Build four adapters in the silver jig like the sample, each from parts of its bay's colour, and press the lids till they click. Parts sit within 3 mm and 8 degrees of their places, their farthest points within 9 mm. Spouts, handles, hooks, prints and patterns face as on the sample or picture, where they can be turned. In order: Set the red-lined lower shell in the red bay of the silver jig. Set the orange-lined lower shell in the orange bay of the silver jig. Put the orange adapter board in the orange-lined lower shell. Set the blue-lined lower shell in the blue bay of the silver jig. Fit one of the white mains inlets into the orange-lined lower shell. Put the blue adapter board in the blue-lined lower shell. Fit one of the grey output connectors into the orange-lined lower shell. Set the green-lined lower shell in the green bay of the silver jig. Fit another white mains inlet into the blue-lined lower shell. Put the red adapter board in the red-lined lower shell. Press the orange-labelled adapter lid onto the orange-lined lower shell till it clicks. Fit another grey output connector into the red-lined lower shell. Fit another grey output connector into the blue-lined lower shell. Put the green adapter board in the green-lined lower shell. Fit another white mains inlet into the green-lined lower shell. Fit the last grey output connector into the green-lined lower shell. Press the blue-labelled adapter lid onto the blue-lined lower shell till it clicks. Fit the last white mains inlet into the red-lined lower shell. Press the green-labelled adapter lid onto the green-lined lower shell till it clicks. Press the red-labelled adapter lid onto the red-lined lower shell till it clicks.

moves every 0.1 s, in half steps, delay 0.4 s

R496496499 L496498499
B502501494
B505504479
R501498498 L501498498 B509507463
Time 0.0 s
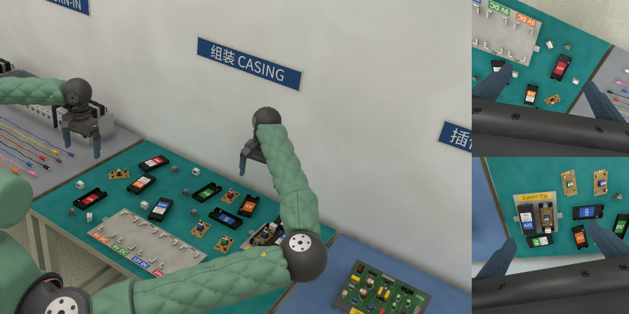C533 R542741595500600500411500545110e557705470 L397739616500600500411500545110e272702621

B512509455
B511508459
B507505473
hold
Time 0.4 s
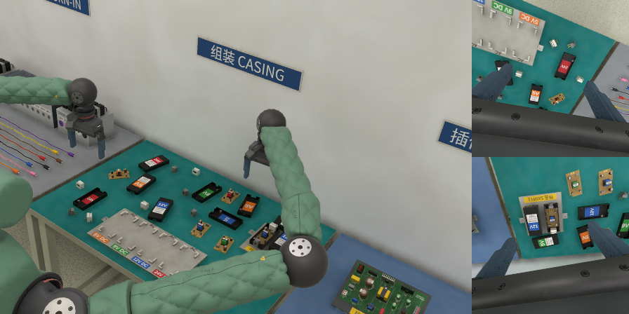C533 R550741586500600500414500551110e556705461 L405739617500600500414500551110e282702629

hold
hold
hold
hold
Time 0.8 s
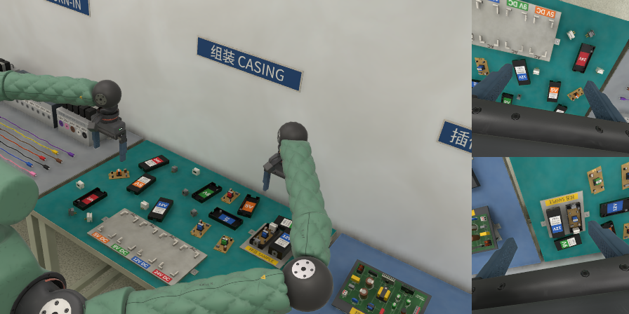C533 R559741575500600500418500558110e555705449 L418739617500600500418500558110e295702640

hold
hold
hold
hold
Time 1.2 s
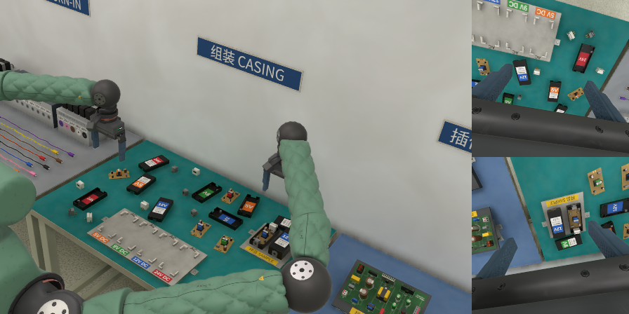C533 R559741574500600500418500558110e555705449 L418739617500600500418500558110e296702640

hold
L492512506
L483530516
L469556529
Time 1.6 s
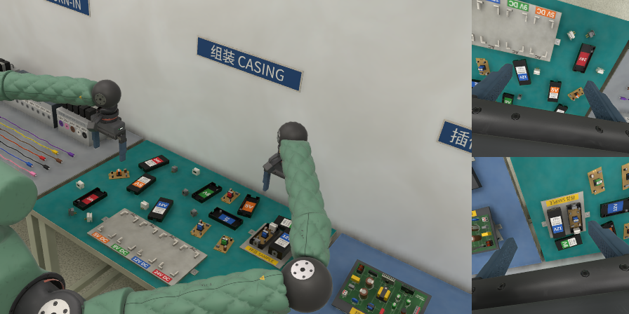C533 R559741574500600500418500558110e556705449 L418739617500600500418500558110e295702640

L458576538e464548503
L453588543e454552500
L452594545500500500460e457554499
L454594546500500500460
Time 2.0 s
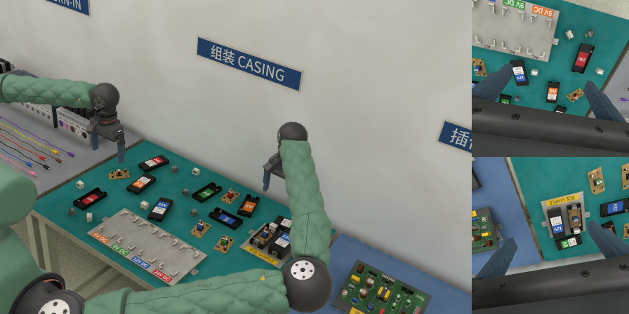C533 R559741574500600500418500558110e555705449 L415746620500600500418500558110e291707640

L452596547500500500460
L452592545501500498467
L452594547e463546490
L457594544e469540492
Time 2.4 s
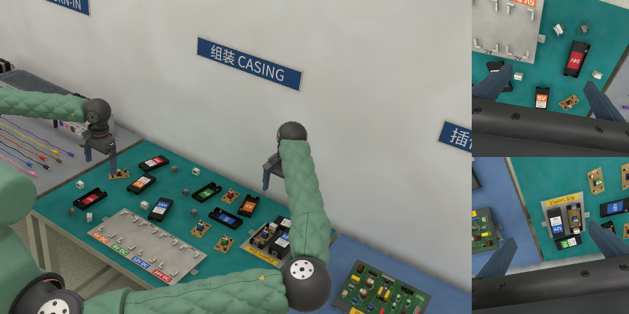C533 R559741574500600500418500558110e555705449 L404770632500600499418500558091e279718639

L463590538502498501500e481536495
L472578526
L484556512
L495532503
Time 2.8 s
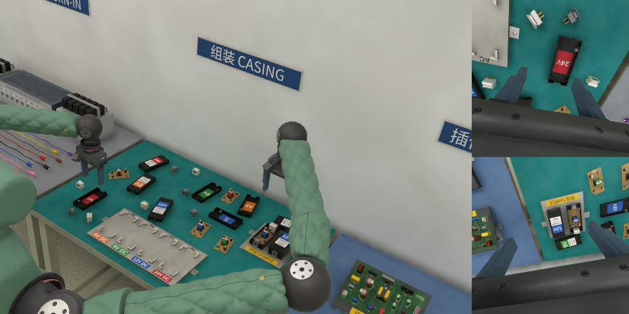C533 R559741574500600500418500558110e555705449 L396788641500600499418501558069e269729636

L498518499
L499506498
hold
hold
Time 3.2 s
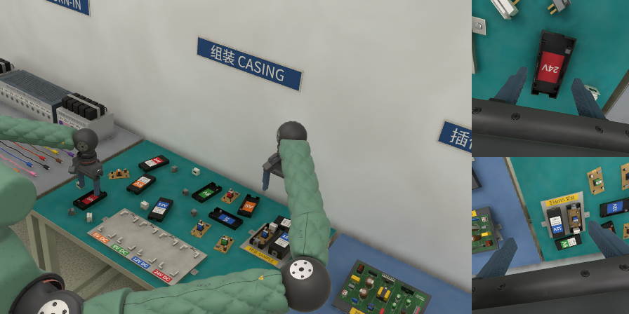C533 R559741575500600500418500558110e555706449 L392802645500600500418500557069e266734635

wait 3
R499496496 L501494498
hold
hold
R499496498
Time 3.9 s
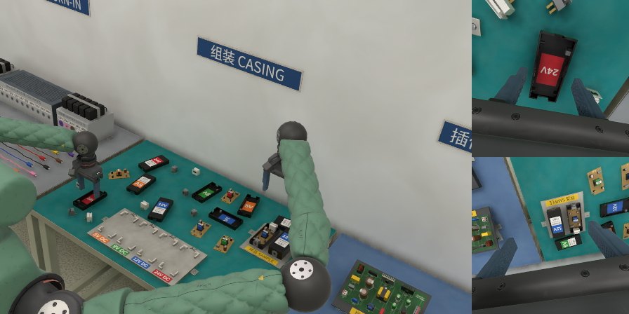C533 R559741575500600500418500558110e555706449 L392803645500600500418500557069e266734635

hold
L499498498
L499504498
L501510498
L500516500
L500522500500502500500
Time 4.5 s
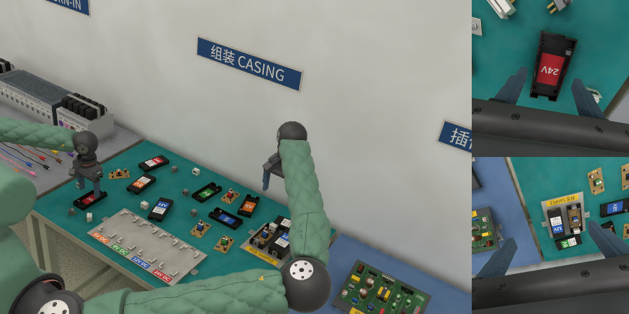C533 R559741574500600500418500558110e555705449 L392803645500600500418500557069e266734635

L501522498
L501518498
L499514498
L499510498
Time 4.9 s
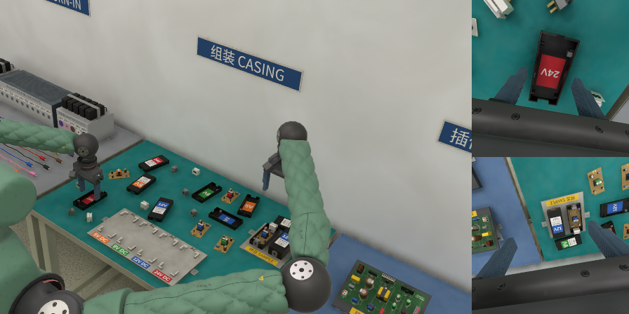C533 R559741574500600500418500558110e555705449 L392808645500600500418500558069e267736636

hold
hold
hold
L501498498501500498481
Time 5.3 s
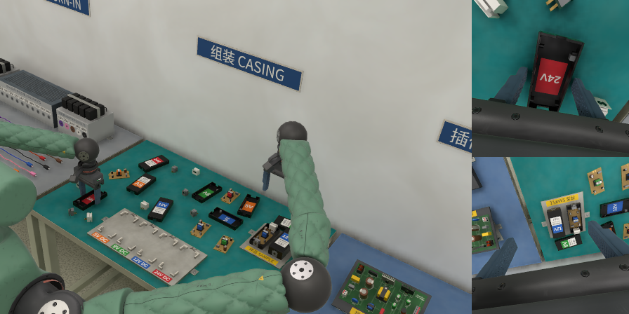C533 R559741574500600500418500558110e555705449 L392811645500600500418500558069e267737636

hold
hold
hold
hold
hold
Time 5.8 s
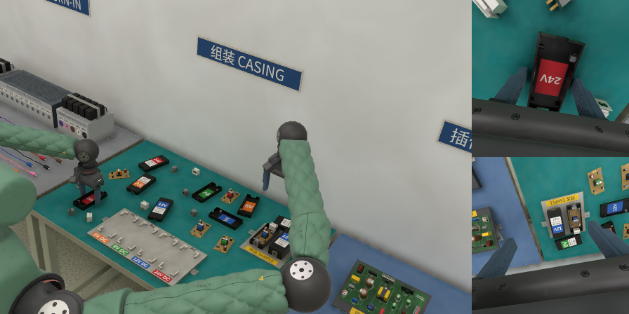C533 R559741574500600500418500558110e555705449 L392811645501600500418500558069e267737636

R497500503500506500500 L498488499500500500495
R495508511500516500500 L498472499
R491520526500532500500 L504454495e511482505
R488532544500550500500 L512440487e523472508
R486540558500564500500 L530438473
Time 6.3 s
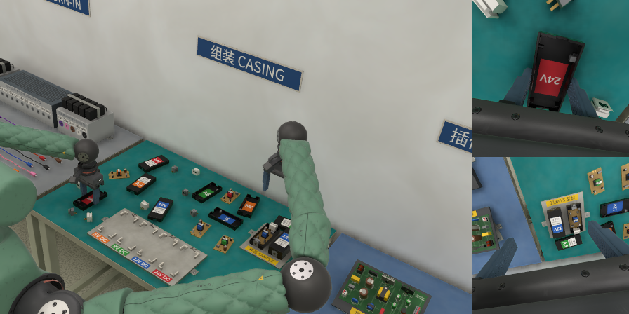C533 R559741575500600500419500559110e555705449 L392811645501600500418500558054e267737636

R485546562500570500500e492502575 L554448453
R485544562501570498460e489496572 L573466437
R485546562502572499460 L584482426
R485548562502574501460 L588494420
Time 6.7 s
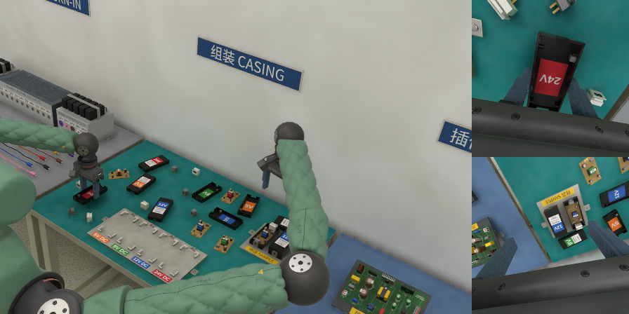C533 R557748584500600499445500584110e555705458 L395800642501600500418500558054e269732637

R483544564502574501476 L590496419e613490533
R483544564501572498500 L589496423e621488527
R483544562501572498500 L587496422e620494522
R483544562501572498500 L587496422e622496517
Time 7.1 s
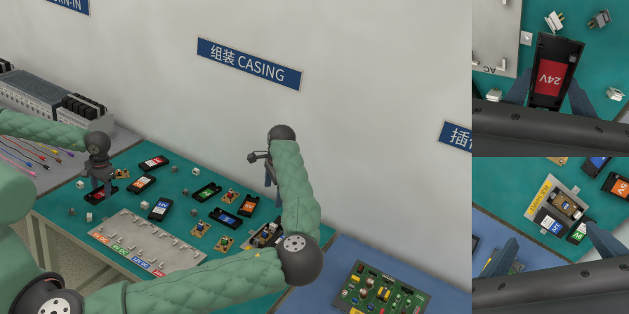C533 R554757597500600500490500600082e553705471 L411795629500600500418500558054e288728644

R483544564502572501500 L590496421e625494511
R485546564502572501500 L589498423e629496504
R484546566501574498500 L590498421e631500498
R483544564501572498500 L587496422e629502491
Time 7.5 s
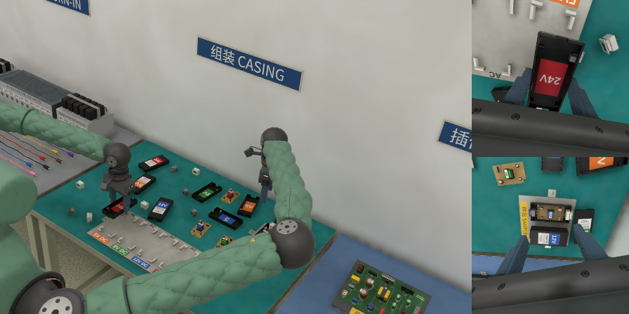C533 R550769613500600499550501587069e549706486 L433795610500600500418500558054e313725648

R481542561502572499500 L585496424e622506487
R481542563502572499500 L587496422e621504481
R482546566501572498500 L590496421
R483548562500570500500 L584502426
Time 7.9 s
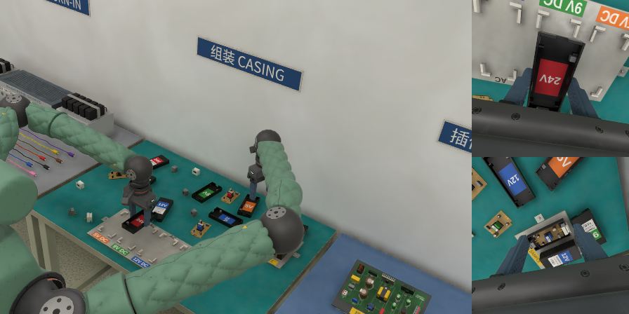C533 R548780628500600499588501547069e544709501 L453795593500600500418500558054e341722648

R484550558502566501500e457542584 L577510432
R486550544501550498500 L560518448
R489540526501530498500 L536528466
R492532512501516498500 L515530483
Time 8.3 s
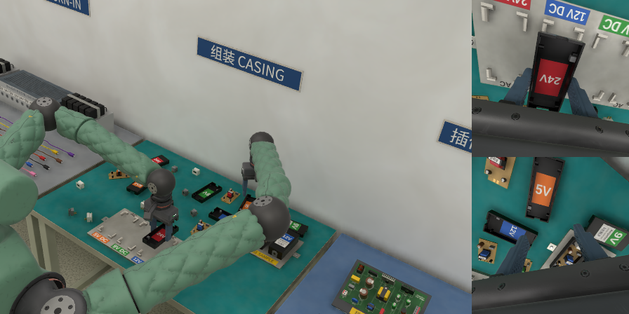C533 R545790640500600499600500501069e536714516 L470795578500600500418500558054e367722642

R497522503 L502524492
R498510499 L498514499
hold
hold
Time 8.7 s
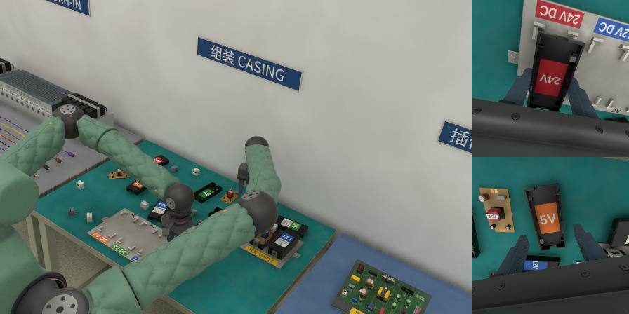C533 R543801649500600500595500468069e532718525 L482801568500600500418500558054e380726638

hold
hold
R496498499
R496496501 L496496501
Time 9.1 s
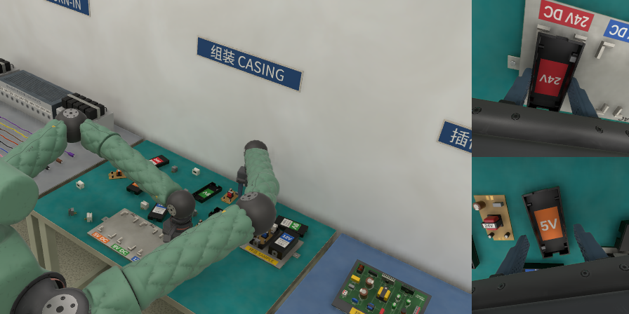C533 R543803649500600500594500467069e532719525 L482804568500600500418500558054e380727638

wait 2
L496498499
hold
R497498497
R496502499 L498504499
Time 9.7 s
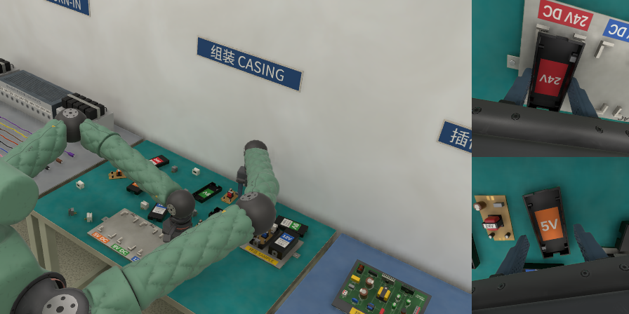C533 R543803649500600500594500467069e532719525 L482804568500600500418500558054e380727638

R496508499 L498512501
R498516499500502500500 L498514501
R498520499 L498510499e504510499
R498520499 L498508499
R497516497 L498506499
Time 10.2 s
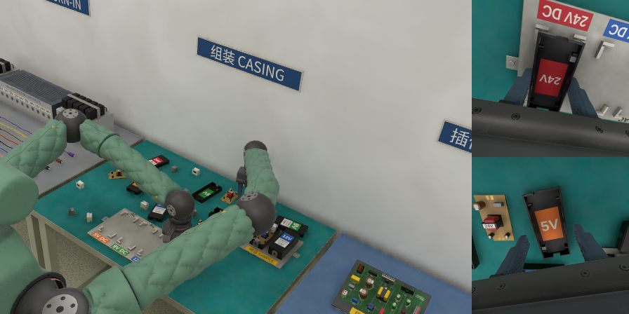C533 R542804649500600500594500467069e532720525 L482806568500600500418500558054e380728638

R497512497 L496506499
R498508499 L496504499
R498502499
hold
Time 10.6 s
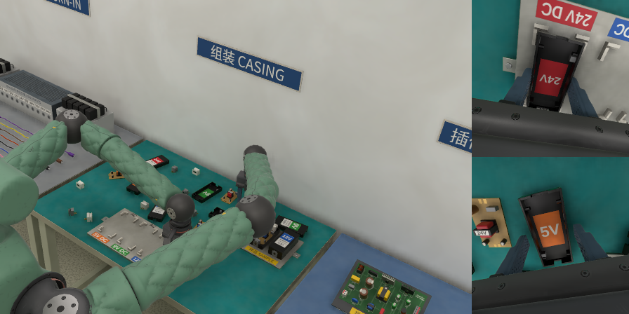C533 R542809649500600500594500466069e532722526 L482808568500600500418500558054e380728638

hold
hold
R496498499500500500480 L498498499500500500511
hold
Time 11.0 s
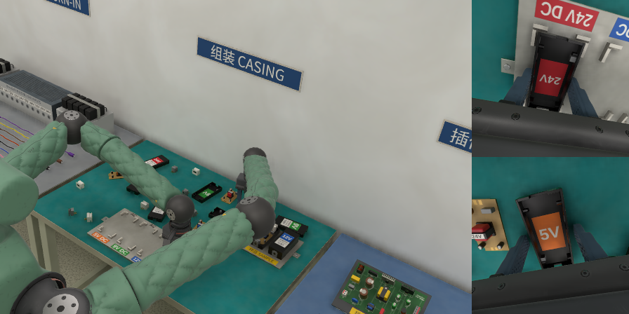C533 R542811649500600500594500466069e532723526 L482809568501600500418501558054e380729638

R498496499
hold
hold
hold
R496488499 L496490499
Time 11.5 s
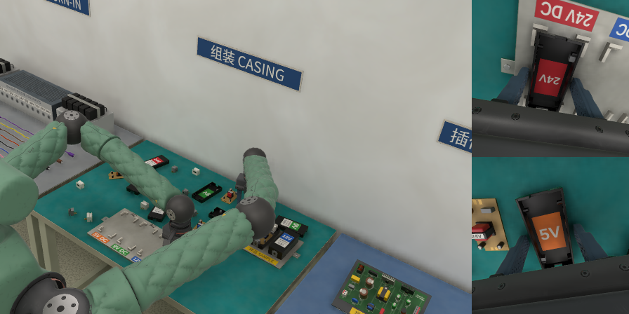C533 R542811649500600500594500466054e532724526 L482809568501600500418500558065e380729638

R496472499 L496478499
R495454496 L495462503500498500500
R489436495 L491448512500492500500
R475434491500502500500e491480504 L477446531500480500500
R456448486e491476504 L461456558500466500500
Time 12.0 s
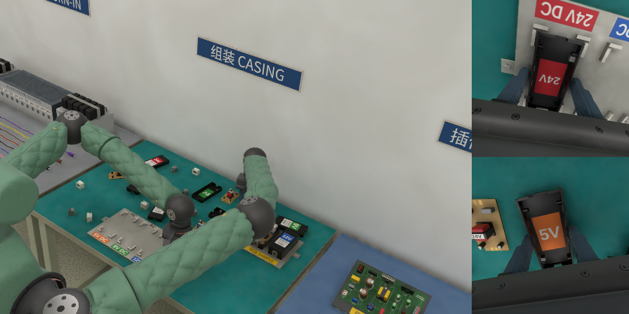C533 R542810649500600500594500466054e532722526 L482808568500600500418500558065e380728638

R441466482500504500500 L449472581500454500473
R434484478 L441488594500446500500
R434494478500504500500 L441496596500442500500e411504523
R432498475500506500500 L440498598500442500500e410500519
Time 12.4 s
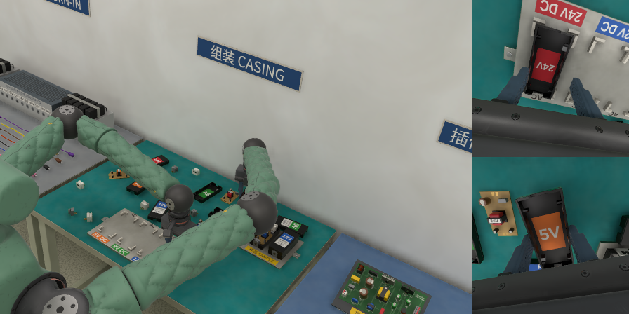C533 R537797647500600500594500466053e532714523 L477797576500600500411500545065e371722641

R431496473 L440496598500442500500
R430494475499504502500 L438498597500442500500
R432496475499504502500 L440498598502442501500
R434498476500504500500 L441498596502444501500e428508505
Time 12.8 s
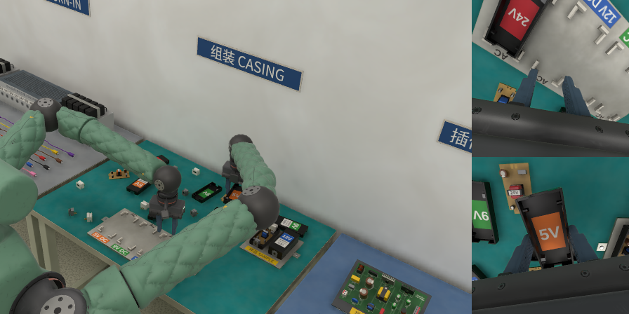C533 R525796644500600500593500463053e533709519 L467796594501600500400501509038e350721646

R434496476500504500500 L441496596500444500500e431506502
R434496476500504500500 L441496596500444500500e434510501
R434498476500504500500 L441498594500444500500e442512499
R433496473499506502500 L443496596500442500500
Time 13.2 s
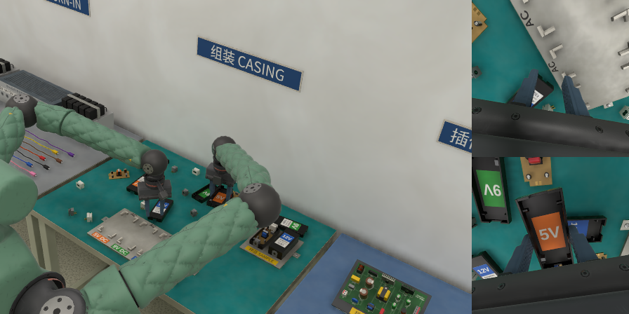C533 R508796638500600500591500459053e533705517 L452796619500600500408501460038e330722648

R435496474 L443496594502442501500
R436496474500504500500 L443498594501444502500
R435498474500506500500e482492520 L443498596500444500500e460510495
R433498473 L440496598500442500500e464506494
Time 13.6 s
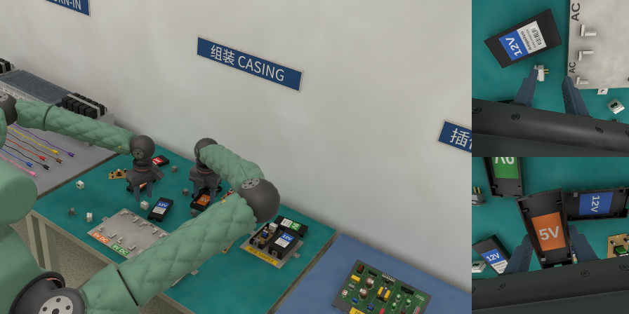C533 R495796634501600500590500457053e532701517 L440796638501600500430500429038e313723648

R435496474500504500500 L441494594502442501500
R433496473500504500500 L443496596502442501500
R436496474499504502500 L447500589502448501500
R436498474499504502500 L448506583500450500500e490510499
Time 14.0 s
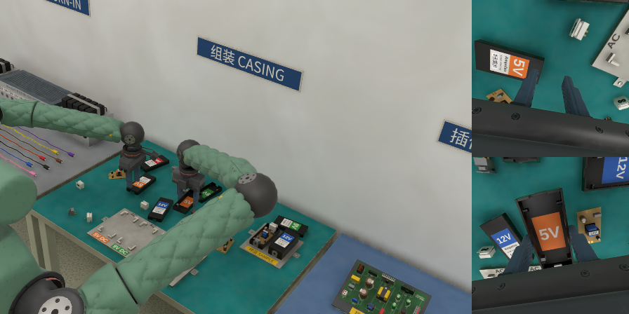C533 R481796628500600500588500453053e529697519 L428796660501600499466500406038e301724646

R435498474500504500500 L459514566500460500500
R433496473500504500500 L474520541502474501500
R435496474500506500500 L489522518502488501500
R436496474e474494528 L497516503
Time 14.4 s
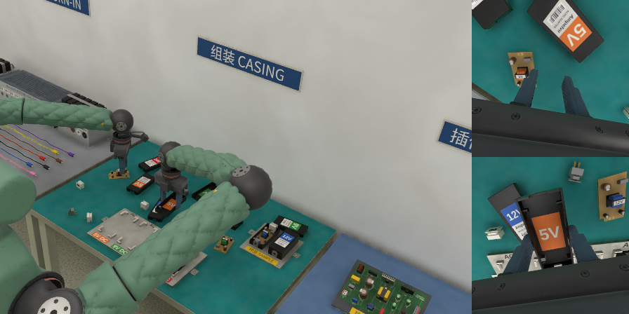C533 R466795623500600500587500451053e526694521 L415797681500600500509500400038e293725645

R435496474500504500500e471496531 L501508498
R435496474499504502500e471498529 L501502496
R433498473499504502500e471500531 L501498496
R436496476500506500500
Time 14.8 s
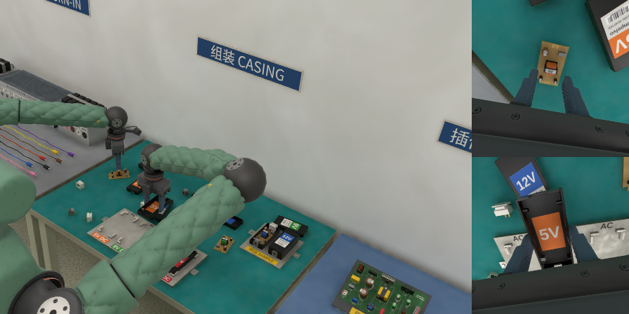C533 R451795618500600500585500447053e521690525 L410802689500600500526500403038e292727645

R438502475
R440510475500504500500
R451520481
R472528488
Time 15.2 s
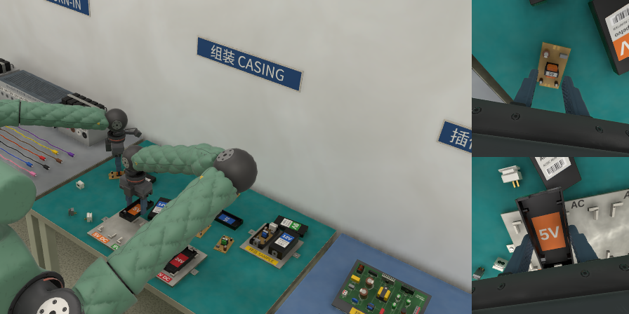C533 R437795613500600500583500445053e515687530 L410803689500600500525500403038e292728645

R488530492
R497524495
R501514498
hold
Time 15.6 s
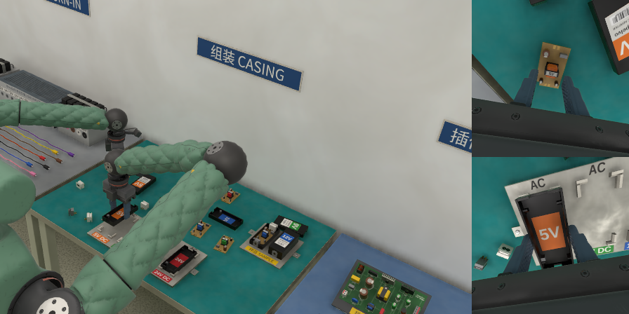C533 R425799609501600500582499443053e510687535 L410803689500600500525500403038e293728645

hold
hold
hold
hold
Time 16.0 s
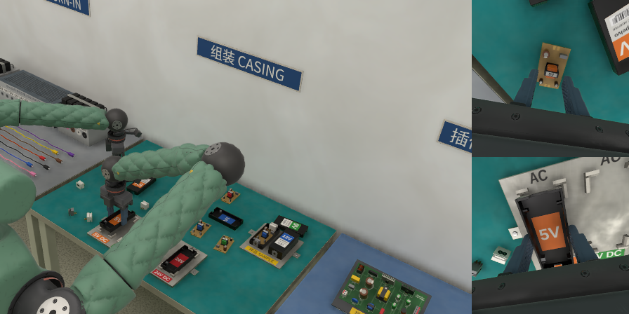C533 R424804609500600500582500443053e509690536 L410803689500600500525500403038e293728645

R503498497 L504496495
R504498495
hold
hold
R501496498
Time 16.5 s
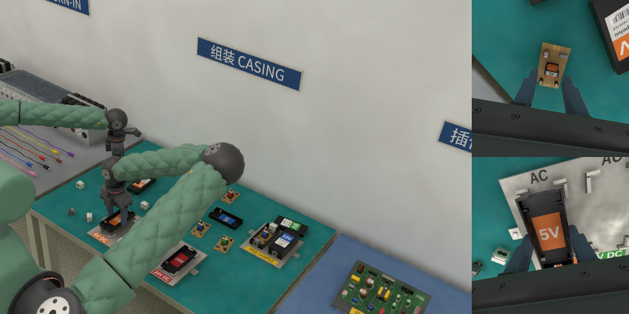C533 R424804609500600500582500443053e509690536 L411803689500600500525500403038e293728645

hold
R501502498 L501500498
R501508498 L501506496500498500500
R501510498 L501510496
R501508498 L501512498
R501506498 L501514498
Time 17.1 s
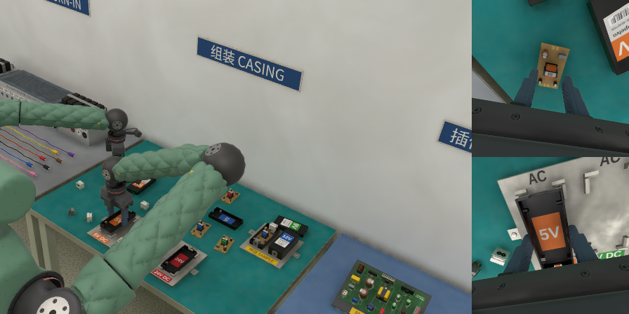C533 R424805609500600500582500443053e510690536 L411803689500600500525500403038e293728645

R499506498 L501514496
R499506498 L501510496
R501506498 L501506498
hold
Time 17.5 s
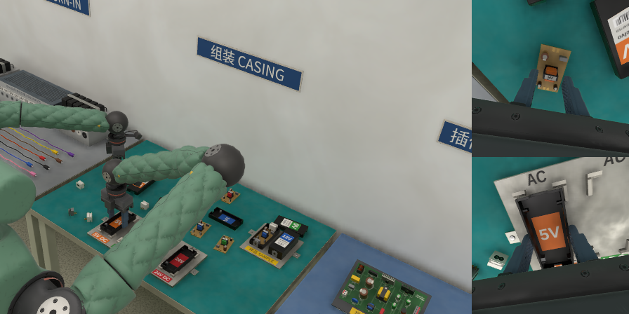C533 R425807609500600500582500443054e509691537 L411806689500600500526500403038e293729645

hold
L499496496
hold
R501498498500500500511 L501496498500500500480
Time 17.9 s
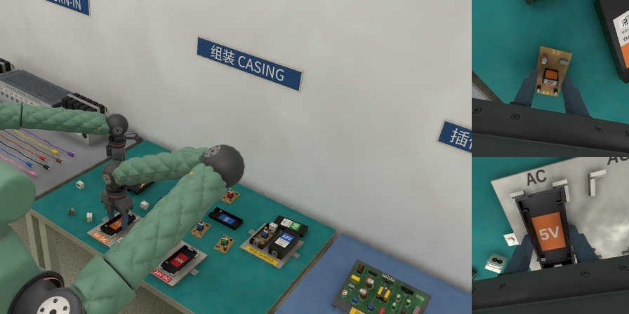C533 R424809609500600500582500443054e509692538 L411809689500600500526500403038e293730645

L501496498
hold
hold
hold
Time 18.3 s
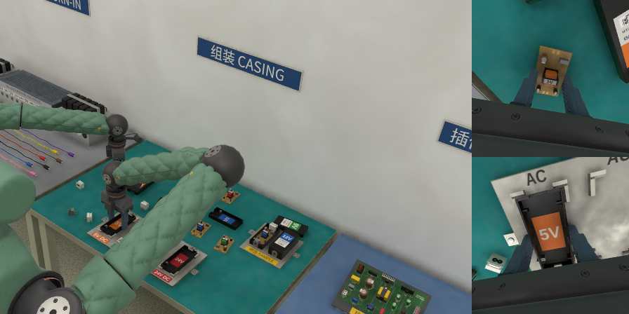C533 R424809609500600499582500443057e509692538 L411809689500600500526500403038e293730645

hold
L501494498
R501486496 L501482496
R501472496e499494498 L501464496
R509456498502504501500 L501444490502498501500
R520446501502510501500 L502434478501496502500e508480500
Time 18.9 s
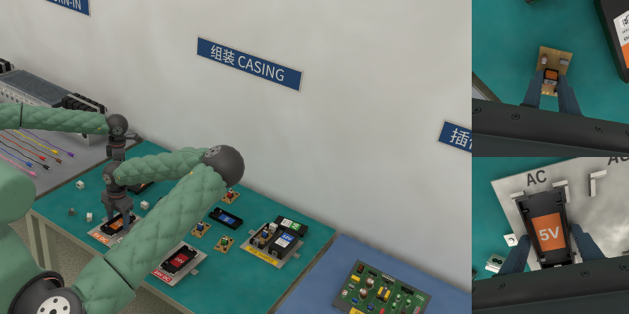C533 R425809609500600499582500443065e509692538 L411809689500600500526500403023e293730645

R548452507500524500500 L508438456501490502500e511474499
R577464513500536500504 L513452435501484502500
R597480516500544500500 L516472419501480502500
R604488520500548500500 L518488412501478502500
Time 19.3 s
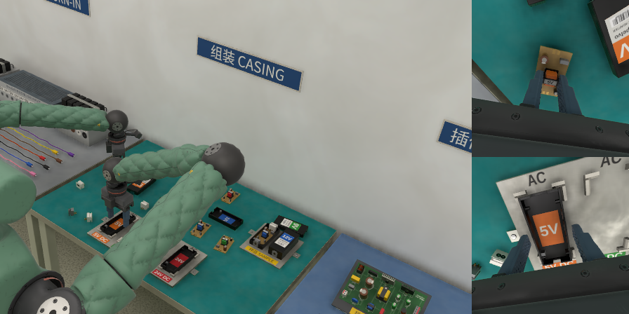C533 R427801610500600500580500440065e511687534 L411799687500600500528500404023e292726644

R608498521500550500500e529508477 L516498409503478503500
R609498519500550500500 L514498409503478503500
R605498518501550498500 L514496409501478502500
R605498518501550498500 L516496409501478502500
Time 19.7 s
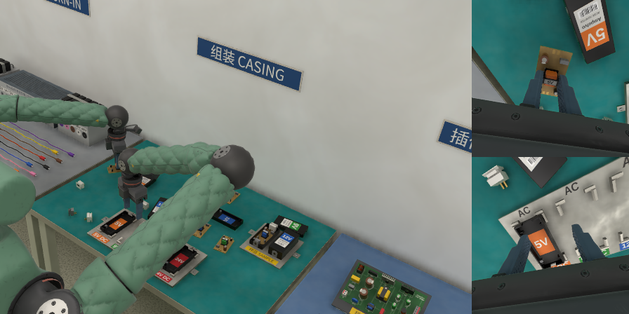C533 R443796613500600500561500421069e518686524 L414792673498600502539502408023e292722644

R606496521500550500500 L516494409503478503500
R609498519500550500500 L517496407503478503500e538486506
R609498519501550498500 L517496407503478503500
R605496518501550498500e529544491 L516496409503478503500
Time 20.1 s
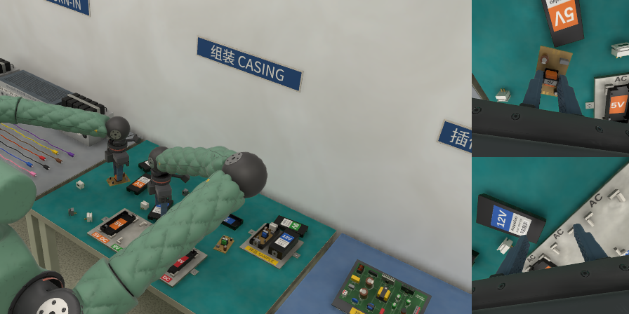C533 R470796618500600500522500402069e524685517 L417793651496600504556506417023e294720644

R604496520500550500500e533554494 L516496409503478503500
R607500519500548500500 L518498410503478503500
R602504520501546498500e517544505 L515502413503480503500
R589510516501542498500e524562504 L513508423504482501500
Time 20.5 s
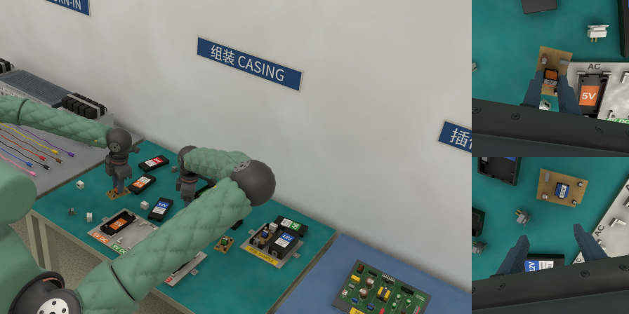C533 R491796622500600500488500401069e530689512 L421793633493600506567509427023e302716645

R561520510502530501500 L509516444502486501500
R536526504502516499500 L505522468500492500500
R515522500501508498500 L502520486
R502514501 L499512496
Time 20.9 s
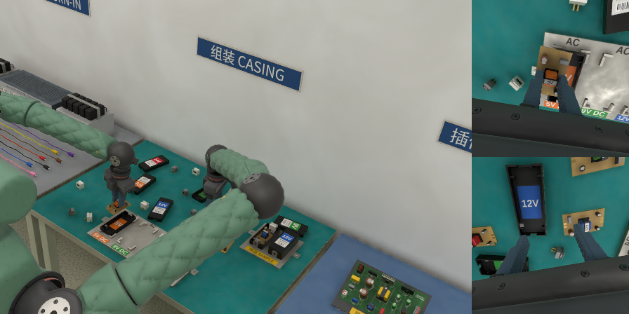C533 R513797627500600499453499412069e536698509 L424794615490599507578512439023e312713646

R498506499 L499504498
hold
hold
hold
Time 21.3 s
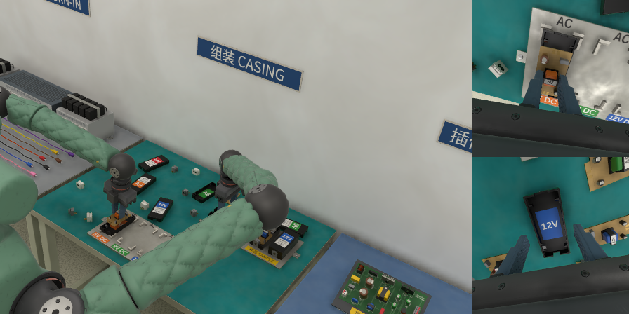C533 R521803628500600500443500418069e537702510 L425798609490599507581513443023e315715647

R499504498 L501502498
R499510498 L500508500
R501516498 L500508500
R501520498 L499506498
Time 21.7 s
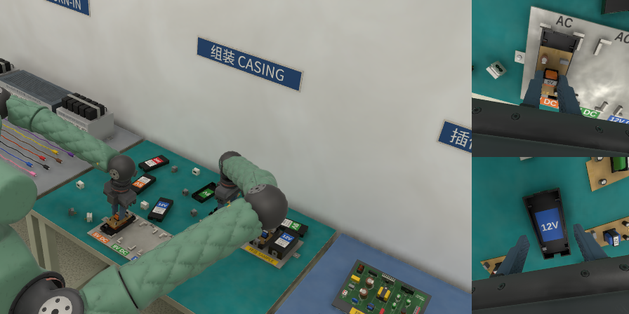C533 R521803628500600500443500418069e537702510 L425799609490599507581513443023e315715647

R499520498 L501504496
R499518498 L502502494
R501514498 L501502496
R501508498 L501506498
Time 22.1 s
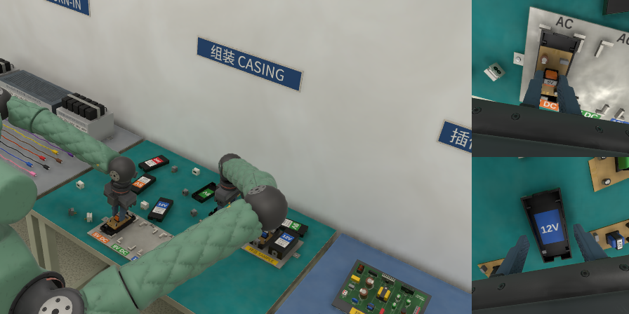C533 R520807628500600500443500418069e537704511 L425801609490599507581513443023e315717647

L498508499496500493500e489516501
R499500498 L498508499490500485500e465524501
L496506501490500485500
R499496498 L496506499492500490500
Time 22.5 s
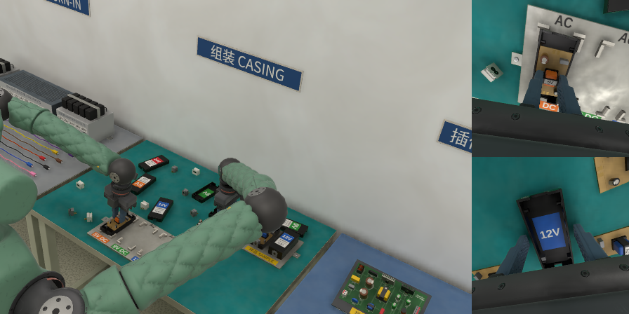C533 R520811628500600500443500418069e537706512 L425803609490599507581513443023e316718647

hold
hold
L501498498500500500500
hold
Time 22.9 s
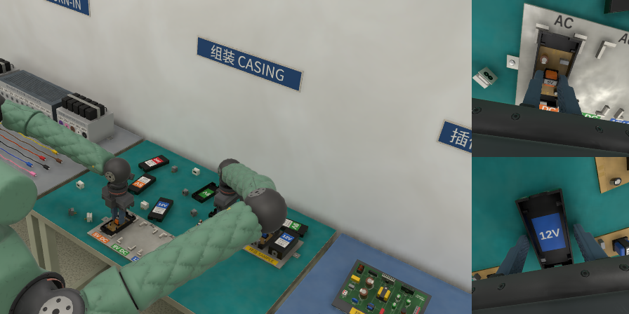C533 R520811628500600500443500418069e537706512 L425805609499600500582501442023e308721647

R501496498500500500481 L501498498500500500510
L501498498502500501508
hold
L499498496500500500500
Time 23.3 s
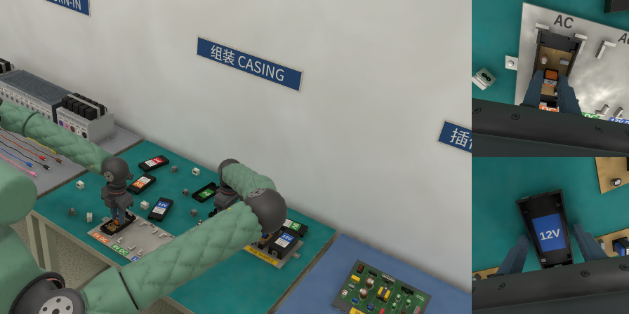C533 R520811628500600500443500418069e537706512 L425805609500600500582500442023e307722647

R499496498
R499482498500500500495 L501488498
R499464496500498500500 L501478498
R492444490500494500500 L503466503
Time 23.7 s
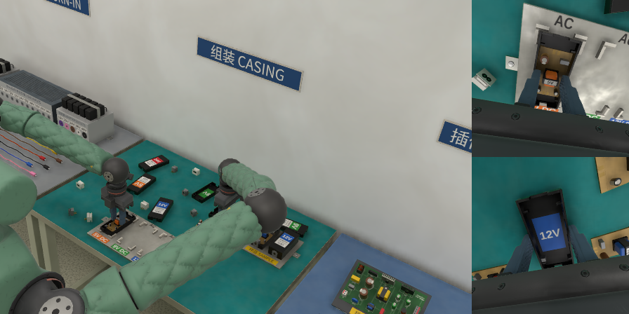C533 R520811628500600500443500418053e537706512 L425805609500600500582500442031e308722647

R482434481502486501500 L506460508
R460442464502468501500 L515464521
R438458448500452500500e505484481 L524474533500500500511
R424476436498440499500e506486479 L531484546
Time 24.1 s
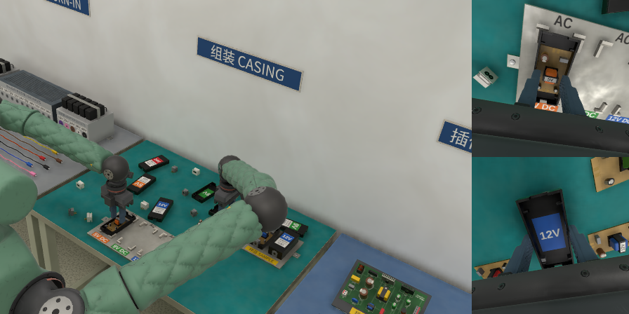C533 R520805628500600500445500417053e537703510 L425802610500600500582500442031e307720647

R419490432498436499500e509498482 L532494550
R414498429499434502500e511506482 L532498550
R416498429499434502500e511506484 L532496548
R414498427500432500500e507506489 L532496548
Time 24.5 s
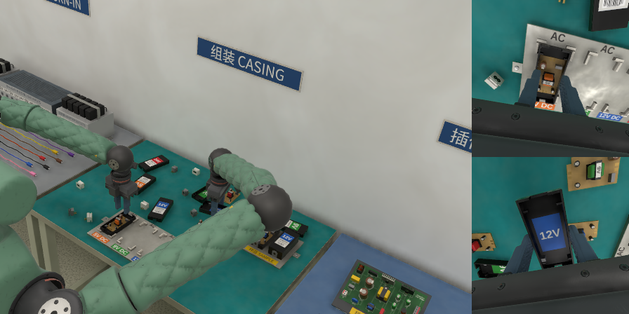C533 R505795616501600500482500402053e539696502 L430796618500600500582500442042e309719646

R414496429500434500500e506506493 L531498548
R414496429499434502500e505508497 L529506545
R414500429498434501500 L526512540
R420508435498438501500 L518522526
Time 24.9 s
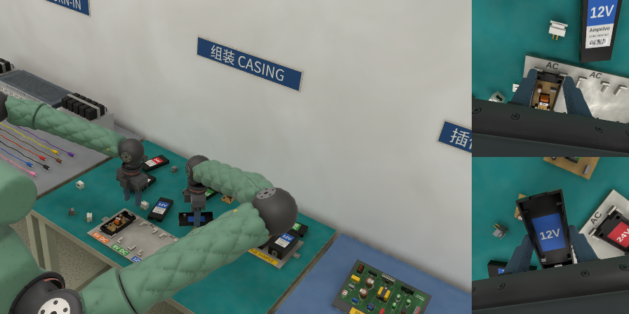C533 R489795603501600501526500403053e541694496 L437796628500600500582500442042e313719647

R431516442499446502500 L509526513
R453526458500464500500 L505522505
R473530476500480500500e498520522 L502514501e516508500
R488528491e499518518 L499506498
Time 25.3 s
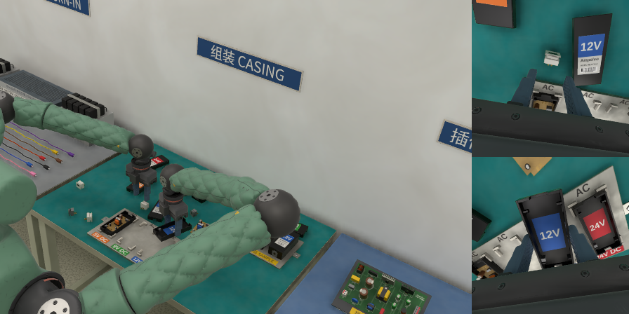C533 R468797586500600500573500431053e542695495 L442800637500600499582500442042e318721648

R495520495500498500500
R501510498
hold
R501498498
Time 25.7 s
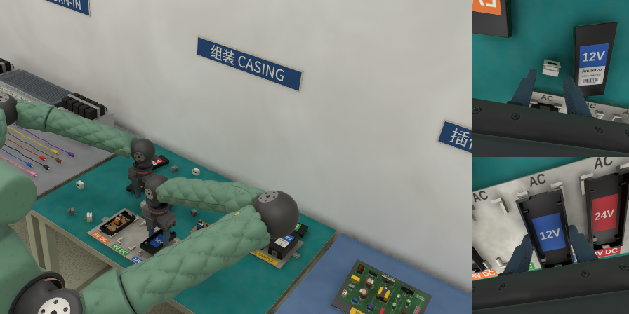C533 R463803582500600500581500442053e542697497 L443803638500600500582500442042e319722648

hold
L501498498
R501502498 L501502498500498500500
R501508498 L501506498
R501510498 L501510498
R501508498 L499512496
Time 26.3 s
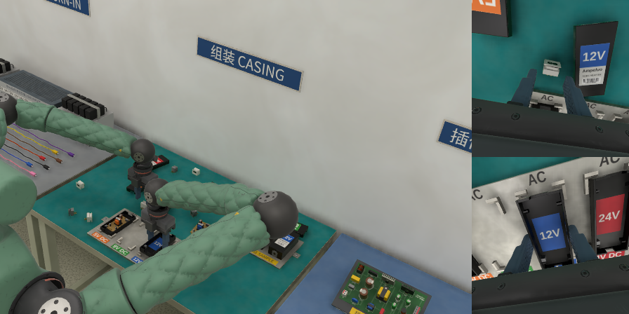C533 R463804582500600500582500442053e542698498 L443803638500600500582500442042e319722648

R499508498 L499512496
R499508498 L499510498
R501506498 L501508498
R501504498 L501504498
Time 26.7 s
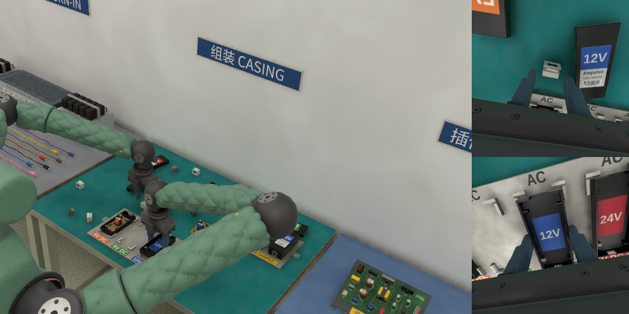C533 R463807582500600500582500442053e542699498 L443806638500600500582500443042e319724648

hold
L501498498
hold
hold
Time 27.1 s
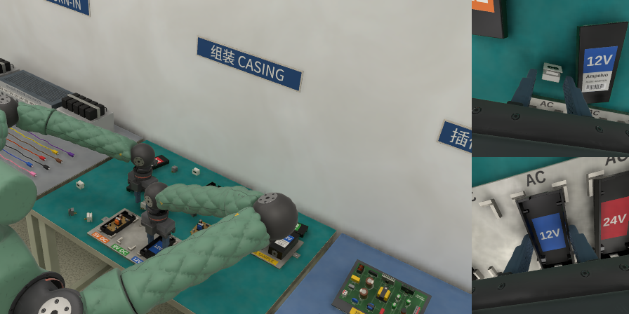C533 R463809582500600500582500442053e542700499 L443808638500600500582500443042e320725649

R499500498500500500511 L499498498502500501479
hold
L501496498500500500500
R501498498
R501494498 L501494498
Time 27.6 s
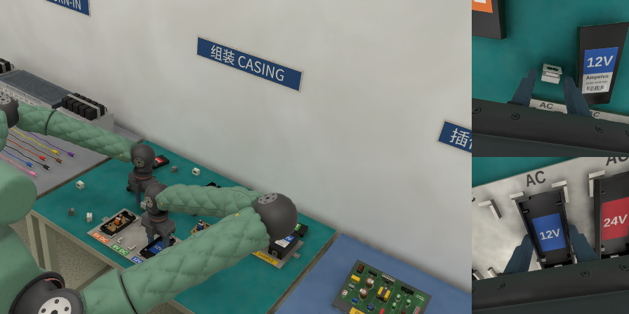C533 R463809582500600500582500442057e542700499 L443809638500600500582500443026e320725649

R501484498 L499480496
R501470498 L499464496
R505456504 L496446493
R515448512500498500500e501488490 L493436486
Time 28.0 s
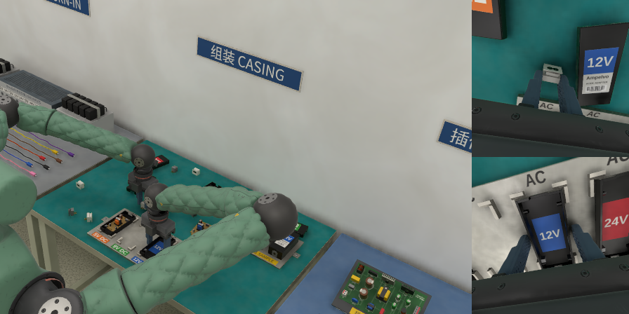C533 R463809582500600500582500442064e542700499 L443809638500600500582500443024e320725649

R538452529500496500500e500492492 L485440471
R556464546500492500473e502506499 L476454458
R569482558500492500500e504520507 L472478449
R574494564500492500500e505526514 L471494447
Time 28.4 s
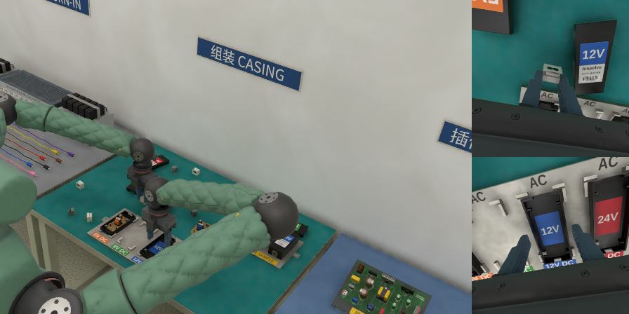C533 R466799585500600500582500443064e542697496 L442797636500600500582500443024e318721648

R577498567502490501500e503530519 L471504447499502502500
R574498564502490501500e500528523 L472512451
R571504561500492500500 L481520464
R561512552501492498500 L489524480
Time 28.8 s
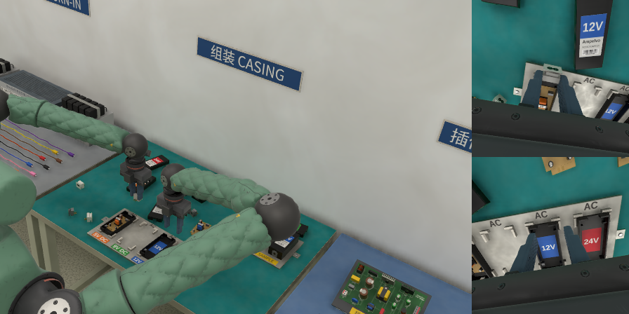C533 R479796596500600500585500447037e543698495 L436793627500600501582500443024e313718647

R542518536 L496522493e507512504
R524522519 L499514496e512510503
R509520505 L501504496e512510503
R502514499 Le510508503
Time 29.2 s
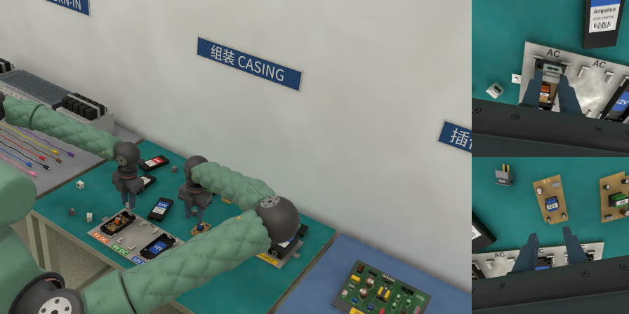C533 R494798610500600499589500454037e543703499 L432797619500600500582501442024e311719647

R499506498
R499500498
R499498498500498500500
hold
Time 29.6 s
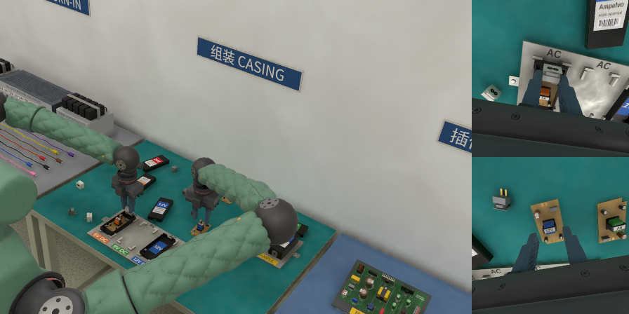C533 R498802612500600500589500454037e543706501 L432800619500600500582500442024e311720647

hold
R501500498 L499504498
R501506498 L499508498
R499512498 L499508498
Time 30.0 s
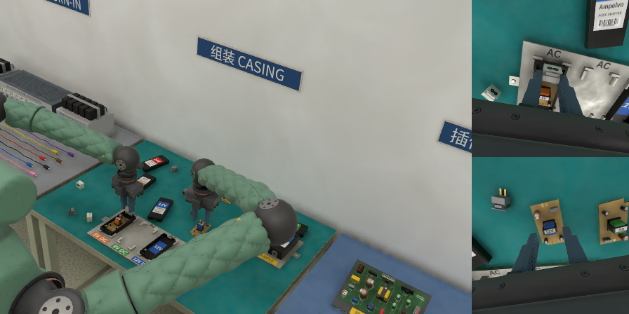C533 R497803612500600500589500455037e543706501 L432800619500600500582500442024e311720647

R499514498 L501508498
R501514498 L501508498
R501514498 L501508496
R501510498 L501508498501500498500
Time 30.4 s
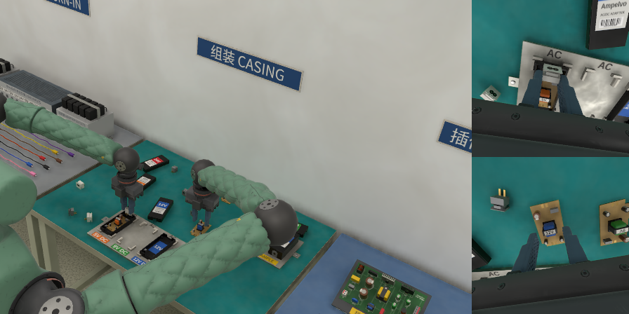C533 R497805613500600500589500455037e543707502 L432801619500600500582500442024e311721647

R501506498 L501508498
L499506498
R499498498 L501504498
hold
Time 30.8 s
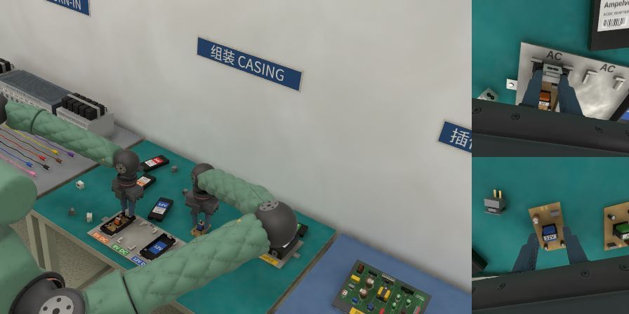C533 R498808613500600500589500455037e543709502 L432804619500600500582500442024e312722647

hold
hold
R501498498500500500481 L501498498500500500510
L501498498500500500509
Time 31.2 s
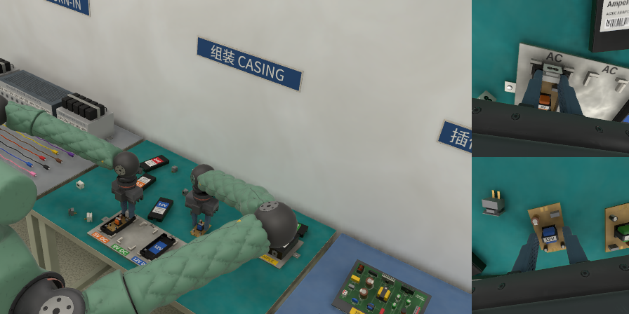C533 R497808613500600500589500455037e543709502 L432805619500600500582500442024e312723648

hold
hold
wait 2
R499488498502500501495 L499492498
R499472498 L499482498
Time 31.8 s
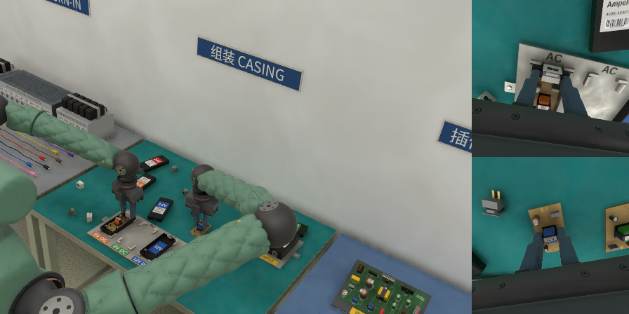C533 R498809613500600500589500455023e543709503 L432805619500600500582500442033e312723648

R495454495500502500500 L495472496500502500500
R489438487e492474500 L484462498500506500500e491486495
R474436474499502498500 L461462500500516500500e467488493
R454446456497506495500 L431468504502530501500e437500489
R437466443495508495500 L407478506500540500500e409512484
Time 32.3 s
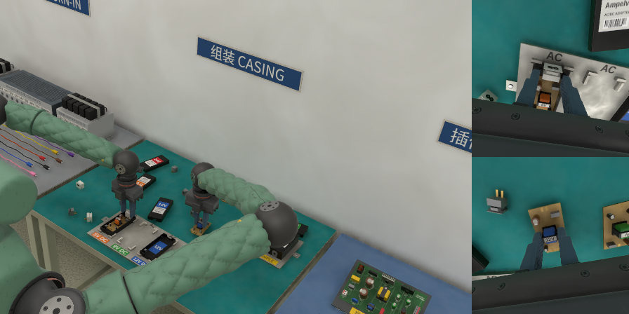C533 R497802612500600500589500454023e543707501 L431802619500600500581500441033e311722647

R429484435495508495500 L395490507500544500500e399520477
R423494431496508493500 L388498509500548500500e386522469
R423498431494508492500 L390498507499548502500
R427502433495508495500 L395502507499546502500
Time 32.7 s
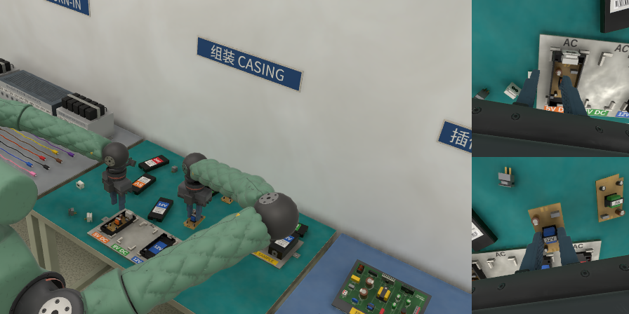C533 R488793604503600498587497451023e541698498 L418796620500600500568500427033e295720644

R432508436495508495500 L401508504500542500500
R446514448497508495500 L422516504499534502500
R467520468 L452524501499522502500
R486524484498502499500e494510523 L479526501502510501500
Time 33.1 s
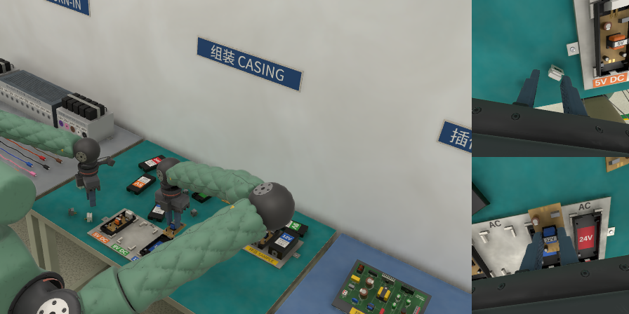C533 R471793590508600495583490446023e538691499 L393796622501600500537500407033e269726636

R498520493e495510519 L494520498502504501500
R499510498 L501512498
hold
hold
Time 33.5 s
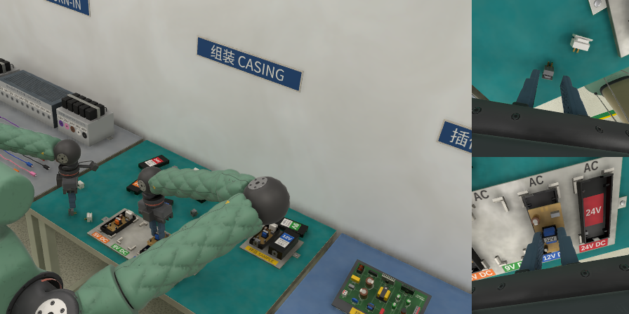C533 R463797582511599493581487443023e536691502 L381802623500600500520500402033e256731630

hold
hold
R502502499 L501500498
R502506499 L501506498
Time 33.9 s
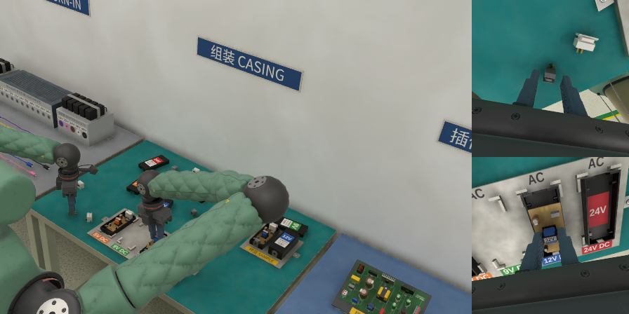C533 R462799582511599492581487443023e536691503 L381804623500600500520500402033e256732630

R501508496 L501510498500498500500
R501506496 L501510498e511496505
R499504498 L499512496500500500500e511498505
R498502499 L501510496
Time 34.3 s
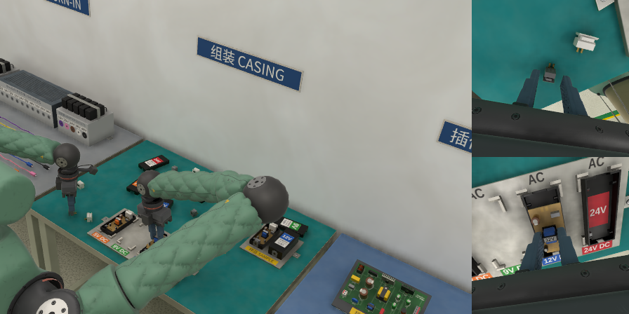C533 R463800582511599492581487443023e536692504 L381804624500600500520500402033e256732630

R498502499 L501508498
R501506498501500502500 L501504498
R503508497506500508500
R504508495510500515500 L501498496
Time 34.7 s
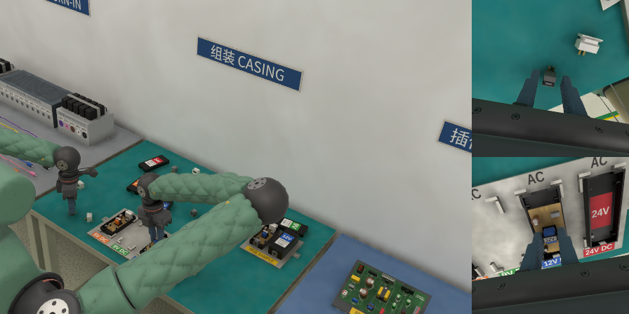C533 R462802582511599492581487443023e536693504 L381808623500600500520500402033e257732630

R504508495510500515500
R501508496508500510500
R499502498505500505500
L498498499
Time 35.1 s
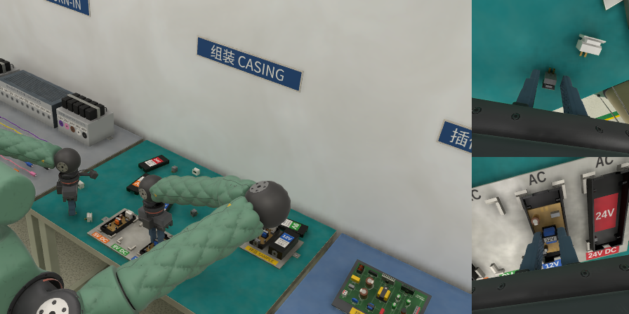C533 R463804582505600496582494442023e540696500 L381809624500600500520500402033e257732630

hold
hold
R501500496500500500510 L501496498500500500480
R501500496500500500508
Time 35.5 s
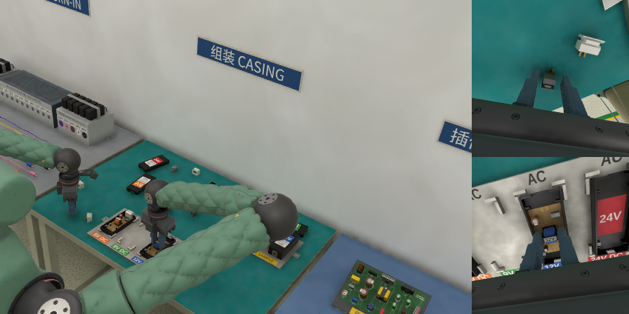C533 R463805582500600500582500442023e542699497 L381809624500600500520500402033e257733630

hold
R501498498
R501496498 L501494496
R501488498 L501482496500500500496
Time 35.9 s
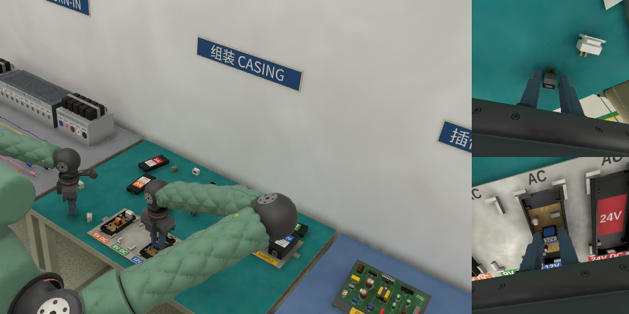C533 R463805582500600500582500442031e542699497 L381809624500600500520500402017e257733630

R502478499e495488503 L501464496
R504468507e495486503 L504446495500498500500
R511460522 L511436489500492500500
R524466548500502500500 L528444481502484501500
R537474576500502500538 L543456472500476500500
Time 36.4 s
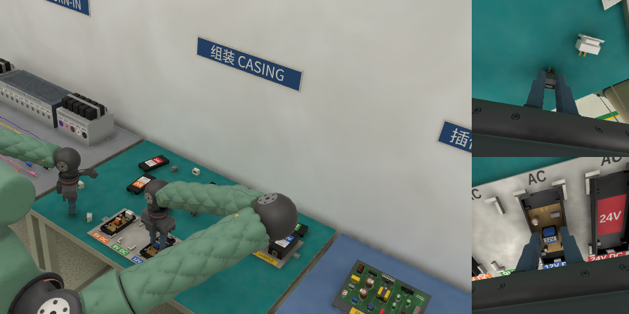C533 R463803582500600500582500442031e542698497 L381805623500600500520500402017e256732630

R544486597500502500500e482516549 L551476466500472500500
R548494604500504500500e478520558 L554492463500468500500
R548496604502504499500e478524558 L554496461500468500500
R546496604502504499500e477530560 L552496460500468500500
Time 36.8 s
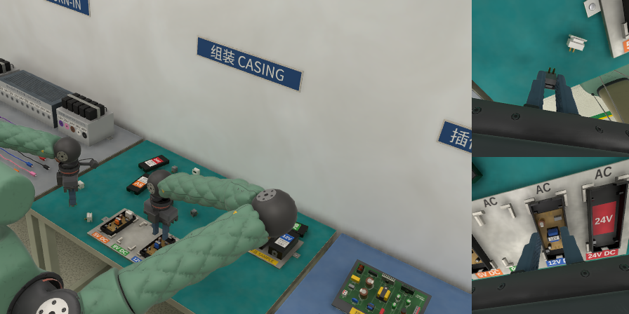C533 R468796593500600500581500442031e540697499 L386794620500600500531500405017e262727632

R548496604e471534567 L552496460500468500500
R548496606502502501500e467534570 L554496461500468500500e578480525
R546498604502504499500 L554496461500468500500
R550496607502504499500 L556498461501468498500
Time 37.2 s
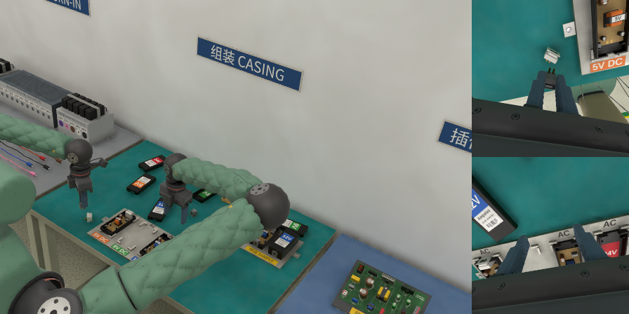C533 R477796613500600499580500440069e536700510 L397793613500600500551500414017e276722639

R550498607 L551504464501470498500
R548498604502504499500 L544512468500474500500
R544504597 L530520475500482500500
R539512585502502499500 L516524486500490500500e528510510
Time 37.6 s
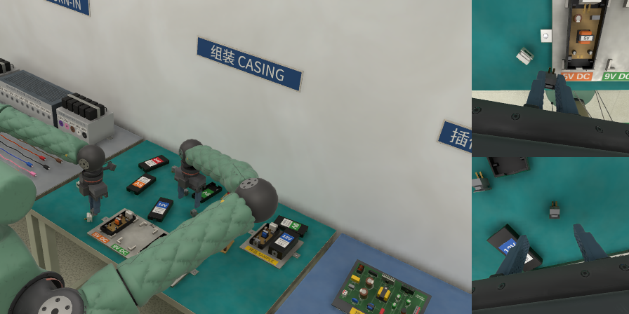C533 R488796637500600499578500438069e529706524 L409793605499600500570501429017e293718643

R527520559 L506520491e519508505
R514524531501502498500 L501514496
R508522510 L501506496
R502516501
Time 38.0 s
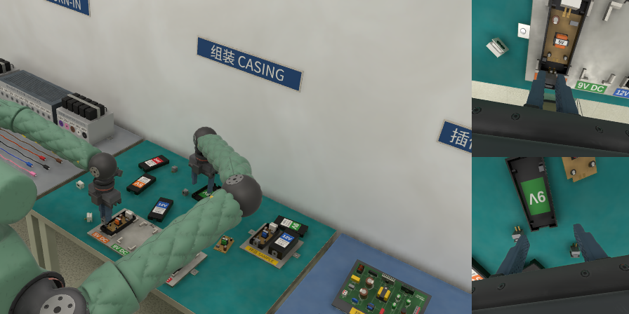C533 R499797660499600500577500436069e519715539 L417797599500600500581501442017e303718645

hold
hold
hold
hold
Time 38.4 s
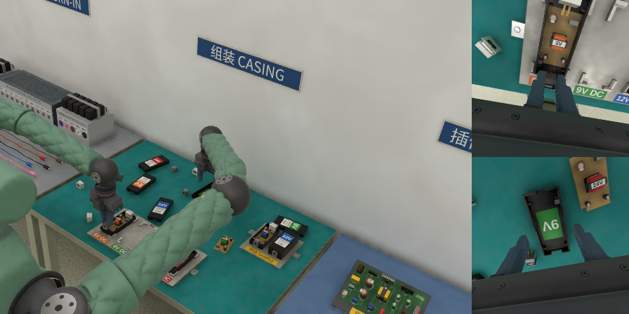C533 R502803667500600499576500435069e516720543 L418800599500600500582500443017e305718646

R501504496 L501502498
R501510496 L501508498
R501516498 L501508498
R499520498 L501506496
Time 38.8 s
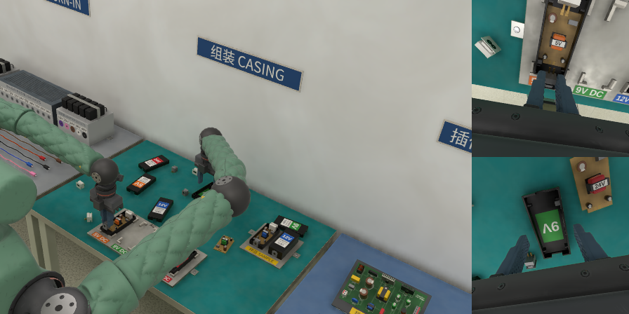C533 R501803667500600500576500435069e516720543 L418800599500600500582500443017e304718646

R499520498 L501506496
R501518498 L501508498
R501512496 L501508498
R499508496 L501508498
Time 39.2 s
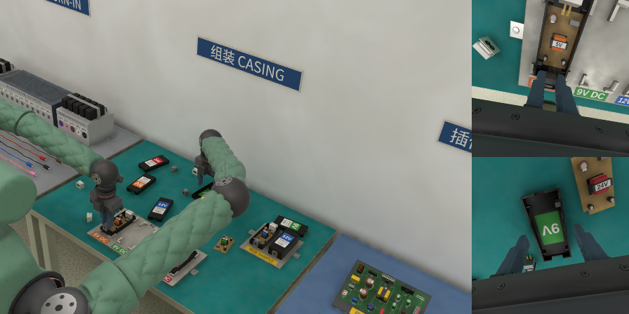C533 R502806667500600500576500435069e516722543 L418802599499600500582500443017e305720646

L501506496
L501504496
R501496498
hold
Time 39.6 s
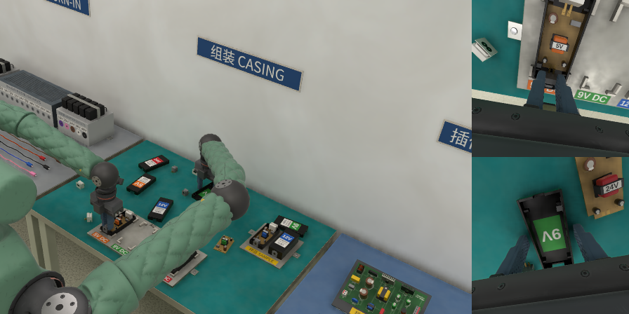C533 R501811667500600500576500435069e516724544 L418805599500600500582500443017e305721646

hold
R501496496502498501481 L501500498500500500510
L501500498500500500509
R501496498500500500500
hold
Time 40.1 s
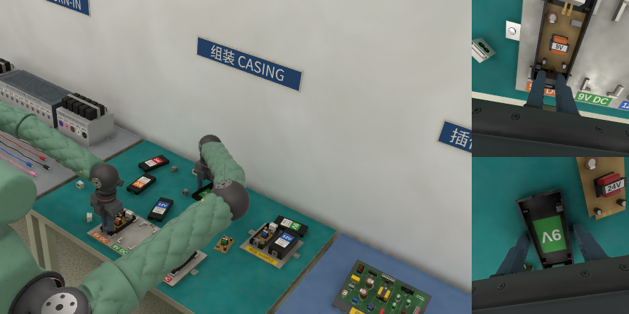C533 R501811667500600500576500435069e516724544 L418805599500600500582500443017e305721646

hold
hold
R501496496500500500495 L501496498
R501482496 L501488498
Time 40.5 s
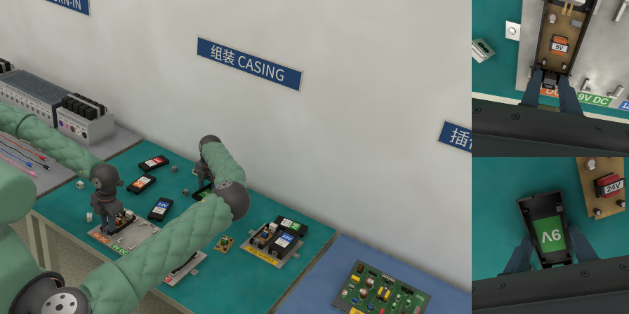C533 R501811667500600500577500436054e516724544 L418805599500600500582500443026e305722646

R499464496 L499478498
R494444490500492500500e490486506 L496466501
R488434482500482500500e494476498 L491460510
R476440467500460500500 L482462528500502500500
R464458451500440500500 L471474546500502500516e451500489
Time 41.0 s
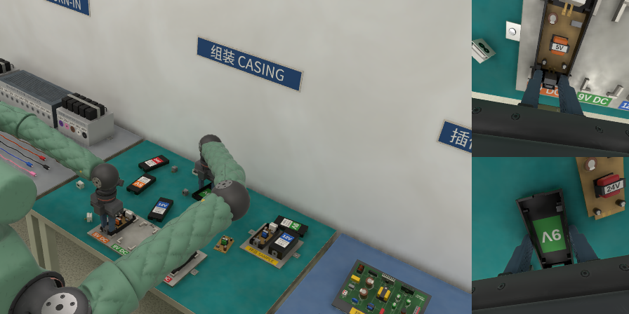C533 R501808667500600500577500436053e516723543 L418804599500600500582500443026e305721646

R456478440500428500500 L466486557500502500500
R451490435499420502500 L465494561500504500500
R448498432498416501500 L462498564
R450498433498418501500e520506479 L462498564502502501500
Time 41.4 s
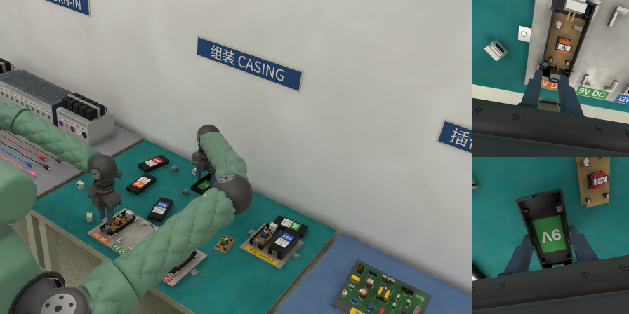C533 R497797662500600500589500455053e520714537 L414797604500600500581500442026e296719644

R448498432500416500500 L460496564502504501500
R448496432500416500500 L460496564e454512485
R449498434499418502500 L462498562500502500500e464508486
R449498434499418502500 L464496563500504500500
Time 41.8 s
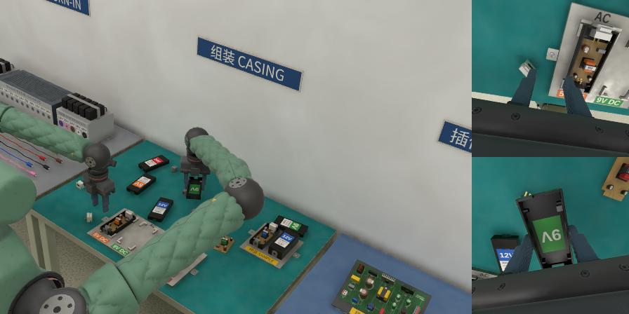C533 R485795646500600500598500522053e527712529 L405796620500600500580500440042e282722641

R451498435500418500500 L462496564
R449496434498418499500 L460498564502502501500
R449496434498418501500e508510492 L460498562502504501500
R448498432499416502500e508510492 L462496564
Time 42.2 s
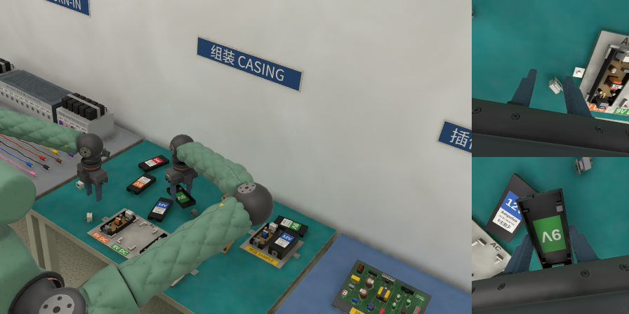C533 R473795632500600501565499576053e532713522 L397796635500600499578499438042e271724637

R448498432500416500500e508512494 L462496564500502500500
R450498433500416500500e508512494 L462498562500502500500
R451498435498418499500 L466504557502504501500
R450500433498418499500 L467512553
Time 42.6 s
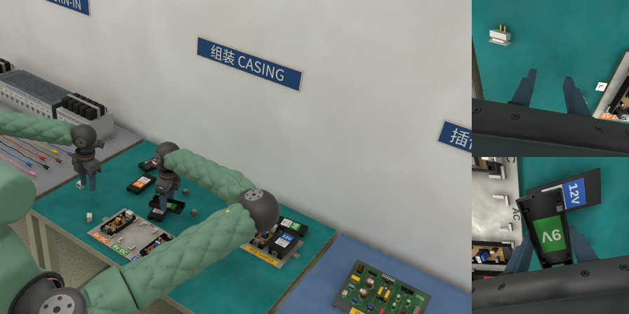C533 R463795620500600500515500599053e535713518 L389796648500600500577500436042e263727633

R453506437499424502500 L478520535
R457514445499430502500e500520506 L489524518
R473524464500454500500 L496520505
R485530477500476500500 L500516500e512500508
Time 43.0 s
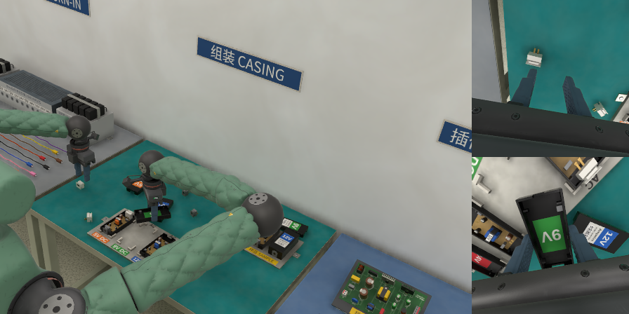C533 R451796604501600500447500585053e537714515 L380798663500600500575500434042e258729631

R493530488500488500500 L501508498
R499520496 L501498496
R501510498
R501500498
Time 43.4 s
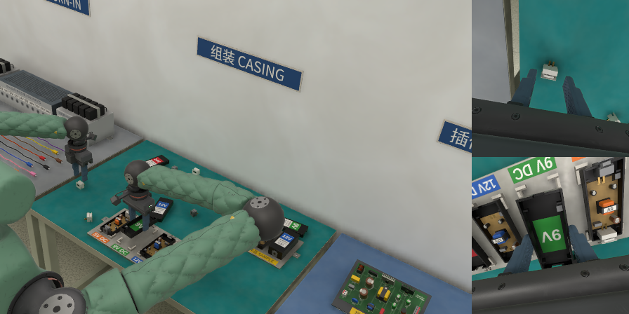C533 R444800596500600500420500560053e538718516 L378803666500600500576500434042e258731631

hold
hold
R501502498 L501500498500502500500
R502508501 L501506498
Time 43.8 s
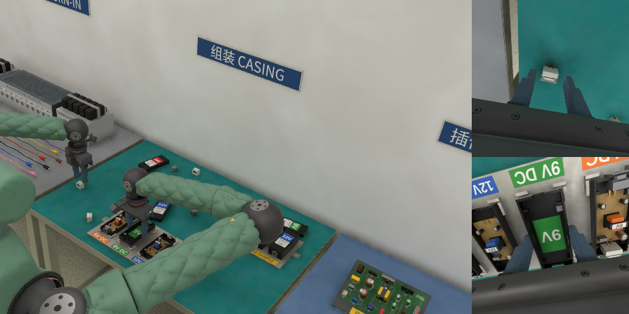C533 R444804595500600500418500557053e538720516 L378803666500600500576500434042e258731630

R502510501 L501510498
R501508498 L501512498
R499508498 L501512496
R499506498 L501510496
R501506496 L501506498
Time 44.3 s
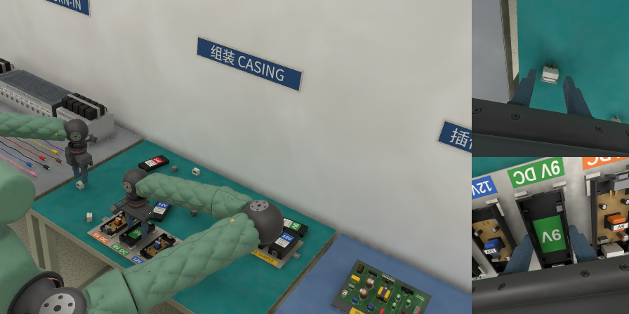C533 R444806596500600500418500558053e538721517 L378805666500600500575500434042e258731631

R501504496 L501504498
hold
R501498498
hold
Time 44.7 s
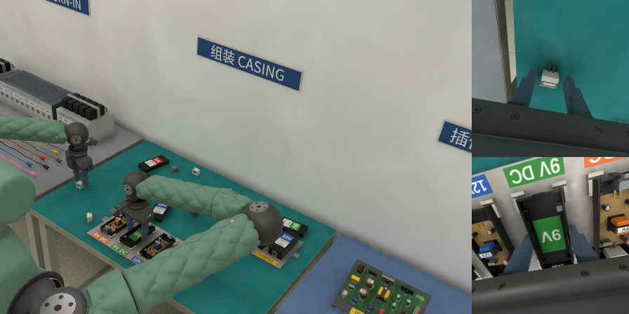C533 R444808596500600500418500558053e538722517 L379808666500600500575500434042e258732631

hold
R501498498500500500511 L501496498500500500479
hold
hold
hold
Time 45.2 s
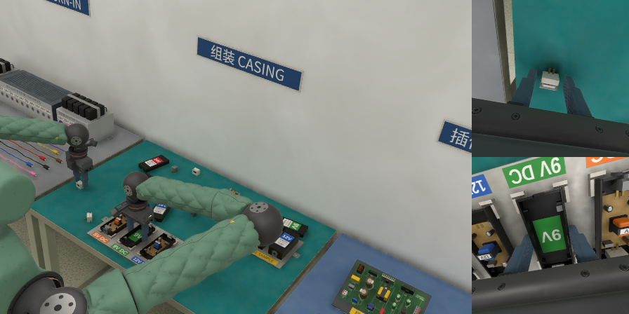C533 R444809596500600500418500558053e538722517 L379809666500600500575500434042e258732631

R499490498 L501488496
R499478498 L501474496
R504464501 L504454493500504500500
R512452508 L509438488500510500500
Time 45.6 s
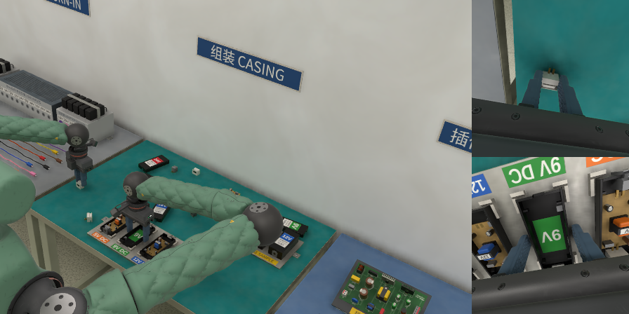C533 R444809596500600500418500558064e538722517 L379809666500600500575500434024e259732631

R533450523e500482492 L528436474500526500500e527476514
R556456544500498500500e502488492 L551448456499548502500e548472523
R575474560500498500473e503504497 L569466444499564502500e562478531
R585488569e501514502 L579484439500572500500e570484533
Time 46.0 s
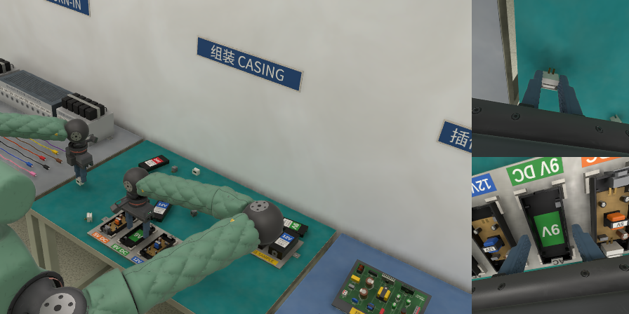C533 R446801597500600500418500557064e538719516 L380798664501600500571500429024e258730631

R588496574500498500500e500520508 L580496435501576498500e576488533
R588498574e496522515 L580498433500578500500e580490532
R588498574502498499500e493520519 L581496431500578500500e587492532
R588498572502498499500e489522524 L581496431500576500500e589494530
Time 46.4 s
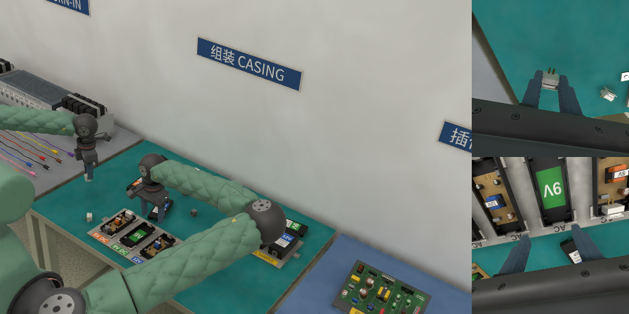C533 R460796609500600500418500557041e539718513 L394793654500600500535500406024e269725636

R590496574e485522531 L583496431498578499500e596492528
R590496574501498498500e480524536 L583496431498578499500e596494526
R588498574e476524541 L580496433501576498500e596500522
R589498576502498499500e473526547 L582498429501578498500e601502519
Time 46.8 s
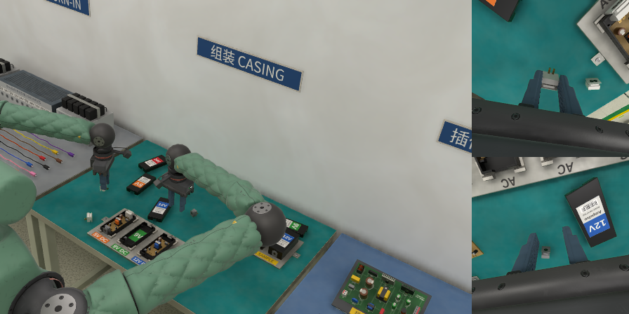C533 R480796626500600500417500555037e539721515 L411793639499600500476500403024e286722642

R592496575e467528551 L582496429500580500500e605502516
R590496574502498499500e459530559 L583496431500578500500e608504513
R584502571e454534564 L580498433500576500500e608508509
R579508567501498498500e448538569 L583496431498578499500e609506503
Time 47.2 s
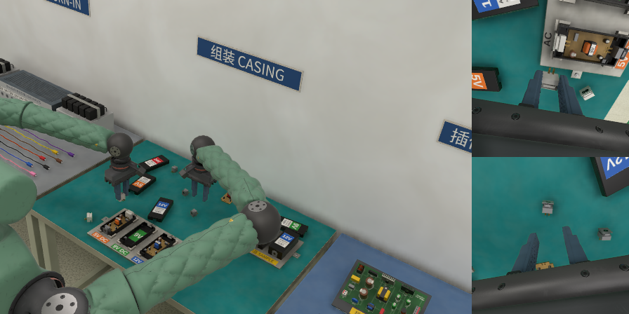C533 R500796643500600500416500554037e535724522 L430793625500600500425500433024e307720646

R561514552e450540561 L580496433498578499500
R537520531e461534545 L583496429500580500500
R517522513 L578500434501574498500
R505516504 L573506437501570498500
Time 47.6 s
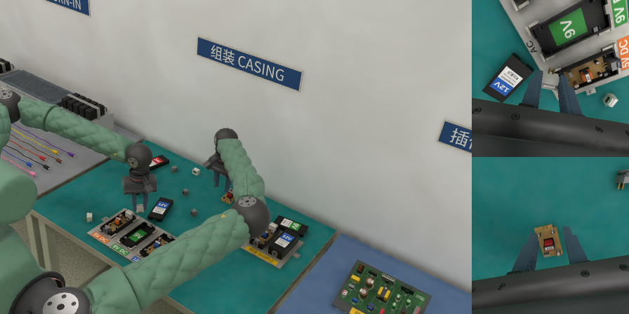C533 R521798661500600499415500553037e528728532 L450793608500600500400500495024e329719648

R501508498 L557516451500554500500
R499502498 L536524468500534500500
L516524486501516498500
L504520495501506498500
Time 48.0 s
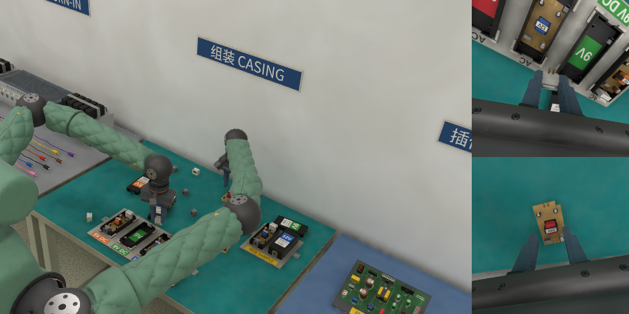C533 R525802664500600500415500553037e524732537 L465794596500600500410500543024e351720646

L499510498
hold
L498498499500500500500
Le506506500
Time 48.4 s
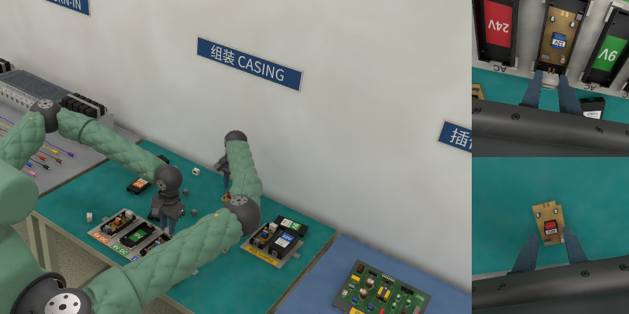C533 R525803664500600500415500553037e524732537 L470799592500600500418500557024e358724645

hold
hold
hold
hold
R497496497 L498498499
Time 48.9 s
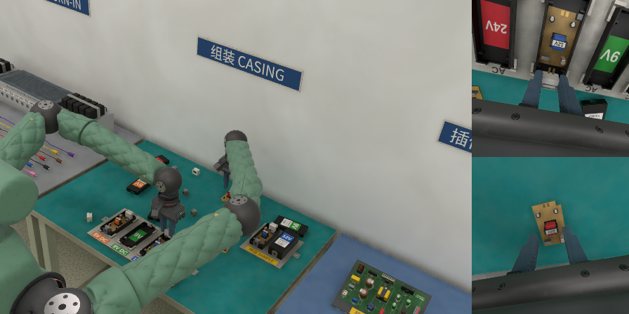C533 R525803664500600500415500553037e524732537 L470800592500600500418500558024e358724645

hold
hold
hold
R499502498 L499502498
R498506499 L499508498
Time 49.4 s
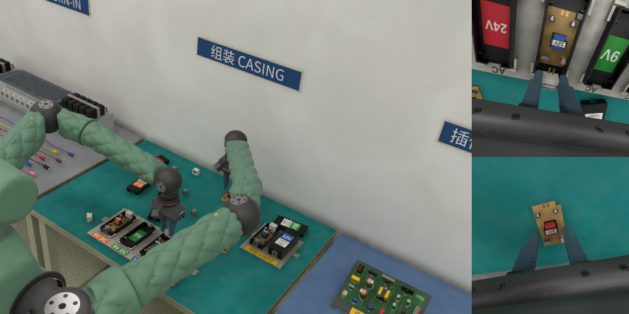C533 R524803664500600500415500553037e524732537 L470800592500600500418500557024e357724645

R498512499 L501510498
R499514498 L501508498
R499514498 L499506498
R499512498 L499506498
R499508498 L499508498
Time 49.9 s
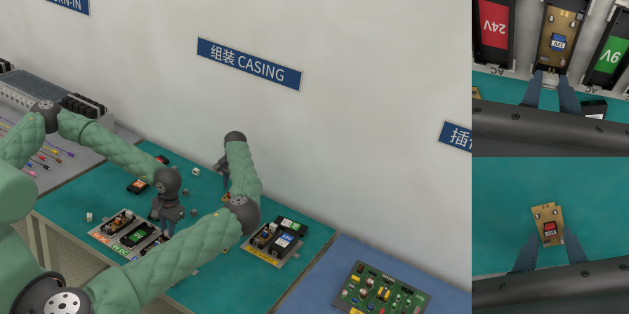C533 R524805664500600500415500553037e524733537 L470802592500600500418500557024e358725645

R501504498 L499508498
L499508498
L500504500
hold
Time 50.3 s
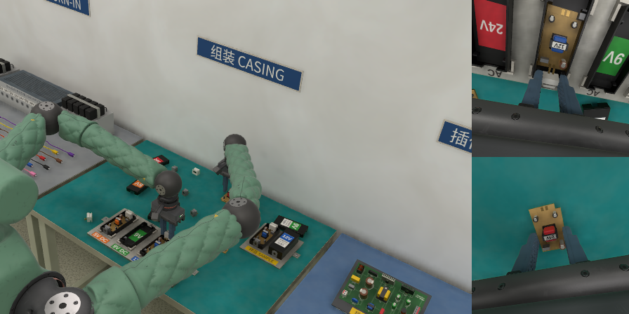C533 R524808664500600500415500553037e524735537 L470804592500600500418500557024e358726645

L501500498
hold
L499500498
L499498498
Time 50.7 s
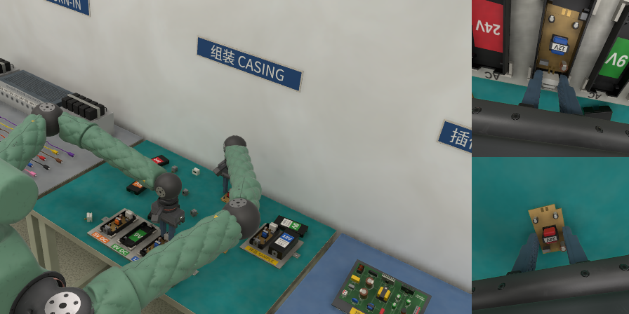C533 R524808664500600500415500553037e524735537 L470805592500600500418500557024e358727645

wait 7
R499496498500500500481 L499498498500500500510
L499498498500500500509
hold
hold
hold
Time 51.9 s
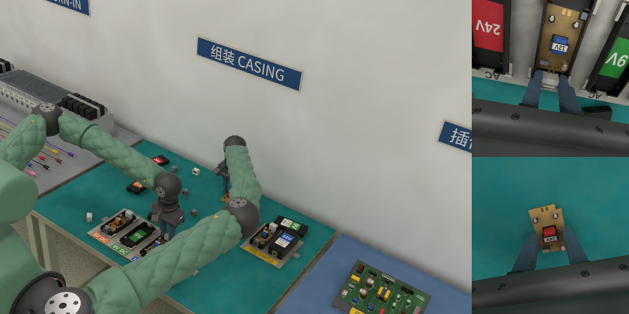C533 R524808664500600500415500553037e524735537 L470805592500600500418500557024e358727645

R499488498 L500490500
R499472498502500501495 L501484498
R496450491 L497472503
R493436479500500500500 L493462511
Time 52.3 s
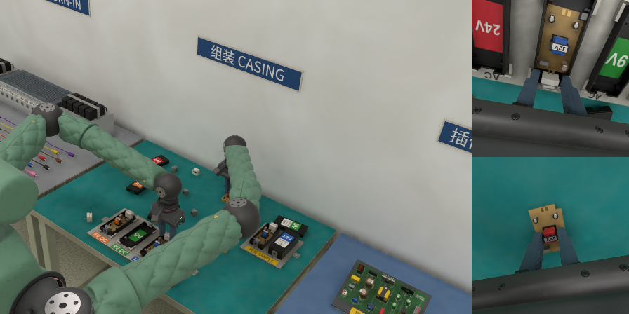C533 R524808664500600500415500553023e524735537 L470805592500600500418500557033e358727645

R480436457498500499500 L483462531
R467448429497500497500 L475470555500498500535
R459468406497502497500 L467480576
R456486397e543484439 L463490583500496500500e444508510
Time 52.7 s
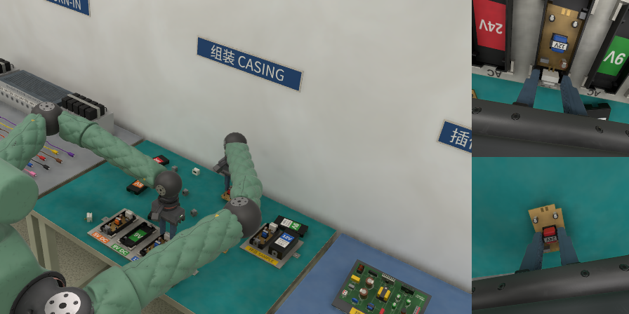C533 R524801663500600501415500553023e526730535 L470801593500600500418500558033e356725645

R454498394496502499500 L460496587e444506508
R451498389497502497500 L461496589500496500500
R449498389497502497500 L461498591
R449496389497502497500 L459500590502498501500
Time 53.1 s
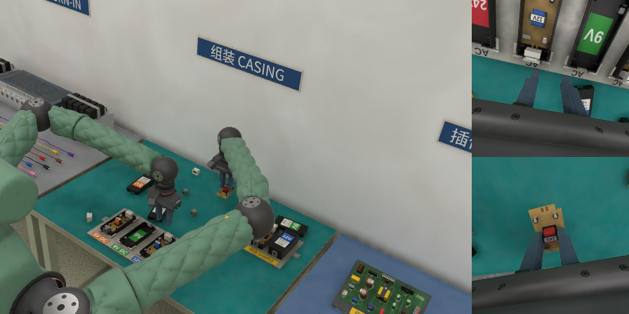C533 R517793647502600499416502554023e536722520 L464796606500600500418500557053e344724647

R450498387495502496500e524492449 L459498590502496501500
R451500389e522492450 L462496587
R451498391496502499500 L462496587500496500500
R451498389497502497500 L462498587
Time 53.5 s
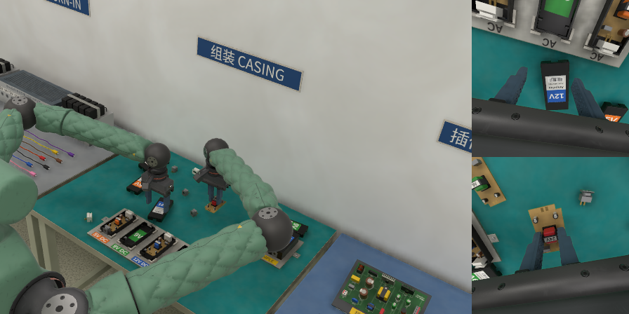C533 R505792621505600498417506555023e545718504 L454796629500600500416500554068e330725649

R453498390497502497500 L462498587502496501500e475508499
R453498392497502497500e514496456 L462498587e482506499
R454502394497502497500e512496462 L462500585500496500500e484512498
R456508403497502497500e510504470 L465508575
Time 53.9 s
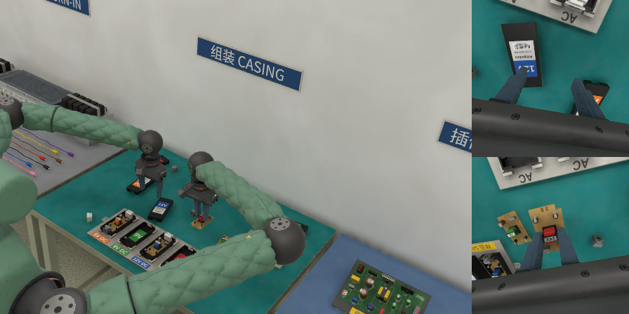C533 R496793600507600496417508556023e550716490 L447796646500600500415500552068e319727649

R465516422496502499500e508510479 L473518561502498501500
R480522453 L484526537
R492522477 L494524513
R496518491 L499520504
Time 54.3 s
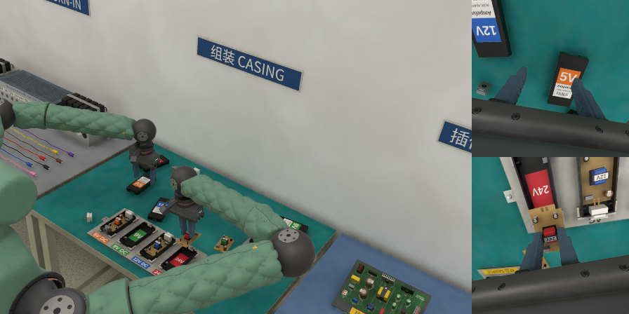C533 R484793575510599494419512557023e553714479 L438797667500600499413501550068e313728648

R499510496 L501510498
R499502498
hold
hold
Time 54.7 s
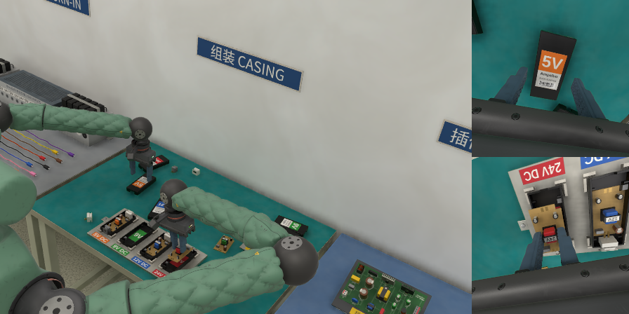C533 R482798568510599493419512557023e554716477 L436802673500600500413500549068e312731649

hold
R500502500 L501502498
R502506501 L501510498
R501508498 L501516498
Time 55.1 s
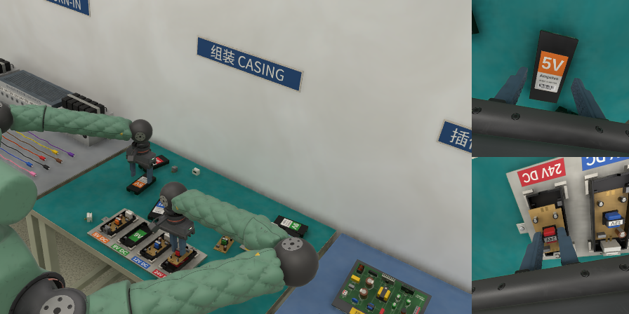C533 R482799568510599493419512557023e554716477 L436803673500600500413500549068e312731649

R499506498 L499518498
R498504499 L499520498
R498502499 L499518498
R498504499 L501512498
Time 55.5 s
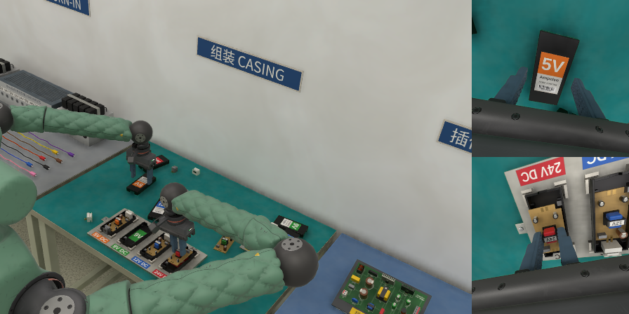C533 R482801568510599493419513557023e554717478 L436806673500600500413500549068e312732649

R499506498 L501508498
R501508496506500508500
R503508497511500513500
R504506495511500513500
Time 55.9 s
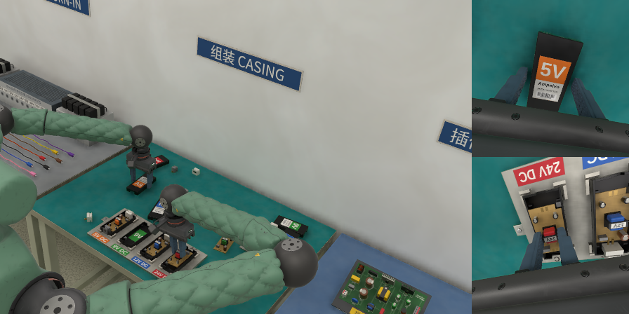C533 R481803569510599492419513557023e554718478 L436811673500600500413500549068e313734649

R501506496508500510500
hold
hold
R498500499500500500500
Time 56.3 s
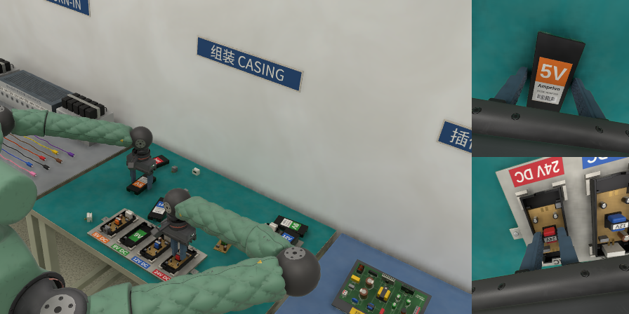C533 R482805568503600498418503558023e557722472 L436811673500600500413500549068e313735649

hold
R501496498
hold
hold
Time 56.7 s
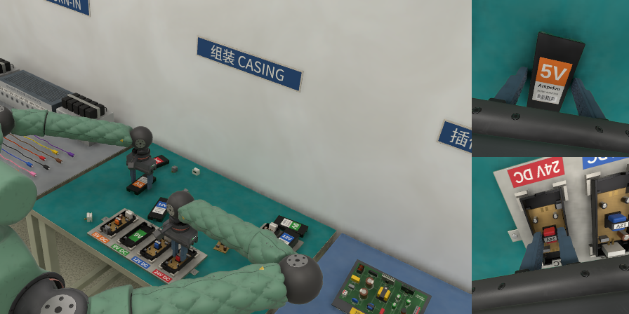C533 R482805568500600500418500558023e557724471 L436811673500600500413500549068e313735649

hold
R499498498500500500510 L499496498500500500479
R499498498500500500508
hold
hold
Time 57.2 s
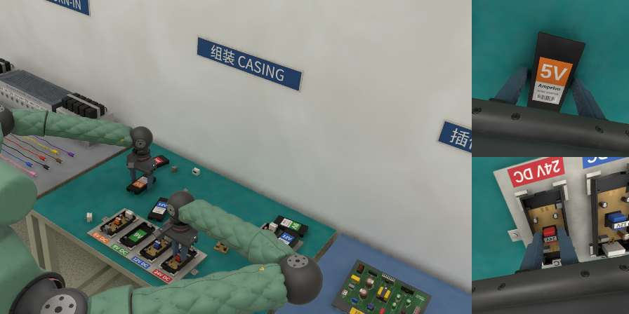C533 R482805568500600500418500558023e557724470 L436811673500600500413500549068e313735649

hold
R499490498 L500484500500500500492
R499482498 L501468498500498500500
R501472504 L498450493500494500500
R503462513500502500500 L497436487500486500500
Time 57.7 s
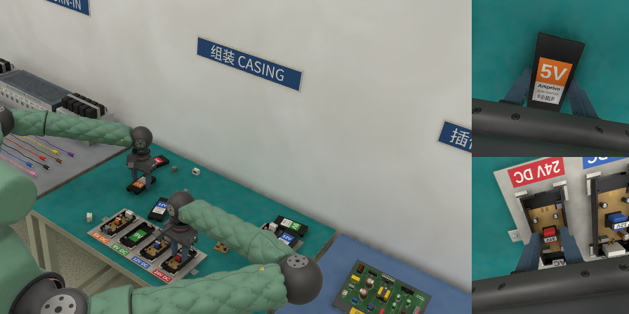C533 R482805568500600500418500558031e557724470 L436811673500600500413500549054e313735649

R504464532500506500500 L495438474500468500500
R506472555500508500503e487490548 L493452459500446500500e502478499
R509484573500508500500e486494558 L491472450500432500500
R511492580500510500500e482500568 L490488444500424500500
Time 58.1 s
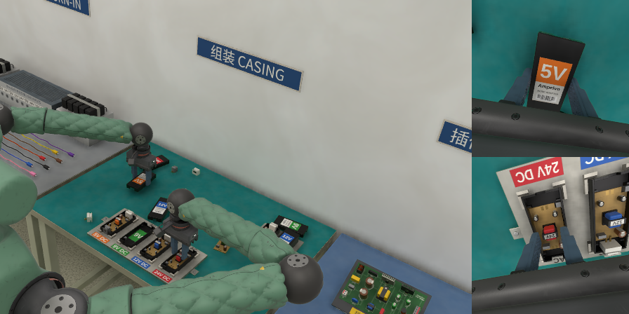C533 R482801569500600500418500558031e557722471 L436803672500600500411500546054e312731649

R511498582500510500500e482504568 L489496441500422500500
R510498579502510501500 L489498441498422499500
R511496582502510499500 L490496439498420499500
R511496580502510499500 L490496439500422500500
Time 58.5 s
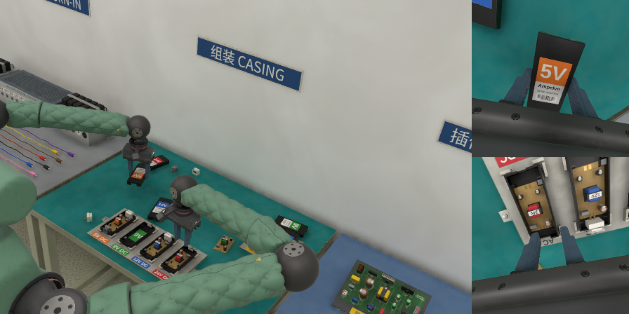C533 R484796582500600500422500563034e554719481 L434795663500600500400500505054e309726648

R511496580500510500500 L491496442500422500500e500496500
R511498580500512500500 L491498442500422500500e506492500
R511498582502512499500 L490496439500420500500
R511498580502510499500e468512566 L490496439500420500500
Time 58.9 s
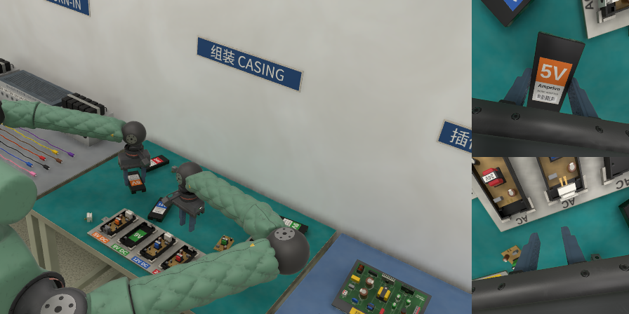C533 R487796601500600500427500569034e549720495 L432795650500600500415500448054e306725647

R511502573502508501500e466510565 L489496441500420500500
R510510569502508501500 L490496439500420500500
R507518550501508498500 L492496440500420500500
R505524526 L493498442500422500500e512494501
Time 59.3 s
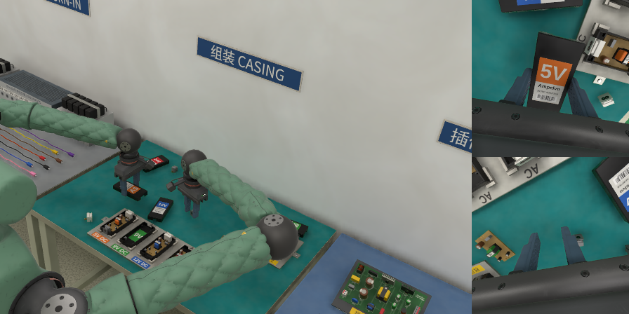C533 R490796621500600500434500575034e543721508 L429795636500600500465500406054e304723647

R504524509 L492498440500422500500e512490501
R500518500502500501500 L492496440500422500500e514496502
R499508498 L491498442500424500500e514496502
L491504450498432499500e514500502
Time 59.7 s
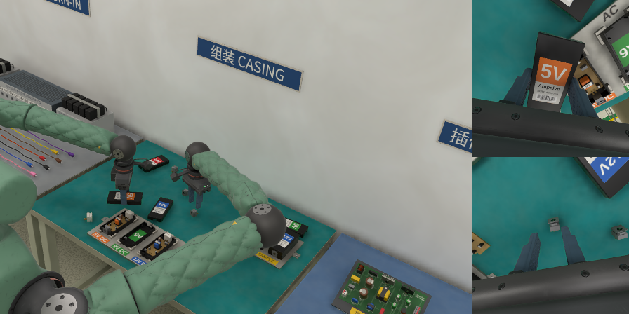C533 R491799633500600499438501578034e538723517 L427795626500600500518500402054e304721646

R501498498 L493508463498450499500
L496512476500472500500
L499512487499488502500
L502508494
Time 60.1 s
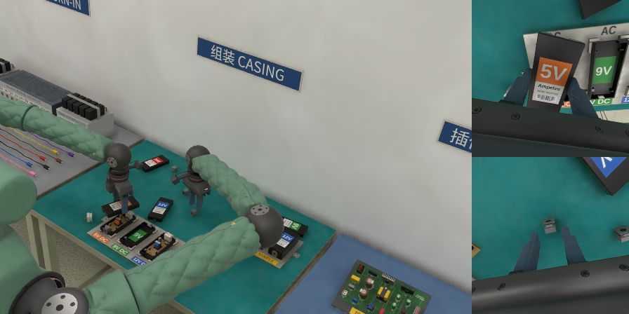C533 R491803633500600500438500578034e538725518 L425796613500600501569500427054e306719646

R501496496 L501504498
hold
hold
hold
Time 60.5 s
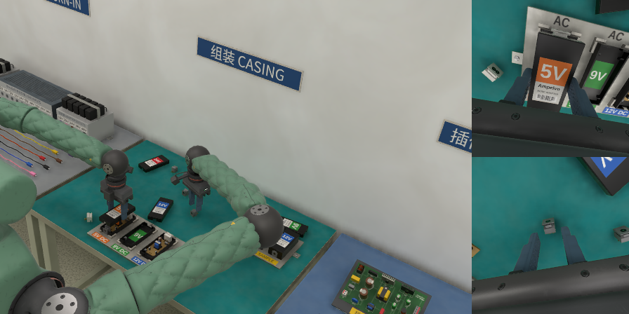C533 R491804634500600500438500578034e538725518 L425799609500600500581500442054e307720646

hold
hold
L501496496
hold
L503496497
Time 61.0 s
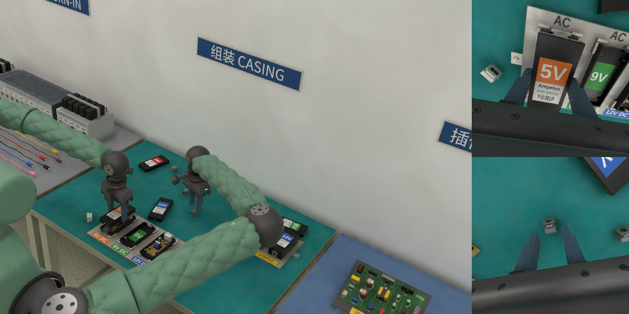C533 R491803634500600500438500578034e538724518 L425799609500600500581500442054e307720646

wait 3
R501500498 L499506498
R501506498 L501514498
R501510498 L501514498
R501512498 L501510496
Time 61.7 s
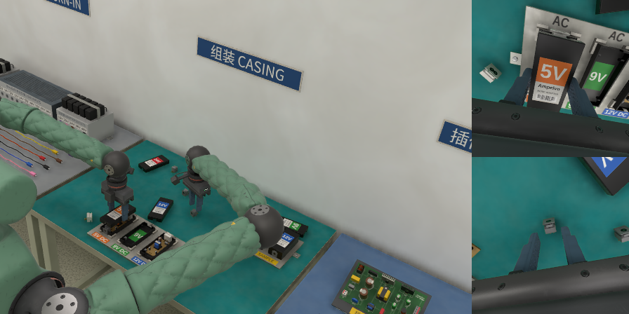C533 R491803633500600500438500578034e538724518 L425799609500600500581500442054e307720647

R501512498 L501510496
R499512496 L501508498
R499508496 L501508498
R501504498 L501508498
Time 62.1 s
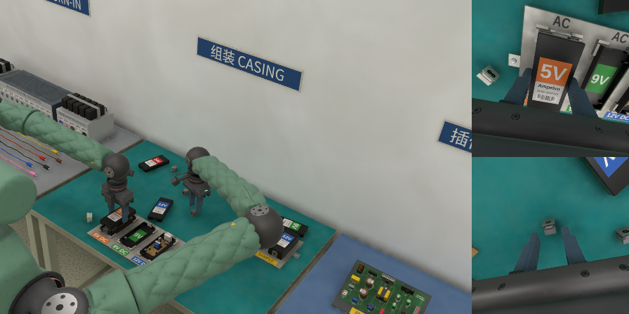C533 R491806634500600500438500578034e538726518 L425802609500600500581500442054e308722647

L501508498
L501512498
L501518498
L501522498500500500500
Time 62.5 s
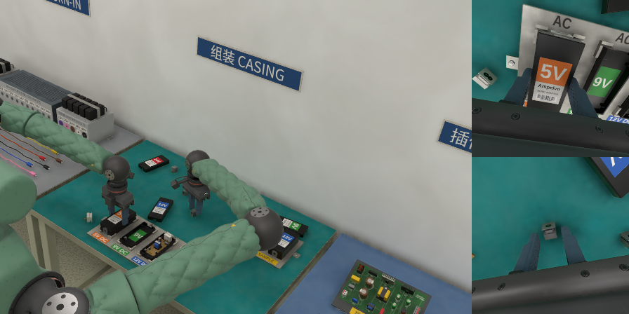C533 R491808634500600500438500578034e538727518 L425805609500600500581500442054e308723647

L501524498
hold
hold
hold
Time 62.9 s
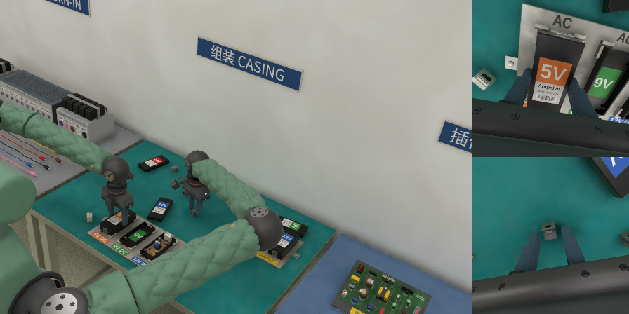C533 R491808633500600500438500578034e538727518 L425805609500600500581500442054e308724647

hold
R502496499
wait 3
R501496498 L501512498500500500511e508506502
R501494498500500500479 L501502498e508498500
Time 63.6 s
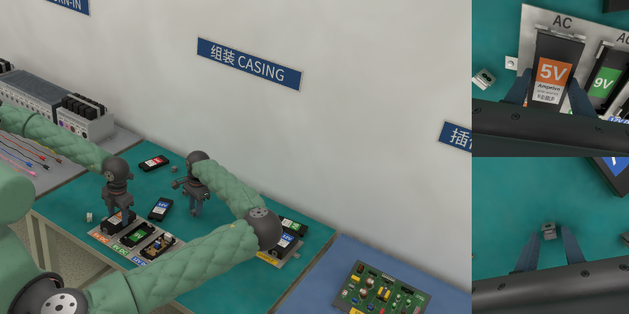C533 R492808634500600500438500578034e538728519 L425805609500600500581500442054e308724647

L501500498
hold
hold
R499492496 L499492496
R499482496 L499486496
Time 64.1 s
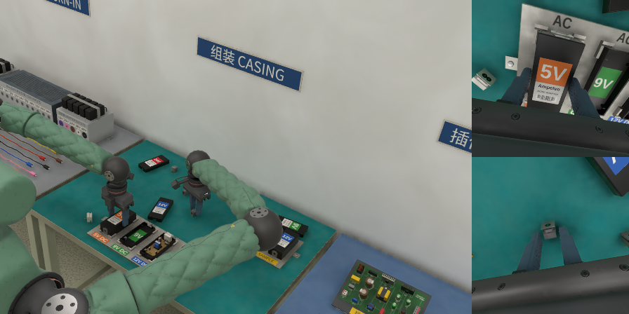C533 R492808634500600500438500578017e538728518 L425806610500600499581500442065e308723647

R499468496 L501480498
R499450489 L504470507
R498440479500498500500 L511462520
R491444456500496500500 L521466545
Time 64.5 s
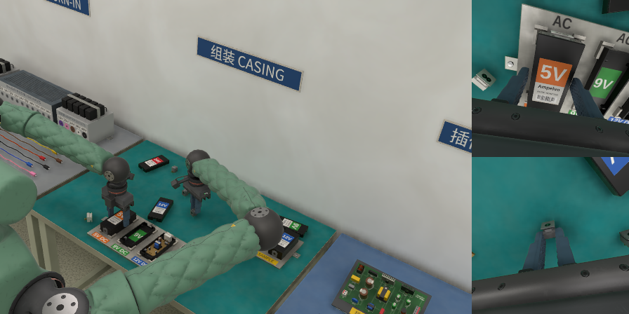C533 R492806634500600500438500578016e538726518 L425804609500600500581500442065e308722647

R486458436500494500500e518480464 L532474573502498501469
R484476421500492500500e522488458 L542486590
R483490417499490502500e525500453 L544494597500498500500
R484500415499490502500e525506453 L544498599
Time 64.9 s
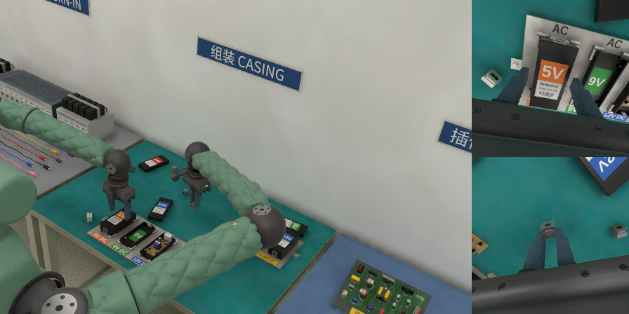C533 R491795629500600500437500577016e540721513 L427798615500600500581500442065e307720647

R482498412498492499500e523504454 L544498603
R480498412498492499500e520504456 L543498601502498499500
R480498412499490502500e522506450 L543498601
R482498414499490502500 L546496599502498501500
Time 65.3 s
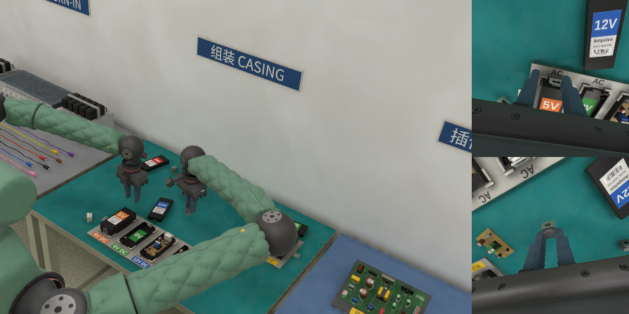C533 R487793612500600501431500573016e546718501 L437796636500600499582500443034e312721647

R482498414500490500500 L546496599e569512504
R482500414498492499500 L546498599e572514503
R482498412498492499500 L545498601502498499500e574518502
R482498412499490502500 L543498603e581524501
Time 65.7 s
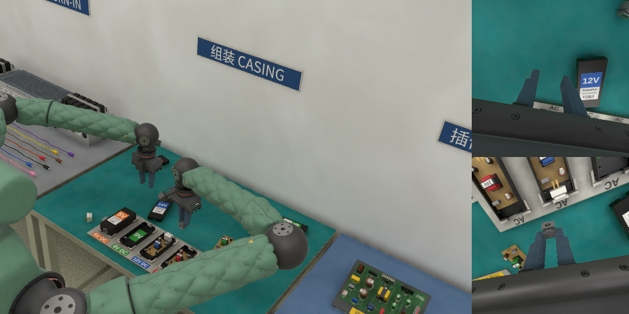C533 R483793593500600501427500568016e551717488 L447796659500600499583500444034e321722648

R482498414499490502500 L543498601502498499500e587526499
R482504421498492499500 L541506592e590528496
R482512429498494499500 L538514583e589534493
R488520453500496500500 L524520556e570534494
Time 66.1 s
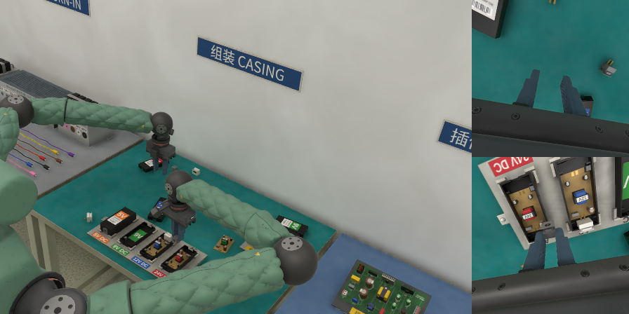C533 R479793574500600501422500562016e555717475 L457796682500600499583500445034e335724648

R493526473500496500500 L512526532e551530495
R495522488 L503524513
R495516496 L499518502
R496506499 L499506498500498500500
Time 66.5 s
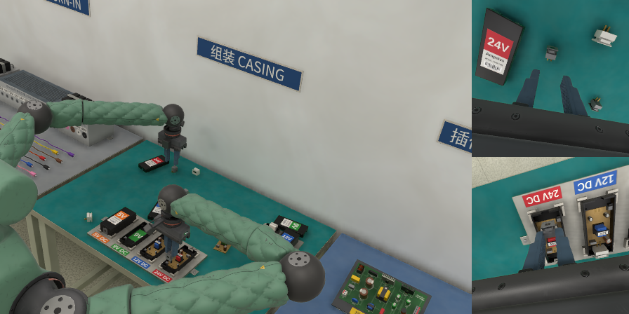C533 R475797559500600500419500558016e557719466 L465800700500600500584500445034e349728647

hold
hold
hold
hold
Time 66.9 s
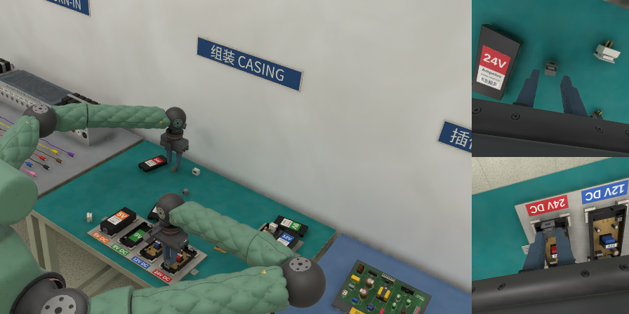C533 R475800558500600500418500558016e558721466 L465803701500600500584500446034e350730647

hold
R496498501 L496498499
hold
L496498501
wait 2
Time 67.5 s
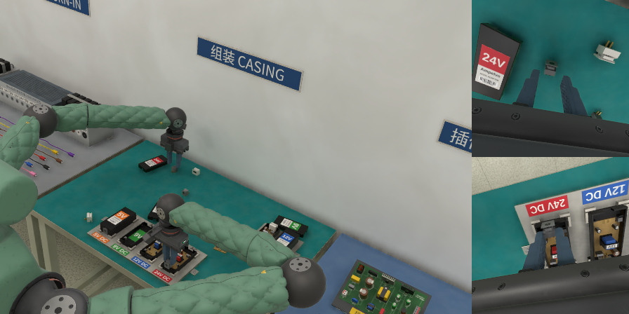C533 R475800558500600500418500558016e558721466 L465803701500600500584500446034e350730647

L499496498
R498500499498500501500 L499498498
R499502502492500506500 L499502498500502500500
R501504504492500506500 L498508499
R499506502 L498512499
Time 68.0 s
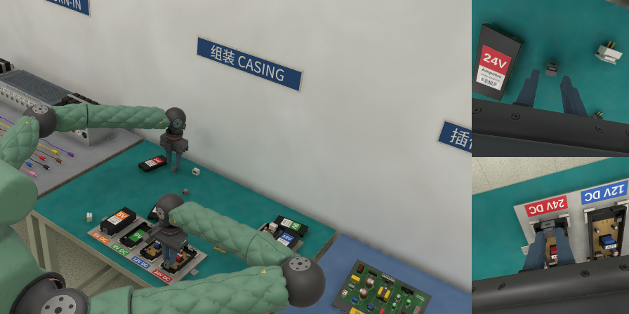C533 R475800558500600500418500558016e558721466 L465803701500600500584500446034e350731647

R498508499 L498512499
R498506499 L498510499
R499506498 L497508497
R499508498 L497508497
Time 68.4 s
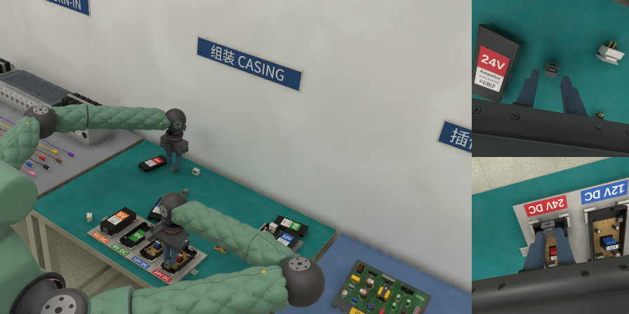C533 R475802559497600496418500558016e558723467 L465806701500600500584500445034e351732647

R498508499
R498506499 L498500499
R498504499
hold
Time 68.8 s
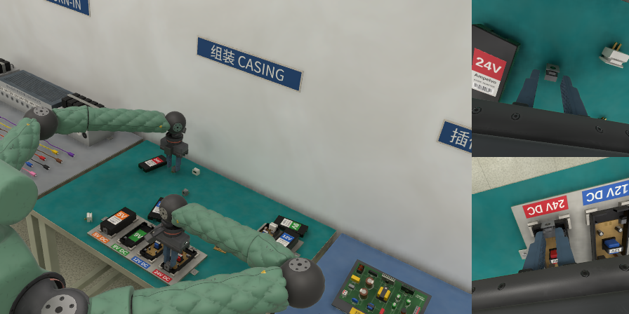C533 R475804559497600496418500558016e558724468 L465809701500600500584500445034e351733648

hold
R498498499
hold
hold
hold
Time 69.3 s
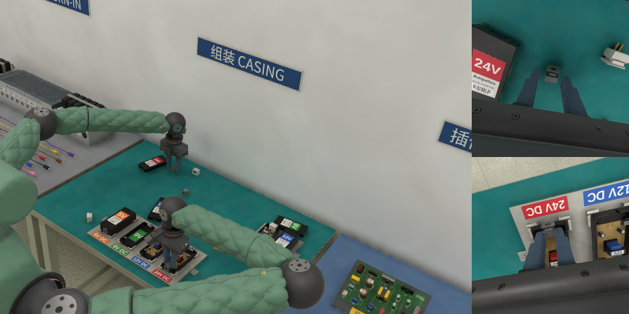C533 R475805559497600496418500558016e558724468 L465809701500600500584500445034e351733648

R499498498500500500510 L499496498501500498479
R499498498500500500509
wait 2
R498494499 L498490499
R498486499 L498476499
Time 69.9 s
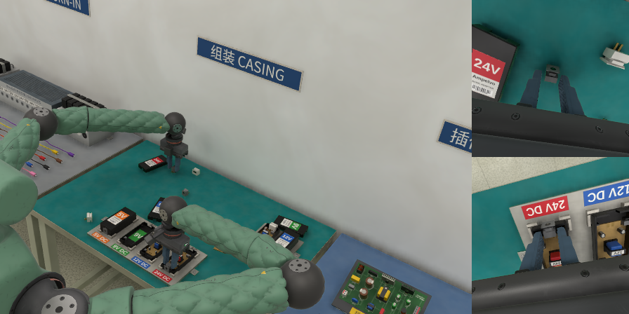C533 R475805559497600496418500558026e558725468 L465809701500600500584500445017e350733648

R500478500 L497458495500504500500
R503468503 L496440484500510500500
R513462512500498500500 L495434464500524500500
R530466527501496498500 L493444434500546500500
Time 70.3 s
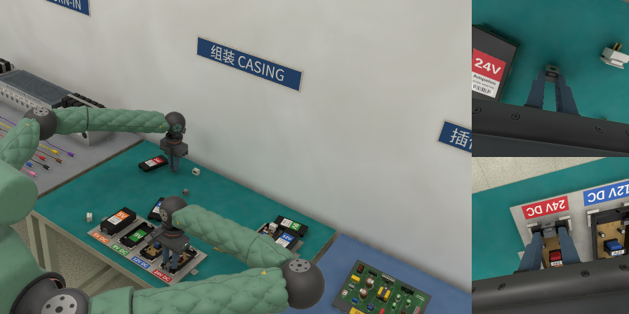C533 R475804559497600496418500558025e558724468 L465807701500600500584500445017e350732648

R544478537501494498512e498494508 L492462409499564502500
R551490543502494501500 L491482390499576502500
R554496544502494499500 L490494383500580500500
R554498544502494499500 L491498381498582499500e485502502
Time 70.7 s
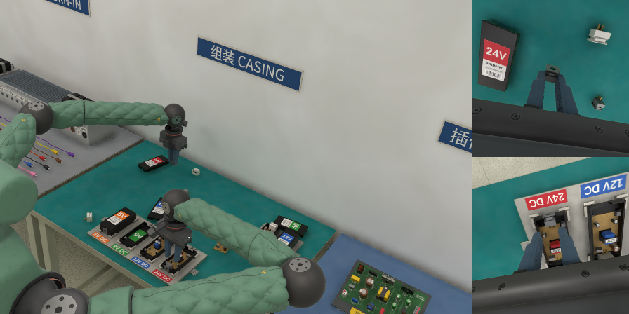C533 R479797562497600496417500556025e558722467 L464795693500600500571500430017e345726648

R554498546502492499500 L491498381498584501500
R554498546502492499500 L491498381498582501500
R554496546502494499500e496504524 L491500381498582499500
R554496546503494497500 L490500383498582499500
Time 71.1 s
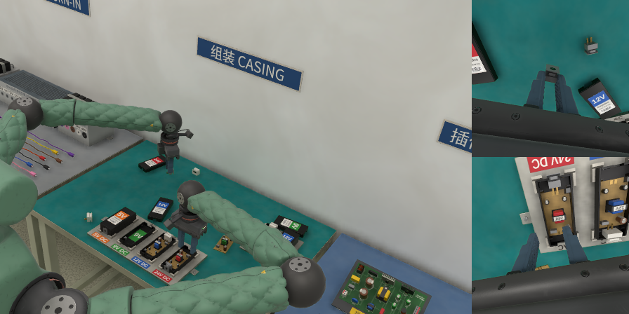C533 R493796573497600497414499552037e558722467 L462793666500600501512501401017e337724648

R552496543503494497500 L490498383498582501500e515504500
R552498543502494499500 L491500381498582501500
R554500544502494499500 L491498379500584500500
R551506543502494499500 L491500381500582500500
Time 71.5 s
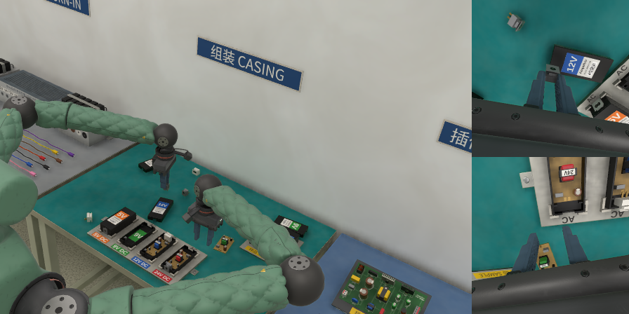C533 R504796582498600498412499548037e557722469 L461793643500600501458501409017e334724648

R539512533501496498500 L492498384498580499500e532506498
R523520521501498498500 L491498381498582501500
R511522511502498499500e496512522 L489498379499584502500
R503518503 L490498383500582500500
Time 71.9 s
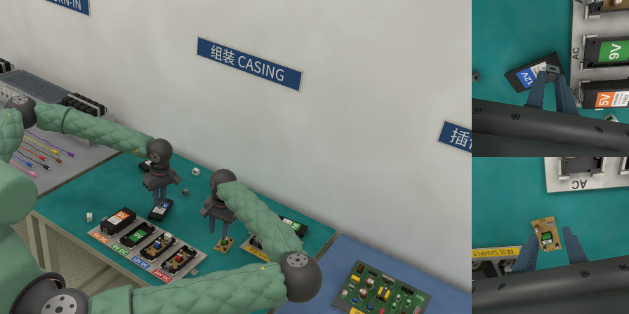C533 R517797593499600500410499543037e557724473 L459793615500600501409501458017e337724648

R500510500 L490500385498580499500
L492506394498574501500e553512494
R496498501 L491516411498562501500e552516493
L494522445500538500500e534520497
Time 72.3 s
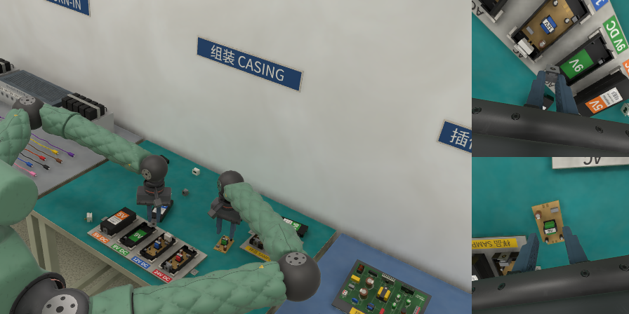C533 R520802595499600500409499542037e556726475 L457793592500600501401500512017e345723647

L495524472500520500500
L497520489
L497514497
hold
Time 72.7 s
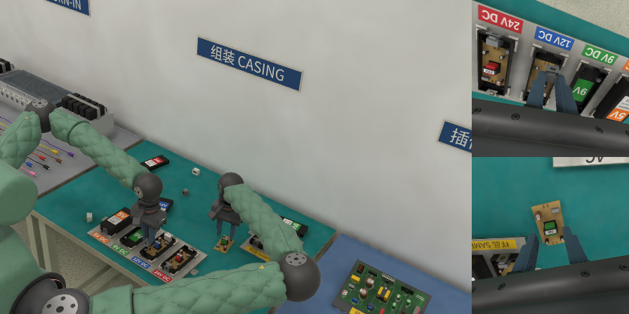C533 R520803595500600500409499542037e556726475 L456796573500600501416500555017e355725646

hold
hold
hold
R498502499 L499502502
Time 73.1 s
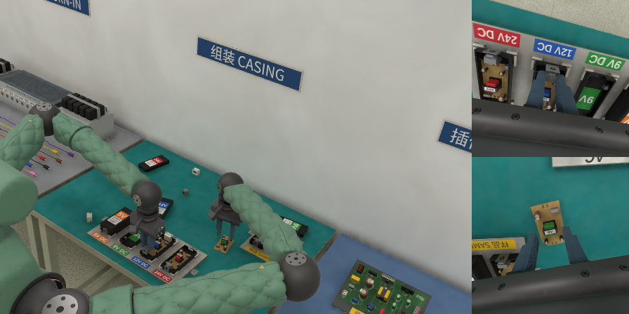C533 R520803595500600500409499542037e556726475 L456800572499600500418499557017e356727646

R498506499 L499508502
R498512501 L498510499
R498514501 L498508499
R496514499 L498506499
R497510497 L498506499
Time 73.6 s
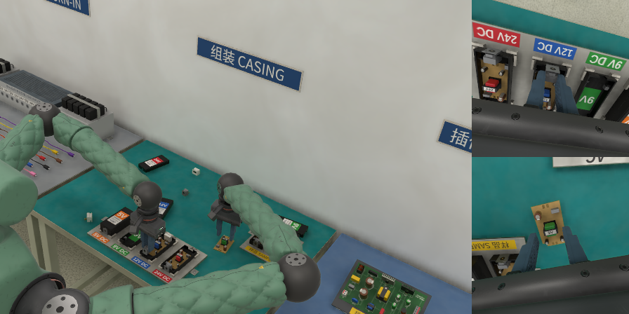C533 R520804595500600500409499542037e557727475 L456801572499600500418499557017e356728646

R498508499 L498508499
R498504499 L496508499
R498502499 L496508499
L498506499
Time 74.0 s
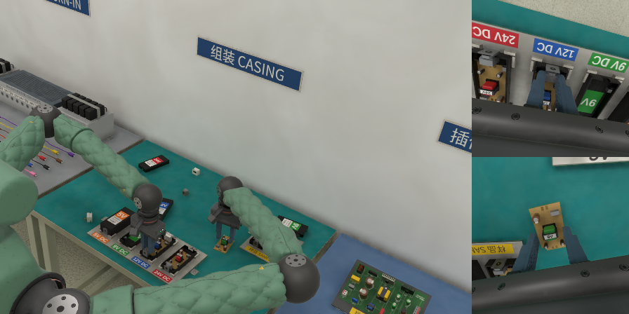C533 R519807595499600500409499542037e557728476 L456803572500600500418499557017e356729646

hold
hold
R498496499500500500481 L498500499501500498510
L498500499501500498509
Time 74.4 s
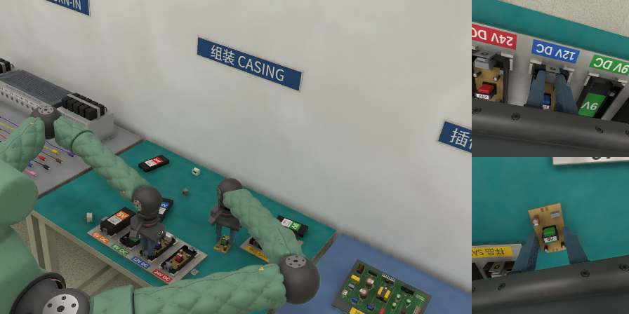C533 R520809595500600500409499542037e557729476 L456805572500600500418499557017e357731646

hold
hold
R498494499 L496496499
R496482499499500498495 L496488499
R496464499 L496478499
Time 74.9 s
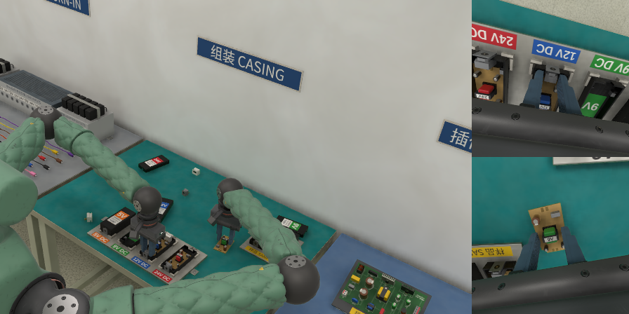C533 R520808595499600500409499542023e557729476 L456805572500600500418500557026e356731646

R490444499500508500500 L493466502500502500500
R482432499500520500500e492472512 L485460508500506500500
R465442499499540498500 L468464520500512500500e461488506
R448456500499562498500 L452474532500516500516e442494509
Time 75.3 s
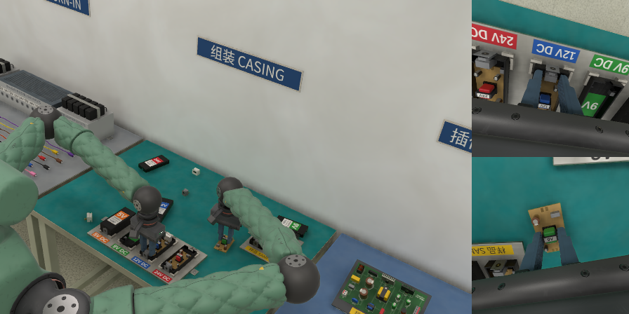C533 R520805595500600500409500542023e556728476 L456804572500600500418500557026e356730646

R434474501499576498500 L441484540500518500500e427502511
R432490500499582496500 L439494541500520500500e423512510
R432496500501584496500 L441498542500522500500e421510508
R430498500501586496500 L438498543499522502500e420512505
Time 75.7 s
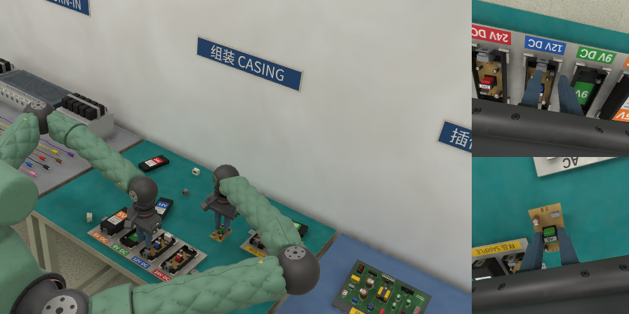C533 R511793595501600499432501573023e555720478 L448796578500600501424500565026e347726647

R430498498501586496500 L439498541499522502500e418510503
R432496500501586496500 L439498541500520500500
R430496500502586494500 L438498543500520500500
R432494500502584494500 L441496542500522500500
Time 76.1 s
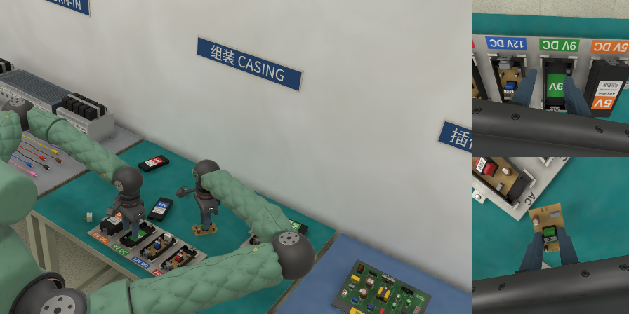C533 R496793595504600498489503599023e552716485 L435796587500600500436500577042e329727649

R432496498504586495500e474482551 L441498542500522500500
R430498498504586495500e471478552 L439498541502520501500
R432496498504584493500e469480554 L439498541502520501500
R432496498504586493500e467480553 L440496544500522500500
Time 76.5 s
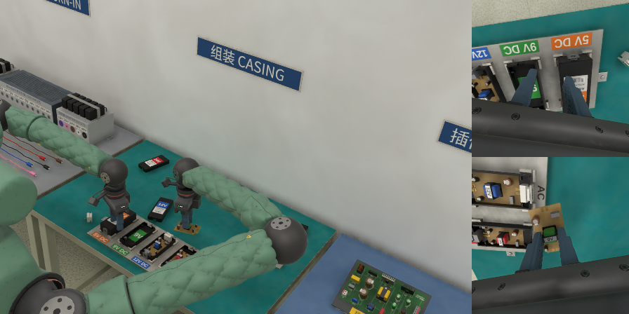C533 R481793596506600496552501585023e548712494 L422796597501600500450501586042e309729648

R432496498506588493500 L440496544499522502500
R432496498506586493500 L441498540501520502500
R435498497506584493500 L446506537502520501500e435510478
R435498497506586493500e456476554 L452512532500518500500
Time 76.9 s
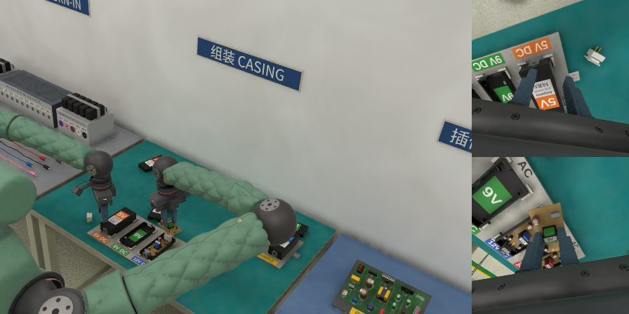C533 R467793596508600495590495543023e541705504 L410796606501600500462501593042e290731644

R438502498506580493500e454478554 L467520522500512500500
R445508497506570493500 L485524510502506501500
R462518496504550495500 L495524503
R482522497503528497500 L500516500
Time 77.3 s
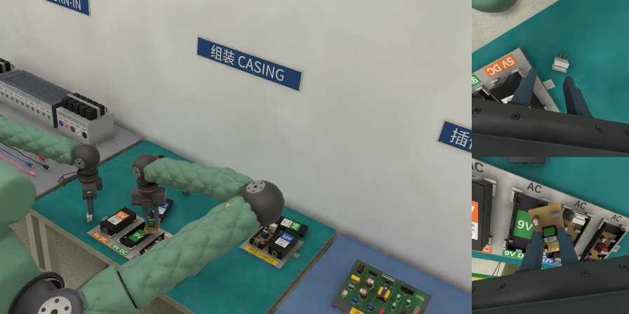C533 R452793596509599493597490479023e532699515 L398798615500600500477500597042e274733639

R494520498 L501506496500500500500
R497512497
R499504498500500500500
hold
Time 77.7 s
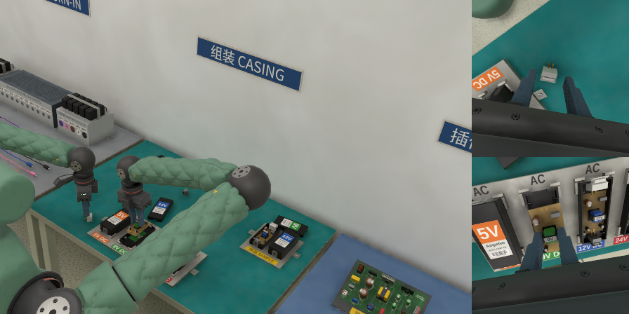C533 R444797596511599492582487444023e526697522 L395803617500600500480500598042e272735638

hold
hold
R501496496
hold
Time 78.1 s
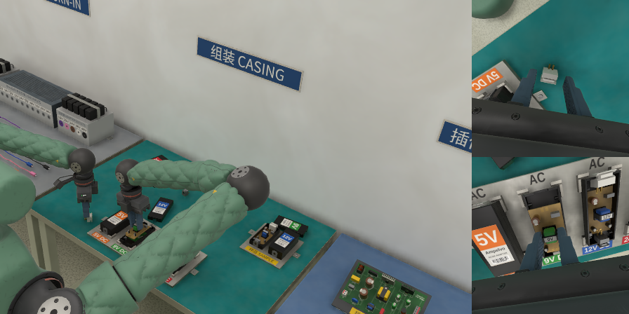C533 R443799596511599493581487443023e526698523 L395803617500600500480500598042e272736638

R501496496
R504496495 L503496497
R504496495
R501496496500502500500 L503498497
hold
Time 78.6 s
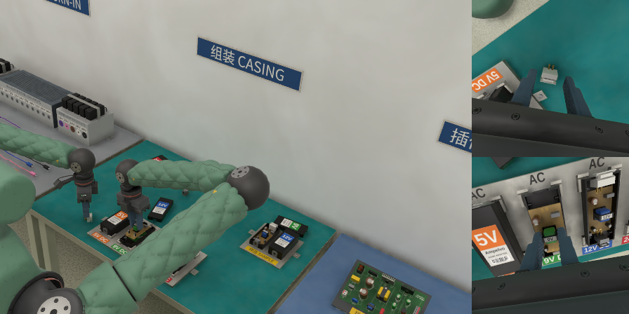C533 R443799596511599493581487443023e526698523 L395803617500600500480500598042e272736638

hold
R501500498 L501500498
R502506499 L501504498
R501508498 L501510498
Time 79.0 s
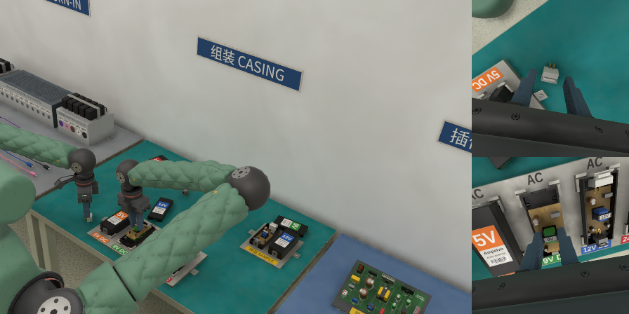C533 R444799595511599492581487442023e526698523 L396804617500600500480500598042e273736639

R501506498 L501512498
R499502498 L501512498
R499502498 L501510498
R499504498 L501508496
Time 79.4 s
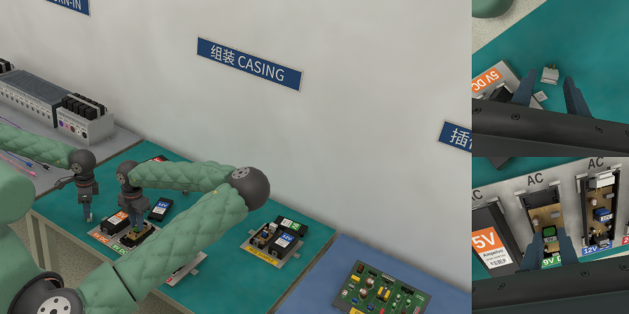C533 R444801596511599492581487442023e526699523 L396805617500600500480500598042e273736639

R501506498501500502500 L501504496
R503508497506500508500 L501500498
R504508495510500515500
R504506495510500515500
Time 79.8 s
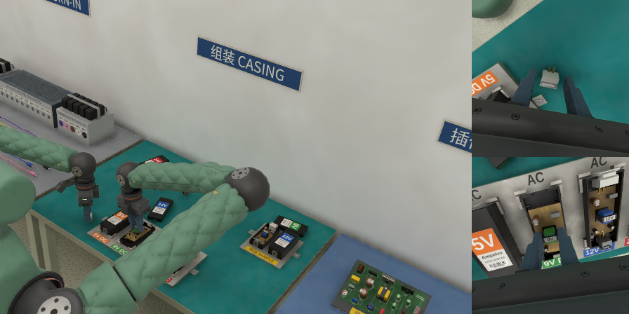C533 R443802596511599492581487443023e526699524 L396808617500600500480500598042e273738639

R501506496508500510500
hold
R501500498502500501500
hold
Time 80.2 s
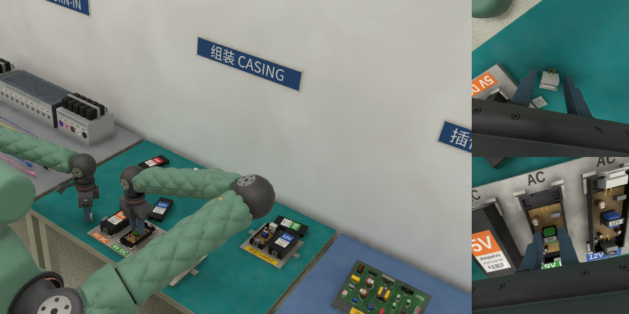C533 R444805595501600499582499442023e532704519 L396808617500600500480500598042e273738639

hold
R501496496
hold
hold
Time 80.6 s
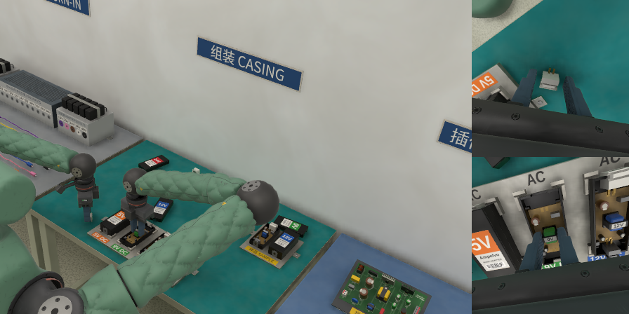C533 R444805595500600500582500442023e533705518 L396809617500600500480500598042e273738639

hold
R501496498500500500500
hold
hold
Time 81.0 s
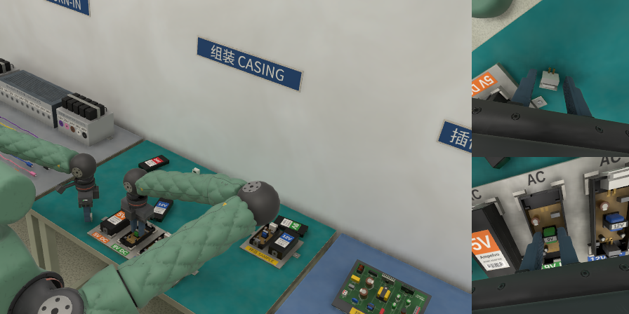C533 R444805595500600500582501442023e533705517 L396809617500600500480500598042e273738639

hold
R501496496500500500510 L501498498500500500479
R501498496500500500508
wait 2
R499496498
R499492498 L499486496
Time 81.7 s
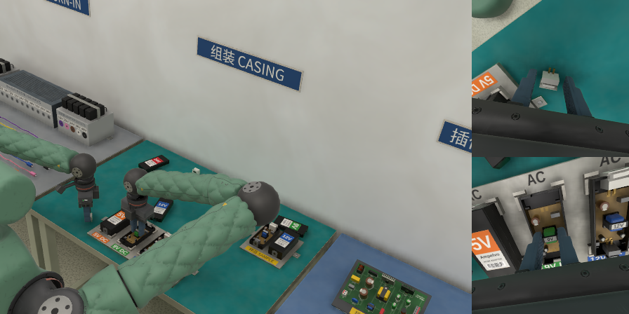C533 R444805595499600500582501442031e534705517 L396809617500600500480500598025e273738639

R501484498 L499470496
R503474503 L505452497500498500500
R509464513501502498500 L514438495500496500500
R522462535 L532438490500488500500
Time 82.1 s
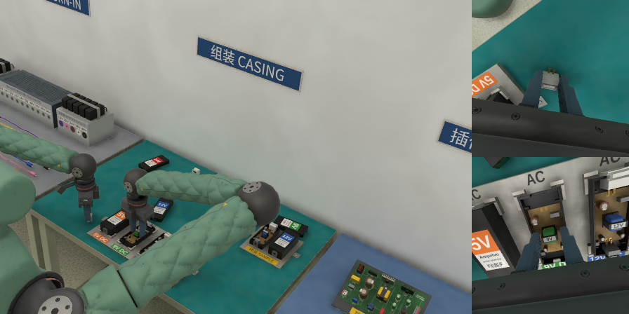C533 R444804595500600500582500442031e533705517 L396807617500600500480500598024e273738639

R535470563500504500503 L554450486500480500500e562476523
R547482585499506502500 L571470484499474502500e583476529
R555492596500506500500 L579486482500470500500e594482528
R556496600500506500500 L582494481500468500500
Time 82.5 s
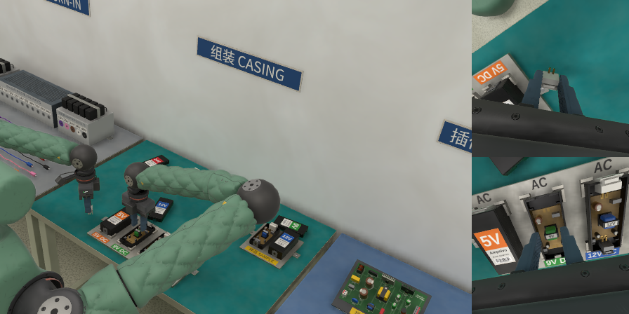C533 R446798599501600500581500441031e533703516 L399796616501600500475500597024e276734640

R553496602502506499500 L580496478500468500500
R552496597502506499500e470526550 L580498478502468499500
R554496598502506499500e467528551 L580496480502468499500
R554496598502506499500e464534555 L580496480501468498500
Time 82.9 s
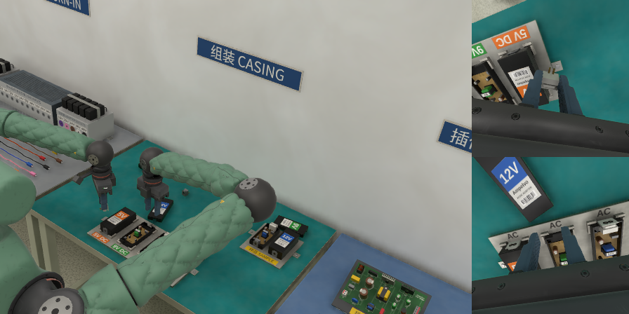C533 R458796620499600499578500438034e530706522 L416793613500600500455500589024e295729645

R556498600e459540559 L582496481501468498500
R553502595500504500500e454544562 L578502482500470500500
R549508588502506501500 L571508482500472500500
R537518568502506499500 L556516484501478498500
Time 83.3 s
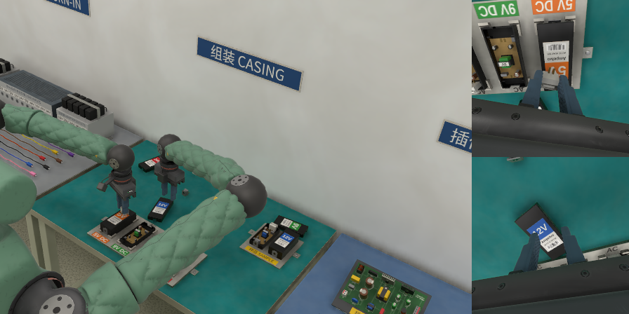C533 R471796645500600499575500434034e524710532 L436793608500600500432500573024e315727648

R522524539 L534524489501488498500
R510524517 L514522493500494500500
R501518502 L504516495
R501510498 L501510496
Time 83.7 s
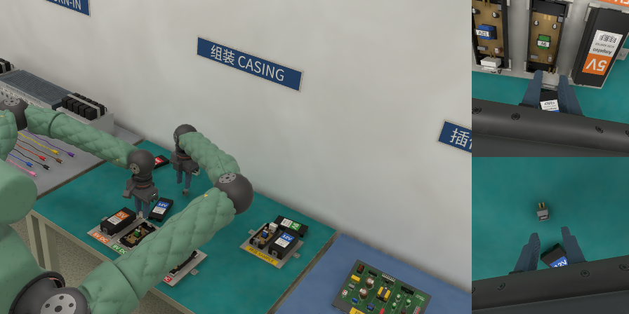C533 R480799662499600499573500432034e516717542 L449795606500600500420500560024e332727649

hold
hold
hold
hold
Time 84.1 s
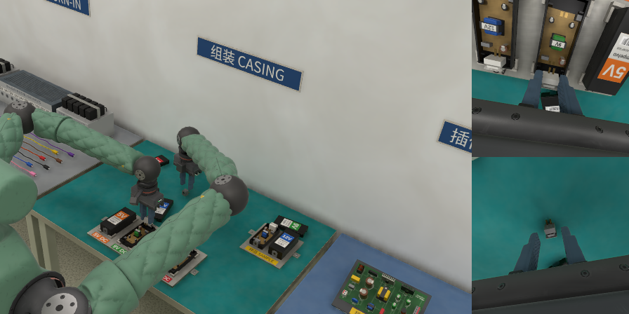C533 R481803664500600500573500432034e515720544 L451800605500600500418500558024e334730649

hold
R499496498 L499496498
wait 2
R501498498 L501498498
R501502498 L501504498
R501506496 L502508499
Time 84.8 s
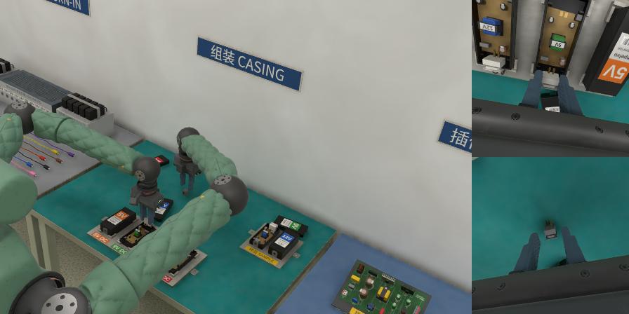C533 R481803664500600500573500432034e515721544 L451800605500600500418500558024e334730649

R501510496 L502508499
R501512498 L501508498e504506501
R499512498 L501508498
R499510498 L501506496
R501506498 L499506496
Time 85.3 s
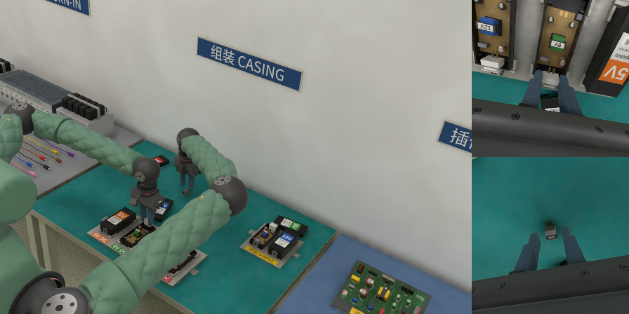C533 R481805664500600500573500432034e515722544 L451801605500600500418500558024e334731649

R501504498 L499508498
L501508498
L501504498
hold
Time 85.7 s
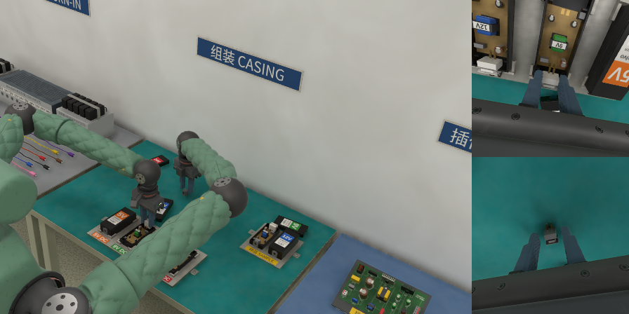C533 R481808665500600500573500432034e514723545 L451803605500600500418500558024e335731649

hold
L501498496
hold
R501496496500500500479 L501498498500500500510
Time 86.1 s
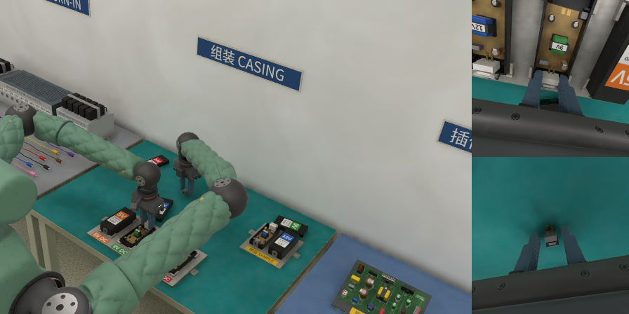C533 R481809665500600500573500432034e514723545 L451805606500600500418500558024e335732649

L501498498500500500509
hold
hold
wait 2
R501494498
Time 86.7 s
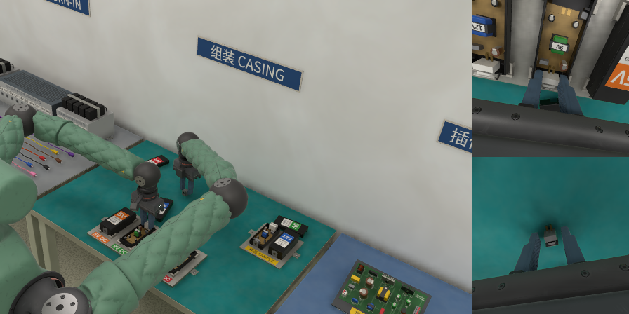C533 R481809664500600500573500432017e514723545 L451805606500600500418500558024e335732649

R499482498 L499488496
R499464496 L499476498
R495446486 L494462500
R488436474 L484452504
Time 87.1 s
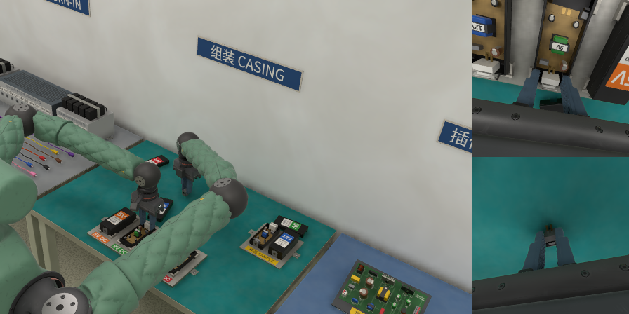C533 R481808665500600500573500432016e514723545 L451805605500600500418500558033e335732649

R472442449500498500500 L464450511
R458456424500496500500 L445448520
R449474407500494500500e529474462 L432452529e424486496
R445490398499494502500e529478462 L428460530e419490494
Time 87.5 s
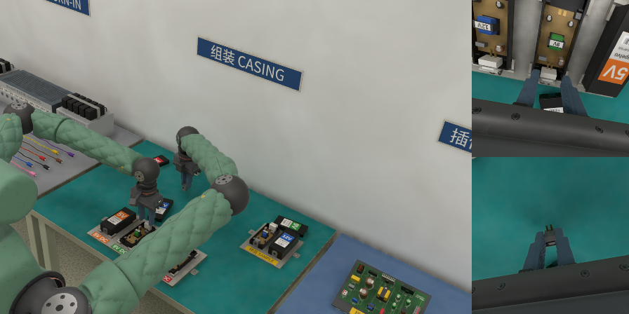C533 R480798662500600500573500431016e516717542 L449798606500600500418500558033e332729649

R443498395498496501500 L428464530e419496493
R445500396498496501500 L428466530e420502491
R445500396498494501500 L425464531e419498486
R443500395499494502500 L426464530
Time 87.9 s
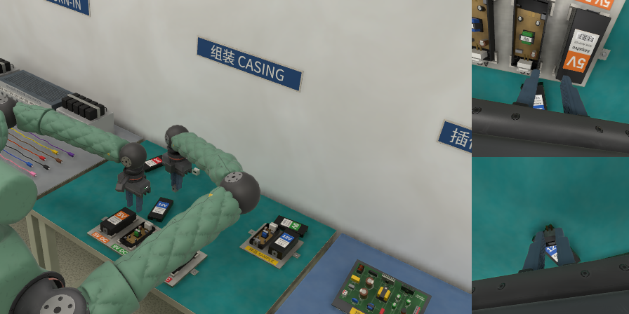C533 R469792644501600501575500434016e523708532 L435789612500600500418500558033e315725648

R442498393500494500500 L425462531
R443498395498494499500 L428462530
R445500398498496501500 L430464529
R445500398499496502500e509492484 L434470528e436504476
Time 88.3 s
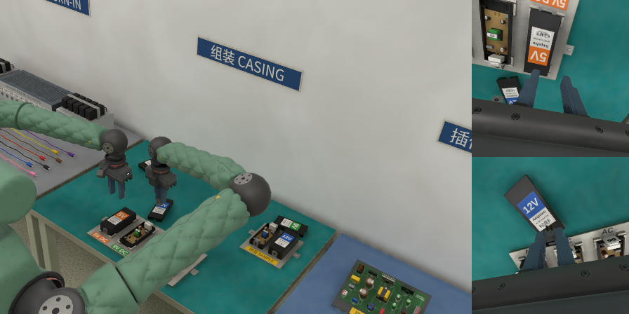C533 R457793621500600501578500437016e529703522 L419781620500600500419500558033e295723645

R448506401500494500500e505492489 L451476520e453500481
R453514413e501500498 L471482509
R467522439498498501500e500512506 L486490505
R484526467e501518511
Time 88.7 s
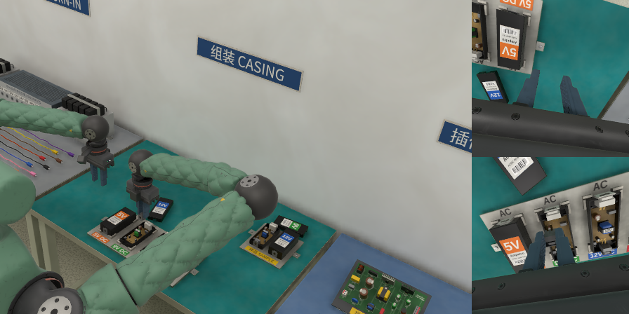C533 R443793597500600501580500440016e532699516 L401774627500600500418500558033e277724639

R493522486
R498516493
hold
R499500498
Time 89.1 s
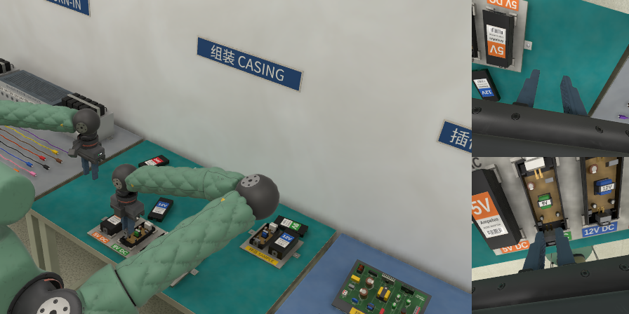C533 R437798585500600500581500442016e532699515 L399772629500600500418500558033e273724638

hold
R501498498
hold
hold
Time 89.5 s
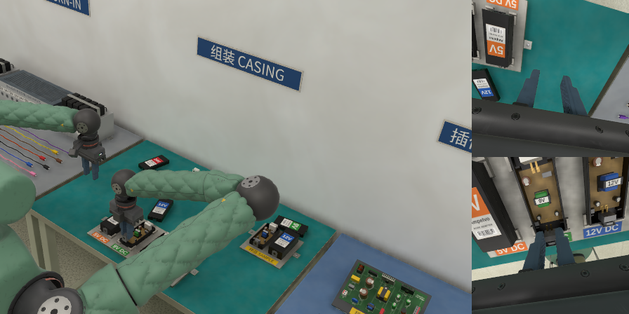C533 R436800585500600500581500442016e532700516 L399772629500600500418500558033e273724637

R501502498500498500500
R502506499
R502508499
R501508496
R499508496
R501506498
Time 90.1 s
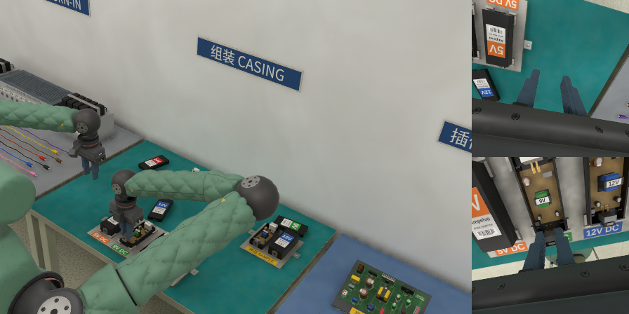C533 R437801585500600499582500443016e532701516 L399772629500600500418500558033e273724638

R501508498
R501508498
R501506498
R501504498
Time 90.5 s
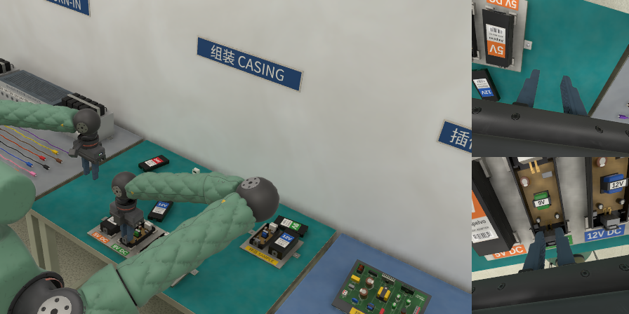C533 R437803585500600500582500443016e532702517 L399772629500600500418500558033e273724638

R499502496
hold
R501498498
hold
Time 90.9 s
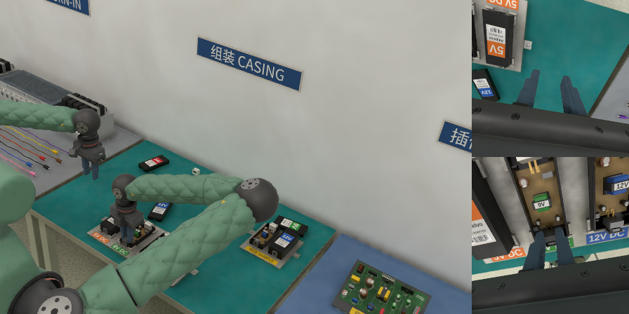C533 R437805586500600499582500442016e532703518 L399772629500600500418500558033e273724638

hold
hold
R501498496502500501510
R501498496502500501509
hold
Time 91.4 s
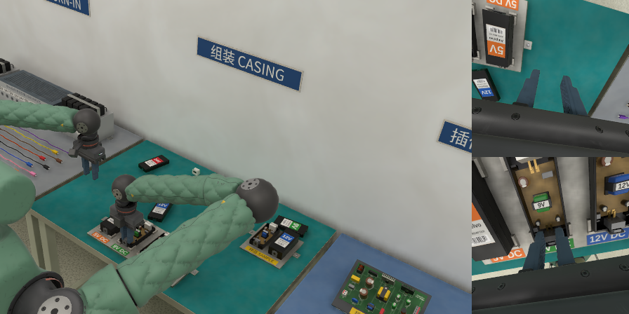C533 R437805585500600499582500442016e532704518 L399772629500600500418500558033e273724638

hold
R499492498
R499484498
R503474503
R507464512500498500500
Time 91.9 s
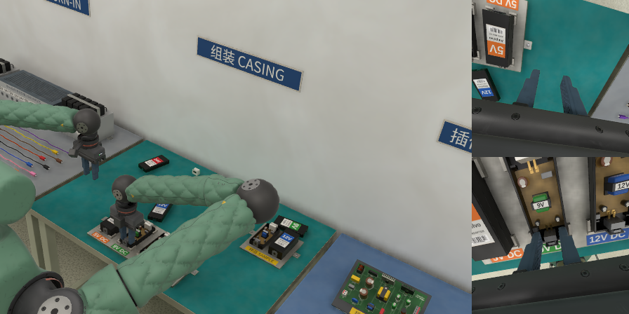C533 R437805585500600500582500442025e533704517 L399772629500600500418500558033e273724638

R517462536500492500500
R530468564500486500500e492502512
R541478586500482500540e487512524
R546490599500480500540e487526532
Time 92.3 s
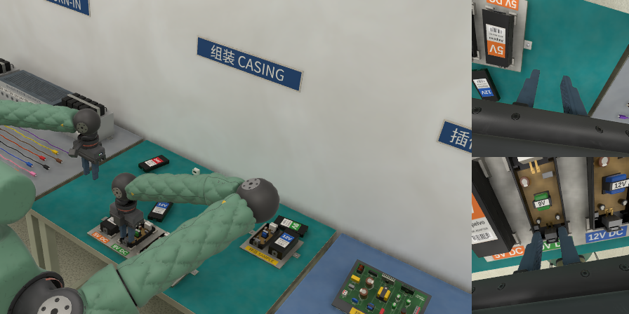C533 R437801586500600500582500443025e533702516 L399772629500600500418500558033e273724638

R550496607500480500539e485536539
R550498605502480499500e482538543
R549502602502480499500e477536546
R545508593502480501500e475538547
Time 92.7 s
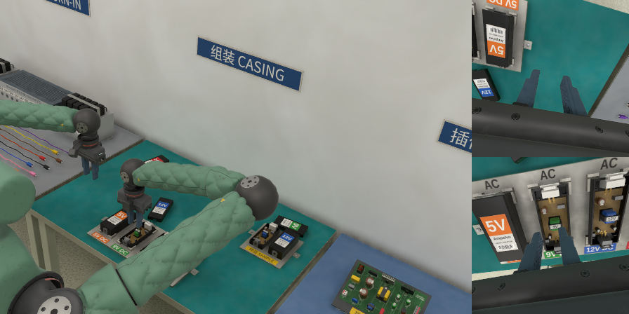C533 R444796602500600500588500452040e531703520 L399772629500600500418500558033e273724638

R534516572502484501500e478540542
R523524546502490499500
R509526519
R503518505
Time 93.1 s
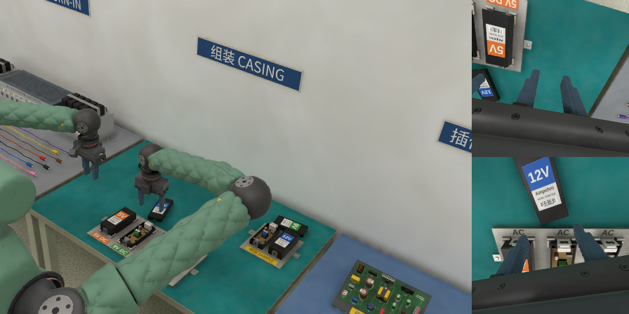C533 R455797625500600499594500466068e527709528 L399772629500600500418500558033e274724638

R501510498
hold
hold
hold
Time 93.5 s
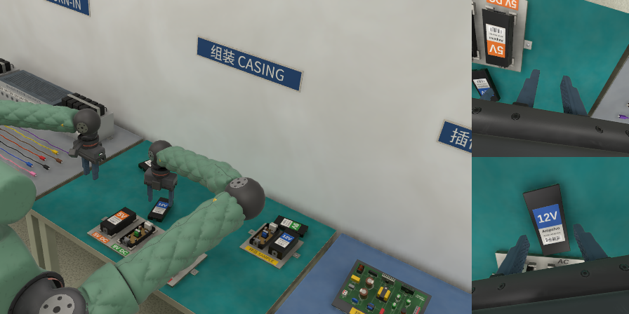C533 R459802634500600500596500472068e525713531 L399772629500600500418500558033e274724637

R501504498
R502510499
R501516498
R501518496
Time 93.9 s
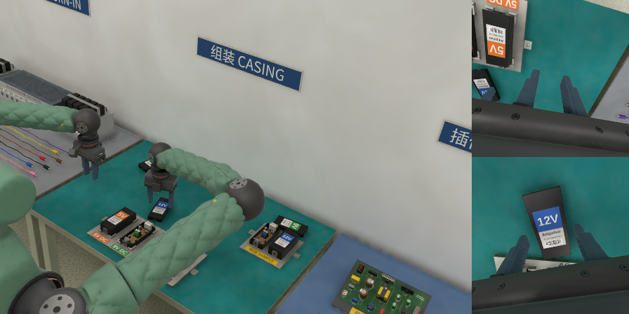C533 R459803634500600500596500472068e525714531 L399772629500600500418500558033e273724637

R501520496
R501516498
R501512498
R501508498
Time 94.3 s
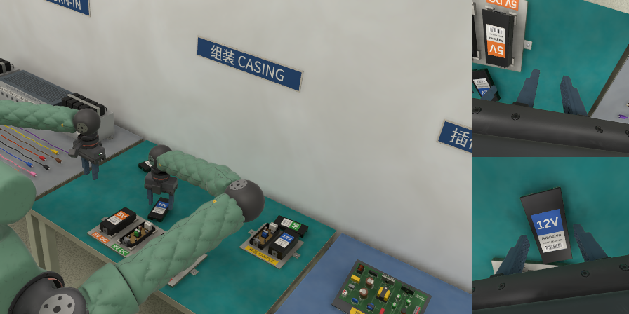C533 R459808634500600500596500472068e525716532 L399772629500600500418500558033e273724638

hold
hold
hold
R499498498500500500479
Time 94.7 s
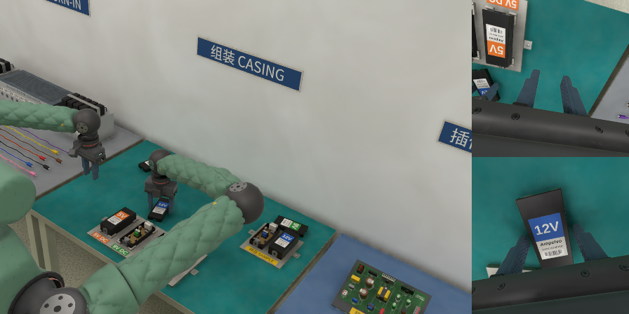C533 R460811635500600500596500472068e525718532 L399772629500600500418500558033e273724637

hold
hold
R501496496
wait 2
R501488498500500500492 L506498502
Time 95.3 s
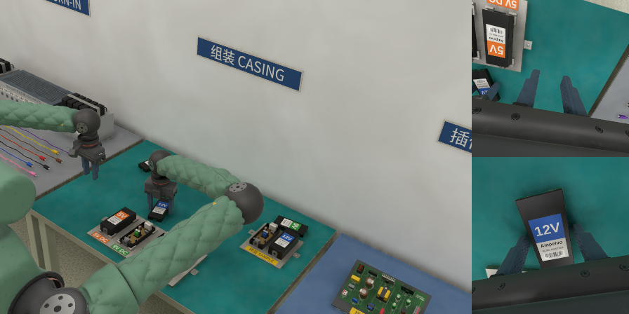C533 R459811635500600500596500472054e525718533 L399772629500600500418500558033e273724637

R501472498 L518502511
R500454494 L536506526
R502440486500502500500 L557512542
R504438470500506500500 L572516555e576500527
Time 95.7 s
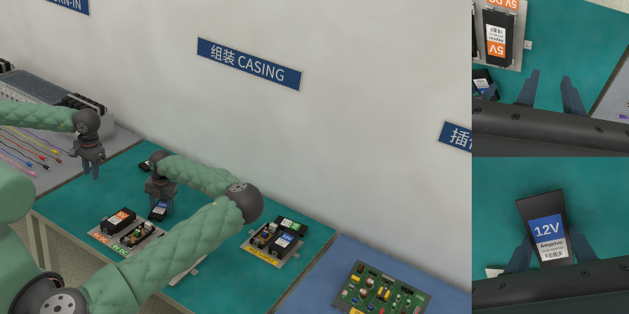C533 R459810634500600500596500472054e525718532 L399772629500600500418500558033e274724638

R503448449500508500500 L577516558
R503464435500510500500e522478465 L579516559502502499508
R504482424499514502500e526482459 L581516561
R505494421499514502500e528494458 L578516563
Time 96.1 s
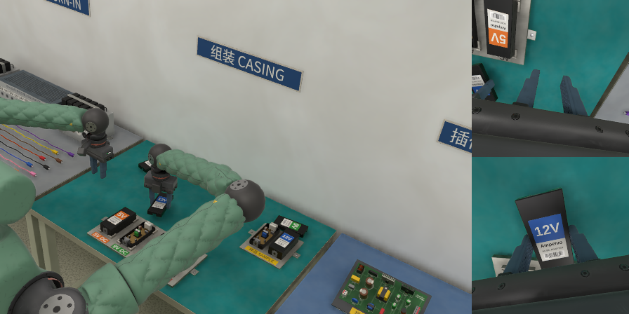C533 R460800633500600500596500471053e527712528 L408775637500600499419500558033e285724642

R506498419500514500500 L578518563
R507498421498514499500 L578518563
R505498421498514499500 L580516563e594514513
R505498421500514500500 L579516561e595512509
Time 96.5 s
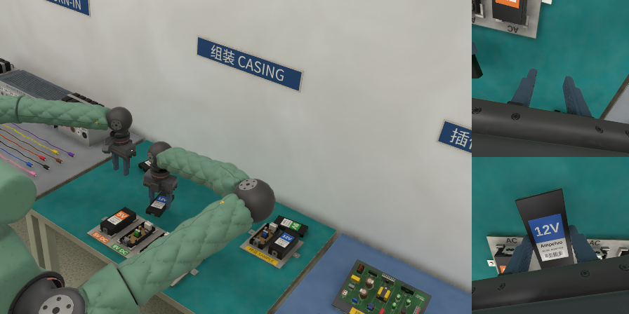C533 R460795618500600500593500463053e533706517 L426779650500600500419500559041e302724646

R504496418500514500500 L580516563e598516506
R505498422500514500500 L578516563e603520503
R505502429500514500500 L580518563500502500500e608520498
R503510443498510501500 L580518563e609524494
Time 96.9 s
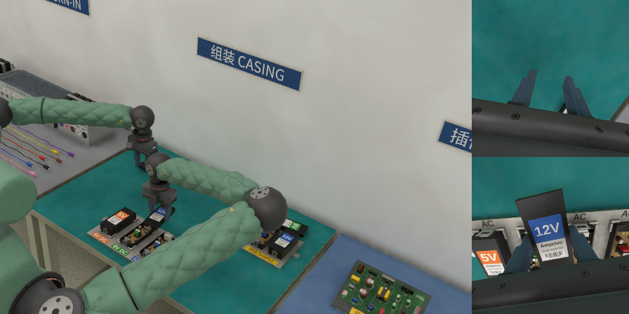C533 R462795599500600500588500452053e540703506 L446785666500600500419500559041e320726649

R502512463 L580516563e613526489
R500510484500502500500 L578518563502500499500e616526484
R500510492 L578518563e629526477
R499504498 L575516560
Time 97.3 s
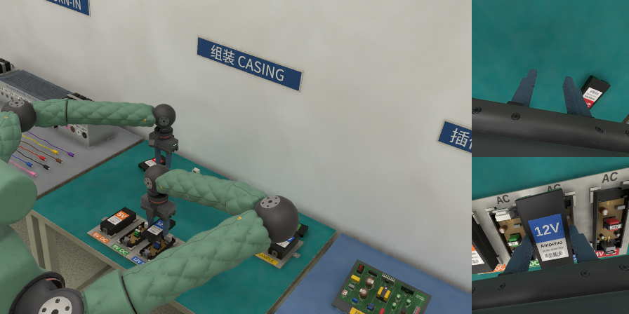C533 R463796584500600500582500443053e544702496 L463789681500600499419500559041e341729649

L570522554
L554528544
L532532527502502499500
L513526514
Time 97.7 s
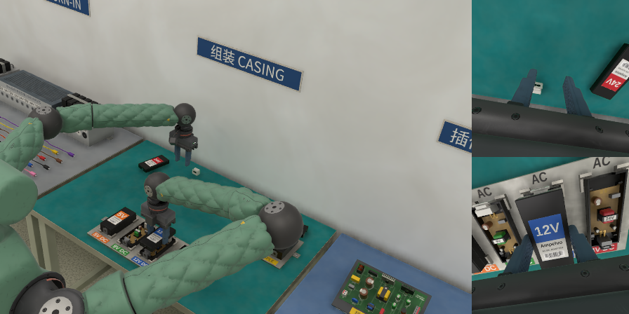C533 R463799582500600500582500443053e545704495 L479793693500600499419500559041e364733644

L501520502
L496510499
L496502499
L498498499
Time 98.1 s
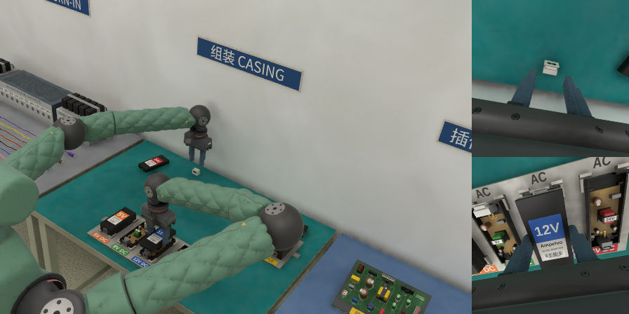C533 R463799582500600500582500443053e545704495 L490800701500600499420500560041e378738640

hold
hold
hold
hold
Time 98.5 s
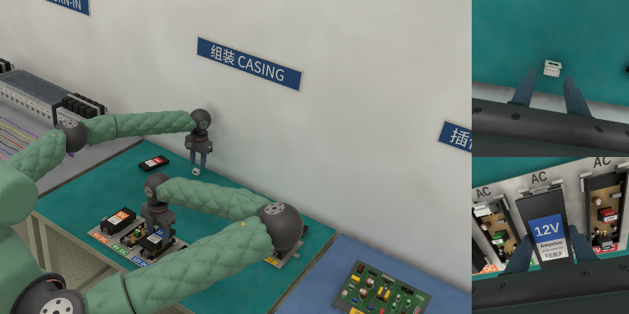C533 R463799582500600500582500443053e545704495 L490803702500600500420500560041e378739640

R496498501
hold
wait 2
R500504500 L499500498
R500512500 L496504499
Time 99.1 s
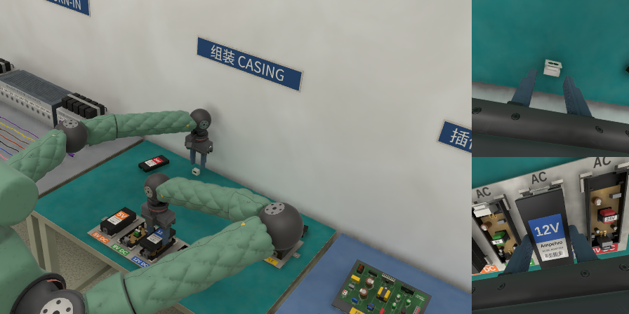C533 R463799582500600500582500443053e545704495 L490803702500600500420500560041e378739640

R498514499 L496510499
R498514499 L496514499
R499510498 L499514498
R499508498e499508512 L499512498
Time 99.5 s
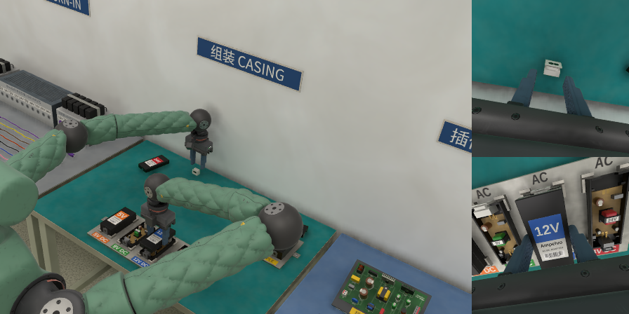C533 R463801582500600500582500443053e545705495 L490804702500600500420500560041e378739640

R498508499 L499508498
R498508499 L496504499
R498510499
R498512499
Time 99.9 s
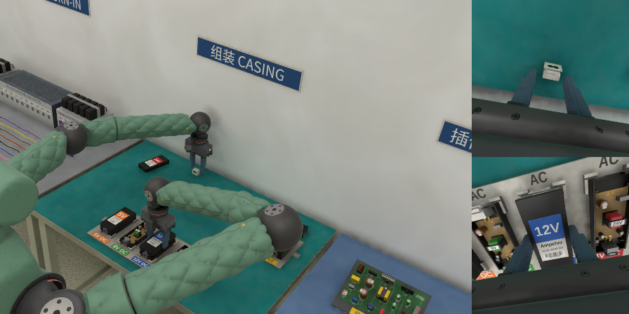C533 R463804582500600500582500443053e545706496 L490808702500600500420500560041e378741640

R498516499 L499496498
R498520499
R498522499
hold
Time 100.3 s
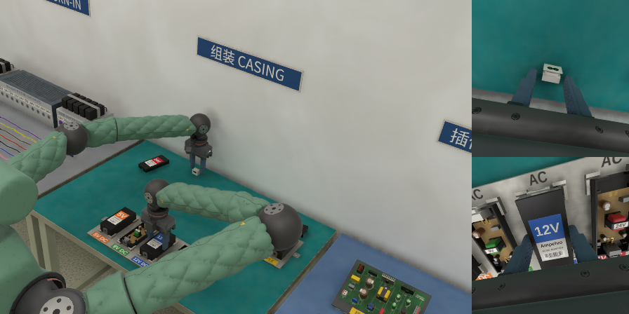C533 R463805582500600500582500443053e545706497 L490808702500600500420500560041e378741640

hold
hold
R498510499500502500511
R498502499 L498494499500498500479
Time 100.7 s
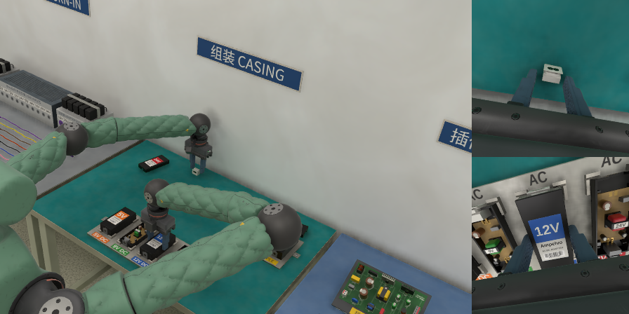C533 R463805582500600500582500443053e545706497 L490808702500600500420500560041e379742640

R498500499
hold
hold
R497492497 L495490495
R499486498 L497480497
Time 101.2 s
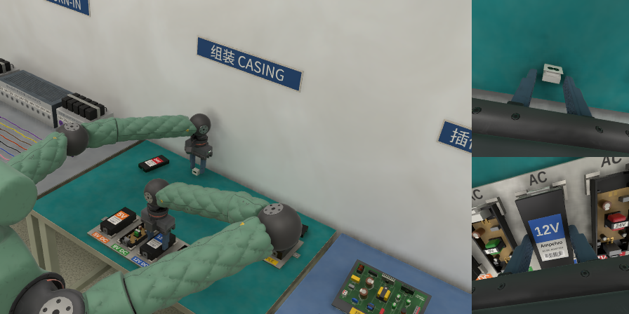C533 R463805583500600500582500442064e545707497 L490809702500600500419500559027e379741640

R501478498 L497466497
R508468502500502500500 L499448489500494500500
R521462508500508500500 L498438479500486500500
R548466515500518500500e508496479 L498442454500468500500
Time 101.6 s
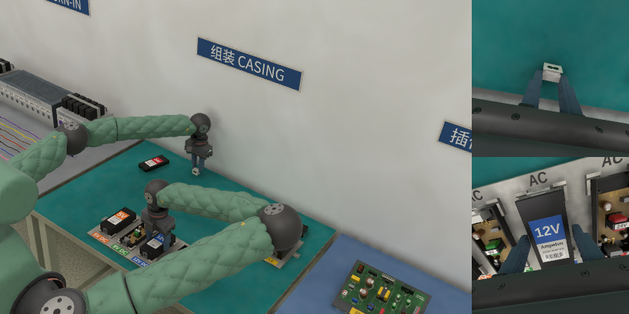C533 R463804582500600500581500442064e545706497 L490807702500600500420500559024e378740640

R575476522500526500500e512502472 L498456431500450500500
R595486532500534500500e513512475 L498476415500438500500
R599494533500536500500e514518479 L499492411498434499500
R604498537501538498500e512520485 L501500405498432499500
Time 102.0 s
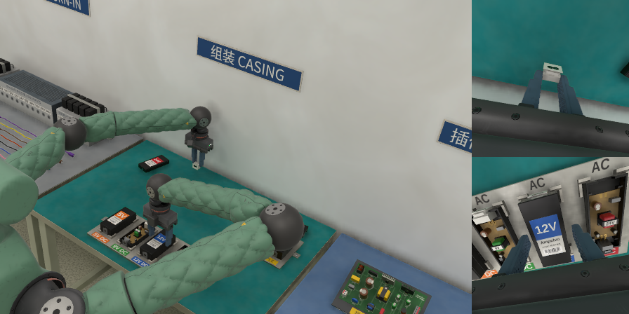C533 R467798584500600500579500438064e546703492 L490796699500600500415500553024e374734641

R607498535501538498500e509518490 L499498404498432499500
R601498534501536498500e507518496 L497496406498432499500
R603496534501536498500e506520502 L497496404498430499500
R602496536500536500500e501516511 L497498404498430499500
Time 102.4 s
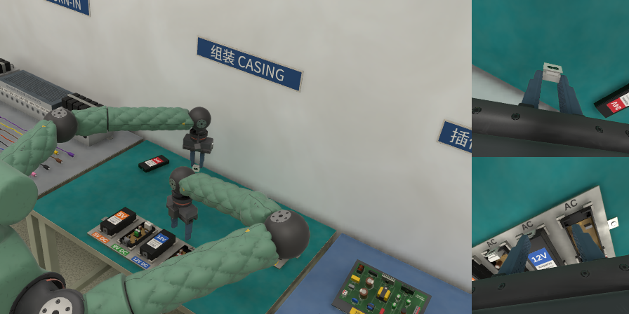C533 R491796592500600500557500418064e549705485 L490793677500600501400500501024e367730643

R602498536500536500500 L499500406500432500500
R600498536501536498500 L497498410500434500500
R603498534501538498500 L499496406498432499500
R602496536501538498500 L497496406498430499500
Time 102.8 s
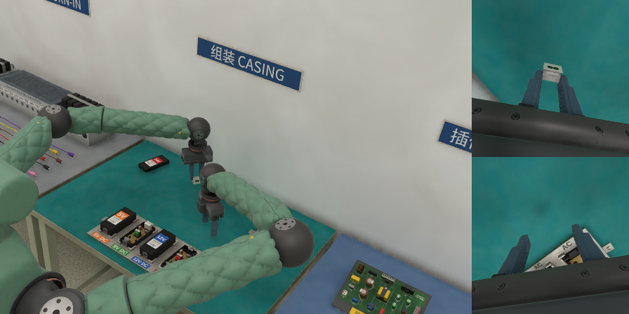C533 R511796598500600500536500407064e550707482 L490792659500600500410500457024e363727644

R602496536501538498500 L497498406498430499500e525492492
R600496536501536498500 L499498406500432500500
R601496534501536498500 L499496406500432500500
R602496536501538498500e485524554 L497496406498430499500
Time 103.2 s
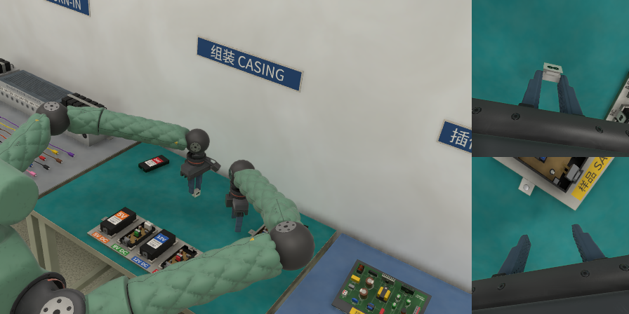C533 R534796606499600499508500400064e551710484 L490793639500600500443500418024e363724644

R602498538501538498500e481526563 L497496406498430499500
R594502534501534498500 L498496408500430500500
R583506529501530498500 L498498408500430500500
R557510520501520498500 L499498406498432499500e538486483
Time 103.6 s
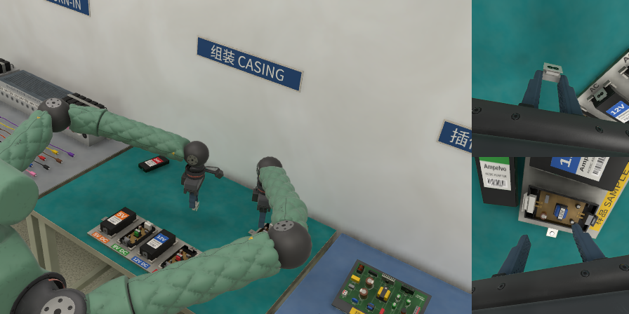C533 R558796614499600499480499402064e549713491 L490793619500600501491501400024e366719642

R528514512501512498500 L497498406498434499500e543486480
R509510505 L496502414500438500500
R499508502 L496510422500442500500
R496504499 L498520448500460500500
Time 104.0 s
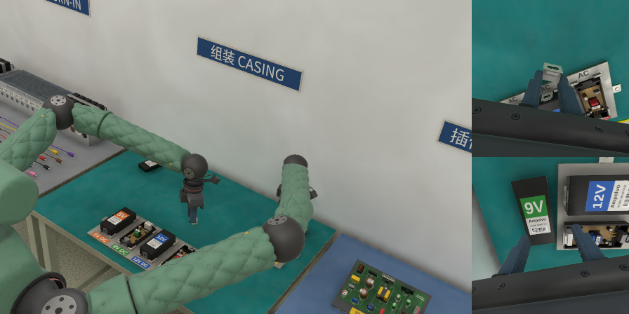C533 R578798621499600499457499410064e547717500 L490793598500600500543500410024e373714638

L497524472500478500500
L497522489498490499500
L497516497
L498506499
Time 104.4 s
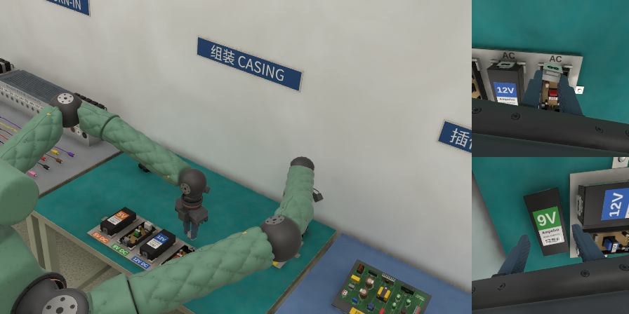C533 R581801621499600500454499411064e546719501 L489795580500600501577500437024e380711635

hold
hold
hold
hold
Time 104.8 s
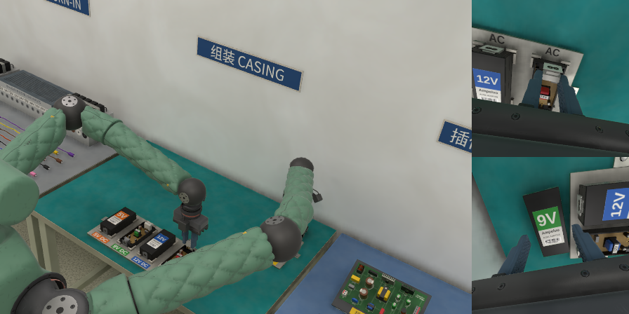C533 R580801622500600500454500411064e546719501 L489800578500600500582500442024e381713635

hold
L496498501
L495498503
hold
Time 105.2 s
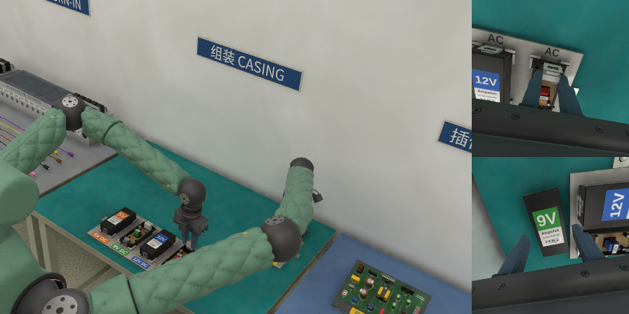C533 R580801621500600500454500411064e546719501 L490800578500600500581500442024e381713635

hold
hold
R496486499
R496476499
R498458499
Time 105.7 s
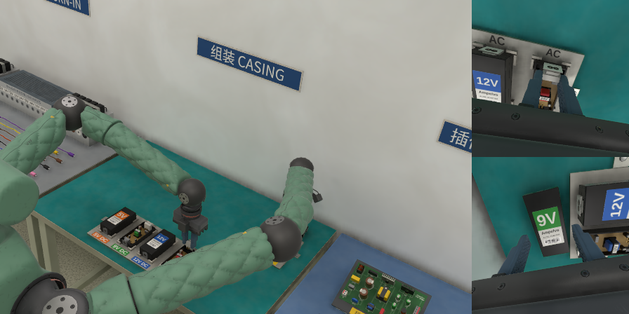C533 R580801622500600500454500411064e546719501 L489800578500600500581500442024e380713635

R498444499 L496496499
R496436499
R496440499
R498454499
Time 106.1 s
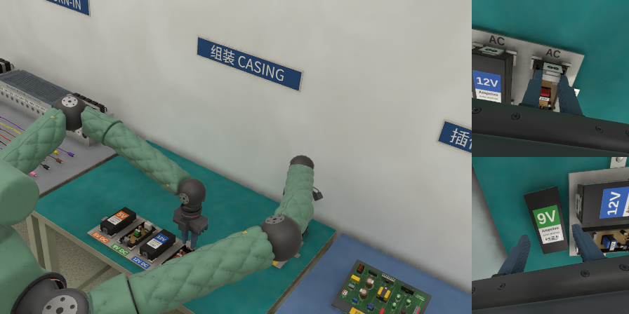C533 R580796622500600500454500411064e546717500 L489800578500600500581500442024e380713635

R498470499
R496484499
hold
hold
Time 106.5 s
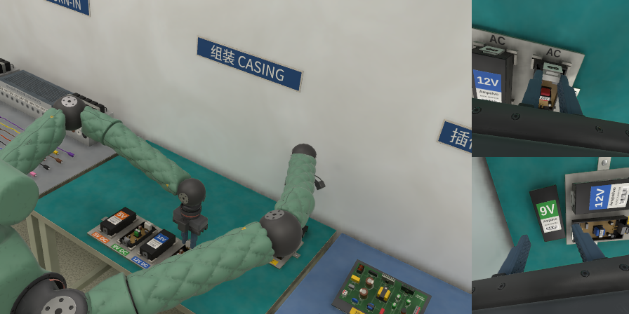C533 R580785622500600500454500411064e545712499 L489800578500600500581500442024e380713635

hold
R498510499
R498526499
R498548499
R498562501e494540529
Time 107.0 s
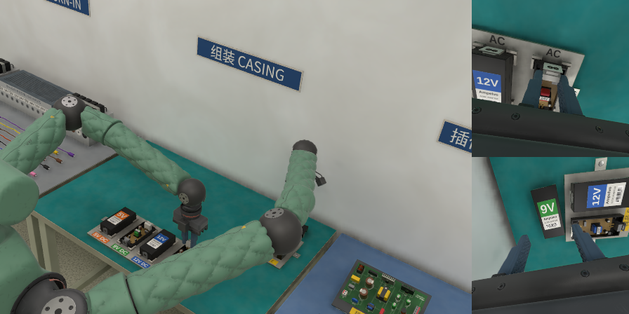C533 R580783622500600500454500411064e545712499 L489800578500600500581500442024e380713635

R498554499
R498532501
R496512499
hold
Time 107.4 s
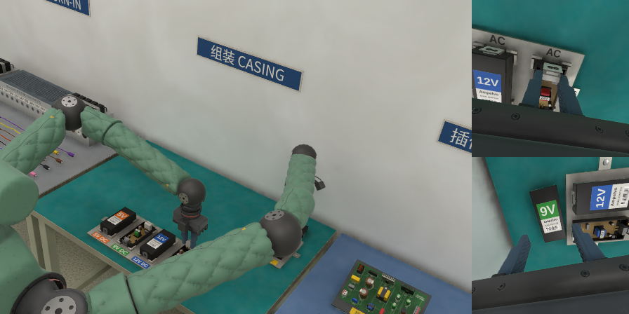C533 R580791622500600500454499411064e546716501 L489800578500600500581500442024e380713635

hold
hold
R498506499 L497502497
R498516499 L495508496
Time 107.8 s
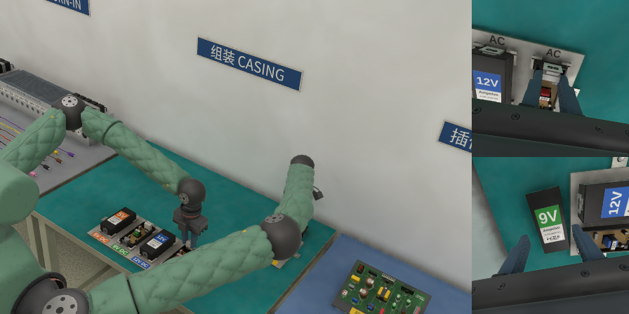C533 R580799622500600500454500411064e546718501 L489800578500600500581500442024e380713635

R498524499 L497510497
R496528499 L498508499
R497530497 L498506499
R497526497 L496506499
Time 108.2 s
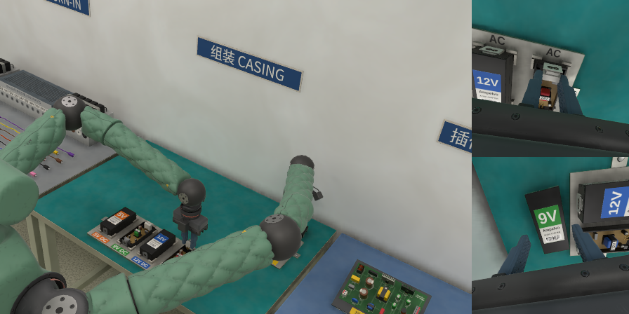C533 R580800622500600500454500411064e546719501 L489801578500600500581500442024e381714635

R496520499 L497506497
R496514499 L498508499
R498504499 L498506499
L498504499
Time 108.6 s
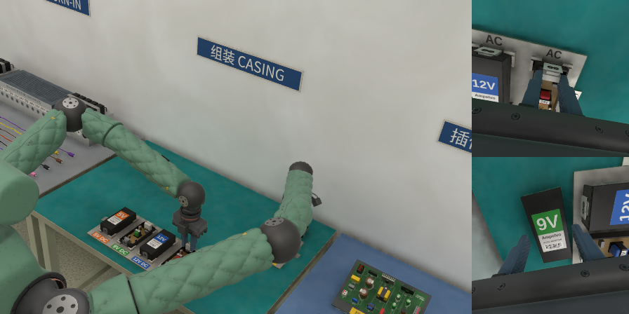C533 R581807622500600500454499411064e547722502 L489803578500600500581500442024e381715635

L496502499
hold
hold
hold
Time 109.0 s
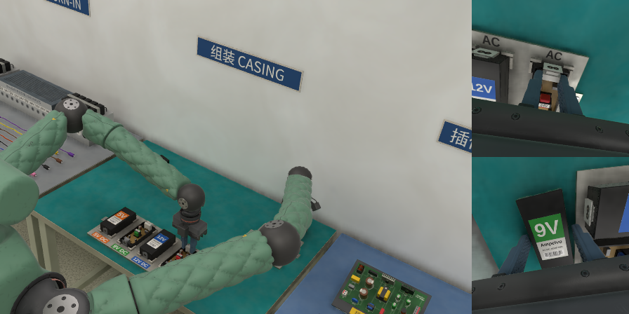C533 R581810622500600500454500411064e547724502 L489805578500600500581500442024e381716635

R496496499501500498483 L498498499500500500510
L498498499500500500509
hold
hold
hold
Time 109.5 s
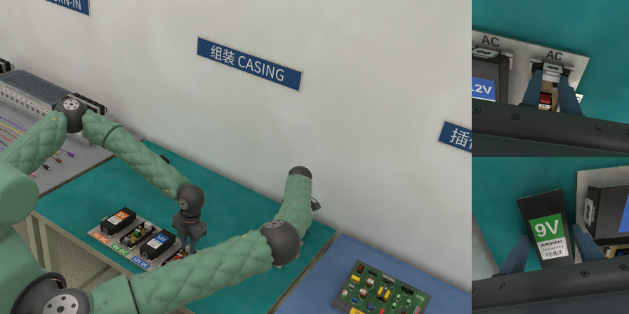C533 R581810622500600500454500411064e547723502 L489805578500600500581500442024e381716636

hold
R498488499500500500492 L498492499
R498472499 L498484499
R492454498 L495472503
R481438495500496500500 L491460512
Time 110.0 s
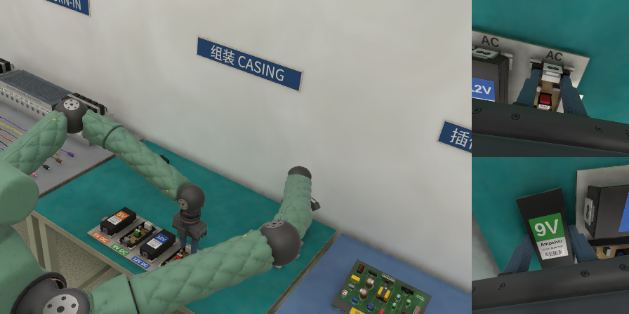C533 R580810622500600500454500411054e547723502 L489805578500600500581500442033e381716636

R459436491500488500500 L484460535500502500500
R429444485500480500500 L473466567
R406466481500472500500e501480488 L465478590500504500535e444504522
R392484479499468502500e500486492 L462490602500506500500
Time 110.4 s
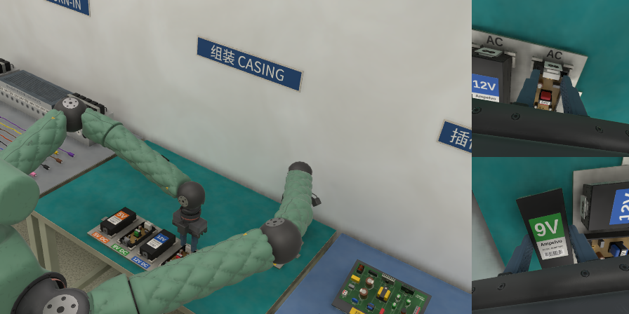C533 R578800622500600500456500410053e547719500 L488799580500600500581500442033e379714636

R386494477499466502500 L462496608
R388500476500466500500 L460498607500504500500
R388498478500466500500 L461498604500506500500
R384498477498466501500 L460498607
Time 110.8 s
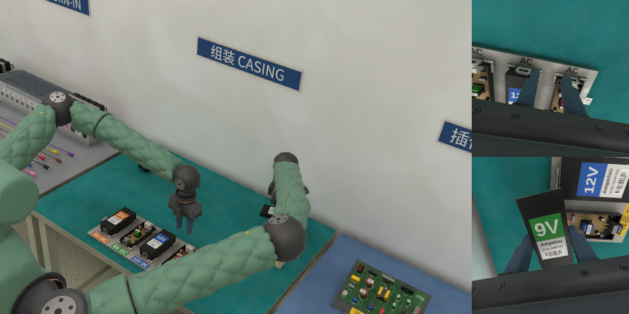C533 R560794618500600500473501404053e548711493 L482796598500600500580500439048e366712640

R388496478498468501500 L461498605502504499500e455518513
R388496478499468502500 L461496605502506499500e460514510
R388496476500466500500 L461496605500506500500e464518509
R388498476500466500500 L459498605500504500500
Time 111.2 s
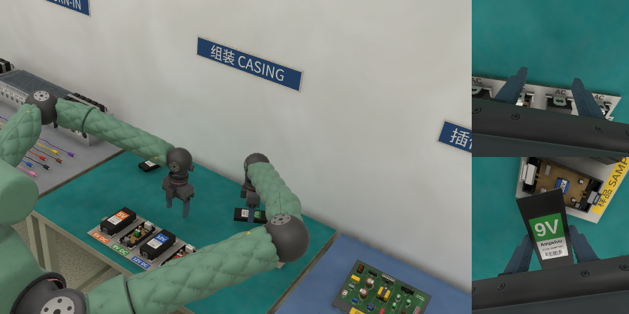C533 R533794613500600500502500400053e548708490 L473796625500600499577500437068e352716645

R387498480499466502500 L461498605502504501500
R384498479499466502500e484498535 L460496609502504501500
R384498477500466500500e481494538 L460496607500504500500
R388496476500466500500e483500541 L461496604500506500500
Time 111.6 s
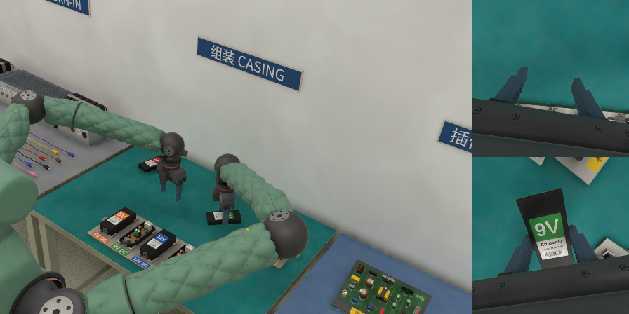C533 R511794608501600500524500403053e547706491 L466796645500600499575499434068e341718647

R388496476499466502500e479500546 L461496605502506501500
R392498477499468502500 L461498604502504501500
R388498476500466500500 L463498604502504499500
R388498476500466500500 L463496604502504499500
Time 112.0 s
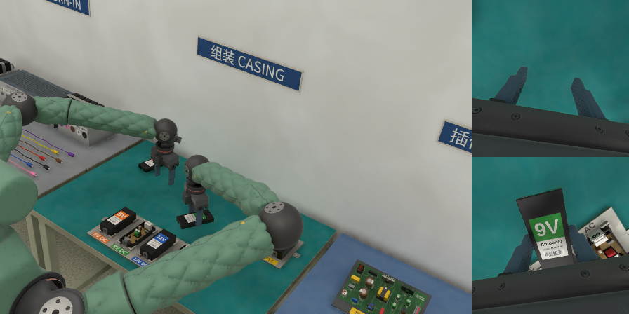C533 R483794603501600500552500414053e544703497 L456796672500600499572500430068e333721648

R393500475499468502500 L464500600500504500500e522520502
R401502477499470502500 L466508594500504500500
R422508481500476500500 L474516574502504501500
R454512487500486500500 L485522541
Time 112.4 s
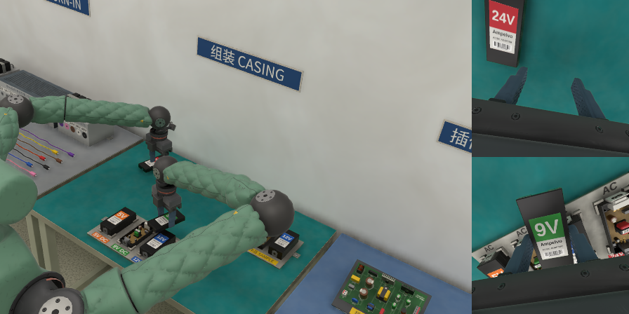C533 R459795599501600500572500430053e538701506 L448796696500600500570500428068e330724649

R477512492499494502500 L495522517
R493508496 L501518504
R501504498 L501510496
R501500498
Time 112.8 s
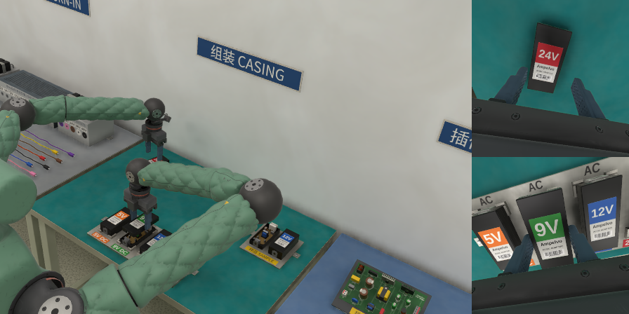C533 R444797596501600500581499442053e533701515 L443800710500600499568499427068e332727649

hold
L501496498
hold
hold
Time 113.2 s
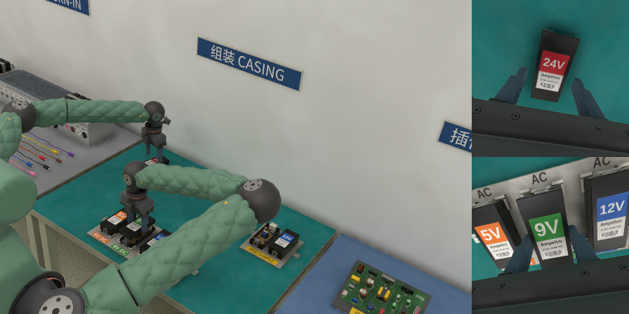C533 R444798596500600500582500442053e533702516 L443803711500600500568500427068e332729649

hold
R504496495 L504494495
L504494493
hold
hold
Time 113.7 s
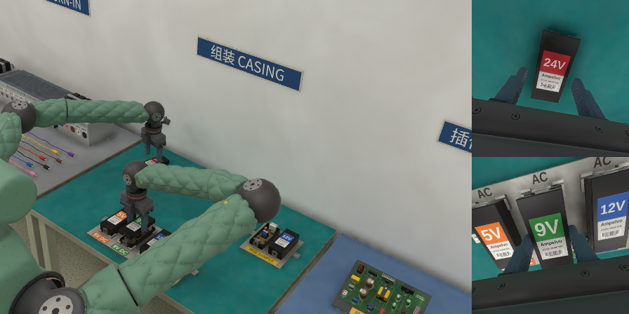C533 R444798596500600500582500442053e533702516 L443803711500600500568500427068e332729649

R501500498
R501506498 L501502498
R501512498e497512510 L501508498
R501512498 L501514498
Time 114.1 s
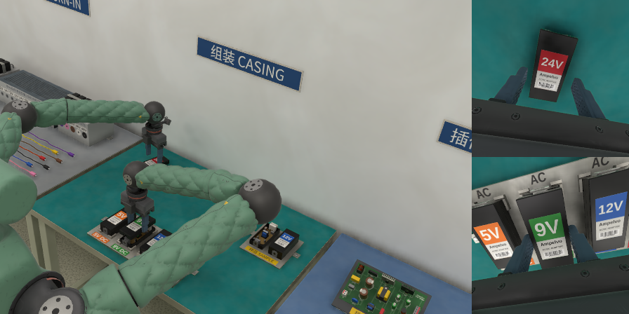C533 R444798595500600500582500442053e533702516 L444803710500600500568500427068e333729649

R501510498 L501518498
R501510496 L501518496
R501510496 L499516496
R501508498 L499512498
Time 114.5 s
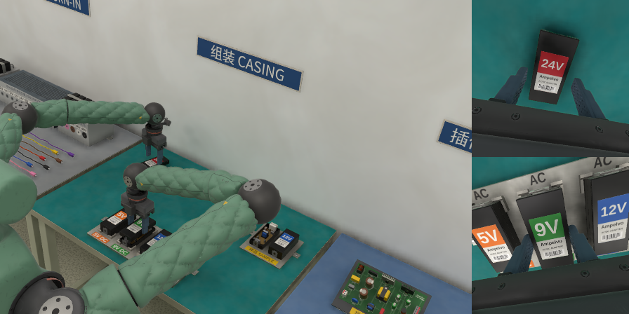C533 R444801596500600500582500442053e533703516 L444806710500600500568500427068e333730649

R501510496500500500500 L501508498
R501510496
R501512496 L501498496
R503516497
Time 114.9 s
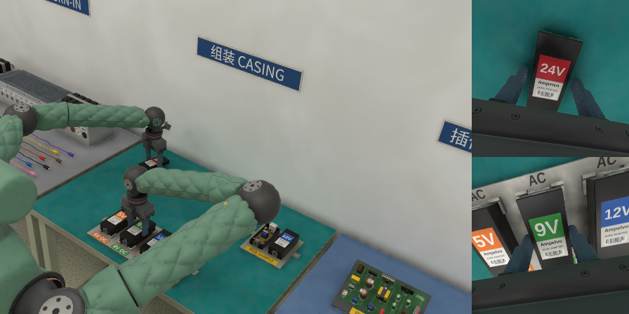C533 R444803596500600500582500442053e533704517 L444810710500600500568500427068e333732649

R503522497
hold
hold
hold
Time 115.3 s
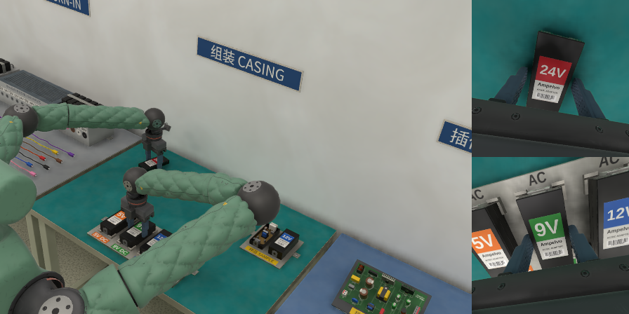C533 R444804596500600500582500442053e533705517 L444811710500600500568500427068e334733649

L500496500
hold
L500496500
hold
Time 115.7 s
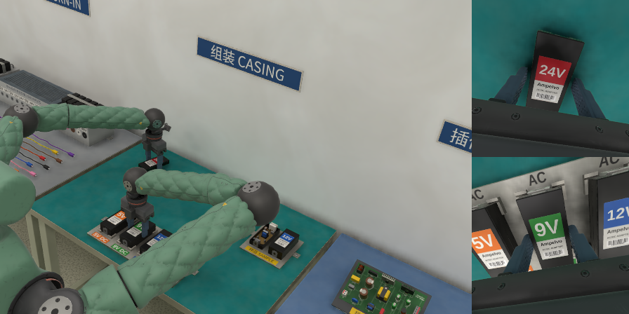C533 R444804596500600500582500442053e533705517 L444811710500600500568500427068e334733649

hold
R503512497500500500511 L501494498
R503502497 L501492498500500500479
R503500497
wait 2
R497492495 L497492495
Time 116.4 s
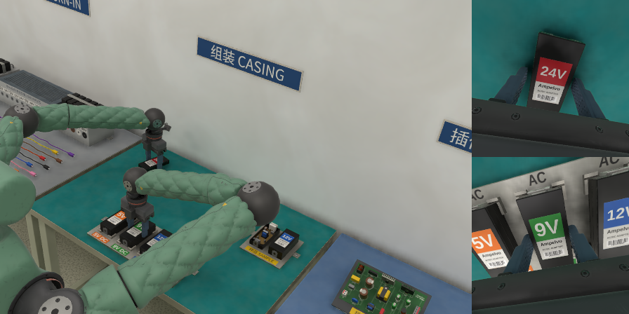C533 R444805596500600500582500442064e533705517 L444811711500600500568500427056e334733649

R499488498 L499480496500500500492
R501482498 L501466496
R506470493 L504448486e519486499
R514462487 L508438471e515478498
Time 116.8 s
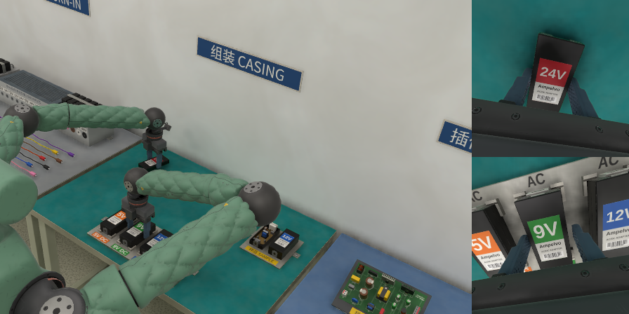C533 R444804595500600500582500442064e533705517 L443810711500600500568500427054e333732649

R532460475 L516440440500498500500e507476496
R547464463 L522458411500496500500
R560468456e534496437 L529474392500496500500
R564478455 L530490388500496500500
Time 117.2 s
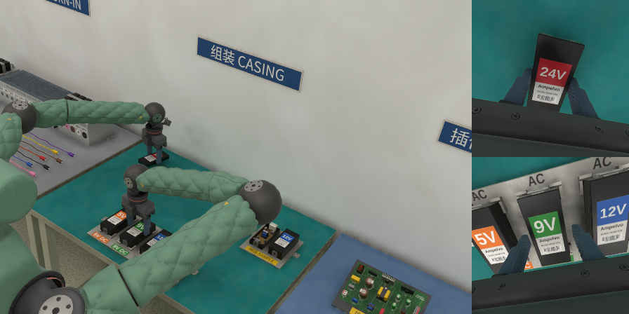C533 R446798594500600500582500442064e534702514 L445799707500600500568500427054e332727649

R564482455 L531498384500494500500
R564482455 L532500382498494501500
R565480453 L533498380498496501500
R565482453e525506430 L531498384500496500500e534494497
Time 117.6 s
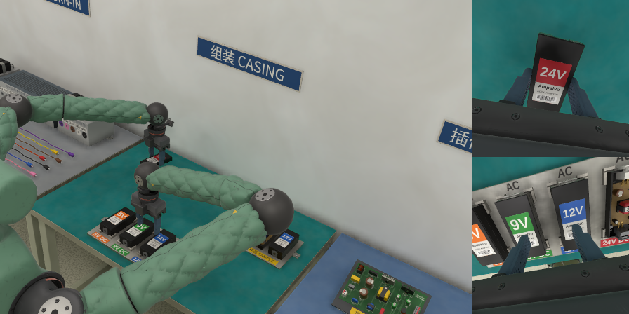C533 R458792586500600501582501442064e542700499 L450795686500600501570500429054e329722648

R565480453 L532498382500494500500e540492496
R563480453 L533496380498494499500e542496497
R564480455 L532496382498496499500e547498496
R564480455 L532498382500496500500e551498495
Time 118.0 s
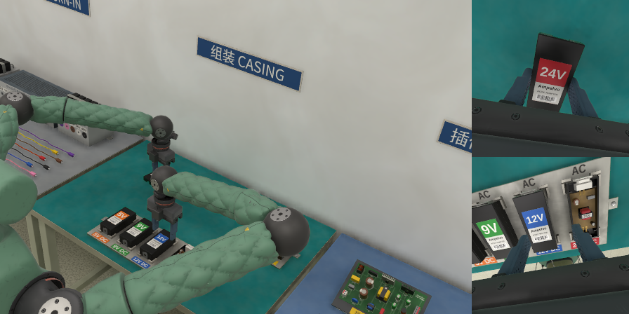C533 R474788575500600501582500442064e549700481 L458795658500600501573501432054e332719648

R563482453 L532500382500496500500e558496493
R560482454 L529498386498496499500
R562480457 L529498386498494499500
R562478457 L529496386500494500500
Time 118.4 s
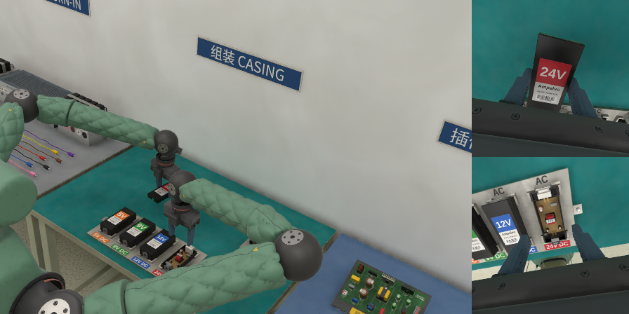C533 R488784565500600501582501442064e553702462 L465795632500600501576501435054e340716646

R562480457e505518435 L530498384500496500500
R562480457e502516438 L529498388498496499500
R562478457e502522438 L529496388498496499500
R562480455e500524438 L528498383500494500500
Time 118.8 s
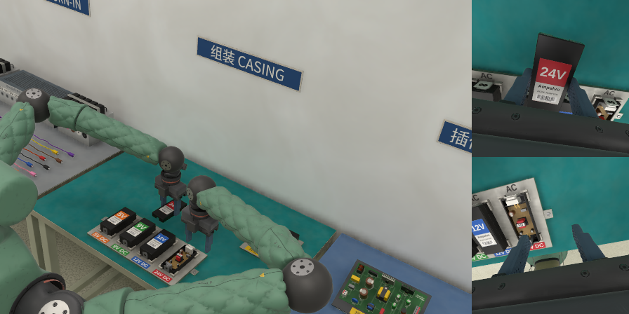C533 R501781556500600501582501442064e556707444 L471795609500600501578500438054e353713644

R560480454e497522441 L527502393
R560480456 L523506407498496499500
R559480458 L516508434
R554482463 L508512465
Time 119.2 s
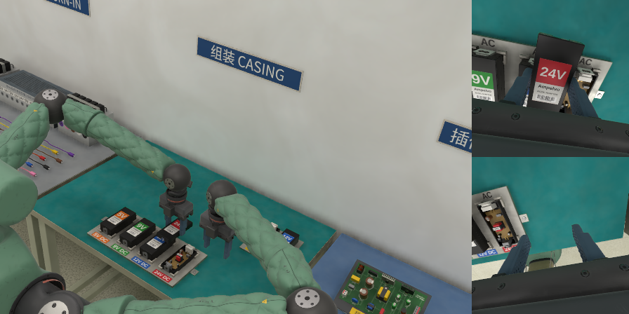C533 R515777546500600501582501442064e556711427 L478795584500600500580501441054e369711639

R538486473 L499510487
R523488483 L497508497
R508492492
hold
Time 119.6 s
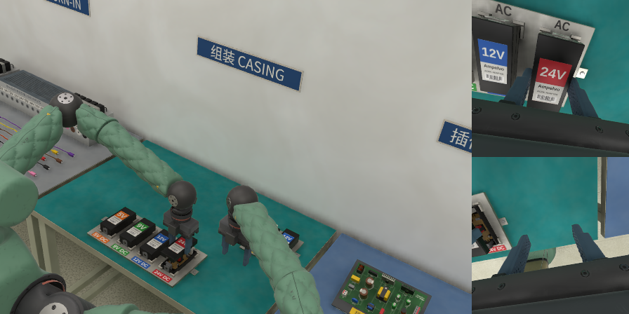C533 R528774537499600501582501442064e555716414 L482797569500600500582500442054e379711635

hold
hold
hold
R496496501 L496498501
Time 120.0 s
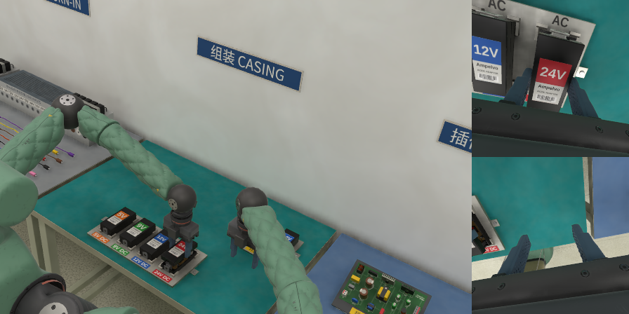C533 R532773535500600500582500442064e554718410 L483799568500600500581500442054e380712635

R493494502 L494498500
hold
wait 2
L498506499
L499514502e511508497
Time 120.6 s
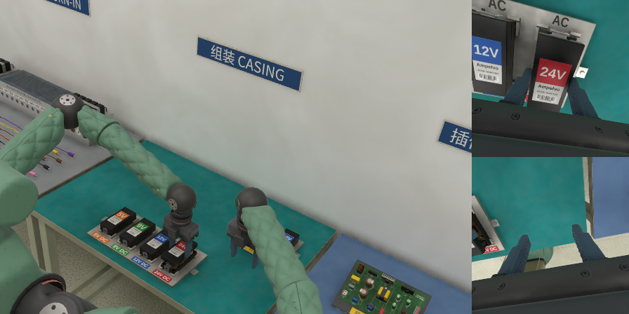C533 R532772535500600500582500442064e554718411 L482799568500600500581500442054e379712635

Re501492511 L498514501e511508497
L498510499e511514499
L498508499e508514500
L498510499e511516499
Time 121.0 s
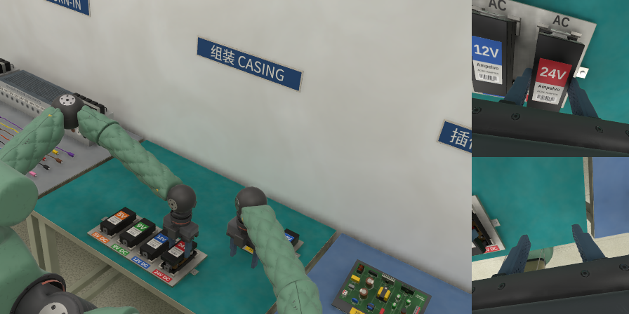C533 R531772535500600500582500442064e554718411 L482800568500600500581500442054e380712635

L498508499e511514499
L496508499e511516499
L496508499e508516500
L496514499e510522501
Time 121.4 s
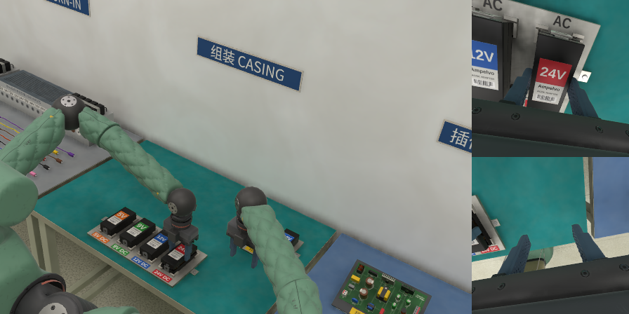C533 R531772535500600500582500442064e554717411 L482803569500600500581500442054e380713635

L498518499e513522499
L498522499
L498524499
hold
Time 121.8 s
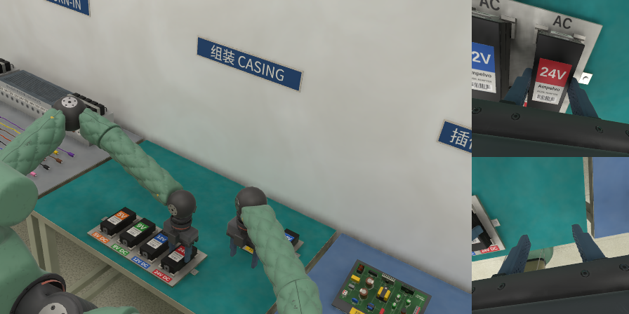C533 R531772535500600500582500442064e554717411 L482805569500600500582500442054e381714635

hold
hold
L496512501502500501511
L496502499
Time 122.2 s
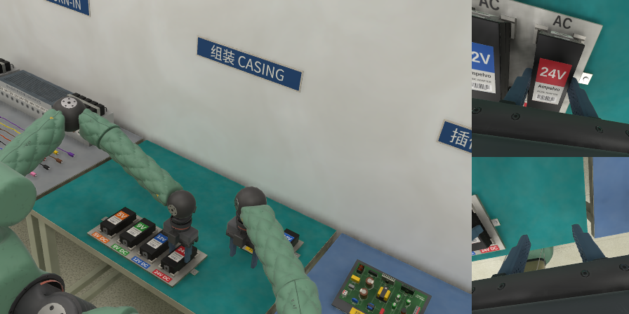C533 R531772535500600500582500442064e554717411 L482805569500600500582500442054e381715635

L498498499
L496486499
L494482498
L494476498
L491466504
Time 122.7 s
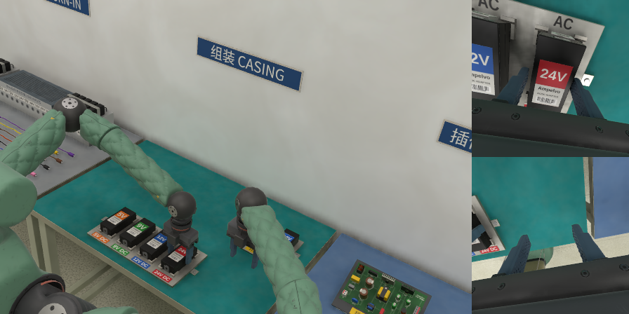C533 R532773535500600500582500442064e554717411 L483806569499600500582501442065e381715635

L482458514
L459456528
L437458543
L422464551
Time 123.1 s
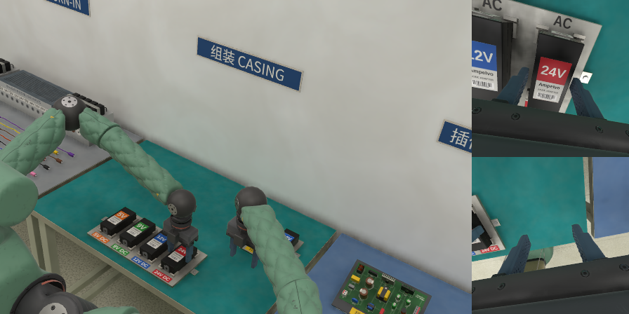C533 R531772535500600500582500442064e554717411 L482802569500600501581501442065e379712635

L416470556e408494525
R498498499 L416474556e405494522
L418476557e404496517
L416476558
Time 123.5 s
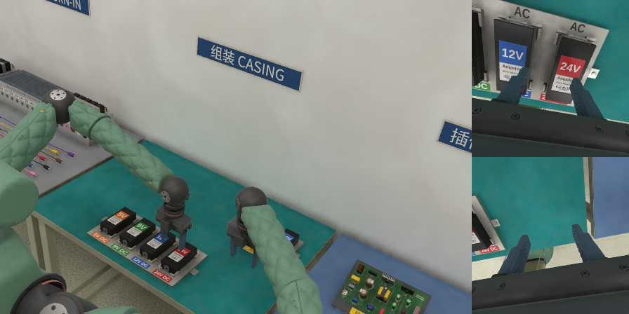C533 R531772535500600500582500442064e554717411 L472793576500600501581500442065e363708640

L416474556500498500500
L416474556
L418476557e406506501
L416476558e401506498
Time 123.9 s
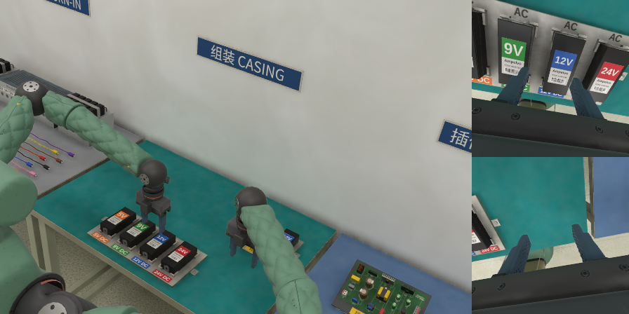C533 R531772535500600500582500442064e554717410 L454788589500600500581500442065e340706644

L416474558e402512494
L416474558e401514490
L416474556e404514486
L416474558e407516483
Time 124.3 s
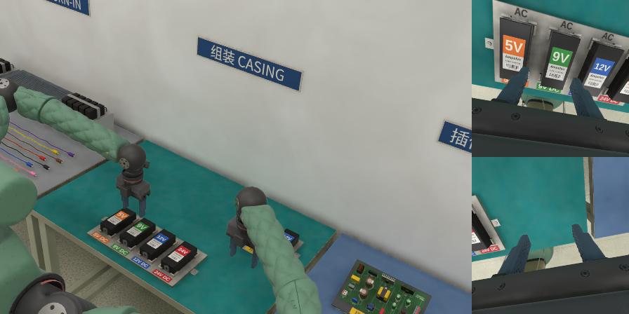C533 R531772535500600500582500442064e554717410 L434782603500600500582500443065e316707644

L416476556e412518480
L421478553e421520478
L426478550e427518478
L444482539
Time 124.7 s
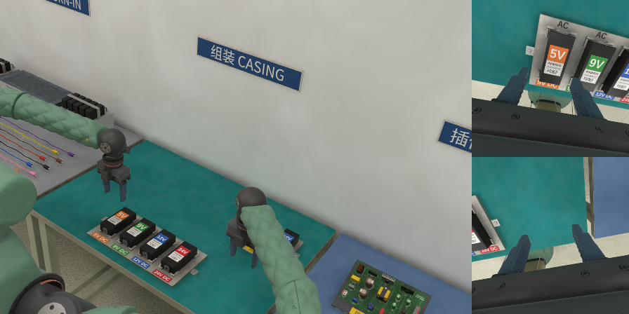C533 R531772535500600500582500442064e554717410 L418777615501600500582500443065e292710641

L463488523
L483494510
L495496503
hold
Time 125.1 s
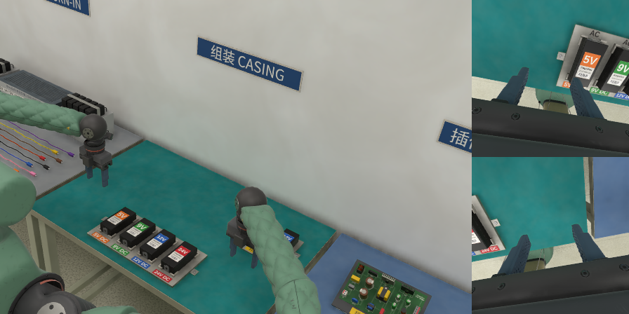C533 R531772535500600500582500442064e554717410 L401773627500600500582500443065e274713636

hold
hold
hold
hold
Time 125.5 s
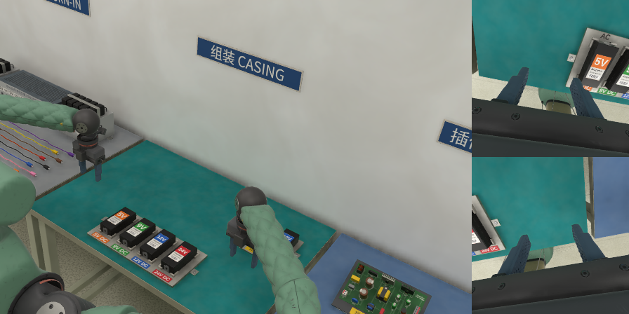C533 R531772535500600500582500442064e554717410 L399772629500600500582500443065e272714635

R499498498
hold
hold
hold
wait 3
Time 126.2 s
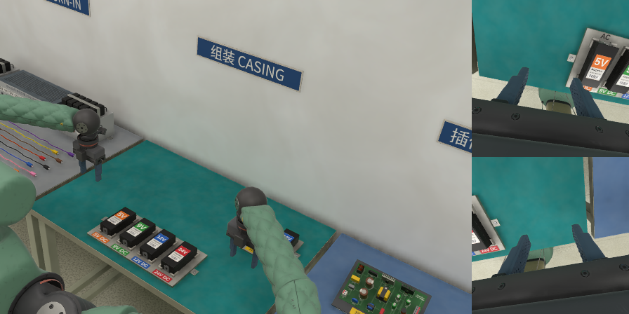C533 R531772535500600500582500442064e554717410 L399772629500600500582500443065e272714635

hold
hold
hold
hold
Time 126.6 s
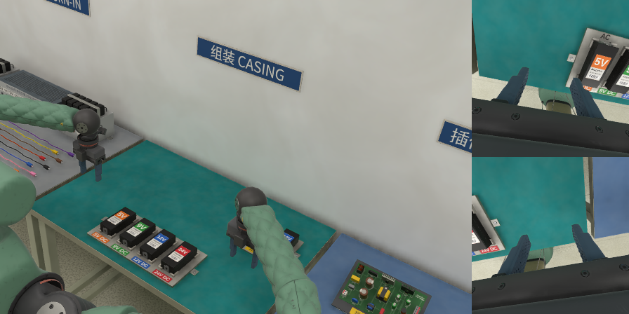C533 R531772535500600500582500442064e554717410 L399772629500600500582500443065e272714635

hold
hold
hold
hold
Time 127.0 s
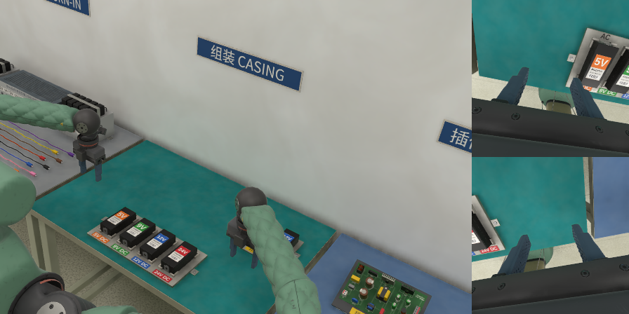C533 R531772535500600500582500442064e554717410 L399772629500600500582500443065e272714635

done
